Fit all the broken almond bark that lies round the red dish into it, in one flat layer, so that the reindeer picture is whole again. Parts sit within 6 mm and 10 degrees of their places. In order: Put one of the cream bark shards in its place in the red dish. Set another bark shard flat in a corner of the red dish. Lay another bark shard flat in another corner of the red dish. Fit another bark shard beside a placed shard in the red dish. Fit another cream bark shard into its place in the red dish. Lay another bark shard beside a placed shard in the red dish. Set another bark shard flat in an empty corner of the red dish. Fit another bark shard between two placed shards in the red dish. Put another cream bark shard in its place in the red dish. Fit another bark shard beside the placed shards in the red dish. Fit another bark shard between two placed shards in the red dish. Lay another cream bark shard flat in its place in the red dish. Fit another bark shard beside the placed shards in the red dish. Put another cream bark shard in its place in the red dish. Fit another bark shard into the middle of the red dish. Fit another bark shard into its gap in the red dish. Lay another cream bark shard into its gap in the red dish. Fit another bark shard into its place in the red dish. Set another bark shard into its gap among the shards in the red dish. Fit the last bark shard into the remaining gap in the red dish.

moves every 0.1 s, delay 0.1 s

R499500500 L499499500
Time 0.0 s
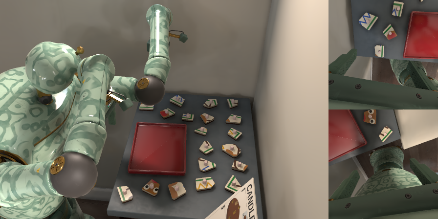C538 R457679444499600501475500403110e453641373 L495687543499600500475500403110e488663479

B500500497
B500500488
B500500475
B500500463
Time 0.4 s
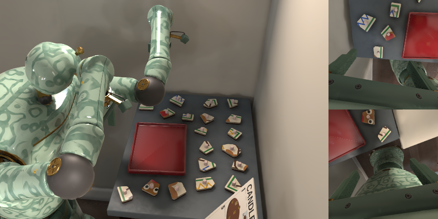C538 R456679441499600501471500404110e449641370 L498687538499600500471500404110e488662475

B500500453
B500500444
R499499500 B500500437
B500500431
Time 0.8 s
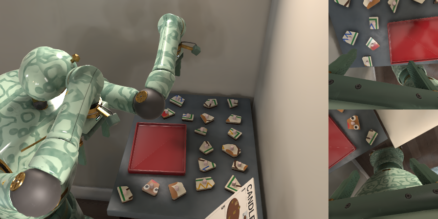C538 R450679427499600501455500411110e431641359 L507687516499600500455500411110e487662455

B500500427
B500500425
B500500426
B500500429
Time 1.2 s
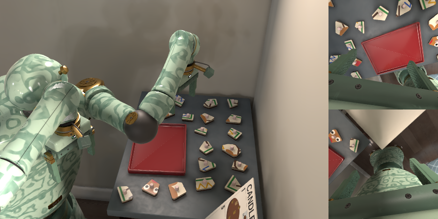C538 R438679411500600501436501423110e405641348 L514687485499600500436500423110e481662430

B500500433
B500500439
L500500501 B500500448
B500500458
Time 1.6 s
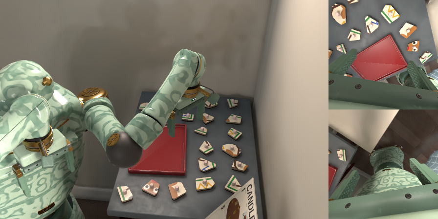C538 R425679400500600501423501436110e381641345 L515687458499600501423500437110e472663410

B500500468
B500500480
hold
hold
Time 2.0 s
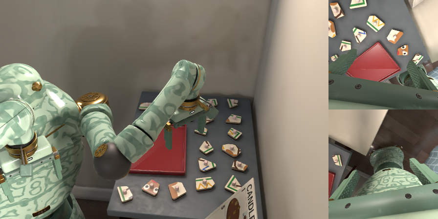C538 R421679396500600501419501442110e373641345 L513687448499600501418500442110e467663404

hold
hold
hold
R499498501 L499498501
R499494501e496492503 L499494501e499495502
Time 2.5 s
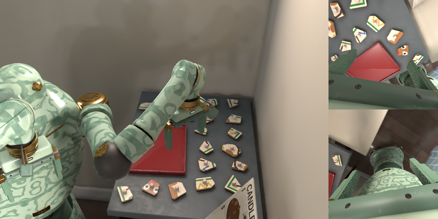C538 R421679397500600501419500442110e373640345 L514687449499600500419500442110e467662404

R499489502e493484505 L499489501e497490504
R499484502e491479507 L499484502e496485505
R499481502e491477508 L499481502e495482506
R499477501499500499500e490475509 L499477501499500500500e494478507
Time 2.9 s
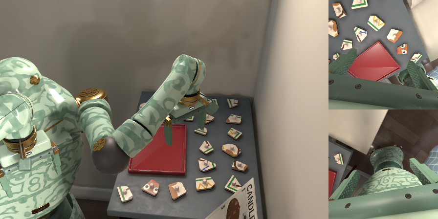C538 R421673397500600501419500442110e369632348 L513681449499600500419500442110e466656406

R499476501e490474509 L499475501499500499500e494477508
R499476501e491475509 L499476501e494478507
R500479500e493478507 L500480500e495481506
R500481500e494479507 L500482500e496482506
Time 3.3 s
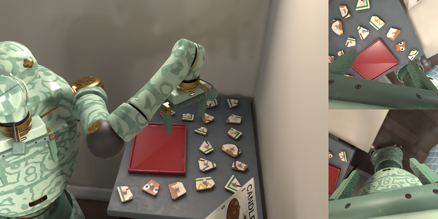C538 R420662397501600500419500442110e365621352 L513670449500600500419500442110e463646409

R500482501e494479507 L500482501e496482506
R499481501e494479507 L499480501e496482506
R499480501e494479506 L499480500e496482506
R500479500e494478507 L500480500e496481506
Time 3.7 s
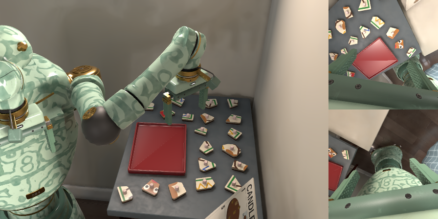C538 R420654398501600500419500442110e363611355 L513662449500600500419500442110e461638412

R500480500e494479507 L500480500e497481506
R499483501e495482505 L500483501e497483505
R500482500e495481505 L500482500e497482506
R500481500e495479506 L499481500e497482506
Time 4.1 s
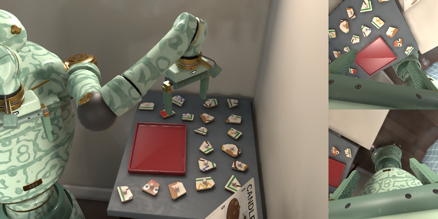C538 R420646397500600500419500442110e360602358 L513654449500600500419500442110e460629415

R500480501e495479506 L499480501e497481506
R500479500e495479506 L500480501e497480506
R500480500501500500500e495479506 L500480500e497480506
R500481500e496479506 L500480500e498482505
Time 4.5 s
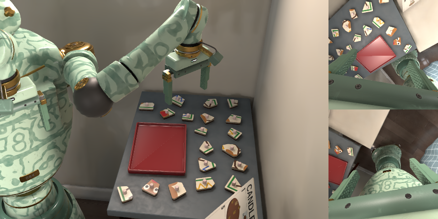C538 R421637397500600500419500442110e358593361 L513645449500600500419500442110e458621417

R499481500e497480505 L500481500500500500500e498482505
R500480500e497479506 L500480500e497481505
R500480500e497479506 L500481500e498481505
R500481500e497479506 L500482500e498482505
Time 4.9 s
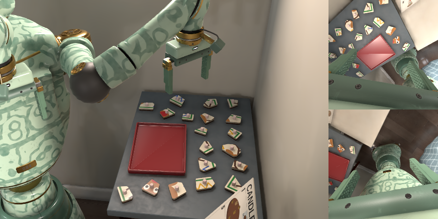C538 R421628397500600501419501442110e357583363 L513636449500600500419500442110e457613420

R500482500e498480505 L500482500e498482504
R500484500e498482504 L500484500e498484504
R500488500e499485502 L500488500e499489503
R500494500e500491501 L500494499501500501500e499494502
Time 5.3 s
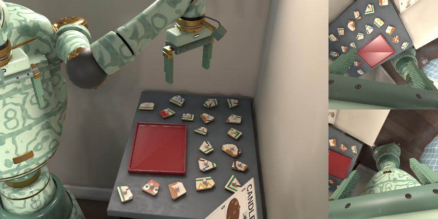C538 R421621397500600501419501442110e356575365 L514629449500600500419500442110e456606421

hold
L500500500500500500500
hold
R499498500500500500500
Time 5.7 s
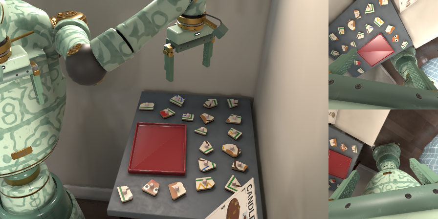C538 R421621397500600501419501442110e356575365 L514629448499600501419500442110e456606421

hold
R500499501
L500501502501500500500
L500504506503501501500
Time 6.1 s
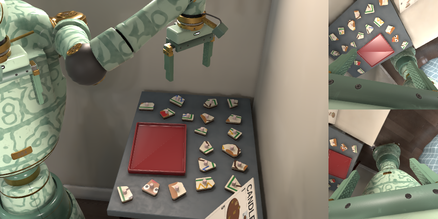C538 R421620397500600501419501442110e356575365 L514629449499600501419500442110e456606421

L500509510505501502500
L501513514507501503500
L502517519510502503500e506515500
L502520524512503504500e506518500
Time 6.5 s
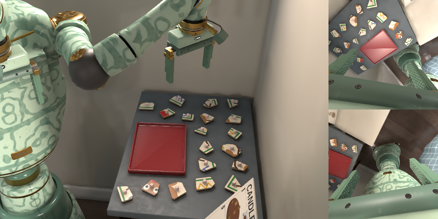C538 R421620397500600501419501442110e356575365 L514634454496599510418502443110e459611421

L502522529515503504500e505521500
L502523534517504505500e506527501
L502523539519504506500e508532503
L503523544521505506500e508536505
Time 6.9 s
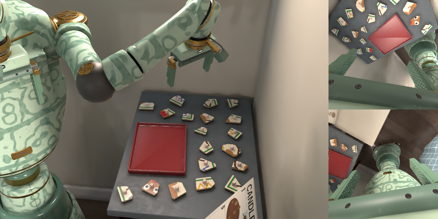C538 R421620397500600501419501442110e356575365 L515644468490594534414509449110e462623422

L504521548523506506500e507539507
L505518552525507506500e506542510
L506513555527508507500e505545513
L507508558529509507500e503547516
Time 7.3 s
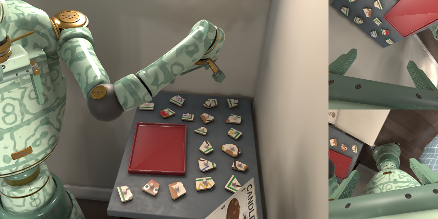C538 R421620397500600501419501442110e356575365 L517653489487574566409516463110e465641427

L509503559531511507500e501549520
L512497557532512508500e499551525
L515491554533514508500e497551530
L518485551534516508500e493550535
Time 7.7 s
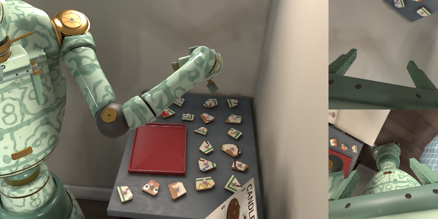C538 R421620397500600501419501442110e356575365 L522653515494535593402517487110e465662437

L521479544535517509500e491549540
L524476536536519510500e488547545
L527474527536520511500e485544549
L529474516536522512500e483539553
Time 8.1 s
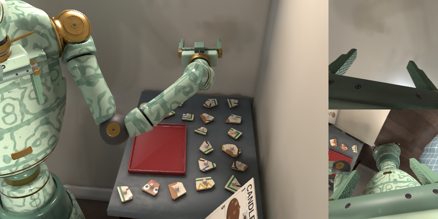C538 R421620397500600501419501442110e356575365 L533644533519484597402500519110e461682456

L531476504536524514500e480534556
L531481493536524516500e479528558
L531487483536524517500e480521559
L529494475536523519500e481515558
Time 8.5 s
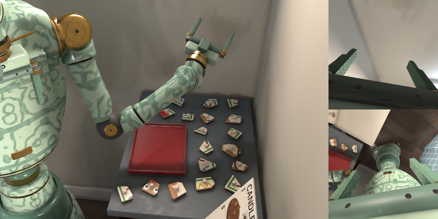C538 R421620397500600501419501442110e356575365 L546635533556447563417462542110e453695481

L526504470535522521500
L523514466535521523500
L518523466535520524500
L513533469534518524500
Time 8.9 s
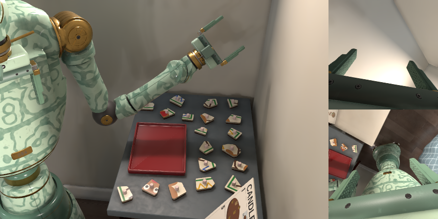C538 R421620397500600501419501442110e356575365 L557638519586451511450419531110e447697503

L507541474533516525500e490492547
L501546481533515526500e492490542
L495549489532513525500e493488541
L490550497531511525500e494486539
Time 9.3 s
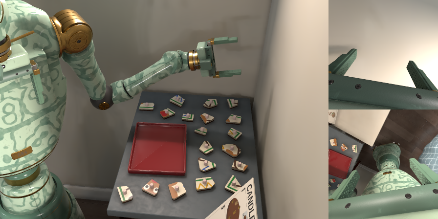C538 R421620397500600501419501442110e356575365 L559657509596491473489401492110e442693522

L485549505530510525500e495484536
L481546513529508524500e496482533
L479542520528506523500e497482530
L478537525526505522500e499481528
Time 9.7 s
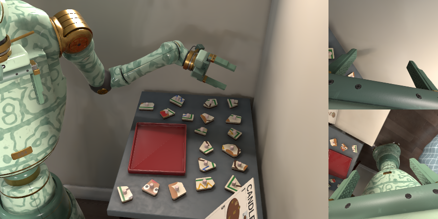C538 R421620397500600501419501442110e356575365 L552678513586540468519417448110e440686537

L478530529525504520500e501481526
L478523532524502518500e501482523
L479517533522501517500e502483520
L481512533520500515500e503483518
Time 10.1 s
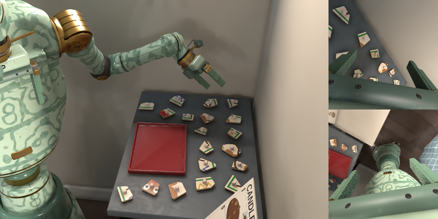C538 R421620397500600501419501442110e356575365 L542691526568572486536450421110e440678547

L483507532518499513500e503484515
L485503529517499511500e503486513
L487501526515499510500e503487511
L489499522512499508500e503489509
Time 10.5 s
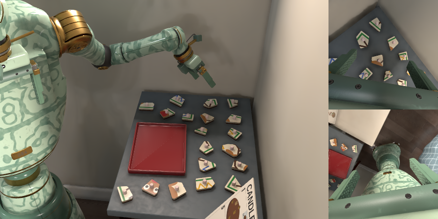C538 R421620397500600501419501442110e356575365 L535693540553584508543481412110e441671553

L491497518510499506500e502491507
L493497514508499505500e502494505
L495498510506499503500
L497499506503499502500
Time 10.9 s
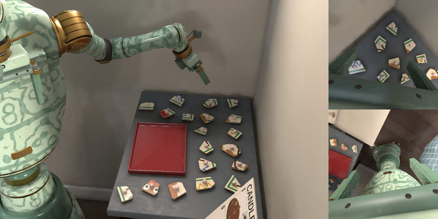C538 R421620397500600501419501442110e356575365 L531692548545587521545498411110e442669555

L499499502
hold
hold
L505503501500499500460
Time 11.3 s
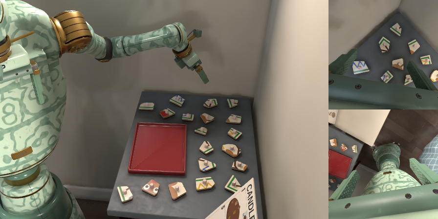C538 R421620397500600501419501442110e356575365 L531692549544587523546500411110e442668555

L512508502500497501460
L526519504499494503460
L541530505497490505460
L550536506496488505460
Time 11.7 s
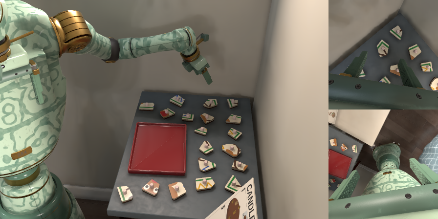C538 R421620397500600501419501442110e356575365 L542701550538589524554500416038e454668552

L553539507496487505483
L549537508497488504500
L543532507497490503500
L531523506498492502500
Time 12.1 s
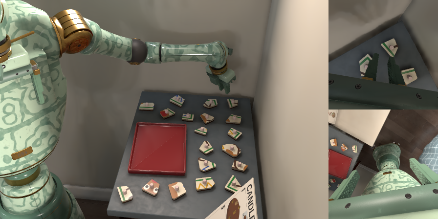C538 R421620397500600501419501442110e356575365 L564718553526593525568501427021e478662540

L518513505499495501500
L508506503
hold
L500500500
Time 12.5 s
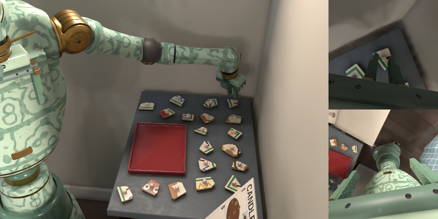C538 R421620397500600501419501442110e356575365 L569722554523594525571501430021e486659535

hold
hold
L500504498
L501509496499499500500
L501512497
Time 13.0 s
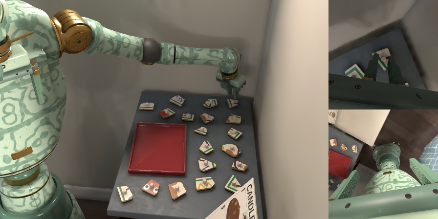C538 R421620397500600501419501442110e356575365 L569724553524594525571501430021e486660533

L500511499500500500497
L500509499500500500496
L500507500
L500504501500500500497
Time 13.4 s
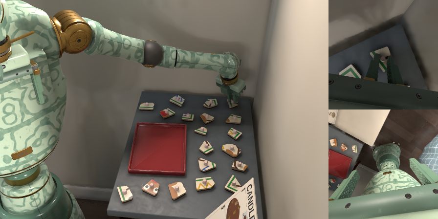C538 R421620397500600501419501442110e356575365 L570729552523594524572500430017e487660531

hold
L500499500500500499497
hold
L499500500
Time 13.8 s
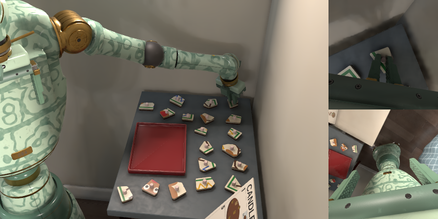C538 R421620397500600501419501442110e356575365 L570729553524594524571500430012e487660531

hold
L500495500
L500489500
L498482498500503500500
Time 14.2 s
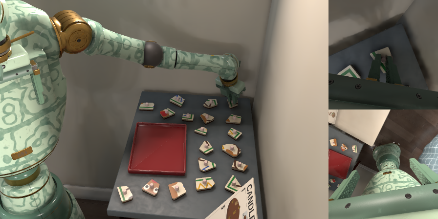C538 R421620397500600501419501442110e356575365 L570728553524594524572500430012e487660532

L495477495500508501500
L489480488500519501500
L481486480500531500500
L474491476500540500500
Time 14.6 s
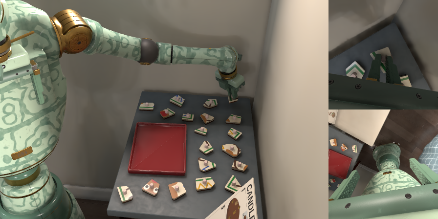C538 R421620397500600501419501442110e356575365 L566719549528594519555500417012e477663541

L471495474500545500500
L471499473500547500500
L471501473500547500500
L471501473500547501500
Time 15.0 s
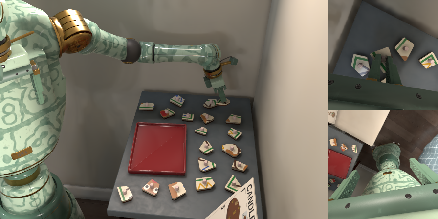C538 R421620397500600501419501442110e356575365 L554717538534594497490501400012e463666549

L471501473500547501500
L471501473500547500500
L471500472500547500500
L471500472500547501500e498499501
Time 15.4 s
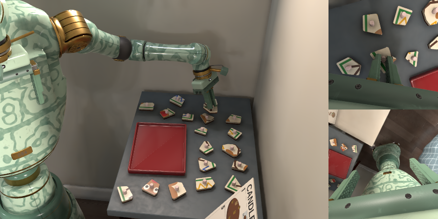C538 R421620397500600501419501442110e356575365 L541717526524594476428501431012e457665553

L472501472500547501500
L472501472499547501500
L471500473499547501500
L471501473500547500500
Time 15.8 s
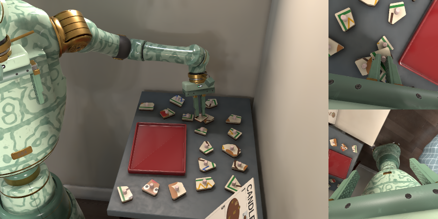C538 R421620397500600501419501442110e356575365 L529717514502594466400501495012e459663553

L471503472500547500500e513498495
L472503473500545501500e515499493
L475503476500542501500e516498493
L481503483500531501500
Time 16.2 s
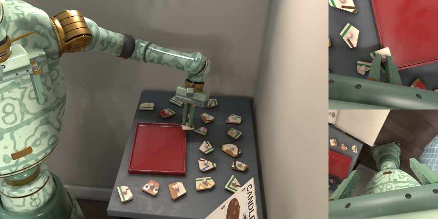C538 R421620397500600501419501442110e356575365 L516718502480594473421500561012e465662551

L489502490500518501500
L495501495500508500500
hold
hold
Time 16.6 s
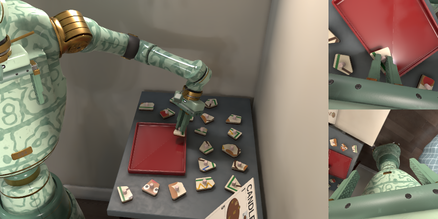C538 R421620397500600501419501442110e356575365 L512719498473594479438500579012e467662550

L498506501
L497511501
L498511501500500501500
L500509500
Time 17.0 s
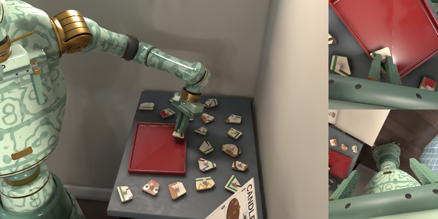C538 R421620397500600501419501442110e356575365 L511723499473594479438500579012e466664549

L501508500
L501506500
L501504500
L501502500
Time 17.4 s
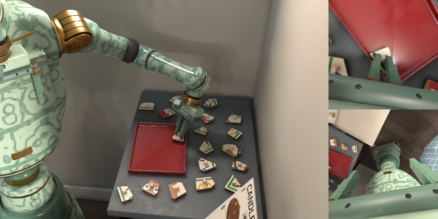C538 R421620397500600501419501442110e356575365 L512726498472594479438499579012e466665548

L501501500
hold
hold
L500500501500500500509
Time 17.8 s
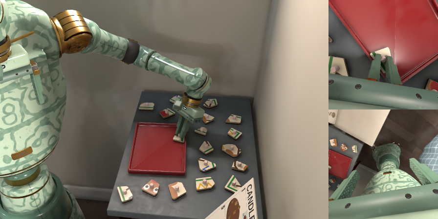C538 R421620397500600501419501442110e356575365 L512726498472594479438499579012e467666547

hold
hold
L499499500
L499498500
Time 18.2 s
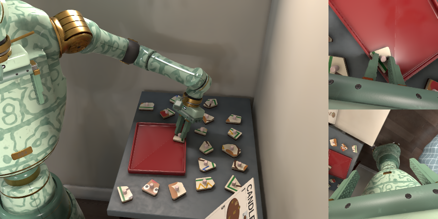C538 R421620397500600501419501442110e356575365 L512726499472594479438499579021e467666547

L500492500
L501486500
L504487500501499498500
L511492501503498496500
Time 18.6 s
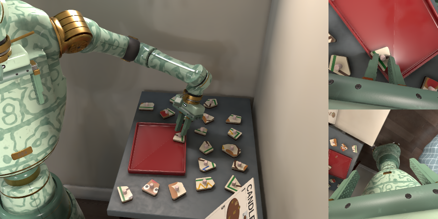C538 R421620397500600501419501442110e356575365 L513722499474594479438500578021e467663549

L527494503506495492500e510499493
L542495504510493488500e517498488
L550497505514491486500e523495485
L554498507515490485500
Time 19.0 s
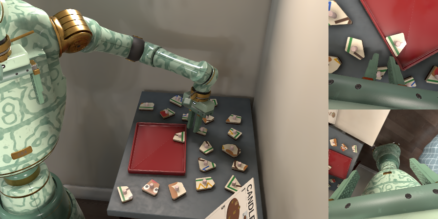C538 R421620397500600501419501442110e356575365 L529721500490599492430499572021e475662544

L557500507516490484500
L557502507517491484500
L554504507516491486500e526500467
L547505507515492488500
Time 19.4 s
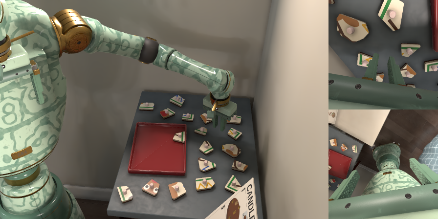C538 R421620397500600501419501442110e356575365 L554722503511598516421499561021e487659532

L532504505511494491500
L517502502506497494500
L507501501
hold
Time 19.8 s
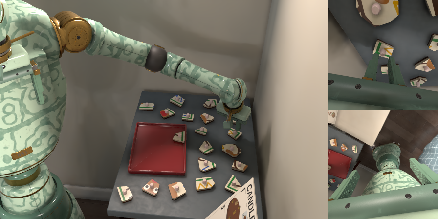C538 R421620397500600501419501442110e356575365 L563724504518594528417499556021e491660524

L500500500
hold
L500501500
L500507499
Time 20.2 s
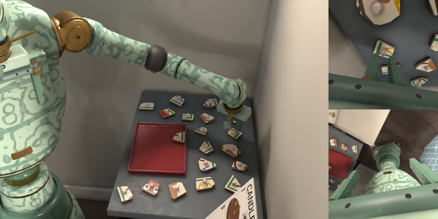C538 R421620397500600501419501442110e356575365 L563724504519594527417500556021e491660524

L499513499500500500497
L499512499
L500508500500500500497
L500503501
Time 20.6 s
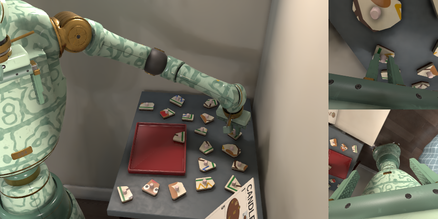C538 R421620397500600501419501442110e356575365 L563729503518594528417500556015e491662522

L499500500500500500497
hold
L500499500
L500493500
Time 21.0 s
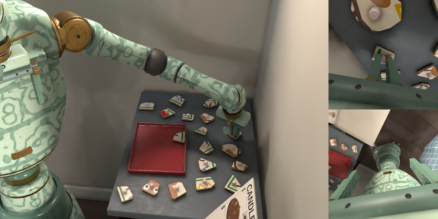C538 R421620397500600501419501442110e356575365 L563729503518594528417499556012e491662522

L499486500
L494481500500496500500
L486478501500490500500
L470481502500478500500
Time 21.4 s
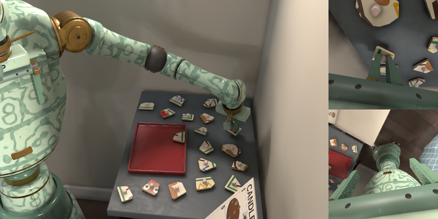C538 R421620397500600501419501442110e356575365 L560721503517594529414500550012e491660526

L454487504499465500500
L443492505499457500500
L438496506500454501500
L437499506500453501500
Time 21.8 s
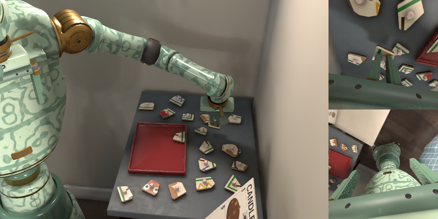C538 R421620397500600501419501442110e356575365 L537717506498594533400501492012e485657536

L437501506500452501500
L436501506500452502500e481487528
L436501506500452502500e473493529
L436502506500452502500e464498530
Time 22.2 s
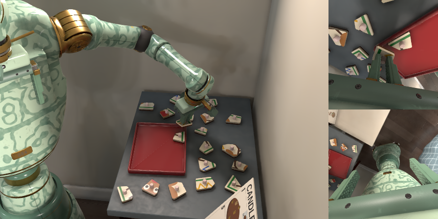C538 R421620397500600501419501442110e356575365 L510717509477594523430501428012e476652549

L436503507500453502500
L439503507499455502500
L446503506499460501500
L463503504500472501500e459503513
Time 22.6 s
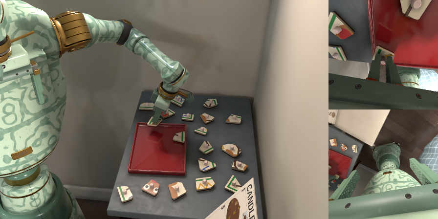C538 R421620397500600501419501442110e356575365 L484718512467594503490500401012e454652562

L480502502500485501500e477503505
L492502501500493501500e491501502
Le498501500
L499499500500500501500
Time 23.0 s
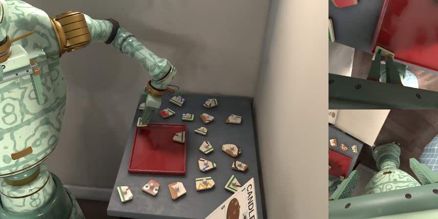C538 R421620397500600501419501442110e356575365 L479719512466594498504500400012e448653563

L499499500
L500501501
L500506501
L499511501
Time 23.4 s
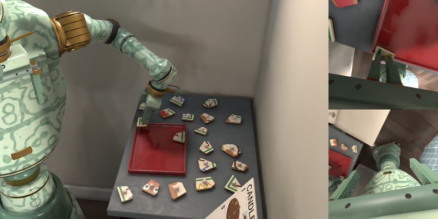C538 R421620397500600501419501442110e356575365 L479720513465594499504500400012e448654563

L499511500
L499510500
L499508501
L499506502
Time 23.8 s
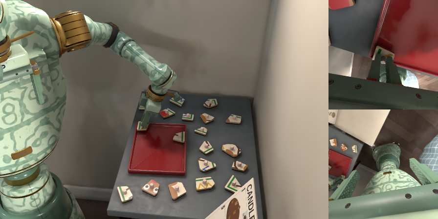C538 R421620397500600501419501442110e356575365 L478725513465594498504500400012e447657562

L498504502
L499502501
hold
L500500500
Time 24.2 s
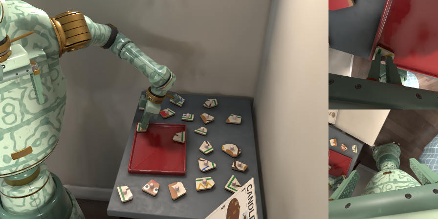C538 R421620397500600501419501442110e356575365 L478726513465594498504500400012e446657561

hold
hold
L499500500500500500509
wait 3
L500496500
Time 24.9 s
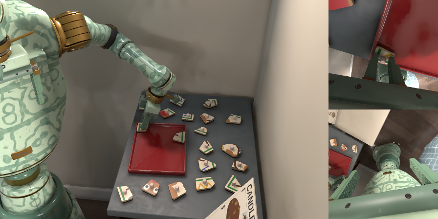C538 R421620397500600501419501442110e356575365 L478726513465594499504500400021e446657561

L500489500e500495503
L503487501500500499500
L508490503500500498500
L521494508500500495500
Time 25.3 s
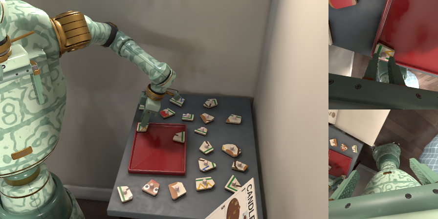C538 R421620397500600501419501442110e356575365 L479722514467594499504500400021e447655562

L539496515501500491500e506503497
L553498520501500488500e508510493
L561501523501500486500e509515489
L561503524501500486500e511517487
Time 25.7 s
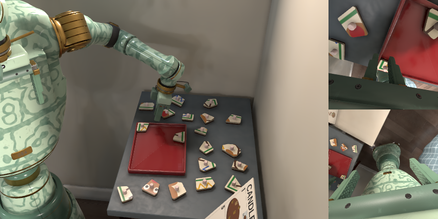C538 R421620397500600501419501442110e356575365 L498721521480598499504500400021e450659560

L557504523501500486500e512516486
L545505518501500488500e510513488
L527504511501500493500e506509491
L513502506500500496500
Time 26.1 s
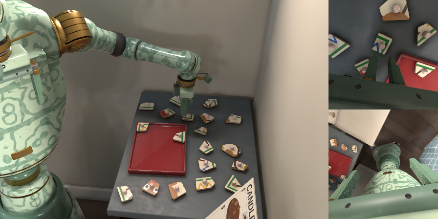C538 R421620397500600501419501442110e356575365 L520723529497600500504500400021e455664554

L505501502
hold
hold
hold
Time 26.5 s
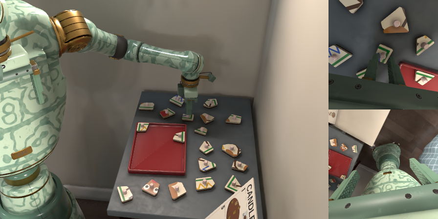C538 R421620397500600501419501442110e356575365 L522724530499600500504500400021e455665554

L499507500
L499513500500500500497
L500512500
L500508500501500499497
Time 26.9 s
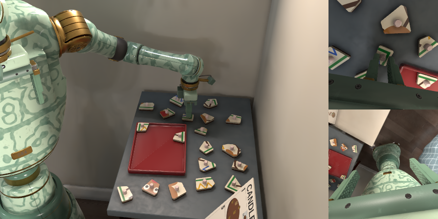C538 R421620397500600501419501442110e356575365 L522728530499600500504500400018e455667553

hold
L500500500500500500497
hold
L500500501500500500497
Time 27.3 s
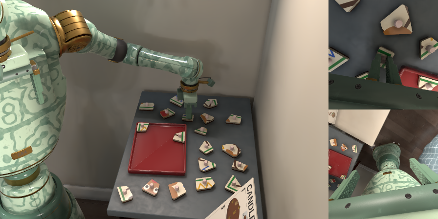C538 R421620397500600501419501442110e356575365 L522729530500600500504500400012e454667552

hold
L499499500
L499493500500500500496
L500487499500501500509
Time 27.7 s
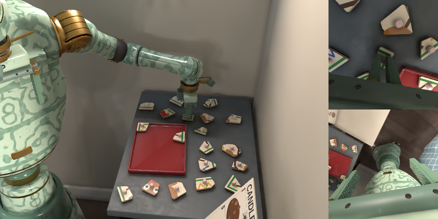C538 R421620397500600501419501442110e356575365 L522728530500600500505500400011e454667553

L499481495500503500500
L497478489500505500500
L491482475500513501500
L487487462500520501500e507497500
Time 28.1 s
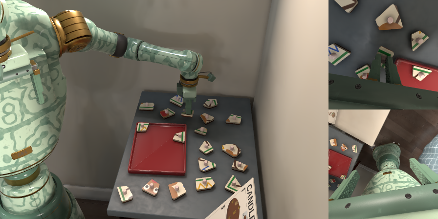C538 R421620397500600501419501442110e356575365 L520719524500600501493501400012e456662555

L483492455499524500509
L480495452499526500500
L476498453500527500500
L474500455500527501500e511502493
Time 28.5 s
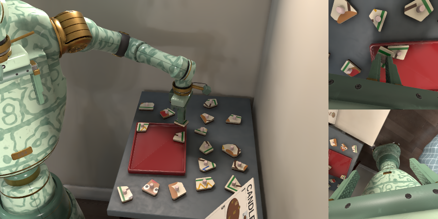C538 R421620397500600501419501442110e356575365 L511717504501600501456501410012e460662554

L472500456499527501500e512504491
L470500458499527500500e514502491
L468500460499527500500e515502489
L466500461499527501500e517503486
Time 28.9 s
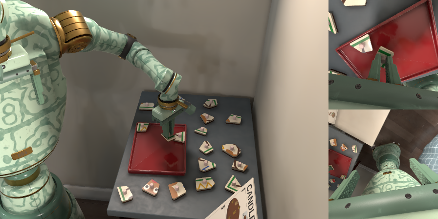C538 R421620397500600501419501442110e356575365 L498717485501600500423501436012e466663550

L463502463500527501500e517505484
L461503465500527501500e517508481
L461503468499525501500e513511479
L465504473499522501500e508514479
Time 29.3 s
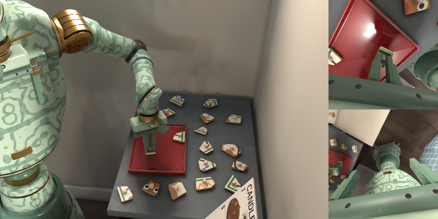C538 R421620397500600501419501442110e356575365 L481718470500600500404500471012e473666542

L475503482499516500500
L486502490500509500500
L493501496
hold
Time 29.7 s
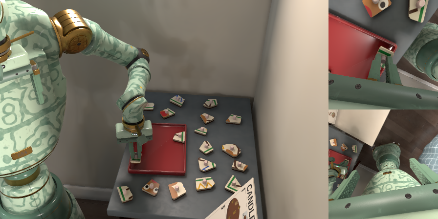C538 R421620397500600501419501442110e356575365 L474719464500600500401500487012e475670537

hold
hold
L500506500500499500500
L501512500500497500500
L501512500
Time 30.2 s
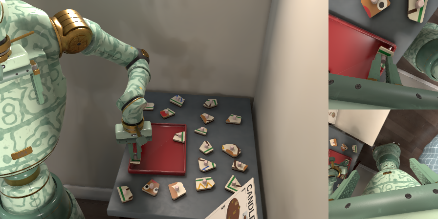C538 R421620397500600501419501442110e356575365 L474721464499600500401499485012e473671537

L499509500
L499507500
L499506499e492506499
L498504498e493506499
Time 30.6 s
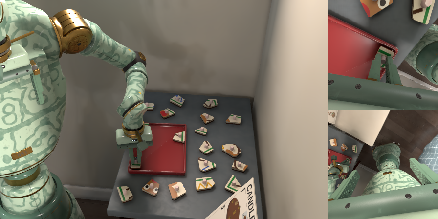C538 R421620397500600501419501442110e356575365 L474725464499600500401499484012e470673536

L499502499
hold
L500500500
hold
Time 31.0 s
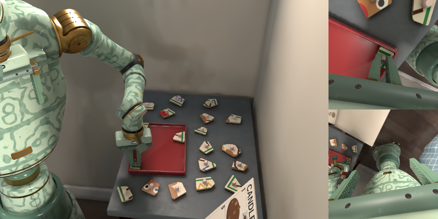C538 R421620397500600501419501442110e356575365 L473726464500600500401499484012e469674536

hold
L499500500500500500510
hold
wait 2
L500496500
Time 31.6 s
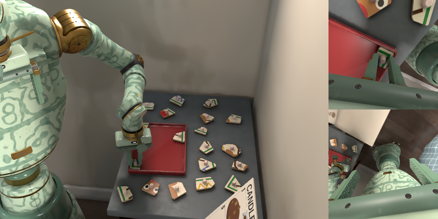C538 R421620397500600501419501442110e356575365 L473726464499600500401499484022e469674536

L500489500
L503486499
L508489497
L521493493
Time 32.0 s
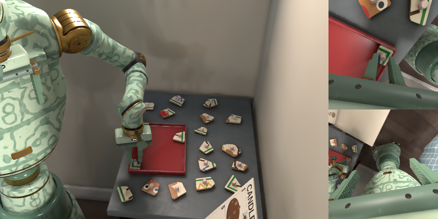C538 R421620397500600501419501442110e356575365 L474722463500600499401499484022e473672535

L538496487e515499485
L552497482e517502478
L559497479499501500500e518502473
L561498478e516503468
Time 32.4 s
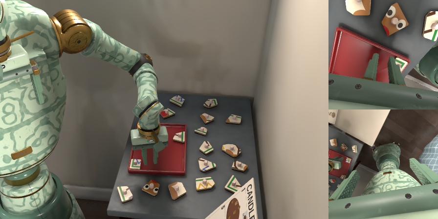C538 R421620397500600501419501442110e356575365 L493721457499600500401499485022e481672526

L561501479e514505463
L559504480500501499500e512505460
L556505481e511504459
L544505485
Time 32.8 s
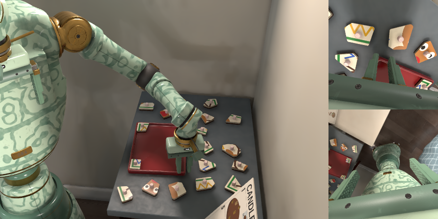C538 R421620397500600501419501442110e356575365 L519722447498600500401498486022e487673508

L526505491
L511503496
L503501499
hold
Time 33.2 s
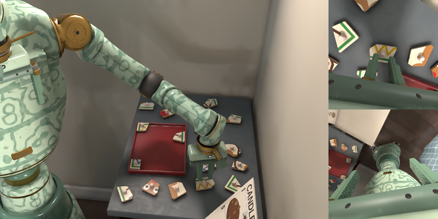C538 R421620397500600501419501442110e356575365 L529724443499600499401499487022e488673502

hold
L500506500
L501512500500500500497
L500512500
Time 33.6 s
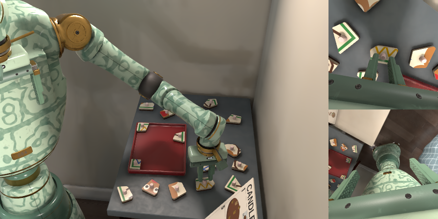C538 R421620397500600501419501442110e356575365 L530727443499600500401499487019e488674502

L500508500500501500497
hold
L500500500500500499497
hold
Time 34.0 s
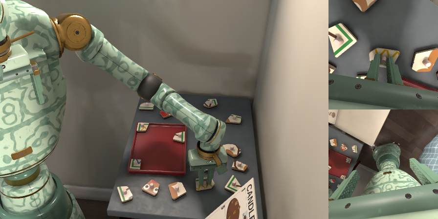C538 R421620397500600501419501442110e356575365 L530729443500600500401500487013e487675501

L499500500500500500497
hold
L499498500
L499493500499500500496
L500487501500500500509
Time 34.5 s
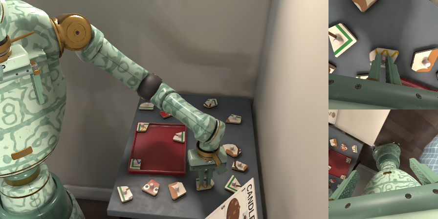C538 R421620397500600501419501442110e356575365 L530728443500600499401500487011e487674502

L497481505
L493478510500501500500
L486481524500502500500e499493531
L478487537500503501509e493491545
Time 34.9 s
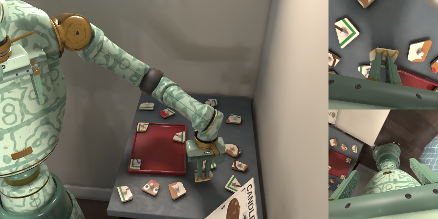C538 R421620397500600501419501442110e356575365 L527719449501600499401500489012e488671510

L473492545500504501500e488488553
L470495549500505501500e483487554
L469498549501505501500e476489552
L469500549501505501500e469493546
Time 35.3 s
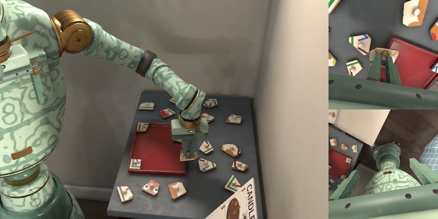C538 R421620397500600501419501442110e356575365 L514717470500600499400500495012e480667534

L470501550501505501500e460497543
L470502550501505500500e453499538
L470502551501505500500e447500533
L470503551501505500500e443500528
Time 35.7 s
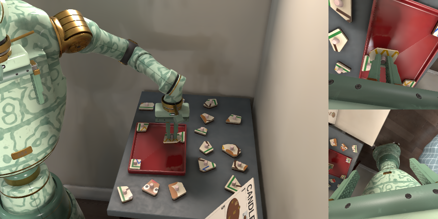C538 R421620397500600501419501442110e356575365 L501717492500600499400500502012e459667550

L472504548501504500500e443499522
L474504543501503501500e447498515
L482504531501503500500
L490503517
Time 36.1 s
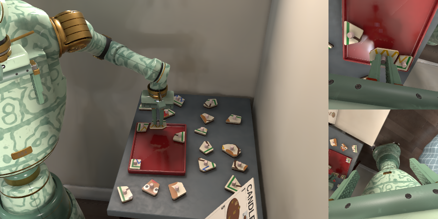C538 R421620397500600501419501442110e356575365 L491718509500600499400500508012e437666557

L496502507
hold
L500500501
hold
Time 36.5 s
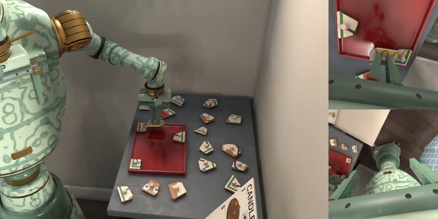C538 R421620397500600501419501442110e356575365 L490719511500600500400500508012e435666558

L499501500
L499506500
L500511500500501500500
L500511501
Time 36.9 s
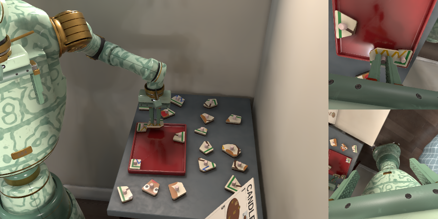C538 R421620397500600501419501442110e356575365 L490722511500600500400500509012e434668557

L500509501
L499508501
L498506501
L499504501
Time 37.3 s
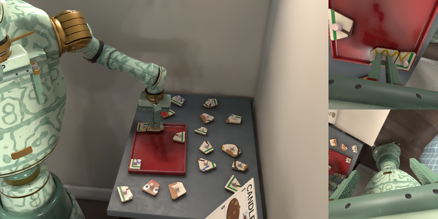C538 R421620397500600501419501442110e356575365 L490726512500600500400500509012e433669555

L500502501
L500501501
hold
hold
L499500501500500500510
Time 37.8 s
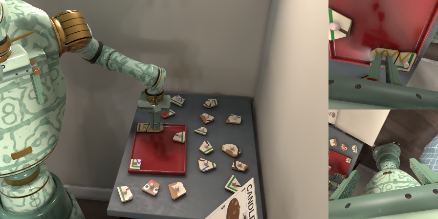C538 R421620397500600501419501442110e356575365 L490726512500600500400500509012e432670555

L499500501500500500509
L500500500
hold
L500495500
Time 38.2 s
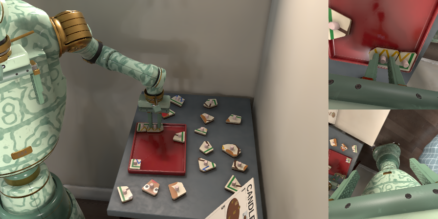C538 R421620397500600501419501442110e356575365 L489726512500600500400500509021e432670555

L500488500e504496503
L502487500e507495503
L507490501501502500500e511495503
L519493503503505500500e522495502
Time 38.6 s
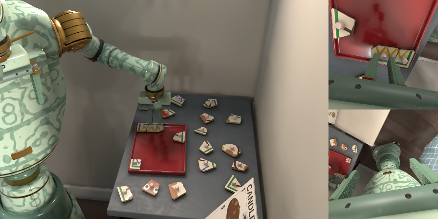C538 R421620397500600501419501442110e356575365 L491722512500600501401500510021e435668556

L535495506505508500500e535497498
L548497508506511499500
L554497509506512498500
L556497510507513498500
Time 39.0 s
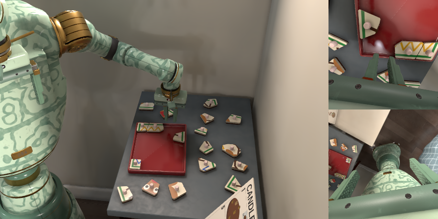C538 R421620397500600501419501442110e356575365 L510721515502600509403500525021e452666554

L556498511507514497500e539497484
L556498511507513496500e535499482
L557498510507513496500e534497481
L557500510507514496500
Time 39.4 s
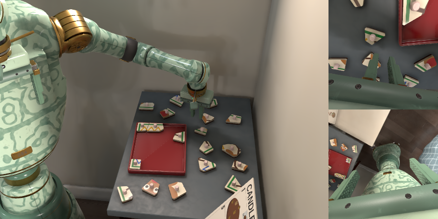C538 R421620397500600501419501442110e356575365 L535720520508598518411499545021e470664547

L557502510506514495500
L555503511506513495500
L551504511506512495500
L540505508504510495500
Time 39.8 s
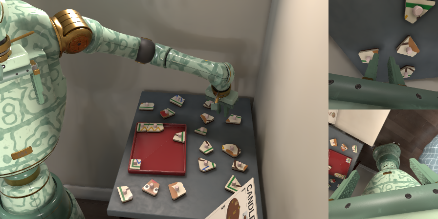C538 R421620397500600501419501442110e356575365 L560722524517596524421499561021e484660536

L524504505503506496500
L511503503
hold
L500500499500501499500
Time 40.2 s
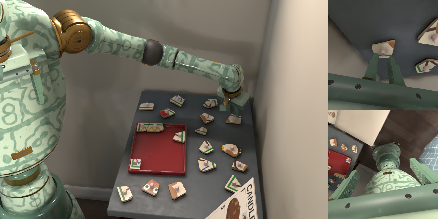C538 R421620397500600501419501442110e356575365 L566724525521594525424499565021e487659533

L500500500
hold
hold
L499507500
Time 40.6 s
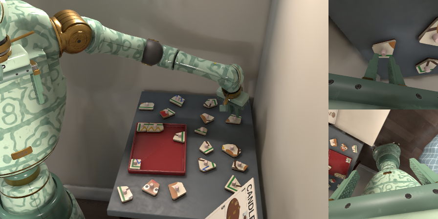C538 R421620397500600501419501442110e356575365 L567724525522594525425500566021e487659533

L499514500500500500497
L500513500
L500507500
L499503500500500500497
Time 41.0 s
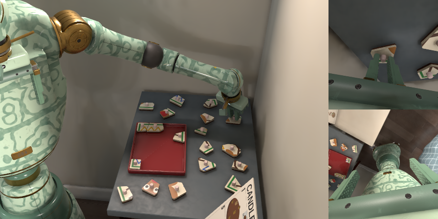C538 R421620397500600501419501442110e356575365 L566729525522594525425500566018e487661531

hold
L500500500500500500497
hold
hold
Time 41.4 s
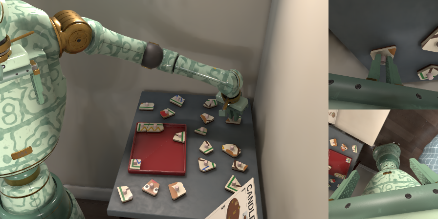C538 R421620397500600501419501442110e356575365 L566729525521594525425499566012e487661531

L500498500
L500493500
L499487499
L494481498500497500500
L486477496500491500500
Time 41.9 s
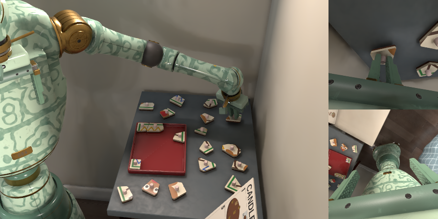C538 R421620397500600501419501442110e356575365 L565724525521594525424500565012e487659533

L469481490500480500500e488504512
L452487485500470500500
L441492483500463500500
L436496481500460501500
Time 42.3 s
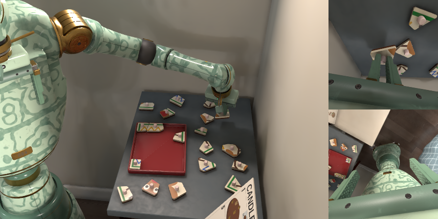C538 R421620397500600501419501442110e356575365 L547717519510594532404501528012e480662539

L434499481500459501500
L434501481500458501500
L434502481499458501500
L434501481499458502500
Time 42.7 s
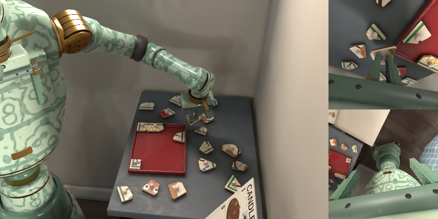C538 R421620397500600501419501442110e356575365 L518717511491594532406502467012e475659546

L434502481499458502500e493483516
L435503481500459502500e487492515
L438503482500461502500e482498514
L444503484499465502500e478501513
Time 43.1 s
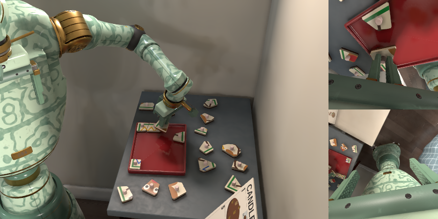C538 R421620397500600501419501442110e356575365 L490718503473594520442501419012e470654553

L461502489499475501500e482502509
L479502494500486501500e489503505
L491501497500494501500
hold
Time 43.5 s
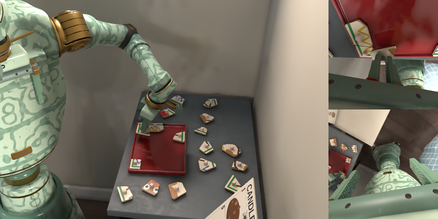C538 R421620397500600501419501442110e356575365 L479718500468594513464500407012e464655556

hold
hold
L499506500499499501500
L499512501499498501500
L499513501
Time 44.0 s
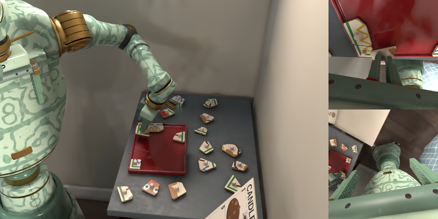C538 R421620397500600501419501442110e356575365 L479720500467594512465499406012e463657556

L500510500
L499507501
L499506502
L499504502
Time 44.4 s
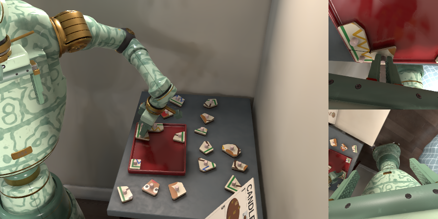C538 R421620397500600501419501442110e356575365 L478725500467594511465499406012e461659555

L499502501
hold
L500500500
hold
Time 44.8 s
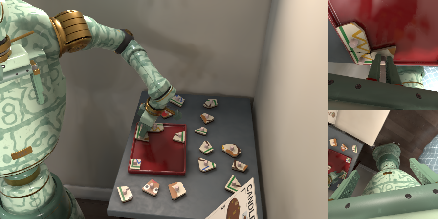C538 R421620397500600501419501442110e356575365 L478726500467594511465499406012e461660555

hold
L500500500501500499509
hold
L499499500500500500500
hold
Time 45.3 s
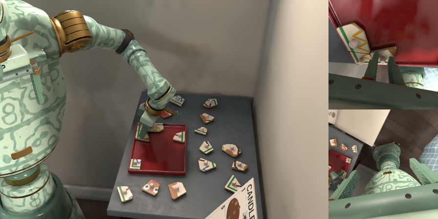C538 R421620397500600501419501442110e356575365 L478726500468594512465500406021e461660555

L500499501
L500493500
L500487500e503493503
L503488504e501494503
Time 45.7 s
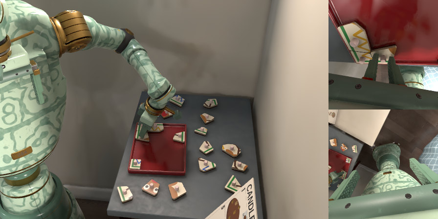C538 R421620397500600501419501442110e356575365 L478724500468594512465500406021e462658556

L508492510500502500500e499495504
L518495522500504500500e495495505
L527497535500506500500e492495506
L532499543500508500500e492498505
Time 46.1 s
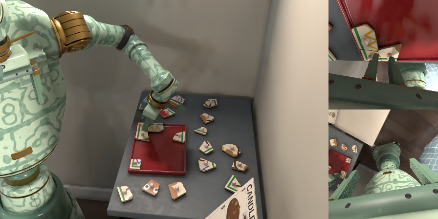C538 R421620397500600501419501442110e356575365 L484720508468594513462500408021e459656558

L533499547500508500500e492501503
L532499549501508500500e493503501
L531500551501509500500e495505499
L529502553501509499500e496508497
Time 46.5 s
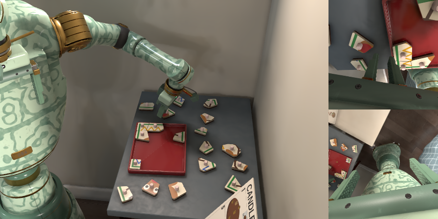C538 R421620397500600501419501442110e356575365 L499720529469594516451499413021e457657558

L527503553501509499500e498509496
L524503551501508499500e501510494
L520504546501507499500e503511492
L513504532501505499500
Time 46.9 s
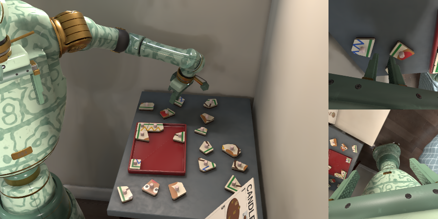C538 R421620397500600501419501442110e356575365 L510722551472594520440499420021e457661556

L507503517501503499500
L503502507
hold
hold
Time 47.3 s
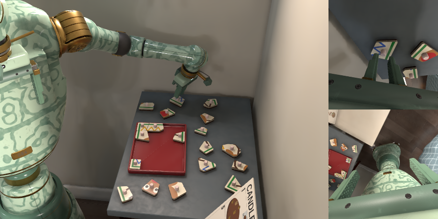C538 R421620397500600501419501442110e356575365 L513723558473594521437500422021e457662555

hold
L500507500
L500513500500500500497
L500512500
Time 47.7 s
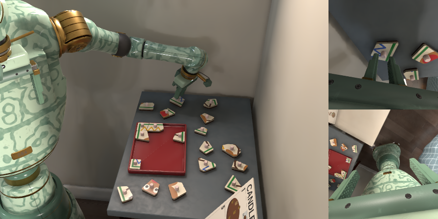C538 R421620397500600501419501442110e356575365 L513726558473594522437500422018e457664554

L500507500500500500497
L500503500
L500501500500500500497
hold
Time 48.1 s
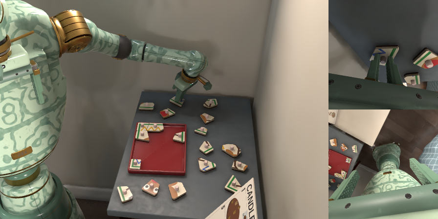C538 R421620397500600501419501442110e356575365 L513728558473594522437500422013e458664553

L499499500
L499493500
L499487499
L499482495
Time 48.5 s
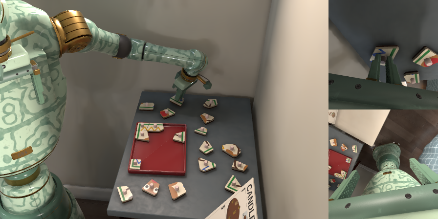C538 R421620397500600501419501442110e356575365 L513725558473594522437500422013e457663554

L497480488500498500500
L492483471500494500500
L487487456500491500500
L484492446500489501500e508487504
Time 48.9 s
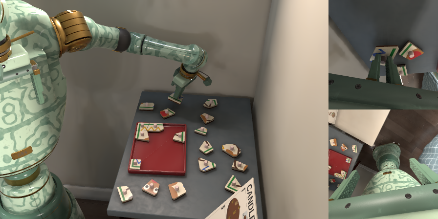C538 R421620397500600501419501442110e356575365 L510718546472594520443501418013e458657558

L483496441499488501500e513490500
L482498440499488501500e516492497
L482499440499488501500
L482500440499488500500
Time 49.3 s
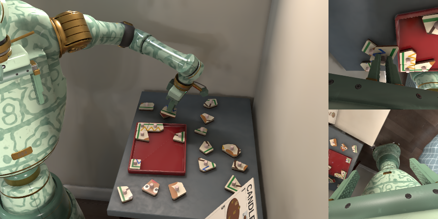C538 R421620397500600501419501442110e356575365 L502717520469594515459501409013e465653557

L482500440499488500500e524497487
L483499440499488500500e527499482
L484499439499488500500e529498479
L484500440499488500500e530499475
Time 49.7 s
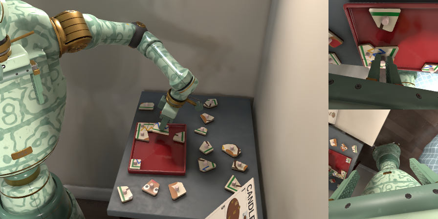C538 R421620397500600501419501442110e356575365 L494717493466594509475501403013e477651549

L484501441499488500500e527503473
L485502444498488500500e521511470
L487502450498489500500e514517471
L491502465499493500500
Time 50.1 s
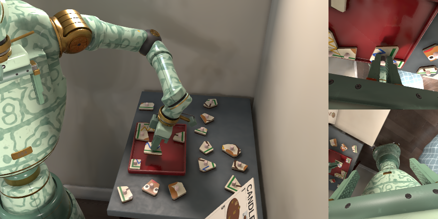C538 R421620397500600501419501442110e356575365 L487718469465594503492501400013e487655536

L495502480499496500500
L498501491
hold
hold
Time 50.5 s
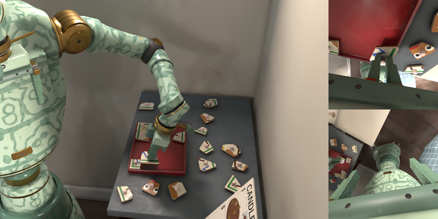C538 R421620397500600501419501442110e356575365 L486719464465594502495500400013e488658533

hold
L500506500
L500512500499499500500
L500512500
L499509500
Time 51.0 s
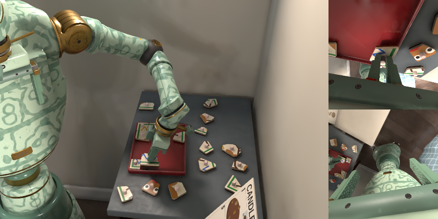C538 R421620397500600501419501442110e356575365 L486722464465594501496499400013e486660533

L499507499
L499506498
L499504498
L499502499
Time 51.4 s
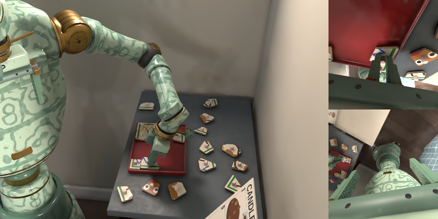C538 R421620397500600501419501442110e356575365 L485726463465594501496499400013e485663532

L499501500
hold
hold
L500500500501500500508
hold
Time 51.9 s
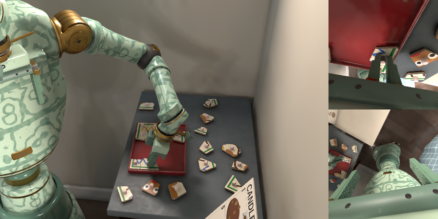C538 R421620397500600501419501442110e356575365 L485726463465594501496499400013e485663531

hold
hold
L499496500
L499489500e502495502
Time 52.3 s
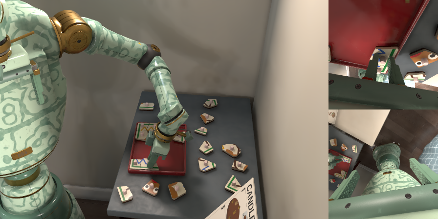C538 R421620397500600501419501442110e356575365 L485726463465594501496500400021e486662531

L502486500499502499500
L507490498499504498500
L520494494500510496500
L537495488499519492500
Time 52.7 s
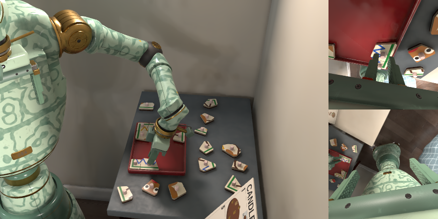C538 R421620397500600501419501442110e356575365 L488721462467594502491499400021e488661529

L550496484497526489500e508511471
L556498482496530488500e504515469
L558499482495532488500e502515470
L559499482493532488500e500514472
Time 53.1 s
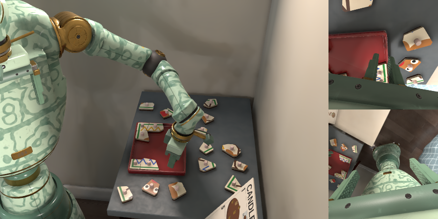C538 R421620397500600501419501442110e356575365 L510720455485599507452499413021e491666516

L560500481491532488500e498513473
L560502481490532489500
L558504483489530491500
L555505484489528493500
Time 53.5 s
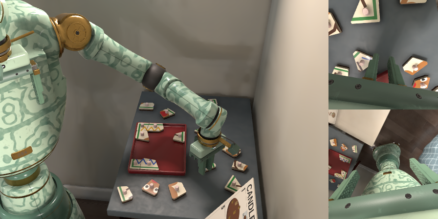C538 R421620397500600501419501442110e356575365 L536721446501600496416498445021e491669503

L544505488491523494500
L526504493494514495500
L512503497497507497500
hold
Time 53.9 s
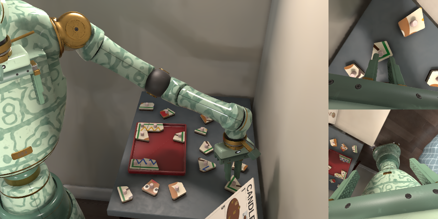C538 R421620397500600501419501442110e356575365 L552723441503599484404499472021e494667495

hold
hold
L500507500
L500513499499500500497
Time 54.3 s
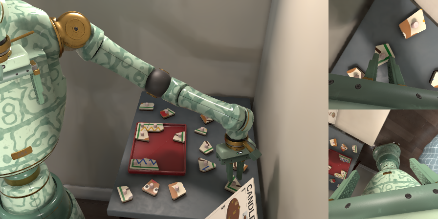C538 R421620397500600501419501442110e356575365 L553724441504598483404499473021e494667495

L500511499
L500507501500500500497
L500503500
L500501500500500500497
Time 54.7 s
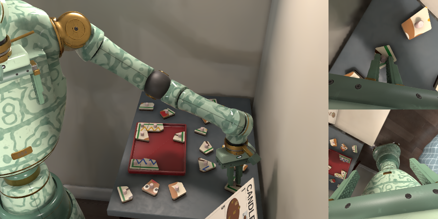C538 R421620397500600501419501442110e356575365 L553729441504598483404499473015e493668494

hold
L499499500
L499494500
L499487501500499500500
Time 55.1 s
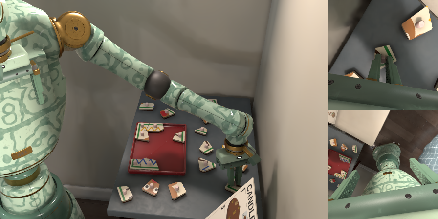C538 R421620397500600501419501442110e356575365 L553728441504598483404499473012e493668494

L497481502500496500500
L493478503500491500500
L484481507500479500500
L474486511500467500500
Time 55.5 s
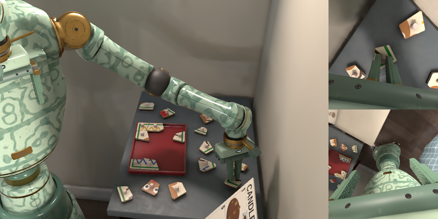C538 R421620397500600501419501442110e356575365 L550720442506598483407499462012e493668501

L469492513500461500500e487510530
L467496514500458500500e486510526
L466499514500456501500e486508522
L465500515500455501500e488506519
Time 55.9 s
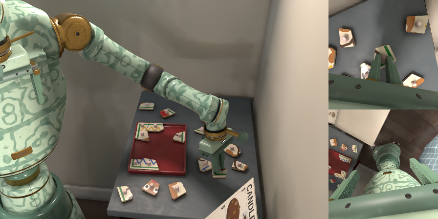C538 R421620397500600501419501442110e356575365 L537717448515598490446500416012e487672513

L465500515500455501500e489505516
L466501515500456501500e490504513
L466502515500456501500e491503512
L466503515500456501500e493501511
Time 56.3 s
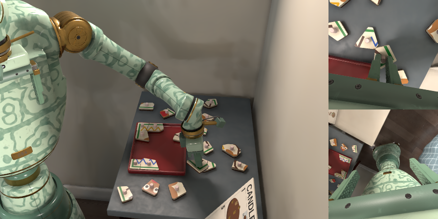C538 R421620397500600501419501442110e356575365 L522717455517598501511499401012e482674520

L468504515500458500500e496499510
L472504513500462500500e498498509
L481504509500474501500e499498506
L489503505500486501500
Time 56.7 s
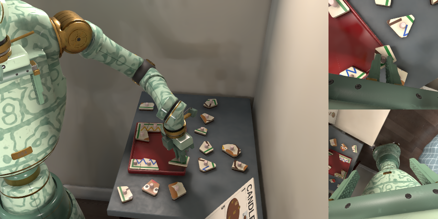C538 R421620397500600501419501442110e356575365 L509718461514599510565499424012e481673524

L495501502500494501500
hold
hold
hold
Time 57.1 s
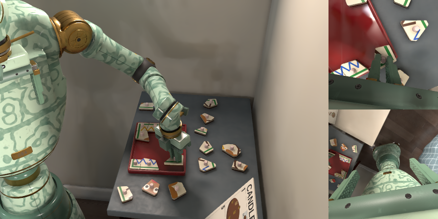C538 R421620397500600501419501442110e356575365 L507719462512599511571500430012e481673524

L499506501500501500500
L499512501
L500512500
L500509500
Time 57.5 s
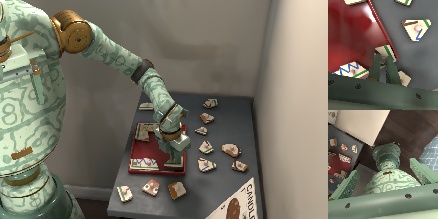C538 R421620397500600501419501442110e356575365 L507722462512599511570500429012e479675524

L500507499
L501506499
L501504499
L500502499
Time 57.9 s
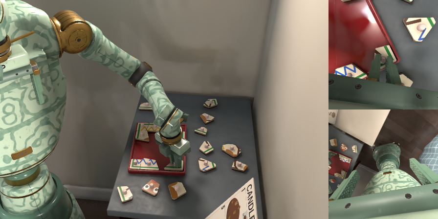C538 R421620397500600501419501442110e356575365 L507726461512599511570500429012e478676523

L500501499
hold
hold
L500500500500501500509
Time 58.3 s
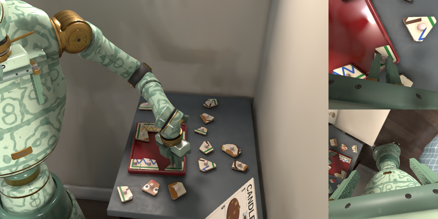C538 R421620397500600501419501442110e356575365 L508726461512599511570500429012e478676523

hold
hold
hold
L499498500
L499492500
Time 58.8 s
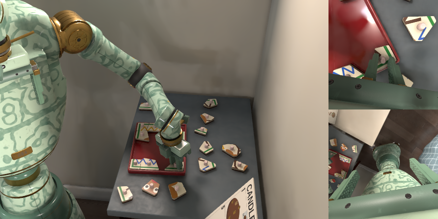C538 R421620397500600501419501442110e356575365 L507726461512599511570500428021e478676523

L501486501e504496500
L505487501500503501500
L511492502499508502500
L526497504497518504500
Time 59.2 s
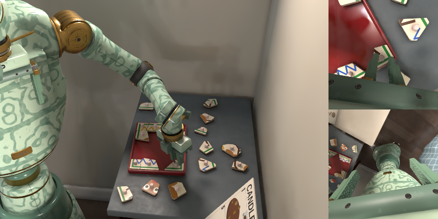C538 R421620397500600501419501442110e356575365 L510721461511599510565500424021e480674524

L539500506496527506500
L545502506496531508500e508498491
L544504506496531508500e510498485
L531504504497522505500
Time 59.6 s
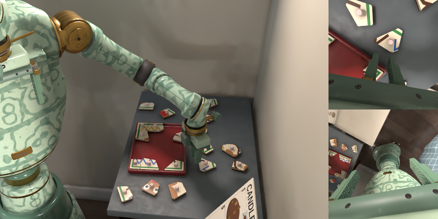C538 R421620397500600501419501442110e356575365 L528723464502600501527500404021e483673520

L517503502499512502500
L506501501
L501500501500501500500
hold
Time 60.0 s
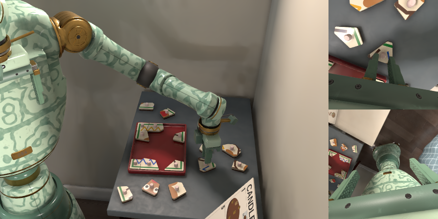C538 R421620397500600501419501442110e356575365 L533724464499600500516500401021e485672518

hold
L500507500
L500513500500500500497
L500512500
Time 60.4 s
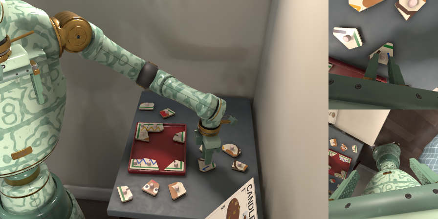C538 R421620397500600501419501442110e356575365 L533727464499600500516500401018e484674517

L500508500500500499497
hold
L499500501500500500497
hold
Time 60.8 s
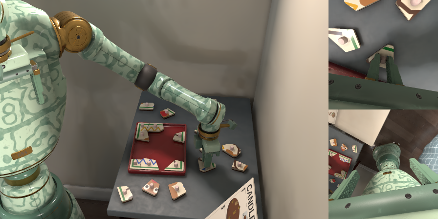C538 R421620397500600501419501442110e356575365 L533729464499600500516500401013e483674517

L500499500
L500493500
L499487500
L497481500500504500500
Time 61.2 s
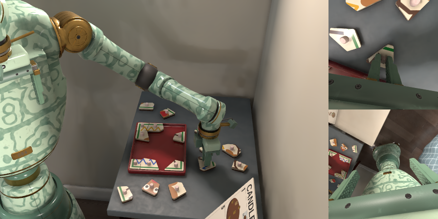C538 R421620397500600501419501442110e356575365 L533726464499600500516500401013e484673517

L493477500500509500500
L485480500500521500500e500495511
L477486501500533500500e495498513
L472492501500539500500e493499514
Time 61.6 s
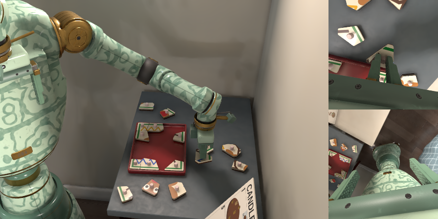C538 R421620397500600501419501442110e356575365 L527718465500600499484499401013e484671523

L469496501501543500500e491501514
L468499500501544501500e490503512
L469500500500544501500e489504511
L469502501500544501500e487505510
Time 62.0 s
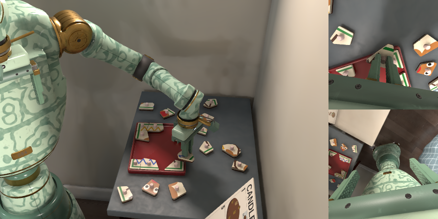C538 R421620397500600501419501442110e356575365 L513717465500600499427500432013e479672528

L469503501500544500500e486506509
L470504501500541500500e487506508
L474505501500536501500e488506506
L482504501500525501500e491504503
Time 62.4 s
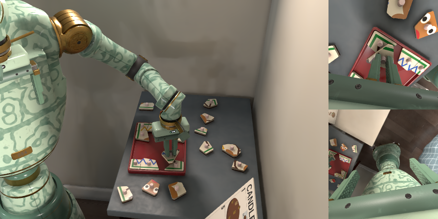C538 R421620397500600501419501442110e356575365 L500718465500600499401500488013e473675532

L490502501500514500500e495502501
L496501500
hold
hold
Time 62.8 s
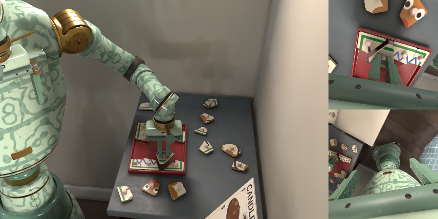C538 R421620397500600501419501442110e356575365 L498719466500600499400500500013e472675532

L500506500501500500500
L500512500501501500500
L499512500
L499510500
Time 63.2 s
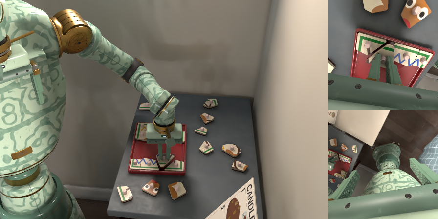C538 R421620397500600501419501442110e356575365 L498723465500600500400500501013e470677531

L500508500
L500506498e494506496
L499504498
L499502499
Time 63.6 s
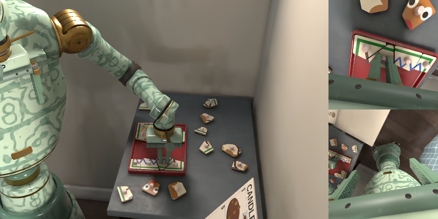C538 R421620397500600501419501442110e356575365 L498726465500600500400500501013e467680530

hold
L500500500
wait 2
L500500500500500500508
hold
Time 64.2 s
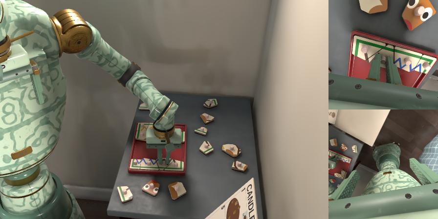C538 R421620397500600501419501442110e356575365 L498727465500600500400500501021e467680530

hold
hold
L500495500
L500489500
L498486498
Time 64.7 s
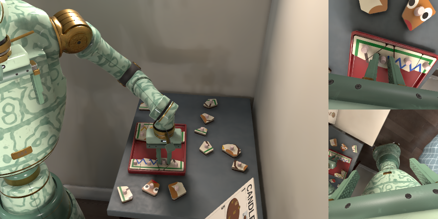C538 R421620397500600501419501442110e356575365 L498725465500600500400500501021e469678530

L494489494500502500500
L484493485500505500500
L472495473500508500500e507507482
L463498463500510501500e505512472
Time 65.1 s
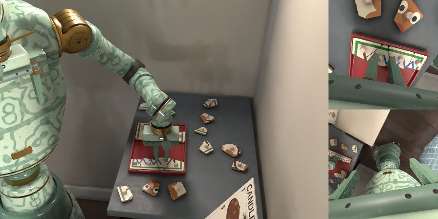C538 R421620397500600501419501442110e356575365 L493721460500600500400500507021e472678527

L457501457500512501500e503515464
L457502457499513500500e499516461
L460504460499512500500e495516461
L468504468500509500500e493513467
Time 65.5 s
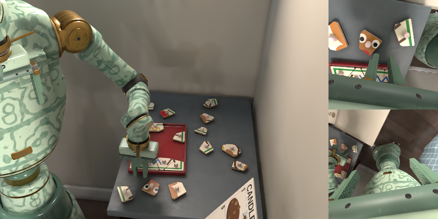C538 R421620397500600501419501442110e356575365 L474721441500600499403500525021e472685510

L480503481500505500500
L490502492499503501500
L496500498499501501500
hold
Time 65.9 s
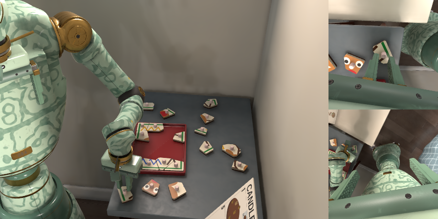C538 R421620397500600501419501442110e356575365 L466723434499600499405500532021e471687504

hold
hold
L500507500
L500514500500500500497
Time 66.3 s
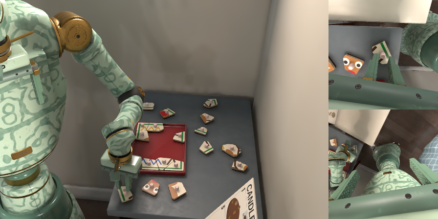C538 R421620397500600501419501442110e356575365 L466724434499600499405500532021e470688504

L500512500
L500508500
L500504501500500500497
hold
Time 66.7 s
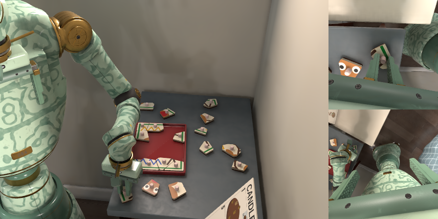C538 R421620397500600501419501442110e356575365 L466728434499600499405499532015e467689505

L500499500500500500497
hold
hold
L500499500
L500493500e500500499
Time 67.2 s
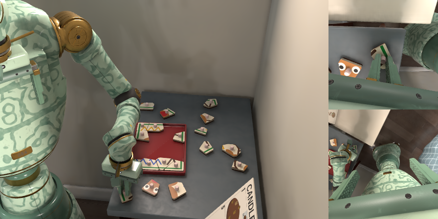C538 R421620397500600501419501442110e356575365 L466728434499600499405499532012e467689505

L500487501e506497499
L502482502500496499500e518490501
L506480505500489499500e527483504
L513483513500476500500
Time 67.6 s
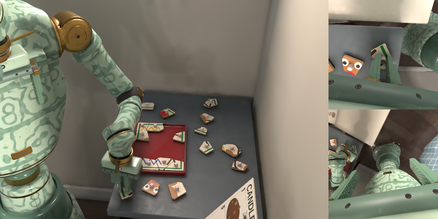C538 R421620397500600501419501442110e356575365 L467722434500600499404500527012e474685505

L520488520500463500500
L525492524500455500500e511484527
L527495526500452500500e506486529
L527498527500450500500e504486529
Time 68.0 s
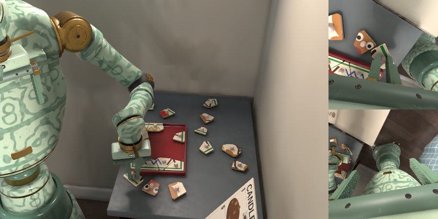C538 R421620397500600501419501442110e356575365 L477717443500600499405500470012e480677516

L527499527500450500500e503485528
L528499526500451499500e502484526
L528499526500451499500e500485524
L527499527500450500500e499486522
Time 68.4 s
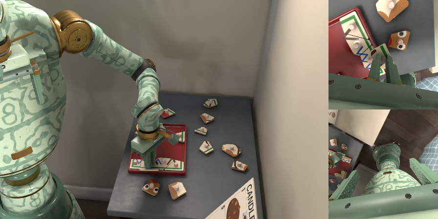C538 R421620397500600501419501442110e356575365 L489717455501600500453500412012e481671528

L527500526500450500500e498487520
L527501526500451500500e496490518
L527502526500451500500e494492516
L526503525500454500500e493495513
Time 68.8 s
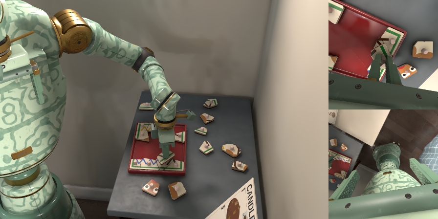C538 R421620397500600501419501442110e356575365 L502718467499600500528500404012e479666536

L523503522500459499500e494497510
L515504515500472499500
L508503508500485500500
L503501503500494500500
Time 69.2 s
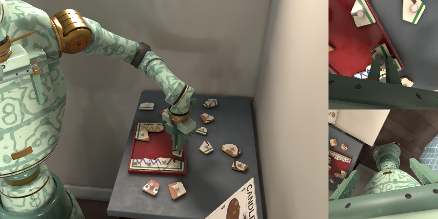C538 R421620397500600501419501442110e356575365 L510719475499600500573500431012e477665539

hold
hold
hold
L499505500
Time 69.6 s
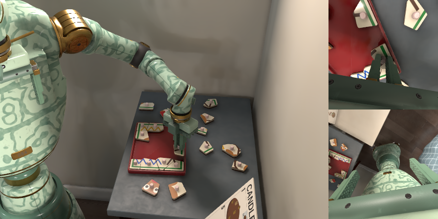C538 R421620397500600501419501442110e356575365 L511720476499600500575500434012e477665539

L499511500
L499512500
L499510500
L499508499
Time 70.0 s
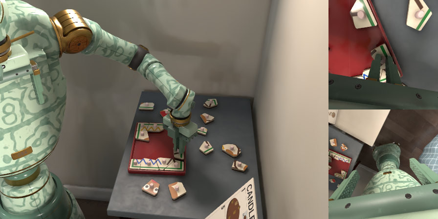C538 R421620397500600501419501442110e356575365 L510725475499600500575500434012e475668538

L500506499
L500504499
L500502499e497505497
hold
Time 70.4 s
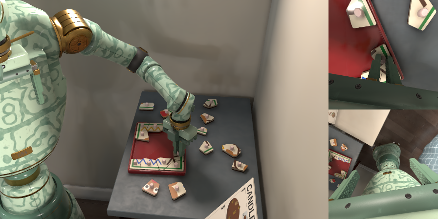C538 R421620397500600501419501442110e356575365 L510727475499600500575500434012e474670537

hold
L500500500500500500509
hold
hold
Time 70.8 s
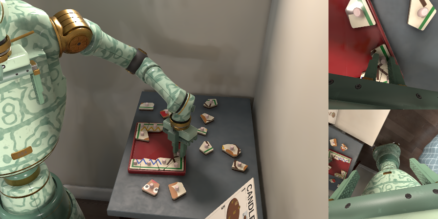C538 R421620397500600501419501442110e356575365 L511727475499600500575500434021e474670537

L500499500
L500498500
L500492500
L500486500
L504487499500502500500
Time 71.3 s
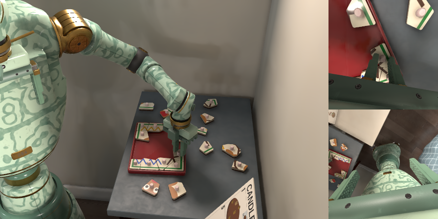C538 R421620397500600501419501442110e356575365 L511724475499600500575500434021e475668537

L511491498501506499500
L527493494502514498500
L541495490503522497500e519500476
L550496488503527496500e518504470
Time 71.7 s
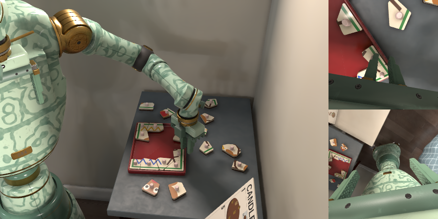C538 R421620397500600501419501442110e356575365 L522721472502600502559500419021e482666531

L554498488502529495500e517505467
L555500488502530494500
L555502487502530493500
L552504488501528494500
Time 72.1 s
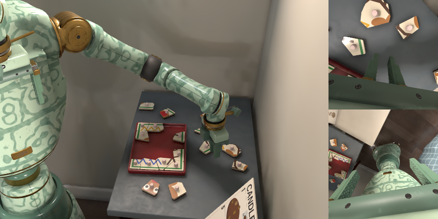C538 R421620397500600501419501442110e356575365 L546721466511599502518500402021e490668516

L546505490500525494500
L531505493499518495500
L517504496500510497500
L507502498
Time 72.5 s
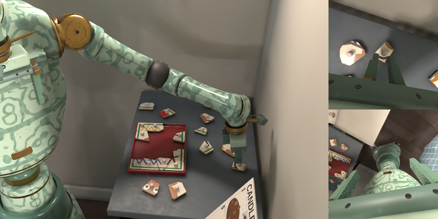C538 R421620397500600501419501442110e356575365 L561723462516599498490500400021e494666506

hold
hold
hold
L500507500
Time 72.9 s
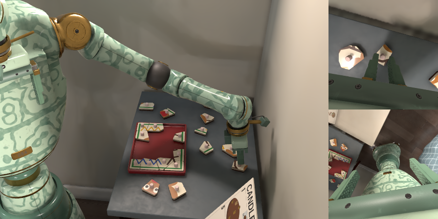C538 R421620397500600501419501442110e356575365 L561724462517599498490500401021e494666506

L499514500499500500497
L499513500
L500507501500500500497
L500503500
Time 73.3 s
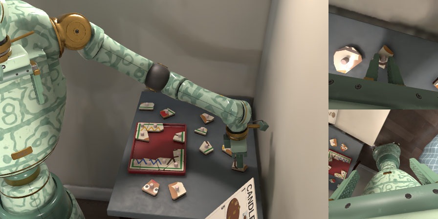C538 R421620397500600501419501442110e356575365 L561729462516599497490499401015e493667504

L499501500500500500497
hold
L500498500
L500493500
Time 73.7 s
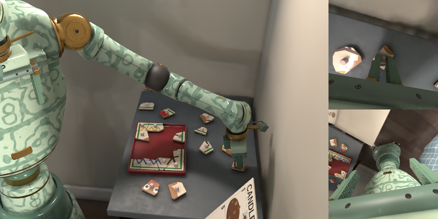C538 R421620397500600501419501442110e356575365 L561729462516599497490499401013e493667504

L499487500500501500500
L496481501500504500500
L491477502500510500500
L481480504500523500500
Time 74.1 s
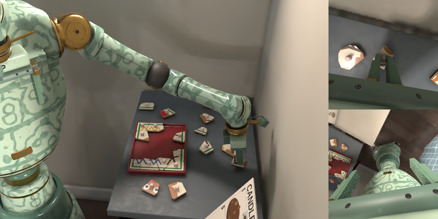C538 R421620397500600501419501442110e356575365 L559721462517599496482499402012e493666509

L471486506501536500500
L465492507501544500500
L462496507500548500500e487496535
L460498507500550501500e485498531
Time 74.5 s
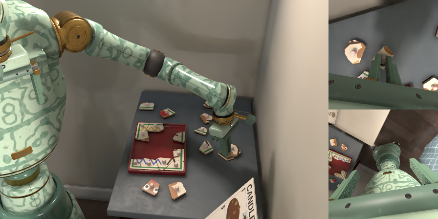C538 R421620397500600501419501442110e356575365 L545717466512598487428500431012e489663525

L460500508500550501500e486497526
L460501508500549501500e486497522
L460501508500549500500e487498519
L460501508500549500500e488499516
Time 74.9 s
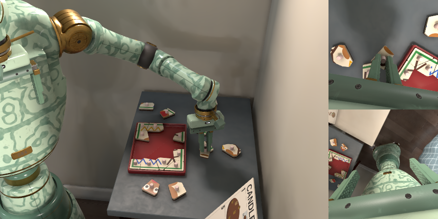C538 R421620397500600501419501442110e356575365 L527717469501598482400501499012e482662536

L460501508501549501500e490499513
L460502508501549501500e491499511
L461503508500549501500e491501509
L463504508500546501500e491501507
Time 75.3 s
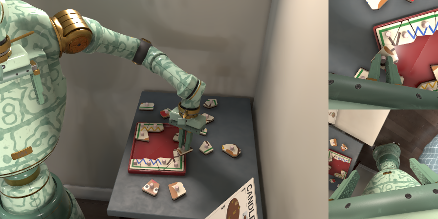C538 R421620397500600501419501442110e356575365 L510718473489598487426501568012e478662541

L467504507500541501500e493501506
L477503505500528501500e496501503
L487503503501515501500
L494501501500506500500
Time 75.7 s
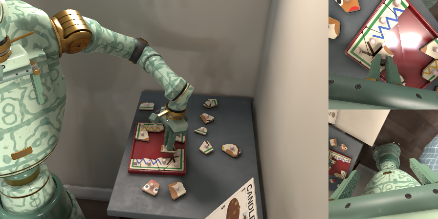C538 R421620397500600501419501442110e356575365 L500719475483598493463500593012e475663543

L499500500500501500500
L500500500
hold
L500501500
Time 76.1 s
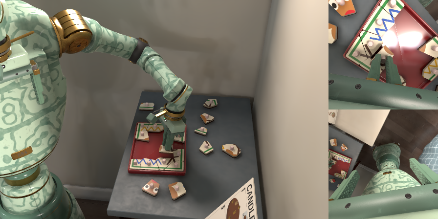C538 R421620397500600501419501442110e356575365 L499719475483598493464500593012e475663543

L500506500
L500511500500499500500
L500511500
L500509500
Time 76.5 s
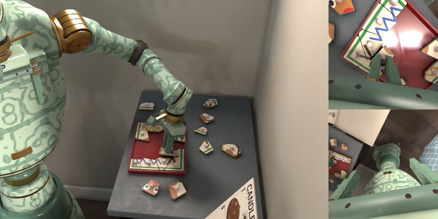C538 R421620397500600501419501442110e356575365 L499723475483598493463500593012e474665542

L500508500
L501506499
L501504499
L500502499
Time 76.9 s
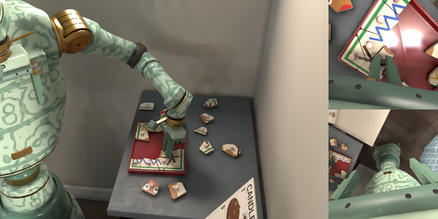C538 R421620397500600501419501442110e356575365 L500726475483598493463500593012e473667541

L500501500
L500500500
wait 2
L500500500500500500508
hold
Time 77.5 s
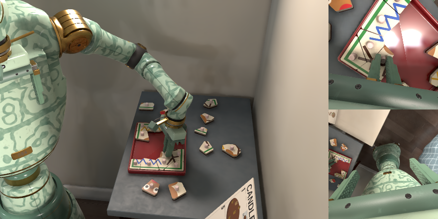C538 R421620397500600501419501442110e356575365 L500726475483598493463500593013e473667541

hold
hold
L500495500
L499488500e503495502
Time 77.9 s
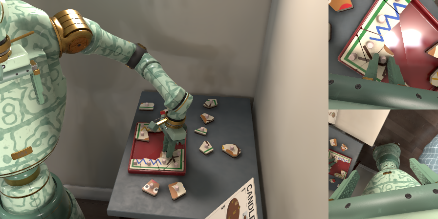C538 R421620397500600501419501442110e356575365 L500726475483598493463500593021e474667541

L502486501e504494502
L506490502501500499500
L517493505501500498500
L532495510501500496500
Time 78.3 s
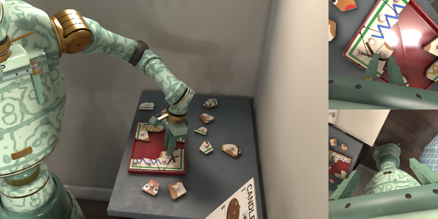C538 R421620397500600501419501442110e356575365 L504721476485599494463500593021e476664541

L542497514502501494500
L547500516503501493500e508501491
L548503516503500493500e508504488
L546505515502500494500e508504487
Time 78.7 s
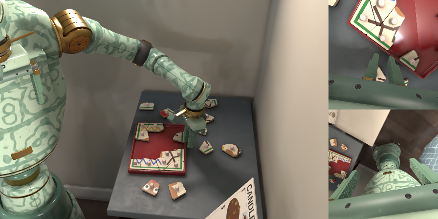C538 R421620397500600501419501442110e356575365 L524722482493600498464500593021e480663538

L536505512502500495500e506504488
L521505507501500496500
L510503504501500497500
hold
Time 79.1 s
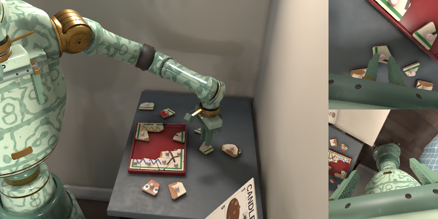C538 R421620397500600501419501442110e356575365 L535724486499600499464500593021e482665534

L500500500
hold
hold
L500507500
L499514500500500500497
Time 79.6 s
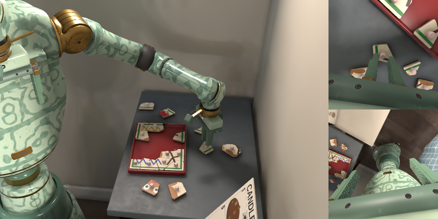C538 R421620397500600501419501442110e356575365 L535724486499600500464500593021e482665533

L499512500
L500507500500500500497
hold
L500501500500500500497
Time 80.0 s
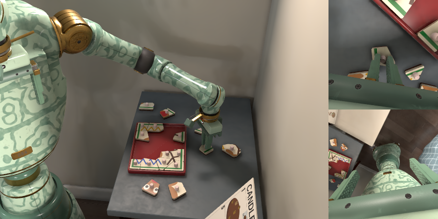C538 R421620397500600501419501442110e356575365 L535729486499600500464500593014e481667532

hold
L500499500
L499494500
L499487500
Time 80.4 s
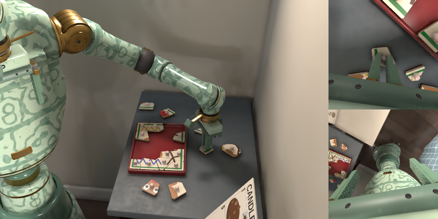C538 R421620397500600501419501442110e356575365 L535729485499600500464500593012e481667532

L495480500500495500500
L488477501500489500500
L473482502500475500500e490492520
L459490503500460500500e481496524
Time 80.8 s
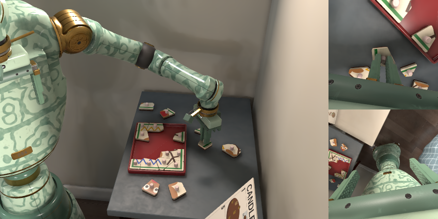C538 R421620397500600501419501442110e356575365 L531720486499600500452500588012e480662539

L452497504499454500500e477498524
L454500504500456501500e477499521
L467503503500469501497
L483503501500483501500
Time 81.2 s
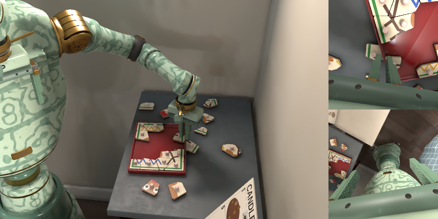C538 R421620397500600501419501442110e356575365 L512719488500600499409500541011e470662547

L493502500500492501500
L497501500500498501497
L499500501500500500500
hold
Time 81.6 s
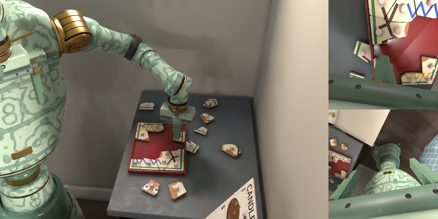C538 R421620397500600501419501442110e356575365 L509720488499600500405500531000e469662548

hold
L505500500500500500521
L512501499
L522505498
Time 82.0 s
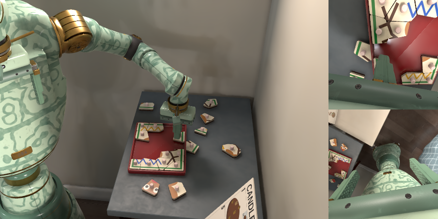C538 R421620397500600501419501442110e356575365 L511720488500600500405500531016e471662547

L529509497
L525509498
L516505499
hold
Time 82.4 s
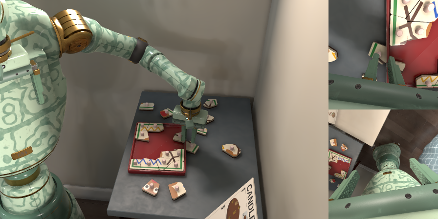C538 R421620397500600501419501442110e356575365 L521723487499600500405499531021e476663542

L501500500
hold
hold
L500507500
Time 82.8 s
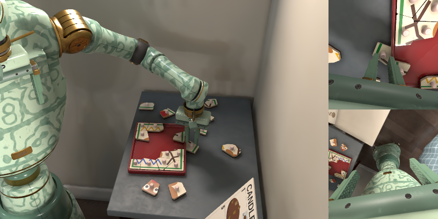C538 R421620397500600501419501442110e356575365 L522724487499600499405500532021e476663542

L499513499500500500497e496510495
L499512499e496510495
L500508500
L500504501500500500497
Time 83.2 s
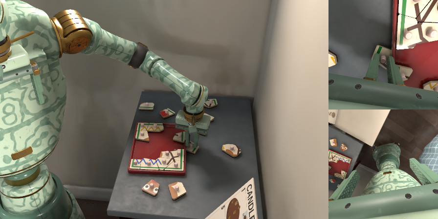C538 R421620397500600501419501442110e356575365 L522728486499600499405500532018e475666540

hold
hold
L500502501500500500497
hold
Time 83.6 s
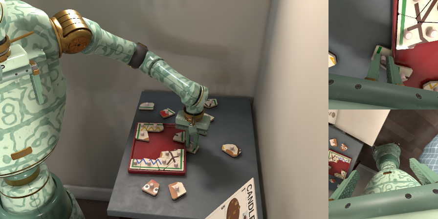C538 R421620397500600501419501442110e356575365 L522729487499600499405499532013e475666540

L500501500
hold
L500499500
L500494500
L499487500500499500500
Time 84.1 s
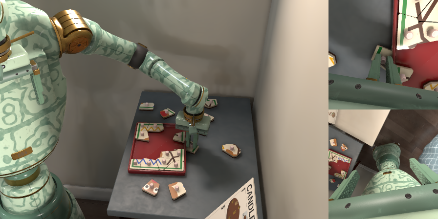C538 R421620397500600501419501442110e356575365 L522728487499600499405499532012e475666540

L494480500500495500500
L488478501500489500500
L478485502500479500500
L471493503500472500497e486498513
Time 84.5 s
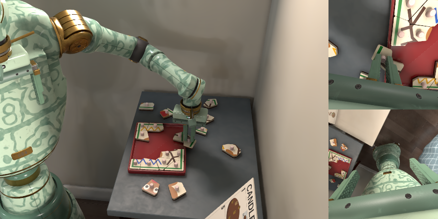C538 R421620397500600501419501442110e356575365 L517720487500600499401500513012e474661545

L475498502500476500500e486502509
L484499501500485501500
L493500501500493501496
L498500501500498500509
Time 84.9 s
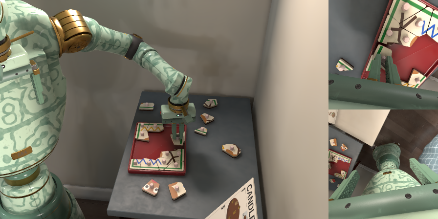C538 R421620397500600501419501442110e356575365 L509719488499600499401499488011e470661548

L499500500500500500500
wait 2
L500499500500500500509
hold
L500500500500500500509
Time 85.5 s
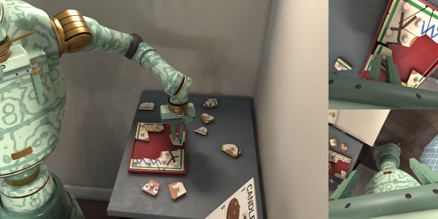C538 R421620397500600501419501442110e356575365 L509719488499600499401499488012e470661548

hold
hold
L500505500500498500500
L500511500500496500500
L500512499
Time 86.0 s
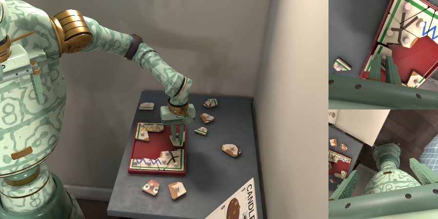C538 R421620397500600501419501442110e356575365 L509722488499600500401499485012e470663548

L500510499
L501507500
L501506500
L501504500500500500509
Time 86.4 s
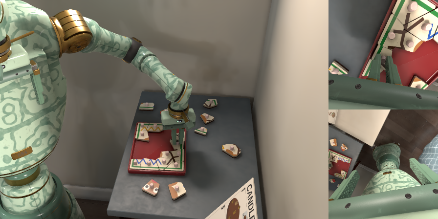C538 R421620397500600501419501442110e356575365 L509726487499600499401499484012e469665546

L502502500500500500509
L502502500
hold
hold
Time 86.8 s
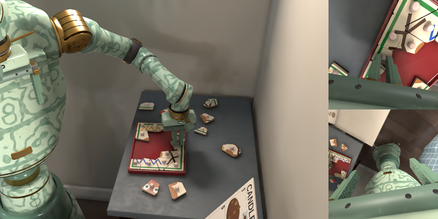C538 R421620397500600501419501442110e356575365 L510726487499600499401499484012e469665546

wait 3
L500501500500500500510
L500501500500500500509
hold
hold
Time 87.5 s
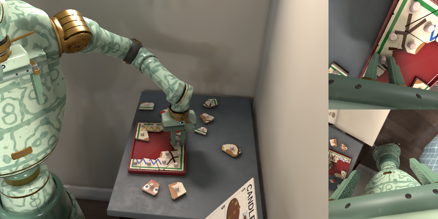C538 R421620397500600501419501442110e356575365 L510727487499600499401499484021e469665546

L499495501
L499488501
L501486502
L504489505
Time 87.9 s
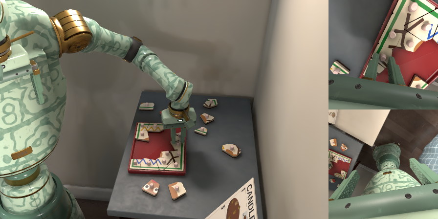C538 R421620397500600501419501442110e356575365 L510723488499600499401499484021e470663547

L511493515e497498504
L520495528500501500500e493500505
L527496537e493499505
L531497542500501500500e496498504
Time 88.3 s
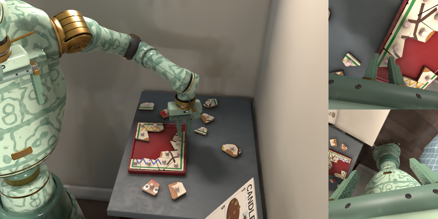C538 R421620397500600501419501442110e356575365 L518720499499600499401499485021e468662549

L532500544e499499502
L533503545501502499500e502500499
L532504543e505501496
L530505541501501499500
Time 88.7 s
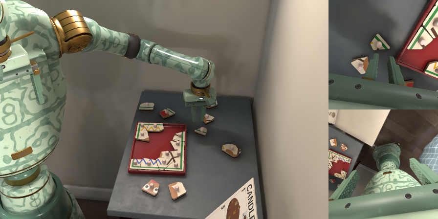C538 R421620397500600501419501442110e356575365 L533722518499600499401499487021e469662549

L524506533
L515505519
L507503509
hold
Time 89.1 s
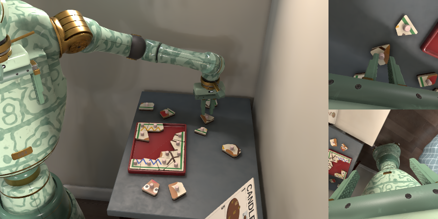C538 R421620397500600501419501442110e356575365 L540724528499600499401499488021e472661547

hold
hold
L500507500
L500513500500501500497
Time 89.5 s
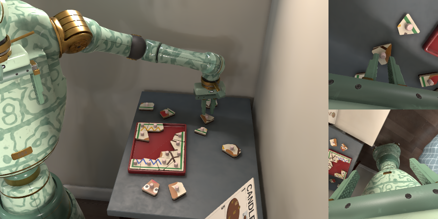C538 R421620397500600501419501442110e356575365 L540725528499600500401499488021e472662547

L500511500
L500507500500500500497
hold
L499501500500500499497
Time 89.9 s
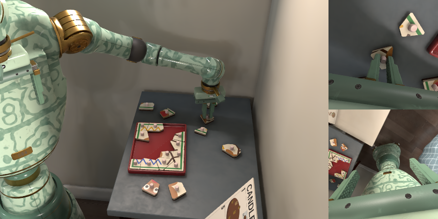C538 R421620397500600501419501442110e356575365 L540729528499600500401499488015e472663545

hold
L500499500
L500493500
L499487499
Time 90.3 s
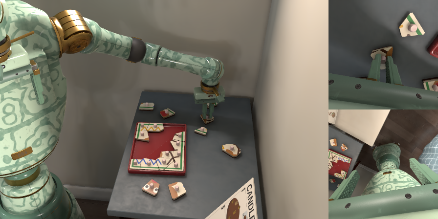C538 R421620397500600501419501442110e356575365 L540728528500600500401500488012e472663546

L495481496500501500500
L490477490500503501500
L479481477500508501500
L467487465499513500500e486501509
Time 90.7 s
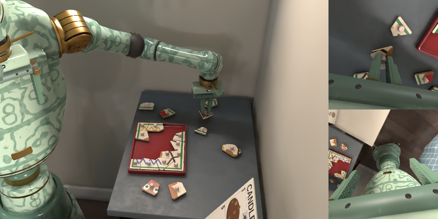C538 R421620397500600501419501442110e356575365 L535719523499600500400499494012e469660550

L459492458500515500500e485503507
L456496454500516501500e489502505
L455500453499517501500e494502502
L455503453499517501500e499503499
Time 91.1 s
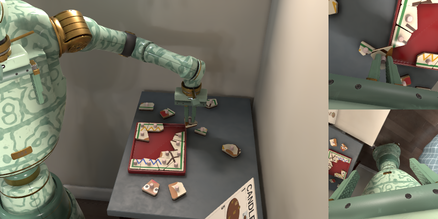C538 R421620397500600501419501442110e356575365 L517717503500600500402500519012e464661552

L457505456500515501500e504503496
L462505461500514501500e507503493
L474503473499510501500
L486502485499505500500
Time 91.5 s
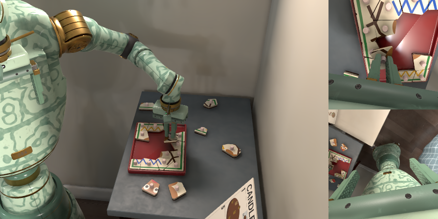C538 R421620397500600501419501442110e356574365 L501719487500600500407500538012e466662550

L494502494
hold
hold
hold
L500506500500501501500
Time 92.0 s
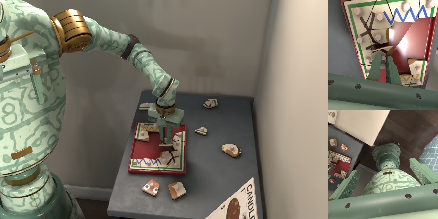C538 R421620397500600501419501442110e356575365 L499719485500600499408500539012e467663550

L500512500
L500512500499500500500
L499509499
L501507499
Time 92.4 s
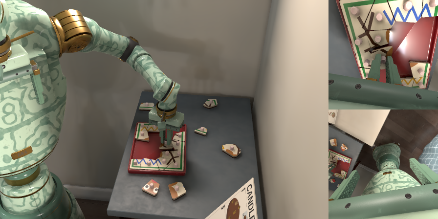C538 R421620397500600501419501442110e356575365 L499724485499600499408500540012e465665548

L502506499
L501504500
L500502500
L500501500
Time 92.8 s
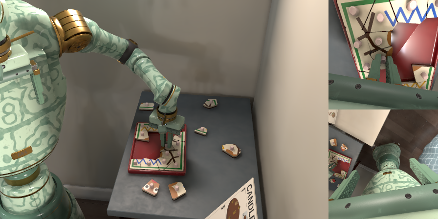C538 R421620397500600501419501442110e356575365 L500726485499600499408500540012e465666548

hold
hold
L500500500500500500509
hold
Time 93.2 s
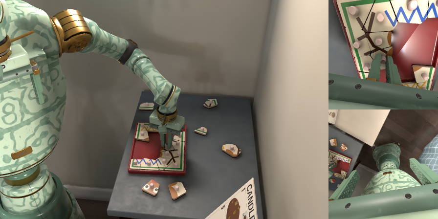C538 R421620397500600501419501442110e356575365 L500726485499600499408500540020e465666548

hold
hold
L500498500
L500492500
L500486499e505495502
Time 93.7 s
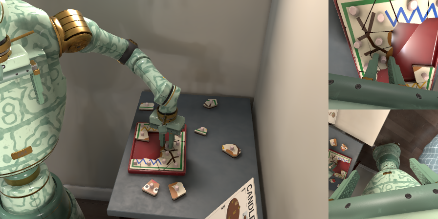C538 R421620397500600501419501442110e356575365 L500725485499600499408500540021e465666548

L502487496500499500500
L507491490
L517494477499497501500
L526496464497495501500e531502471
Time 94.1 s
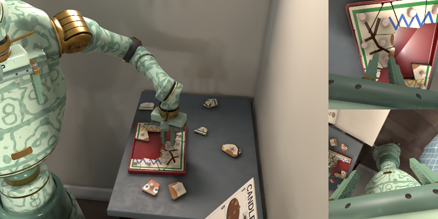C538 R421620397500600501419501442110e356575365 L504721479499600498407499537021e473664544

L531497456497494501500e531507462
L533497452497493501500e528510456
L534498451496493501500e523512452
L534499451495493500500e517513449
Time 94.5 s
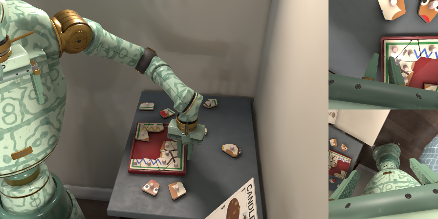C538 R421620397500600501419501442110e356575365 L518720458497600494404499528021e485668525

L534499451495493500500e513512446
L534499451496493500500e511509443
L533501450496493500500
L533503450496494500500
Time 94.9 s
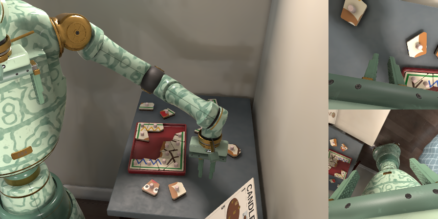C538 R421620397500600501419501442110e356575365 L533721436496599488402498518021e491671500

L532505453496494499500
L528505458496494499500
L518504471497496499500
L509503485
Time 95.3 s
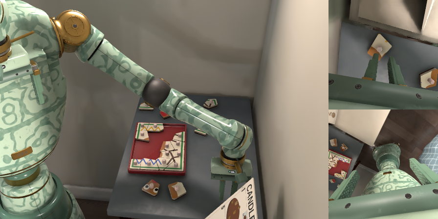C538 R421620397500600501419501442110e356575365 L545723419497598483401498510021e494664477

L504502494
hold
hold
hold
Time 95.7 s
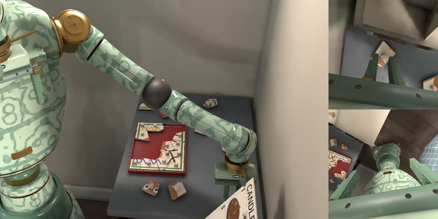C538 R421620397500600501419501442110e356575365 L546723417497598482401499510021e494663475

L499507500
L499514500500500500497
L499512499
L500507500500500500497
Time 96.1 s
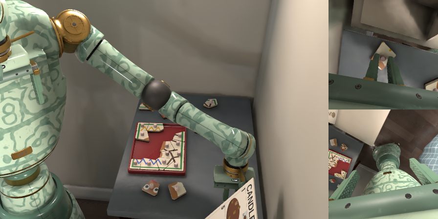C538 R421620397500600501419501442110e356575365 L546728417497598482401499510018e493664474

hold
L499501500500500500497
L499500500
L499499500
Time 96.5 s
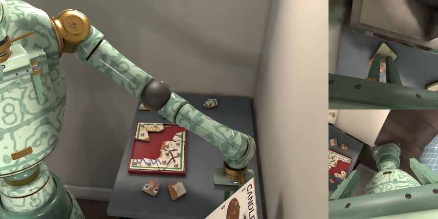C538 R421620397500600501419501442110e356575365 L546728417497598482401499510013e493664473

L500493500
L500487501
L496481505500504500500
L492479511500509500500
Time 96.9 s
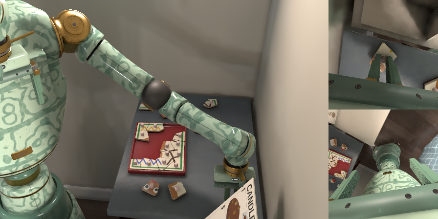C538 R421620397500600501419501442110e356575365 L545723418497598483401499513013e493664476

L483482524500521500500
L473486538500533500500
L467491547500541500500
L464495551500545501500
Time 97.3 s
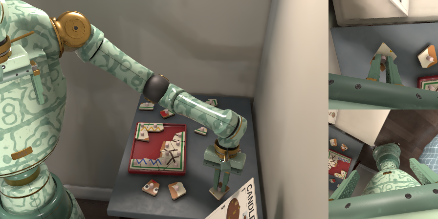C538 R421620397500600501419501442110e356575365 L535717433491598485416501554013e492669496

L463498552501546501500
L463500552501546501500e490497551
L463500552501546502500e487495549
L463500553501546501500e485492548
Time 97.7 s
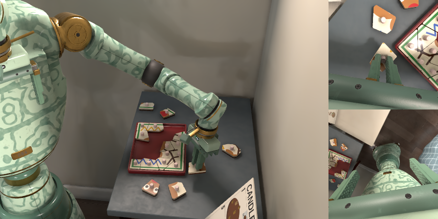C538 R421620397500600501419501442110e356575365 L519717456484599495471500596013e488668519

L463500552501546501500e481492546
L462500552501546501500e475494543
L462501552501546502500e468498540
L463503552501546502500e460503537
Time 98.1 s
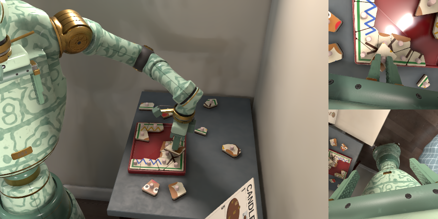C538 R421620397500600501419501442110e356575365 L503717480485599506539500592013e476666539

L465504549500544501500e453506532
L469504544501539501500e450507526
L478503532501526501500
L488503518501514501500
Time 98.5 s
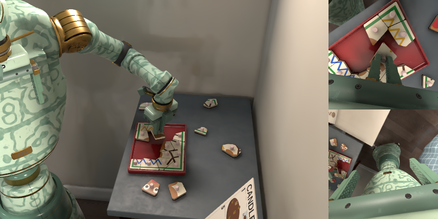C538 R421620397500600501419501442110e356575365 L490718498490599513581500559013e456669550

L496502507501506500500
L499500502501502500500
hold
L499500501
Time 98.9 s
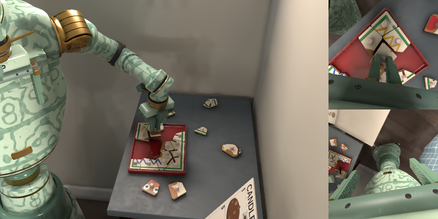C538 R421620397500600501419501442110e356575365 L489719500491598515584500554013e454669551

L499501500
L499506500
L499511501
L499512501
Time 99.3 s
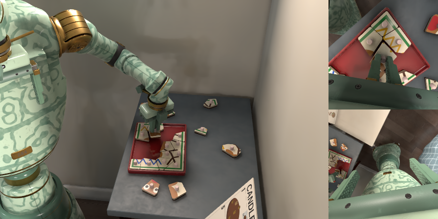C538 R421620397500600501419501442110e356575365 L489722500490598515584500554013e452671550

L499510500
L499507500e492509495
L499506502
L498504502
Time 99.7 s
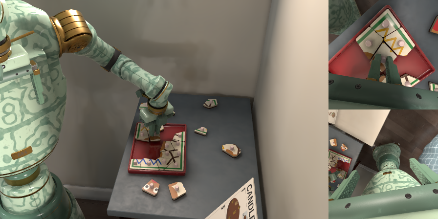C538 R421620397500600501419501442110e356575365 L489725500490598515584500554013e448675547

L498502501
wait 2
L500500500
hold
L500500500500500500508
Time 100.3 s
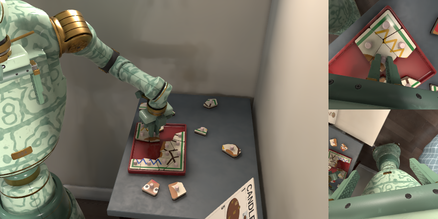C538 R421620397500600501419501442110e356575365 L488726500491598515584500554013e448675547

hold
L500498500
L500492500
L499487501
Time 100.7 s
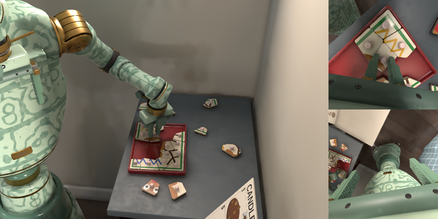C538 R421620397500600501419501442110e356575365 L488725500491598515584500554021e449674548

L499488505500497500500
L500492511500491500500
L499495526500481500500e483494510
L497497540500471500500e470494512
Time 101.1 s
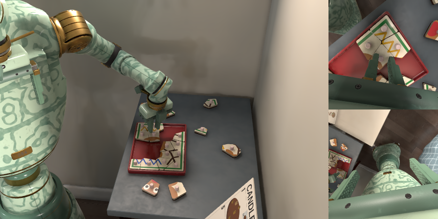C538 R421620397500600501419501442110e356575365 L488721504489598514578500562021e446671552

L495499548500465500500e464493512
L493500552500462500500e463493510
L491501553500461500500e464493507
L490503552500462500500e466494504
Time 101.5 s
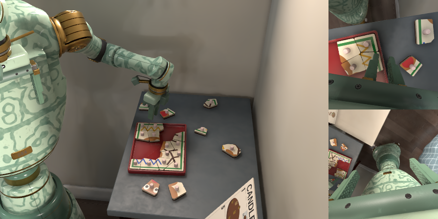C538 R421620397500600501419501442110e356575365 L486721526483598506534500594021e430667557

L488504549501464500500e470497500
L488505543501468500500e476498499
L491504529501478500500e485499498
L495503516501488500500
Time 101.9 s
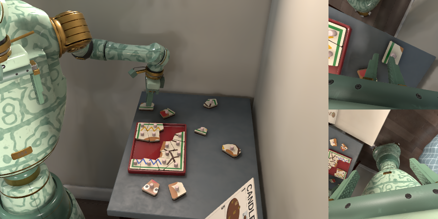C538 R421620397500600501419501442110e356575365 L481722546482598497483500598021e419666557

L498501506
hold
L500500500500500500500
hold
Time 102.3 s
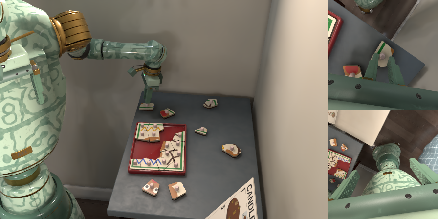C538 R421620397500600501419501442110e356575365 L480723549483598496476499597021e419666556

L500501499
L500507499
L500512500500500500497
L500512500
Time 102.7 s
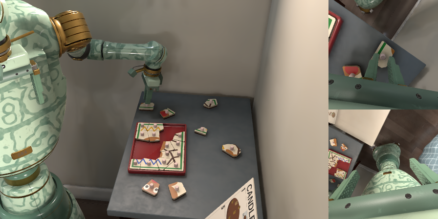C538 R421620397500600501419501442110e356575365 L480725549483598496476500597021e419668555

L500508500
L500503500500500500497
hold
L500500500500500500497
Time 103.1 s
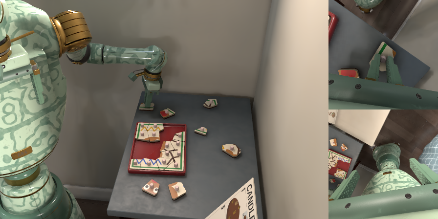C538 R421620397500600501419501442110e356575365 L480728549482598496476500597015e419670554

hold
hold
L500499500
L500493500
L500487499500501500500
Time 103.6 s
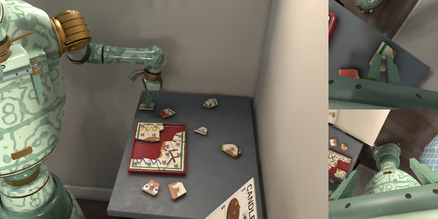C538 R421620397500600501419501442110e356575365 L480728549482598496476500597012e419669555

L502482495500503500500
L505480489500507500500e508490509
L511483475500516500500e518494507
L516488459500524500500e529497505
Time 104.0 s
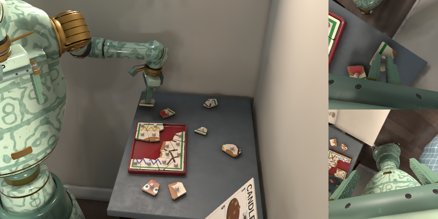C538 R421620397500600501419501442110e356575365 L482720545482598498484499599012e423665558

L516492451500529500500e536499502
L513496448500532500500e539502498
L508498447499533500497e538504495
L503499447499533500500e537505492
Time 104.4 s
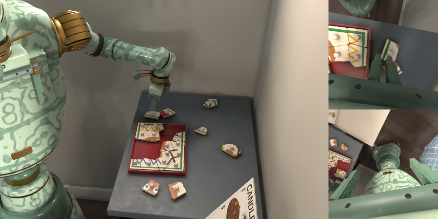C538 R421620397500600501419501442110e356575365 L489717523483598506530499595009e440665558

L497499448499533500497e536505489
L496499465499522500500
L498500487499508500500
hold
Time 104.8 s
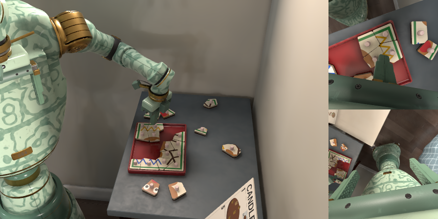C538 R421620397500600501419501442110e356575365 L488717505487598512564500577000e451666555

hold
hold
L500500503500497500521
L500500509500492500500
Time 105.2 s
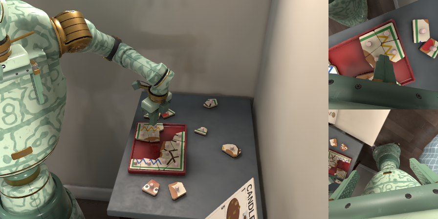C538 R421620397500600501419501442110e356575365 L488717505487599511564500577004e450666555

L500502521500481500500
L500504532500471500500e473499507
L499505538500465500500e468501505
L498507541500462500500e468501503
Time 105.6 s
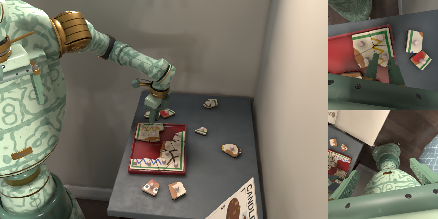C538 R421620397500600501419501442110e356575365 L488719516483598506535501594021e439666557

L497508540501463500500e469501502
L496508535501467500500e476502499
L497507524501478500500
L498504512501489500500
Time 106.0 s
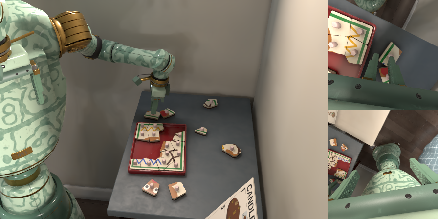C538 R421620397500600501419501442110e356575365 L487722532482598497482500598021e429667557

L499502505500495500500
L499501502500499500500
hold
L500499499
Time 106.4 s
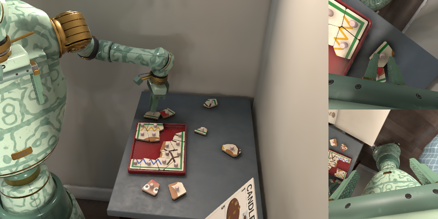C538 R421620397500600501419501442110e356575365 L486723534483598496475500597021e428667557

L500500499
L500506499
L500512499500500500497
L500512500
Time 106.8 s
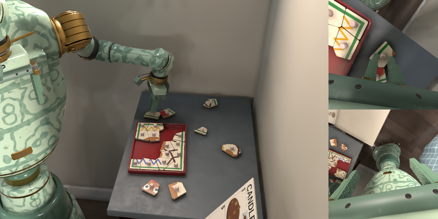C538 R421620397500600501419501442110e356575365 L486725534482598496476500597020e427669556

L500508500500500500497
hold
L500501500500500500497
L500500500
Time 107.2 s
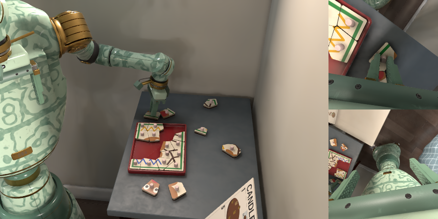C538 R421620397500600501419501442110e356575365 L486728534482598496476500597013e427670555

L500499500
L500493500
L500487500
L500482496500503500500e504491507
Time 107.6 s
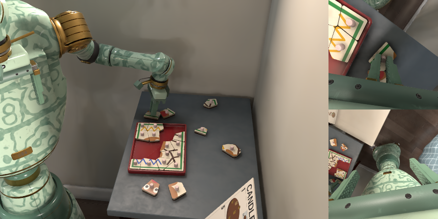C538 R421620397500600501419501442110e356575365 L486726534482598496476500597012e428668556

L502480488500507500500
L505483474500516500500
L507488460500525500500
L505492453500531500500e536499497
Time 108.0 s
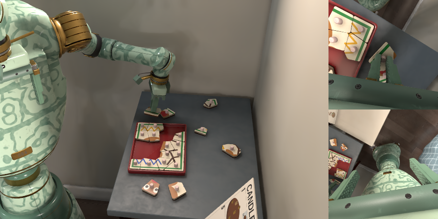C538 R421620397500600501419501442110e356575365 L488719525482598499494499600012e437664559

L501495450500533500500e538504491
L496498450499533500500
L492499450499534500500
L486500451499534500500
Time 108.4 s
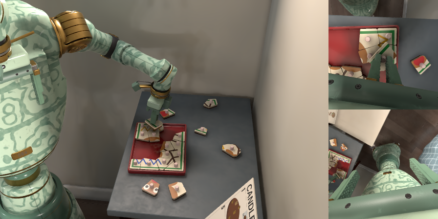C538 R421620397500600501419501442110e356575365 L488717503484598508544500590012e454665554

L482502453499533500500e535506478
L479503457499531500500e531509474
L477502461499528501500e526510474
L483502474499519501500
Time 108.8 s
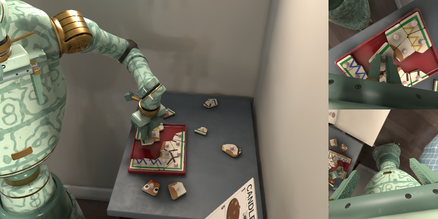C538 R421620397500600501419501442110e356575365 L479718483490598514582500558012e469668543

L490502486499510500500
L495501494499504500500
hold
hold
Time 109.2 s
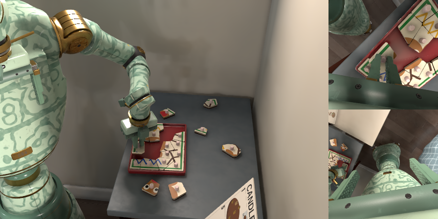C538 R421620397500600501419501442110e356575365 L475719477492599515589500545012e471669540

hold
L500506500500500501500
L500512500500501501500
L499512500
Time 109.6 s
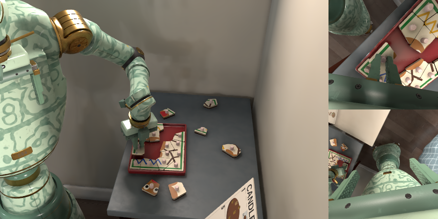C538 R421620397500600501419501442110e356575365 L476721477491598515589501545012e469672540

L499510500
L499508499
L499506498e494507496
L499504499e495505497
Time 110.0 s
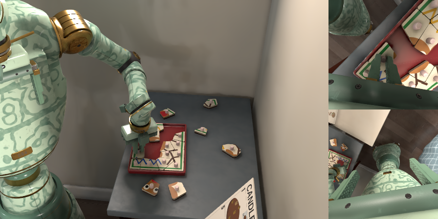C538 R421620397500600501419501442110e356575365 L475725477491598515589501545012e465675539

L499502499e498503498
Le499502499
hold
hold
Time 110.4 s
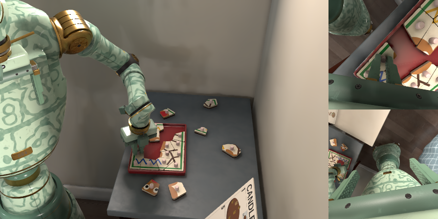C538 R421620397500600501419501442110e356575365 L475726476491598515589501545012e465676539

L500500500500500500508
hold
hold
hold
L500496501
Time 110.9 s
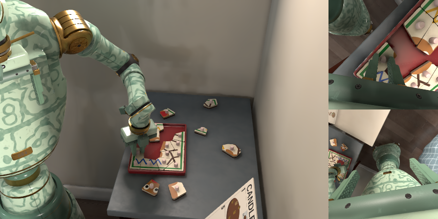C538 R421620397500600501419501442110e356575365 L475726476491598515589501545020e465676539

L500489501
L501486498500498500500
L503490493500495499500
L507494483498487498500e511501488
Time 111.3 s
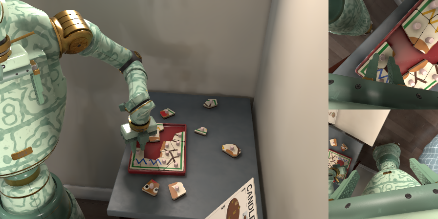C538 R421620397500600501419501442110e356575365 L475722476491599515588501547020e470672538

L513496469496476497500e512507478
L518498457495467496500e513512469
L519501451495463495500e511515463
L517503449496462494500e507517460
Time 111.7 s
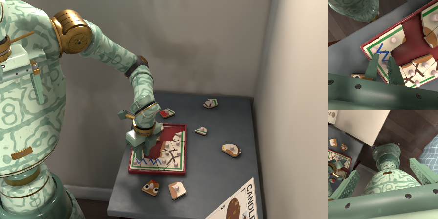C538 R421620397500600501419501442110e356575365 L482721460492599506563500578020e476677526

L514504451496464494500e503517459
L509504461497472495500e499513466
L504503477498483496500e497509479
L502502489499492498500
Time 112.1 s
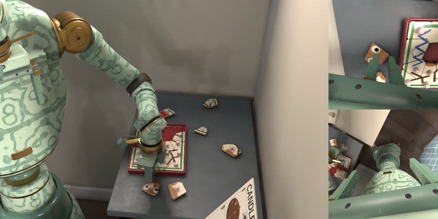C538 R421620397500600501419501442110e356575365 L487723441498600500521501598020e476682511

L501501496500497499500
hold
hold
L499499501
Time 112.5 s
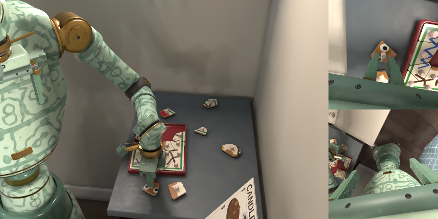C538 R421620397500600501419501442110e356575365 L487723440499600500516500599020e476683510

hold
L499504501
L499511501
L499512501499500500497
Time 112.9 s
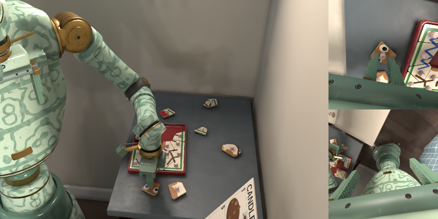C538 R421620397500600501419501442110e356575365 L487725440499600500516500599020e475684510

L500509501
L500506501500500500500
L499502500500500500497
hold
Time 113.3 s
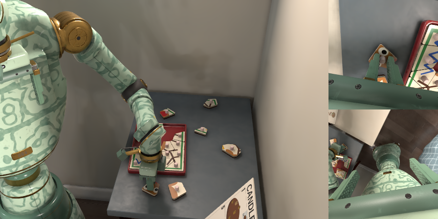C538 R421620397500600501419501442110e356575365 L487728440499600499516501599014e473685511

L500499500500500500497
hold
hold
L500496500
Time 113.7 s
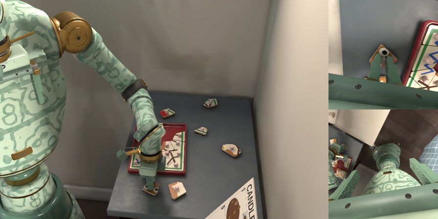C538 R421620397500600501419501442110e356575365 L487728440499600499516501599012e473685511

L499490500
L499484502500498500500e506495501
L500480506500494500500
L501481514500484500500
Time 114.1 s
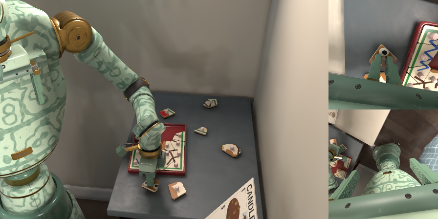C538 R421620397500600501419501442110e356575365 L487722441499600499512501599012e476682512

L501485525500471500500e508485525
L501490534500461500500e502484534
L501494539500455500500e496483539
L502497540501453500500e492483539
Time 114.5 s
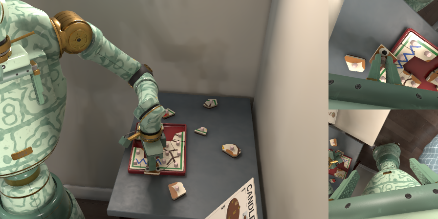C538 R421620397500600501419501442110e356575365 L488717455500600499457501590012e477675526

L502499540501453500500e486485538
L502501541500453500500e479488536
L501502541500453500500e474491534
L501503539500454501500e471493529
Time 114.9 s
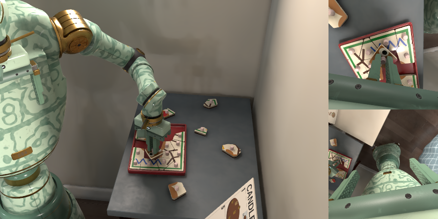C538 R421620397500600501419501442110e356575365 L489717473500600499408500539012e468670543

L502504537500457501500e469496523
L502504530501466500500e474498516
L501503518501480500500e484500508
L500502508501491500500
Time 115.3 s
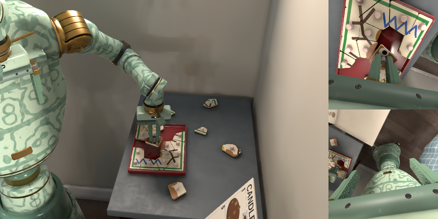C538 R421620397500600501419501442110e356575365 L489719486500600499401499489012e457669550

hold
hold
L500500500500500500500
hold
L500503500
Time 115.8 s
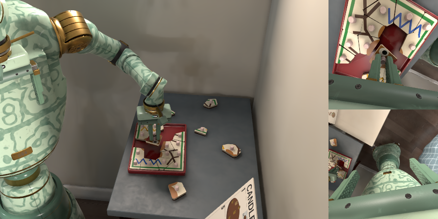C538 R421620397500600501419501442110e356575365 L489719487499600499401499486012e456669550

L500509499
L500512499
L500510500
L500508500
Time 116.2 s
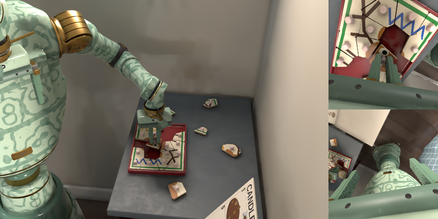C538 R421620397500600501419501442110e356575365 L490724486499600500401499486012e454671549

L501507501
L501505501
L501503501
hold
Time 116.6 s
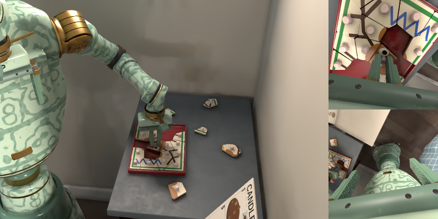C538 R421620397500600501419501442110e356575365 L490726487499600499401499486012e453673548

L500500500
L500500500
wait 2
L500500500500500500509
hold
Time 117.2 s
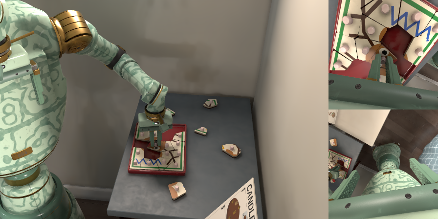C538 R421620397500600501419501442110e356575365 L490726487499600499401499486021e453673548

hold
hold
L499495500
L499488500e503496502
L500487498500499500500
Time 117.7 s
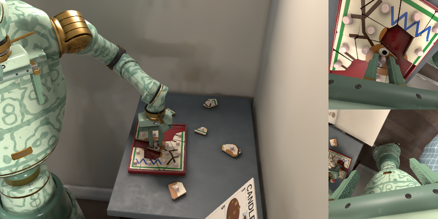C538 R421620397500600501419501442110e356575365 L490725487499600499401499486021e454672549

L502490494500496500500
L507493482500490500500
L512495466500481500500e536503477
L517497455500474500500e542505466
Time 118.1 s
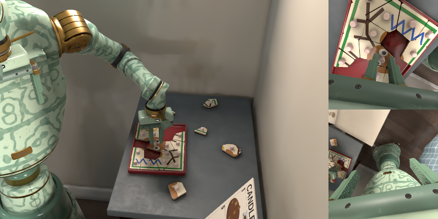C538 R421620397500600501419501442110e356575365 L492721481500600499403499475021e464671544

L519497450500471500500e540506458
L519499448500469500500e534508452
L519501447499469500500e525512449
L518503447499470500500e517513448
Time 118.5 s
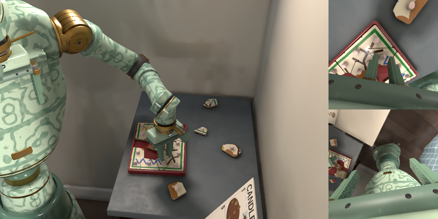C538 R421620397500600501419501442110e356575365 L500721458499600500424500435021e479675523

L516505450499472499500e510512449
L513504461499478499500e504509459
L507503476499487500500
L502502489499494500500
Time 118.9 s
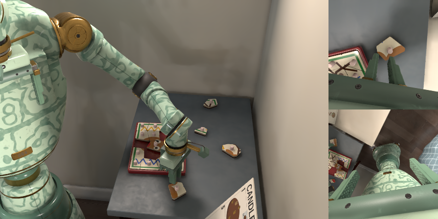C538 R421620397500600501419501442110e356575365 L507723439499600500452500412021e483678505

L500501496
L500500499
hold
hold
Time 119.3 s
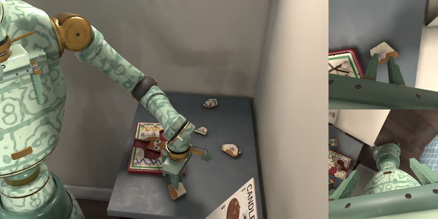C538 R421620397500600501419501442110e356575365 L507723437500600500455499411021e482679504

L500507500
L500514500500500500497
L500512500
L500508500500500500497
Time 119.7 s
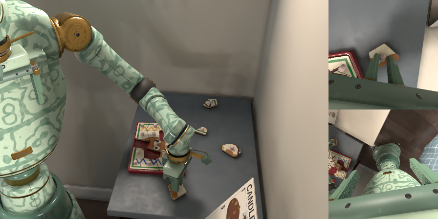C538 R421620397500600501419501442110e356575365 L508727437499600500455499411018e481680504

hold
L499500501499500499497
hold
L500499500500500500500
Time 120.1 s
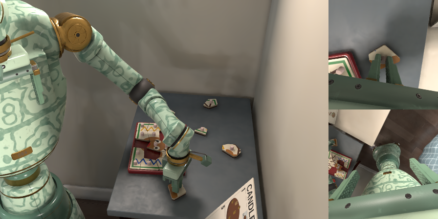C538 R421620397500600501419501442110e356575365 L507729437500600499455499411013e480681504

L500493500
L500487500
L499481503500504500500
L496479506500510500500e507493507
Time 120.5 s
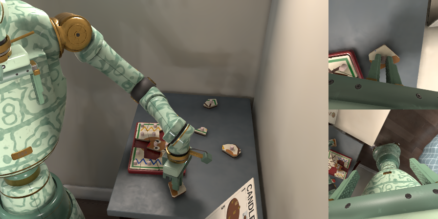C538 R421620397500600501419501442110e356575365 L507723438500600499453499412012e482679505

L492482514500522500500e504493515
L488487521501534500500e501493523
L485492526501541500500e497494527
L484496528501545501500e493496529
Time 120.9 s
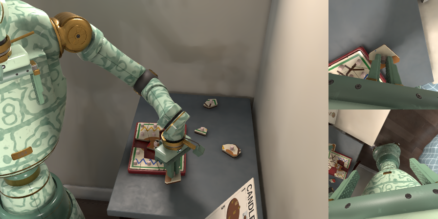C538 R421620397500600501419501442110e356575365 L503717446500600499418500442012e483676515

L485498528501546501500e489497528
L484500528500547500500e486498528
L484500529500546500500e483499528
L484500529501546500500e481499526
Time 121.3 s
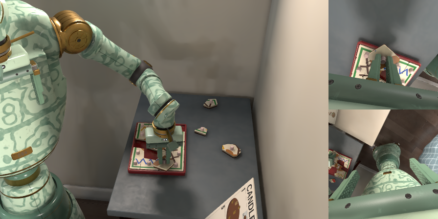C538 R421620397500600501419501442110e356575365 L496717459500600499400500510012e476675528

L484501528501547500500e478500525
L484503528500546501500e474502523
L485504526500543501500e473502521
L487504524501539500500e474501518
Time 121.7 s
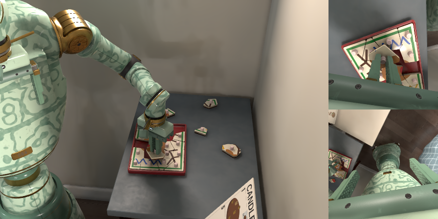C538 R421620397500600501419501442110e356575365 L489718471499600499430500571012e465676538

L491503517501527499500e482501512
L495502509500514500500e490501506
L498502503500506500500
hold
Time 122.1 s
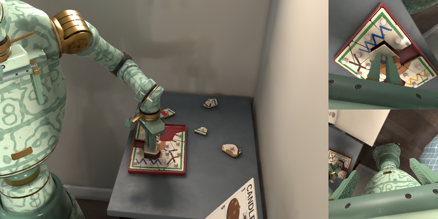C538 R421620397500600501419501442110e356575365 L487719476500600499452501588012e459676542

hold
L500499500
L500500500
L500506500
L499511500
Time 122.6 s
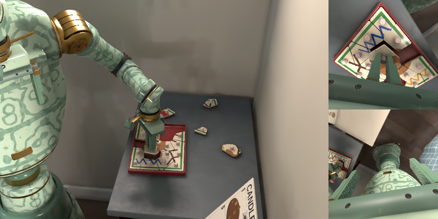C538 R421620397500600501419501442110e356575365 L487720476500600499452501588012e458677541

L499511500
L500510500
L500508500
L500506500
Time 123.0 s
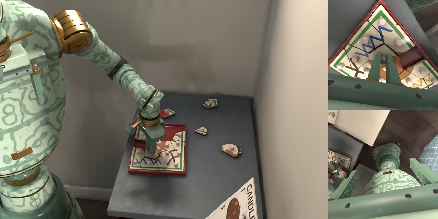C538 R421620397500600501419501442110e356575365 L487725476500600499452501588012e455680540

L500504500
L499502500
hold
hold
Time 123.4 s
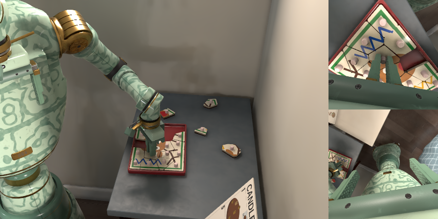C538 R421620397500600501419501442110e356575365 L487726476500600499452501588012e454680540

hold
L500500501500501500508
hold
hold
hold
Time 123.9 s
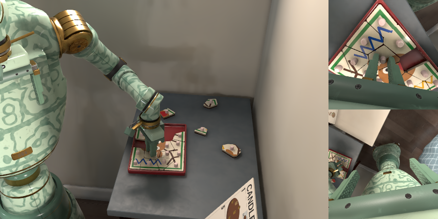C538 R421620397500600501419501442110e356575365 L487726476500600499453501588020e454680540

L500496500e502499499
L500489500e507496501
L500486502500499500500e508493504
L502489506e504493506
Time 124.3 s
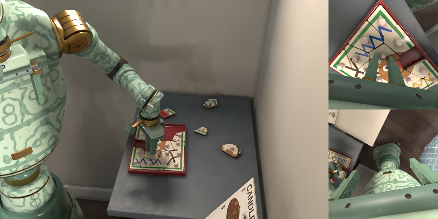C538 R421620397500600501419501442110e356575365 L487723476500600499452501588020e456678541

L505493518501497499500e494493510
L510496532502494498500e483493516
L512497544502492497500e474492519
L513498550502492496500e469492518
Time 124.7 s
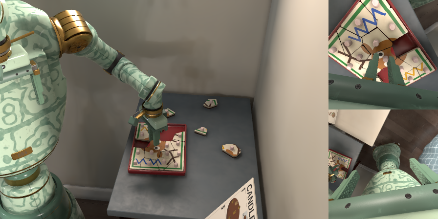C538 R421620397500600501419501442110e356575365 L491720490502600501445500583020e449675547

L513499552503491496500e468493514
L513500553504491496500e471494510
L512501554504491496500e473496507
L511502554503491496500e475497505
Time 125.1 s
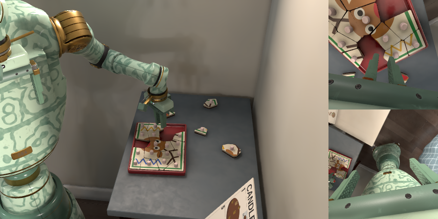C538 R421620397500600501419501442110e356575365 L496720513508599507434500575020e436673552

L510504552503491497500e479497503
L508505549504492497500e483498501
L506504539503494497500e488500500
L503503524502496498500
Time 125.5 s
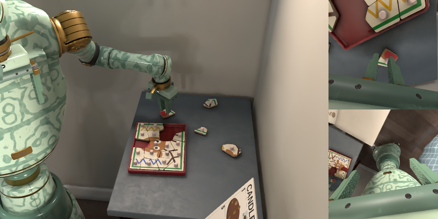C538 R421620397500600501419501442110e356575365 L500722534511599512426500567020e428672553

L501503511
hold
L500500501
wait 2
L500507500
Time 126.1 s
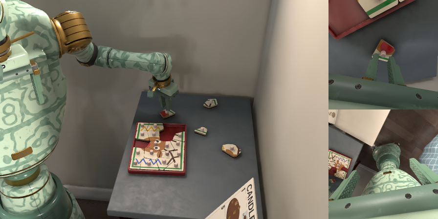C538 R421620397500600501419501442110e356575365 L500723537511599513425500566020e427672553

L500513500500499500497
L500512500
L500508500500500500497
hold
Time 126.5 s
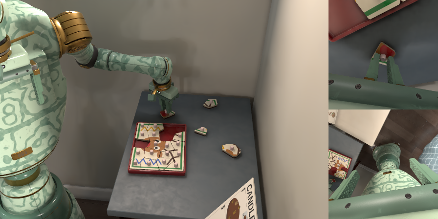C538 R421620397500600501419501442110e356575365 L500727537511599513424500565014e427674552

L499501500500500500497
hold
L500499500
L500493500
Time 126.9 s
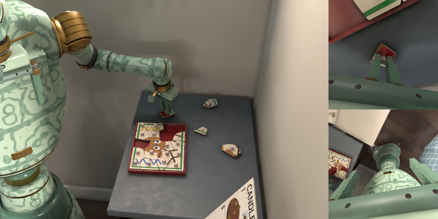C538 R421620397500600501419501442110e356575365 L500728537511599513424500565012e427674552

L500487499
L499482496500496500500e503496503
L498480492500490500500
L496483482500477500500
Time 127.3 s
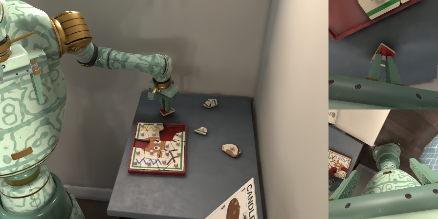C538 R421620397500600501419501442110e356575365 L500722535510599514421500561012e428672553

L493488471500464500500
L491492465500456500500
L489496464500452501500
L487498464499451501500e535487505
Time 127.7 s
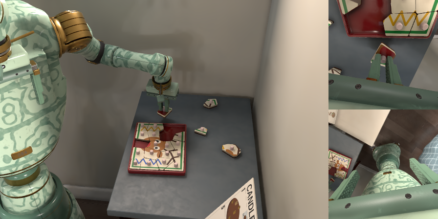C538 R421620397500600501419501442110e356575365 L497717523502598517400500510012e441668556

L485499464499451500500e532487503
L483500465500451500500e530487501
L481500466500451501500e527488499
L479501467499450501500e519493498
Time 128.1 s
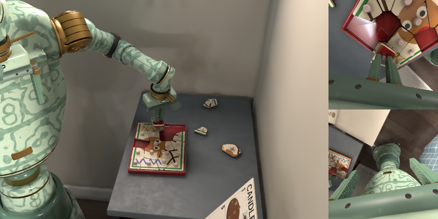C538 R421620397500600501419501442110e356575365 L490717507490598514420501440012e454662556

L478502468499451500500e511498497
L479502470499454500500e505502497
L480503473499459500500e500504497
L485503482499472500500e497505498
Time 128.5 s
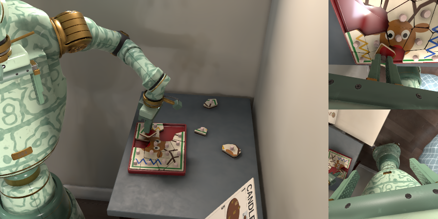C538 R421620397500600501419501442110e356575365 L481718494483599504480501402012e457662555

L492502491499484500500e496504499
L496501496499493501500
L499500498
hold
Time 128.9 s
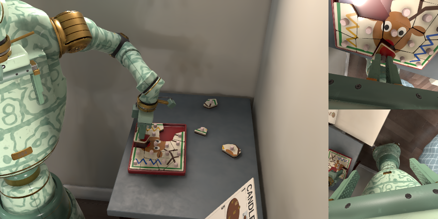C538 R421620397500600501419501442110e356575365 L478719490482598500502500400012e456663555

hold
L499505500
L499511500
L500512500
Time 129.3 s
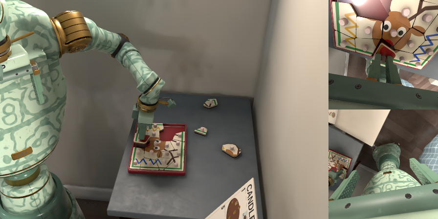C538 R421620397500600501419501442110e356575365 L478720490482598500501500400012e455665554

L500510501500500499500
L499508501
L500506500e494506497
L500504500
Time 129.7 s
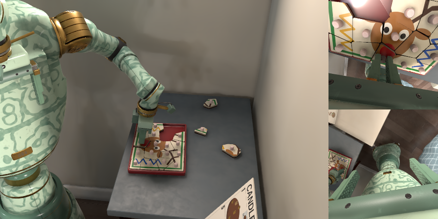C538 R421620397500600501419501442110e356575365 L477725490483598499501500400012e453668553

L500502500
hold
hold
L500500500500500500509
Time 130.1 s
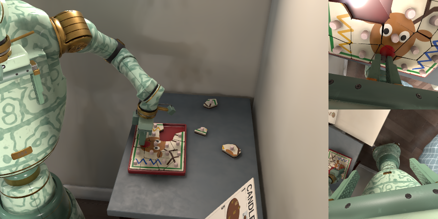C538 R421620397500600501419501442110e356575365 L478726490483598499502500400012e452668552

hold
L499498500
L499492500
L501487500500499500500
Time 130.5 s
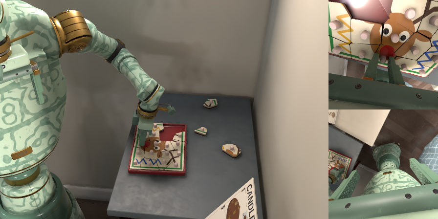C538 R421620397500600501419501442110e356575365 L477725489483598499502500400021e453667553

L505488502500497500500
L513492504500494499500
L530495509500486497500e502499500
L546497515501478496500e504501498
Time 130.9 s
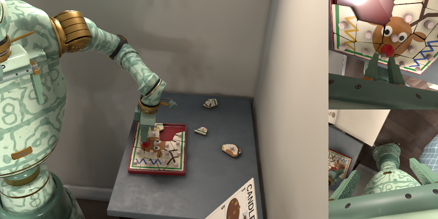C538 R421620397500600501419501442110e356575365 L482721491484599498509500400021e455665554

L555498519501473495500e510500496
L561498520502471495500e515500494
L562500522503470495500e519501490
L561503522503470495500e521501488
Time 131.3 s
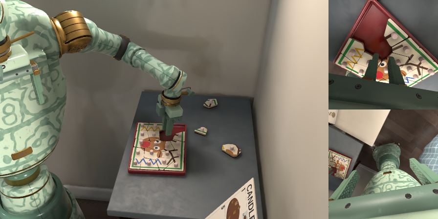C538 R421620397500600501419501442110e356575365 L507720499491600496549500413021e462665551

L558504522504472495500e523500486
L552505521504475495500e522499485
L536505514503483496500e516500488
L519503508502491498500
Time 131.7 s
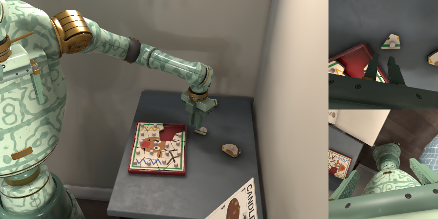C538 R421620397500600501419501442110e356575365 L531723508498600499579501438021e471664545

L507501504501496499500
hold
hold
L500500500
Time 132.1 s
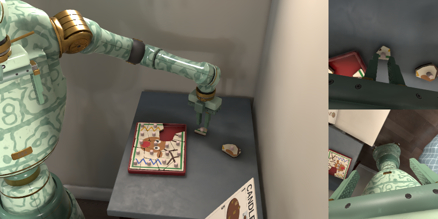C538 R421620397500600501419501442110e356575365 L534724509499600500582501443021e472664544

L500501500
L500508500
L499514500500500499497
L499512500
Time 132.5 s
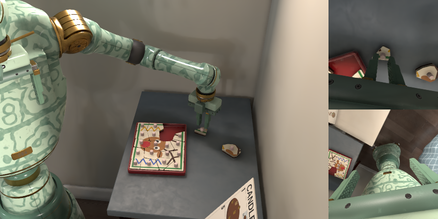C538 R421620397500600501419501442110e356575365 L534726509499600500582501443021e471666544

L500507500500500500497
L500503500
L500501500500500500497
hold
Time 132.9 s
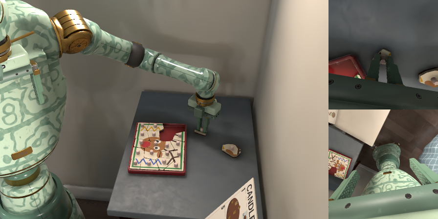C538 R421620397500600501419501442110e356575365 L534729509499600500582501443013e471667543

L499499500
L499493500
L499487500
L498481500500504500500
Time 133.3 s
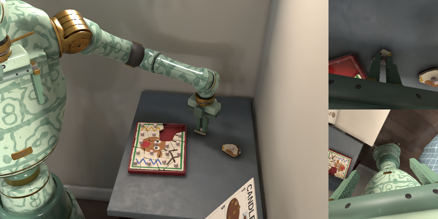C538 R421620397500600501419501442110e356575365 L534727509499600500582500443012e471666544

L496478500500511500500
L491481501500524500500e495495508
L485486501500536500500e490500508
L481492502500544500500e487502508
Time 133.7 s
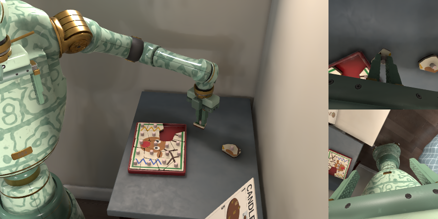C538 R421620397500600501419501442110e356575365 L531719509500600500564500423012e469663548

L480496502501548500500e485503507
L480499502501549500500e484505505
L480500502500549501500e484506505
L480500502500549501500e483506505
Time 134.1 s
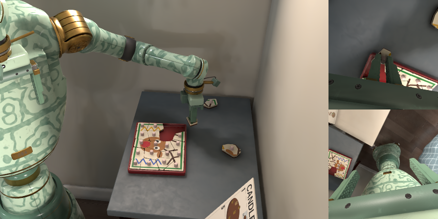C538 R421620397500600501419501442110e356575365 L522717510501600500495500400012e461665551

L480500502500550500500e483505505
L480500502500550500500e482505504
L480500503501549500500e482505503
L480502503501549500500e482505502
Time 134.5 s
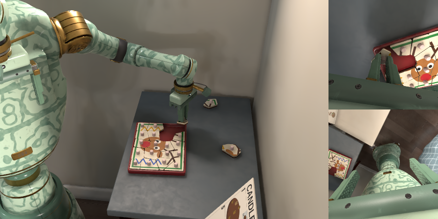C538 R421620397500600501419501442110e356575365 L513717511501600500427500431012e453668552

L480503502500549501500e482505502
L481504502500546501500e483505501
L484504502500541500500e484505500
L489503501500528500500e489504500
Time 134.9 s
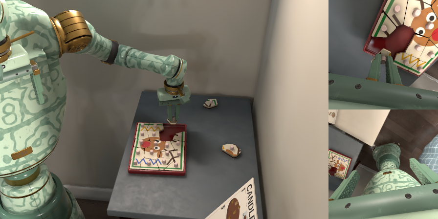C538 R421620397500600501419501442110e356575365 L505719512500600500400500496012e445670553

L494502501500515500500e494502500
L497501500500506500500e498501499
L499500500
hold
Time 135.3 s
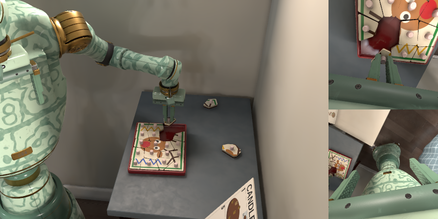C538 R421620397500600501419501442110e356575365 L502719513500600500402500518012e443671553

hold
L500506500
L500512501501500500500
L500512501
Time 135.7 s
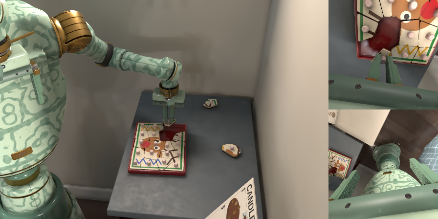C538 R421620397500600501419501442110e356575365 L502722513500600500401500517012e443672552

L500510500
L499508500
L498506501
L498504502
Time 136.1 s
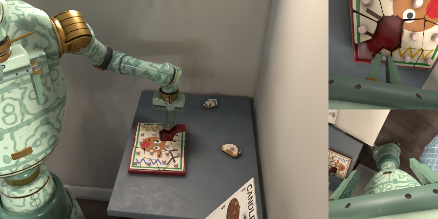C538 R421620397500600501419501442110e356575365 L502726513500600500401500517012e441674550

hold
L499501501
hold
hold
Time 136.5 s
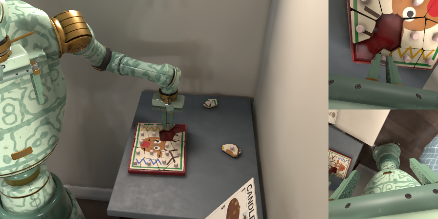C538 R421620397500600501419501442110e356575365 L502727513500600500402500517012e441675550

hold
L500500500500501500508
hold
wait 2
L500495500
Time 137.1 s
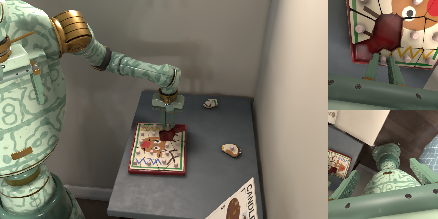C538 R421620397500600501419501442110e356575365 L502727513500600500402500518020e441675550

L500488500e502496503
L502486499499497500500
L506489497499493500500
L516493491499484500500
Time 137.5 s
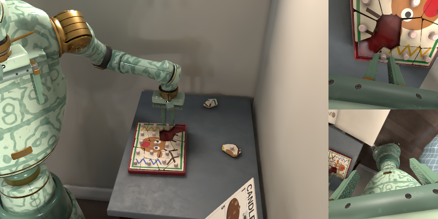C538 R421620397500600501419501442110e356575365 L503722513500600500401500515020e443673551

L531495483497471500500
L542496478496461500500e540502484
L547497475496455499500e540504479
L548498473496453498500e538503476
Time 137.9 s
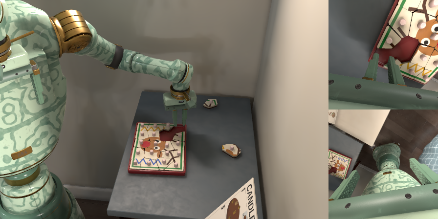C538 R421620397500600501419501442110e356575365 L517721505501600496405499467020e459673545

L549498473496452497500e536502473
L550499474497452495500e534502469
L550501474498452495500e532503464
L548503474498454495500e530503460
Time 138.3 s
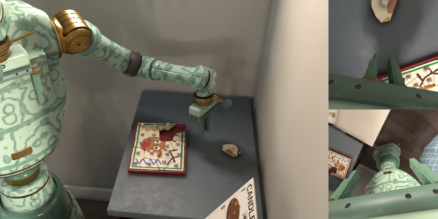C538 R421620397500600501419501442110e356575365 L539721493509599495452500412020e476673531

L544505476498457495500e526501458
L535505481499465495500
L521504488500479497500
L509503494500491498500
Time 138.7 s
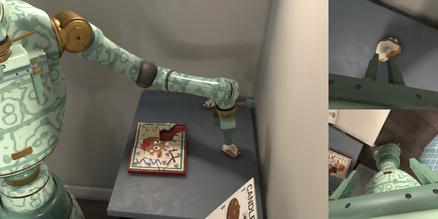C538 R421620397500600501419501442110e356575365 L557723483516599501508500400020e485673516

L502502498500497498500
hold
hold
L500499500
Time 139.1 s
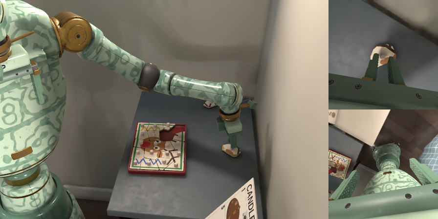C538 R421620397500600501419501442110e356575365 L558724482517599502513500401020e485673515

hold
hold
L500499501
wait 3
L499507500
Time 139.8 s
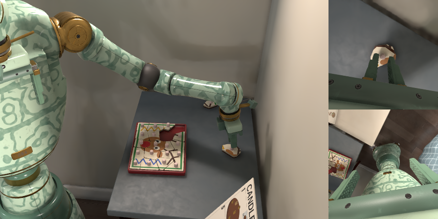C538 R421620397500600501419501442110e356575365 L558724482517598502513500401020e485673515

L500513500500500500497
L500512500
L500507500500500500497
L499503500
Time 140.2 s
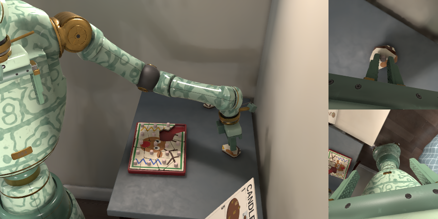C538 R421620397500600501419501442110e356575365 L558728482517599502513500401014e485674514

L499500500500500500497
hold
L500499500
L500493500
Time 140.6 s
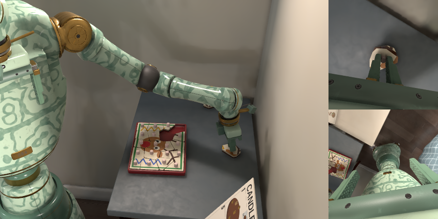C538 R421620397500600501419501442110e356575365 L558729482517599502513500401012e485674514

L499486501
L494481502500502500500
L486478504500505500500
L469481509500511500500
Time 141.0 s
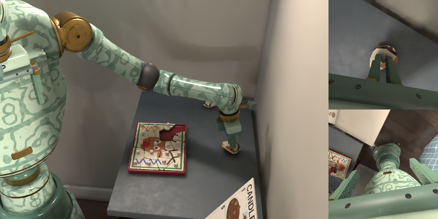C538 R421620397500600501419501442110e356575365 L556723483517599502511500401012e483674518

L453487513500516501500
L442493516500520501500e460509540
L437497518500523501500e452509539
L436500519500523501500e447506536
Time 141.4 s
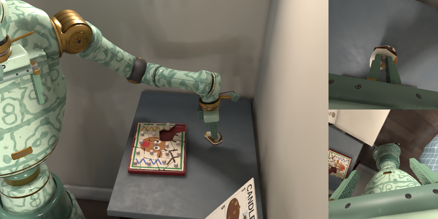C538 R421620397500600501419501442110e356575365 L535717490518598497485500401012e466677535

L436503519500522501500e444503531
L439505519501521501500e443501525
L446505517501519501500
L463504511500513501500
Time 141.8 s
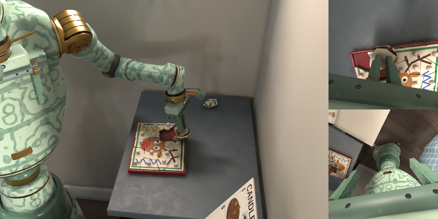C538 R421620397500600501419501442110e356575365 L508718498516598492454500411012e442678547

L480503506500507501500
L491502503500503501500
hold
hold
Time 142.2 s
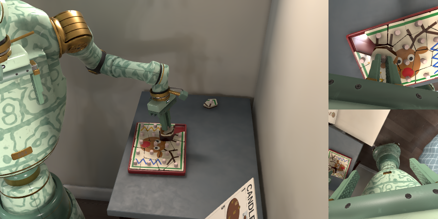C538 R421620397500600501419501442110e356575365 L500719500514598490445500416012e436677548

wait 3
L499500500
hold
hold
L500500500
hold
L500501500
L500506500
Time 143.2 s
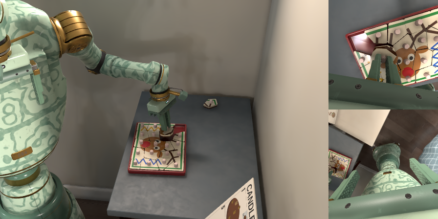C538 R421620397500600501419501442110e356575365 L500719500514599490446500416012e436677548

L500511500500501499500
L499511500
L499509500500500500500
L500508501
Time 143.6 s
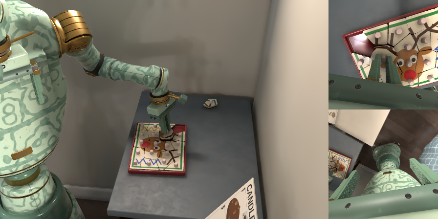C538 R421620397500600501419501442110e356575365 L500723500515598490445500417012e434679546

L500506500
L499504500
L499502500e497503496
hold
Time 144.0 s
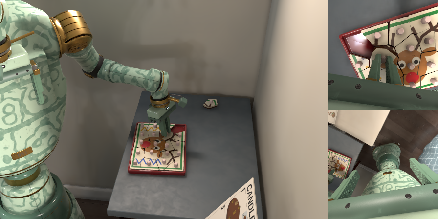C538 R421620397500600501419501442110e356575365 L500726500514598490445500417012e433680545

hold
hold
L500501500500500500509
hold
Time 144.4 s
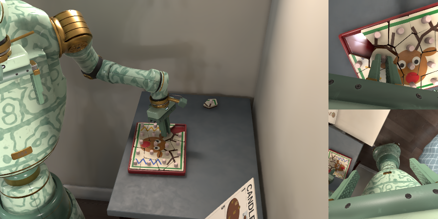C538 R421620397500600501419501442110e356575365 L500726500515598490445500416017e432680545

hold
hold
L500495501
L500488500
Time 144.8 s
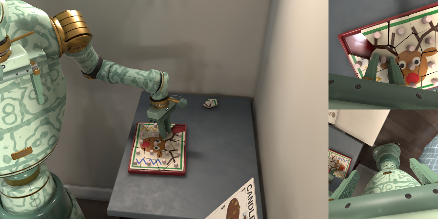C538 R421620397500600501419501442110e356575365 L500726500515598490445500416021e433680545

L501486502500498500500
L505490506500494500500
L514494516500484500500
L525496529500470500500e509501498
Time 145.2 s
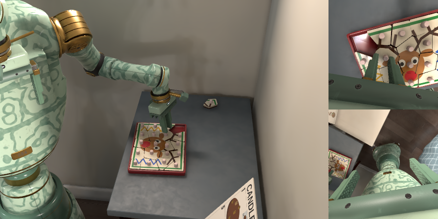C538 R421620397500600501419501442110e356575365 L503721504516598492456500410021e435678547

L535497539500460500500e515502496
L540497544500455500500e522501496
L541498546500453500500e526500495
L541498547501452499500e531499493
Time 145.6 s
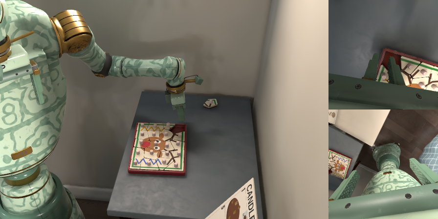C538 R421620397500600501419501442110e356575365 L520721522516599503520500402021e445679545

L542499548501452499500
L542502547501452499500
L540504546501453500500
L537504543501456500500
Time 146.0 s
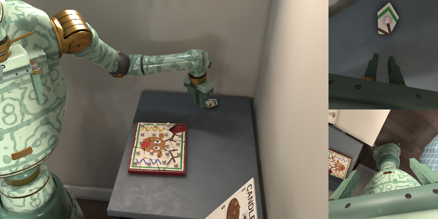C538 R421620397500600501419501442110e356575365 L538722543509599514581501441021e462675541

L529504534501466499500
L517503521501479499500
L508501510501490499500
L503500504
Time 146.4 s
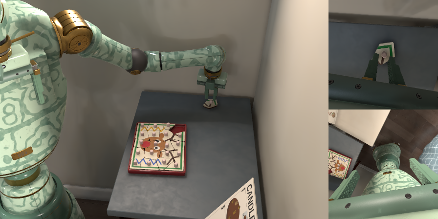C538 R421620397500600501419501442110e356575365 L547724553503599517596501473021e473670537

hold
hold
L500507500
L500513500500500499497
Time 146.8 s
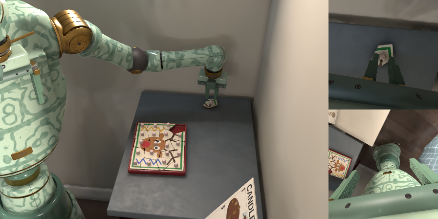C538 R421620397500600501419501442110e356575365 L547725553504598517596501473021e473670537

L500512500
L500508501500500500497
hold
L500500500500500500497
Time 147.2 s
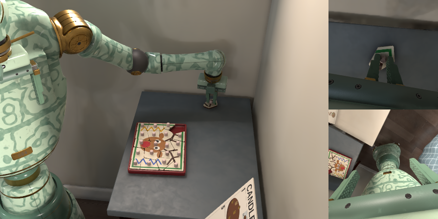C538 R421620397500600501419501442110e356575365 L547729553504598517596501473015e474671537

hold
L499500500500500500497
hold
L499499500
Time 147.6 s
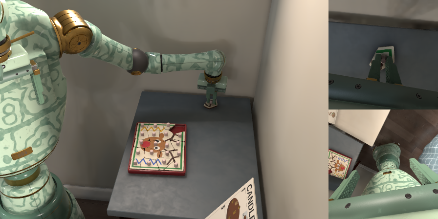C538 R421620397500600501419501442110e356575365 L547729553504598517596501473012e473671537

L500494500500500500496
L499487499500500500509
L496480496
L491478490500501500500
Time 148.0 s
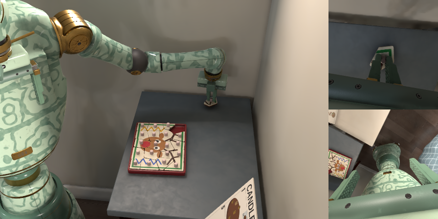C538 R421620397500600501419501442110e356575365 L546724552504598517596500473011e472671537

L481481477500502500500
L471487465500503501500
L464492457500503501509
L461497453499504501500
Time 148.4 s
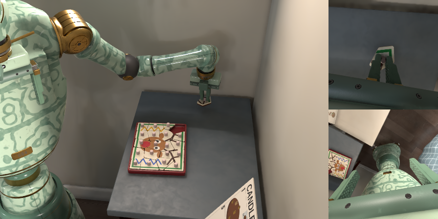C538 R421620397500600501419501442110e356575365 L535717539506598518595500470012e462679536

L460501452499504501500
L461503452500504501500e476503509
L463504455500504501500e482495516
L465505460499503501500e489492517
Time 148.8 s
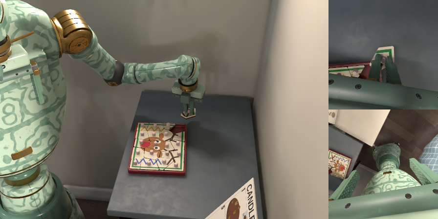C538 R421620397500600501419501442110e356575365 L518718518507598518593500463012e452682538

L475505472e495493512
L487504485499501501500
L495502493
hold
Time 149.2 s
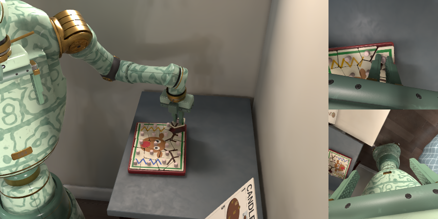C538 R421620397500600501419501442110e356575365 L511719510507598517592500462012e450680541

hold
hold
L500505500
L500511500499499500500
L499512500
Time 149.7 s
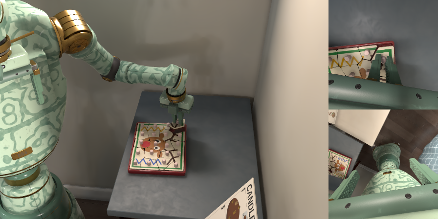C538 R421620397500600501419501442110e356575365 L511721510507598516593500462012e449682540

L499510500
L500507501
L500506501
L500504500
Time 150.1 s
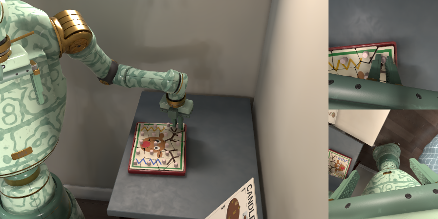C538 R421620397500600501419501442110e356575365 L511725510506599516593500463012e447683538

L500502500
hold
hold
hold
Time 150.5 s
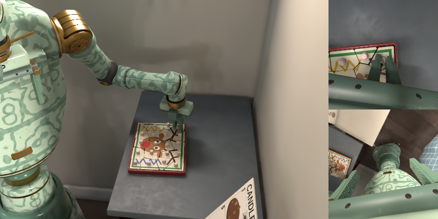C538 R421620397500600501419501442110e356575365 L511726510507599516593500463012e447683538

L500500500500500500510
L500500500500500500509
hold
hold
L499495500
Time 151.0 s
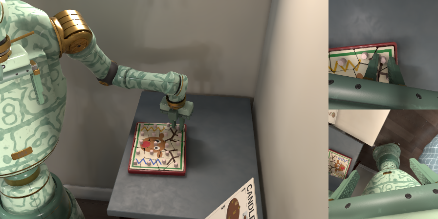C538 R421620397500600501419501442110e356575365 L511726510506599516593500463021e447683538

L499488500e502499501
L499476502e508491509
L498461504499500500500e519468531
L494452509497500502524e520445549
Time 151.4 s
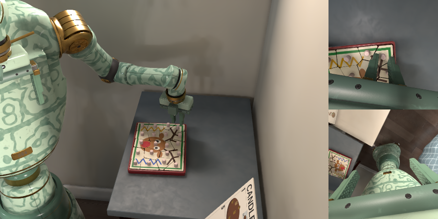C538 R421620397500600501419501442110e356575365 L511716511507599515593499463021e451677545

L488450516494500504500e509437550
L484461520491500504500e491456534
L483479521491500504500e476485517
L487492518493500503500
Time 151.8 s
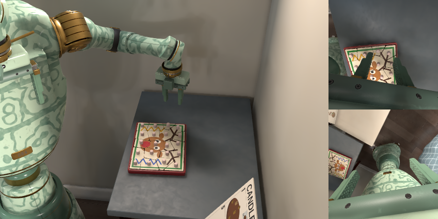C538 R421620397500600501419501442110e356575365 L504699519502600504593500463045e448659560

L492498512496500502500
L496500506498500501500
hold
L499500500
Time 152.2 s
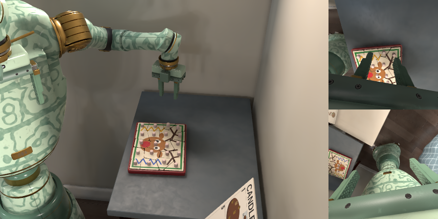C538 R421620397500600501419501442110e356575365 L502699522501600500593499463045e444660560

hold
hold
hold
hold
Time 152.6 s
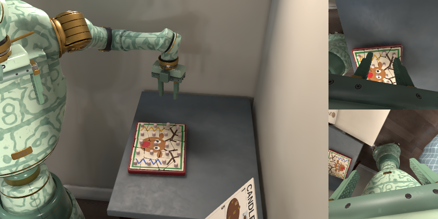C538 R421620397500600501419501442110e356575365 L502699522501600500593500463045e444660560

hold
hold
hold
hold
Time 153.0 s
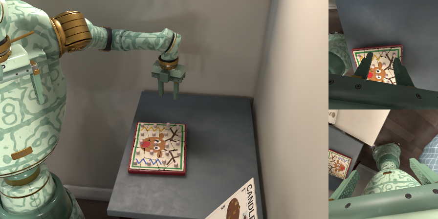C538 R421620397500600501419501442110e356575365 L502699522501600500593500463045e444660560

done
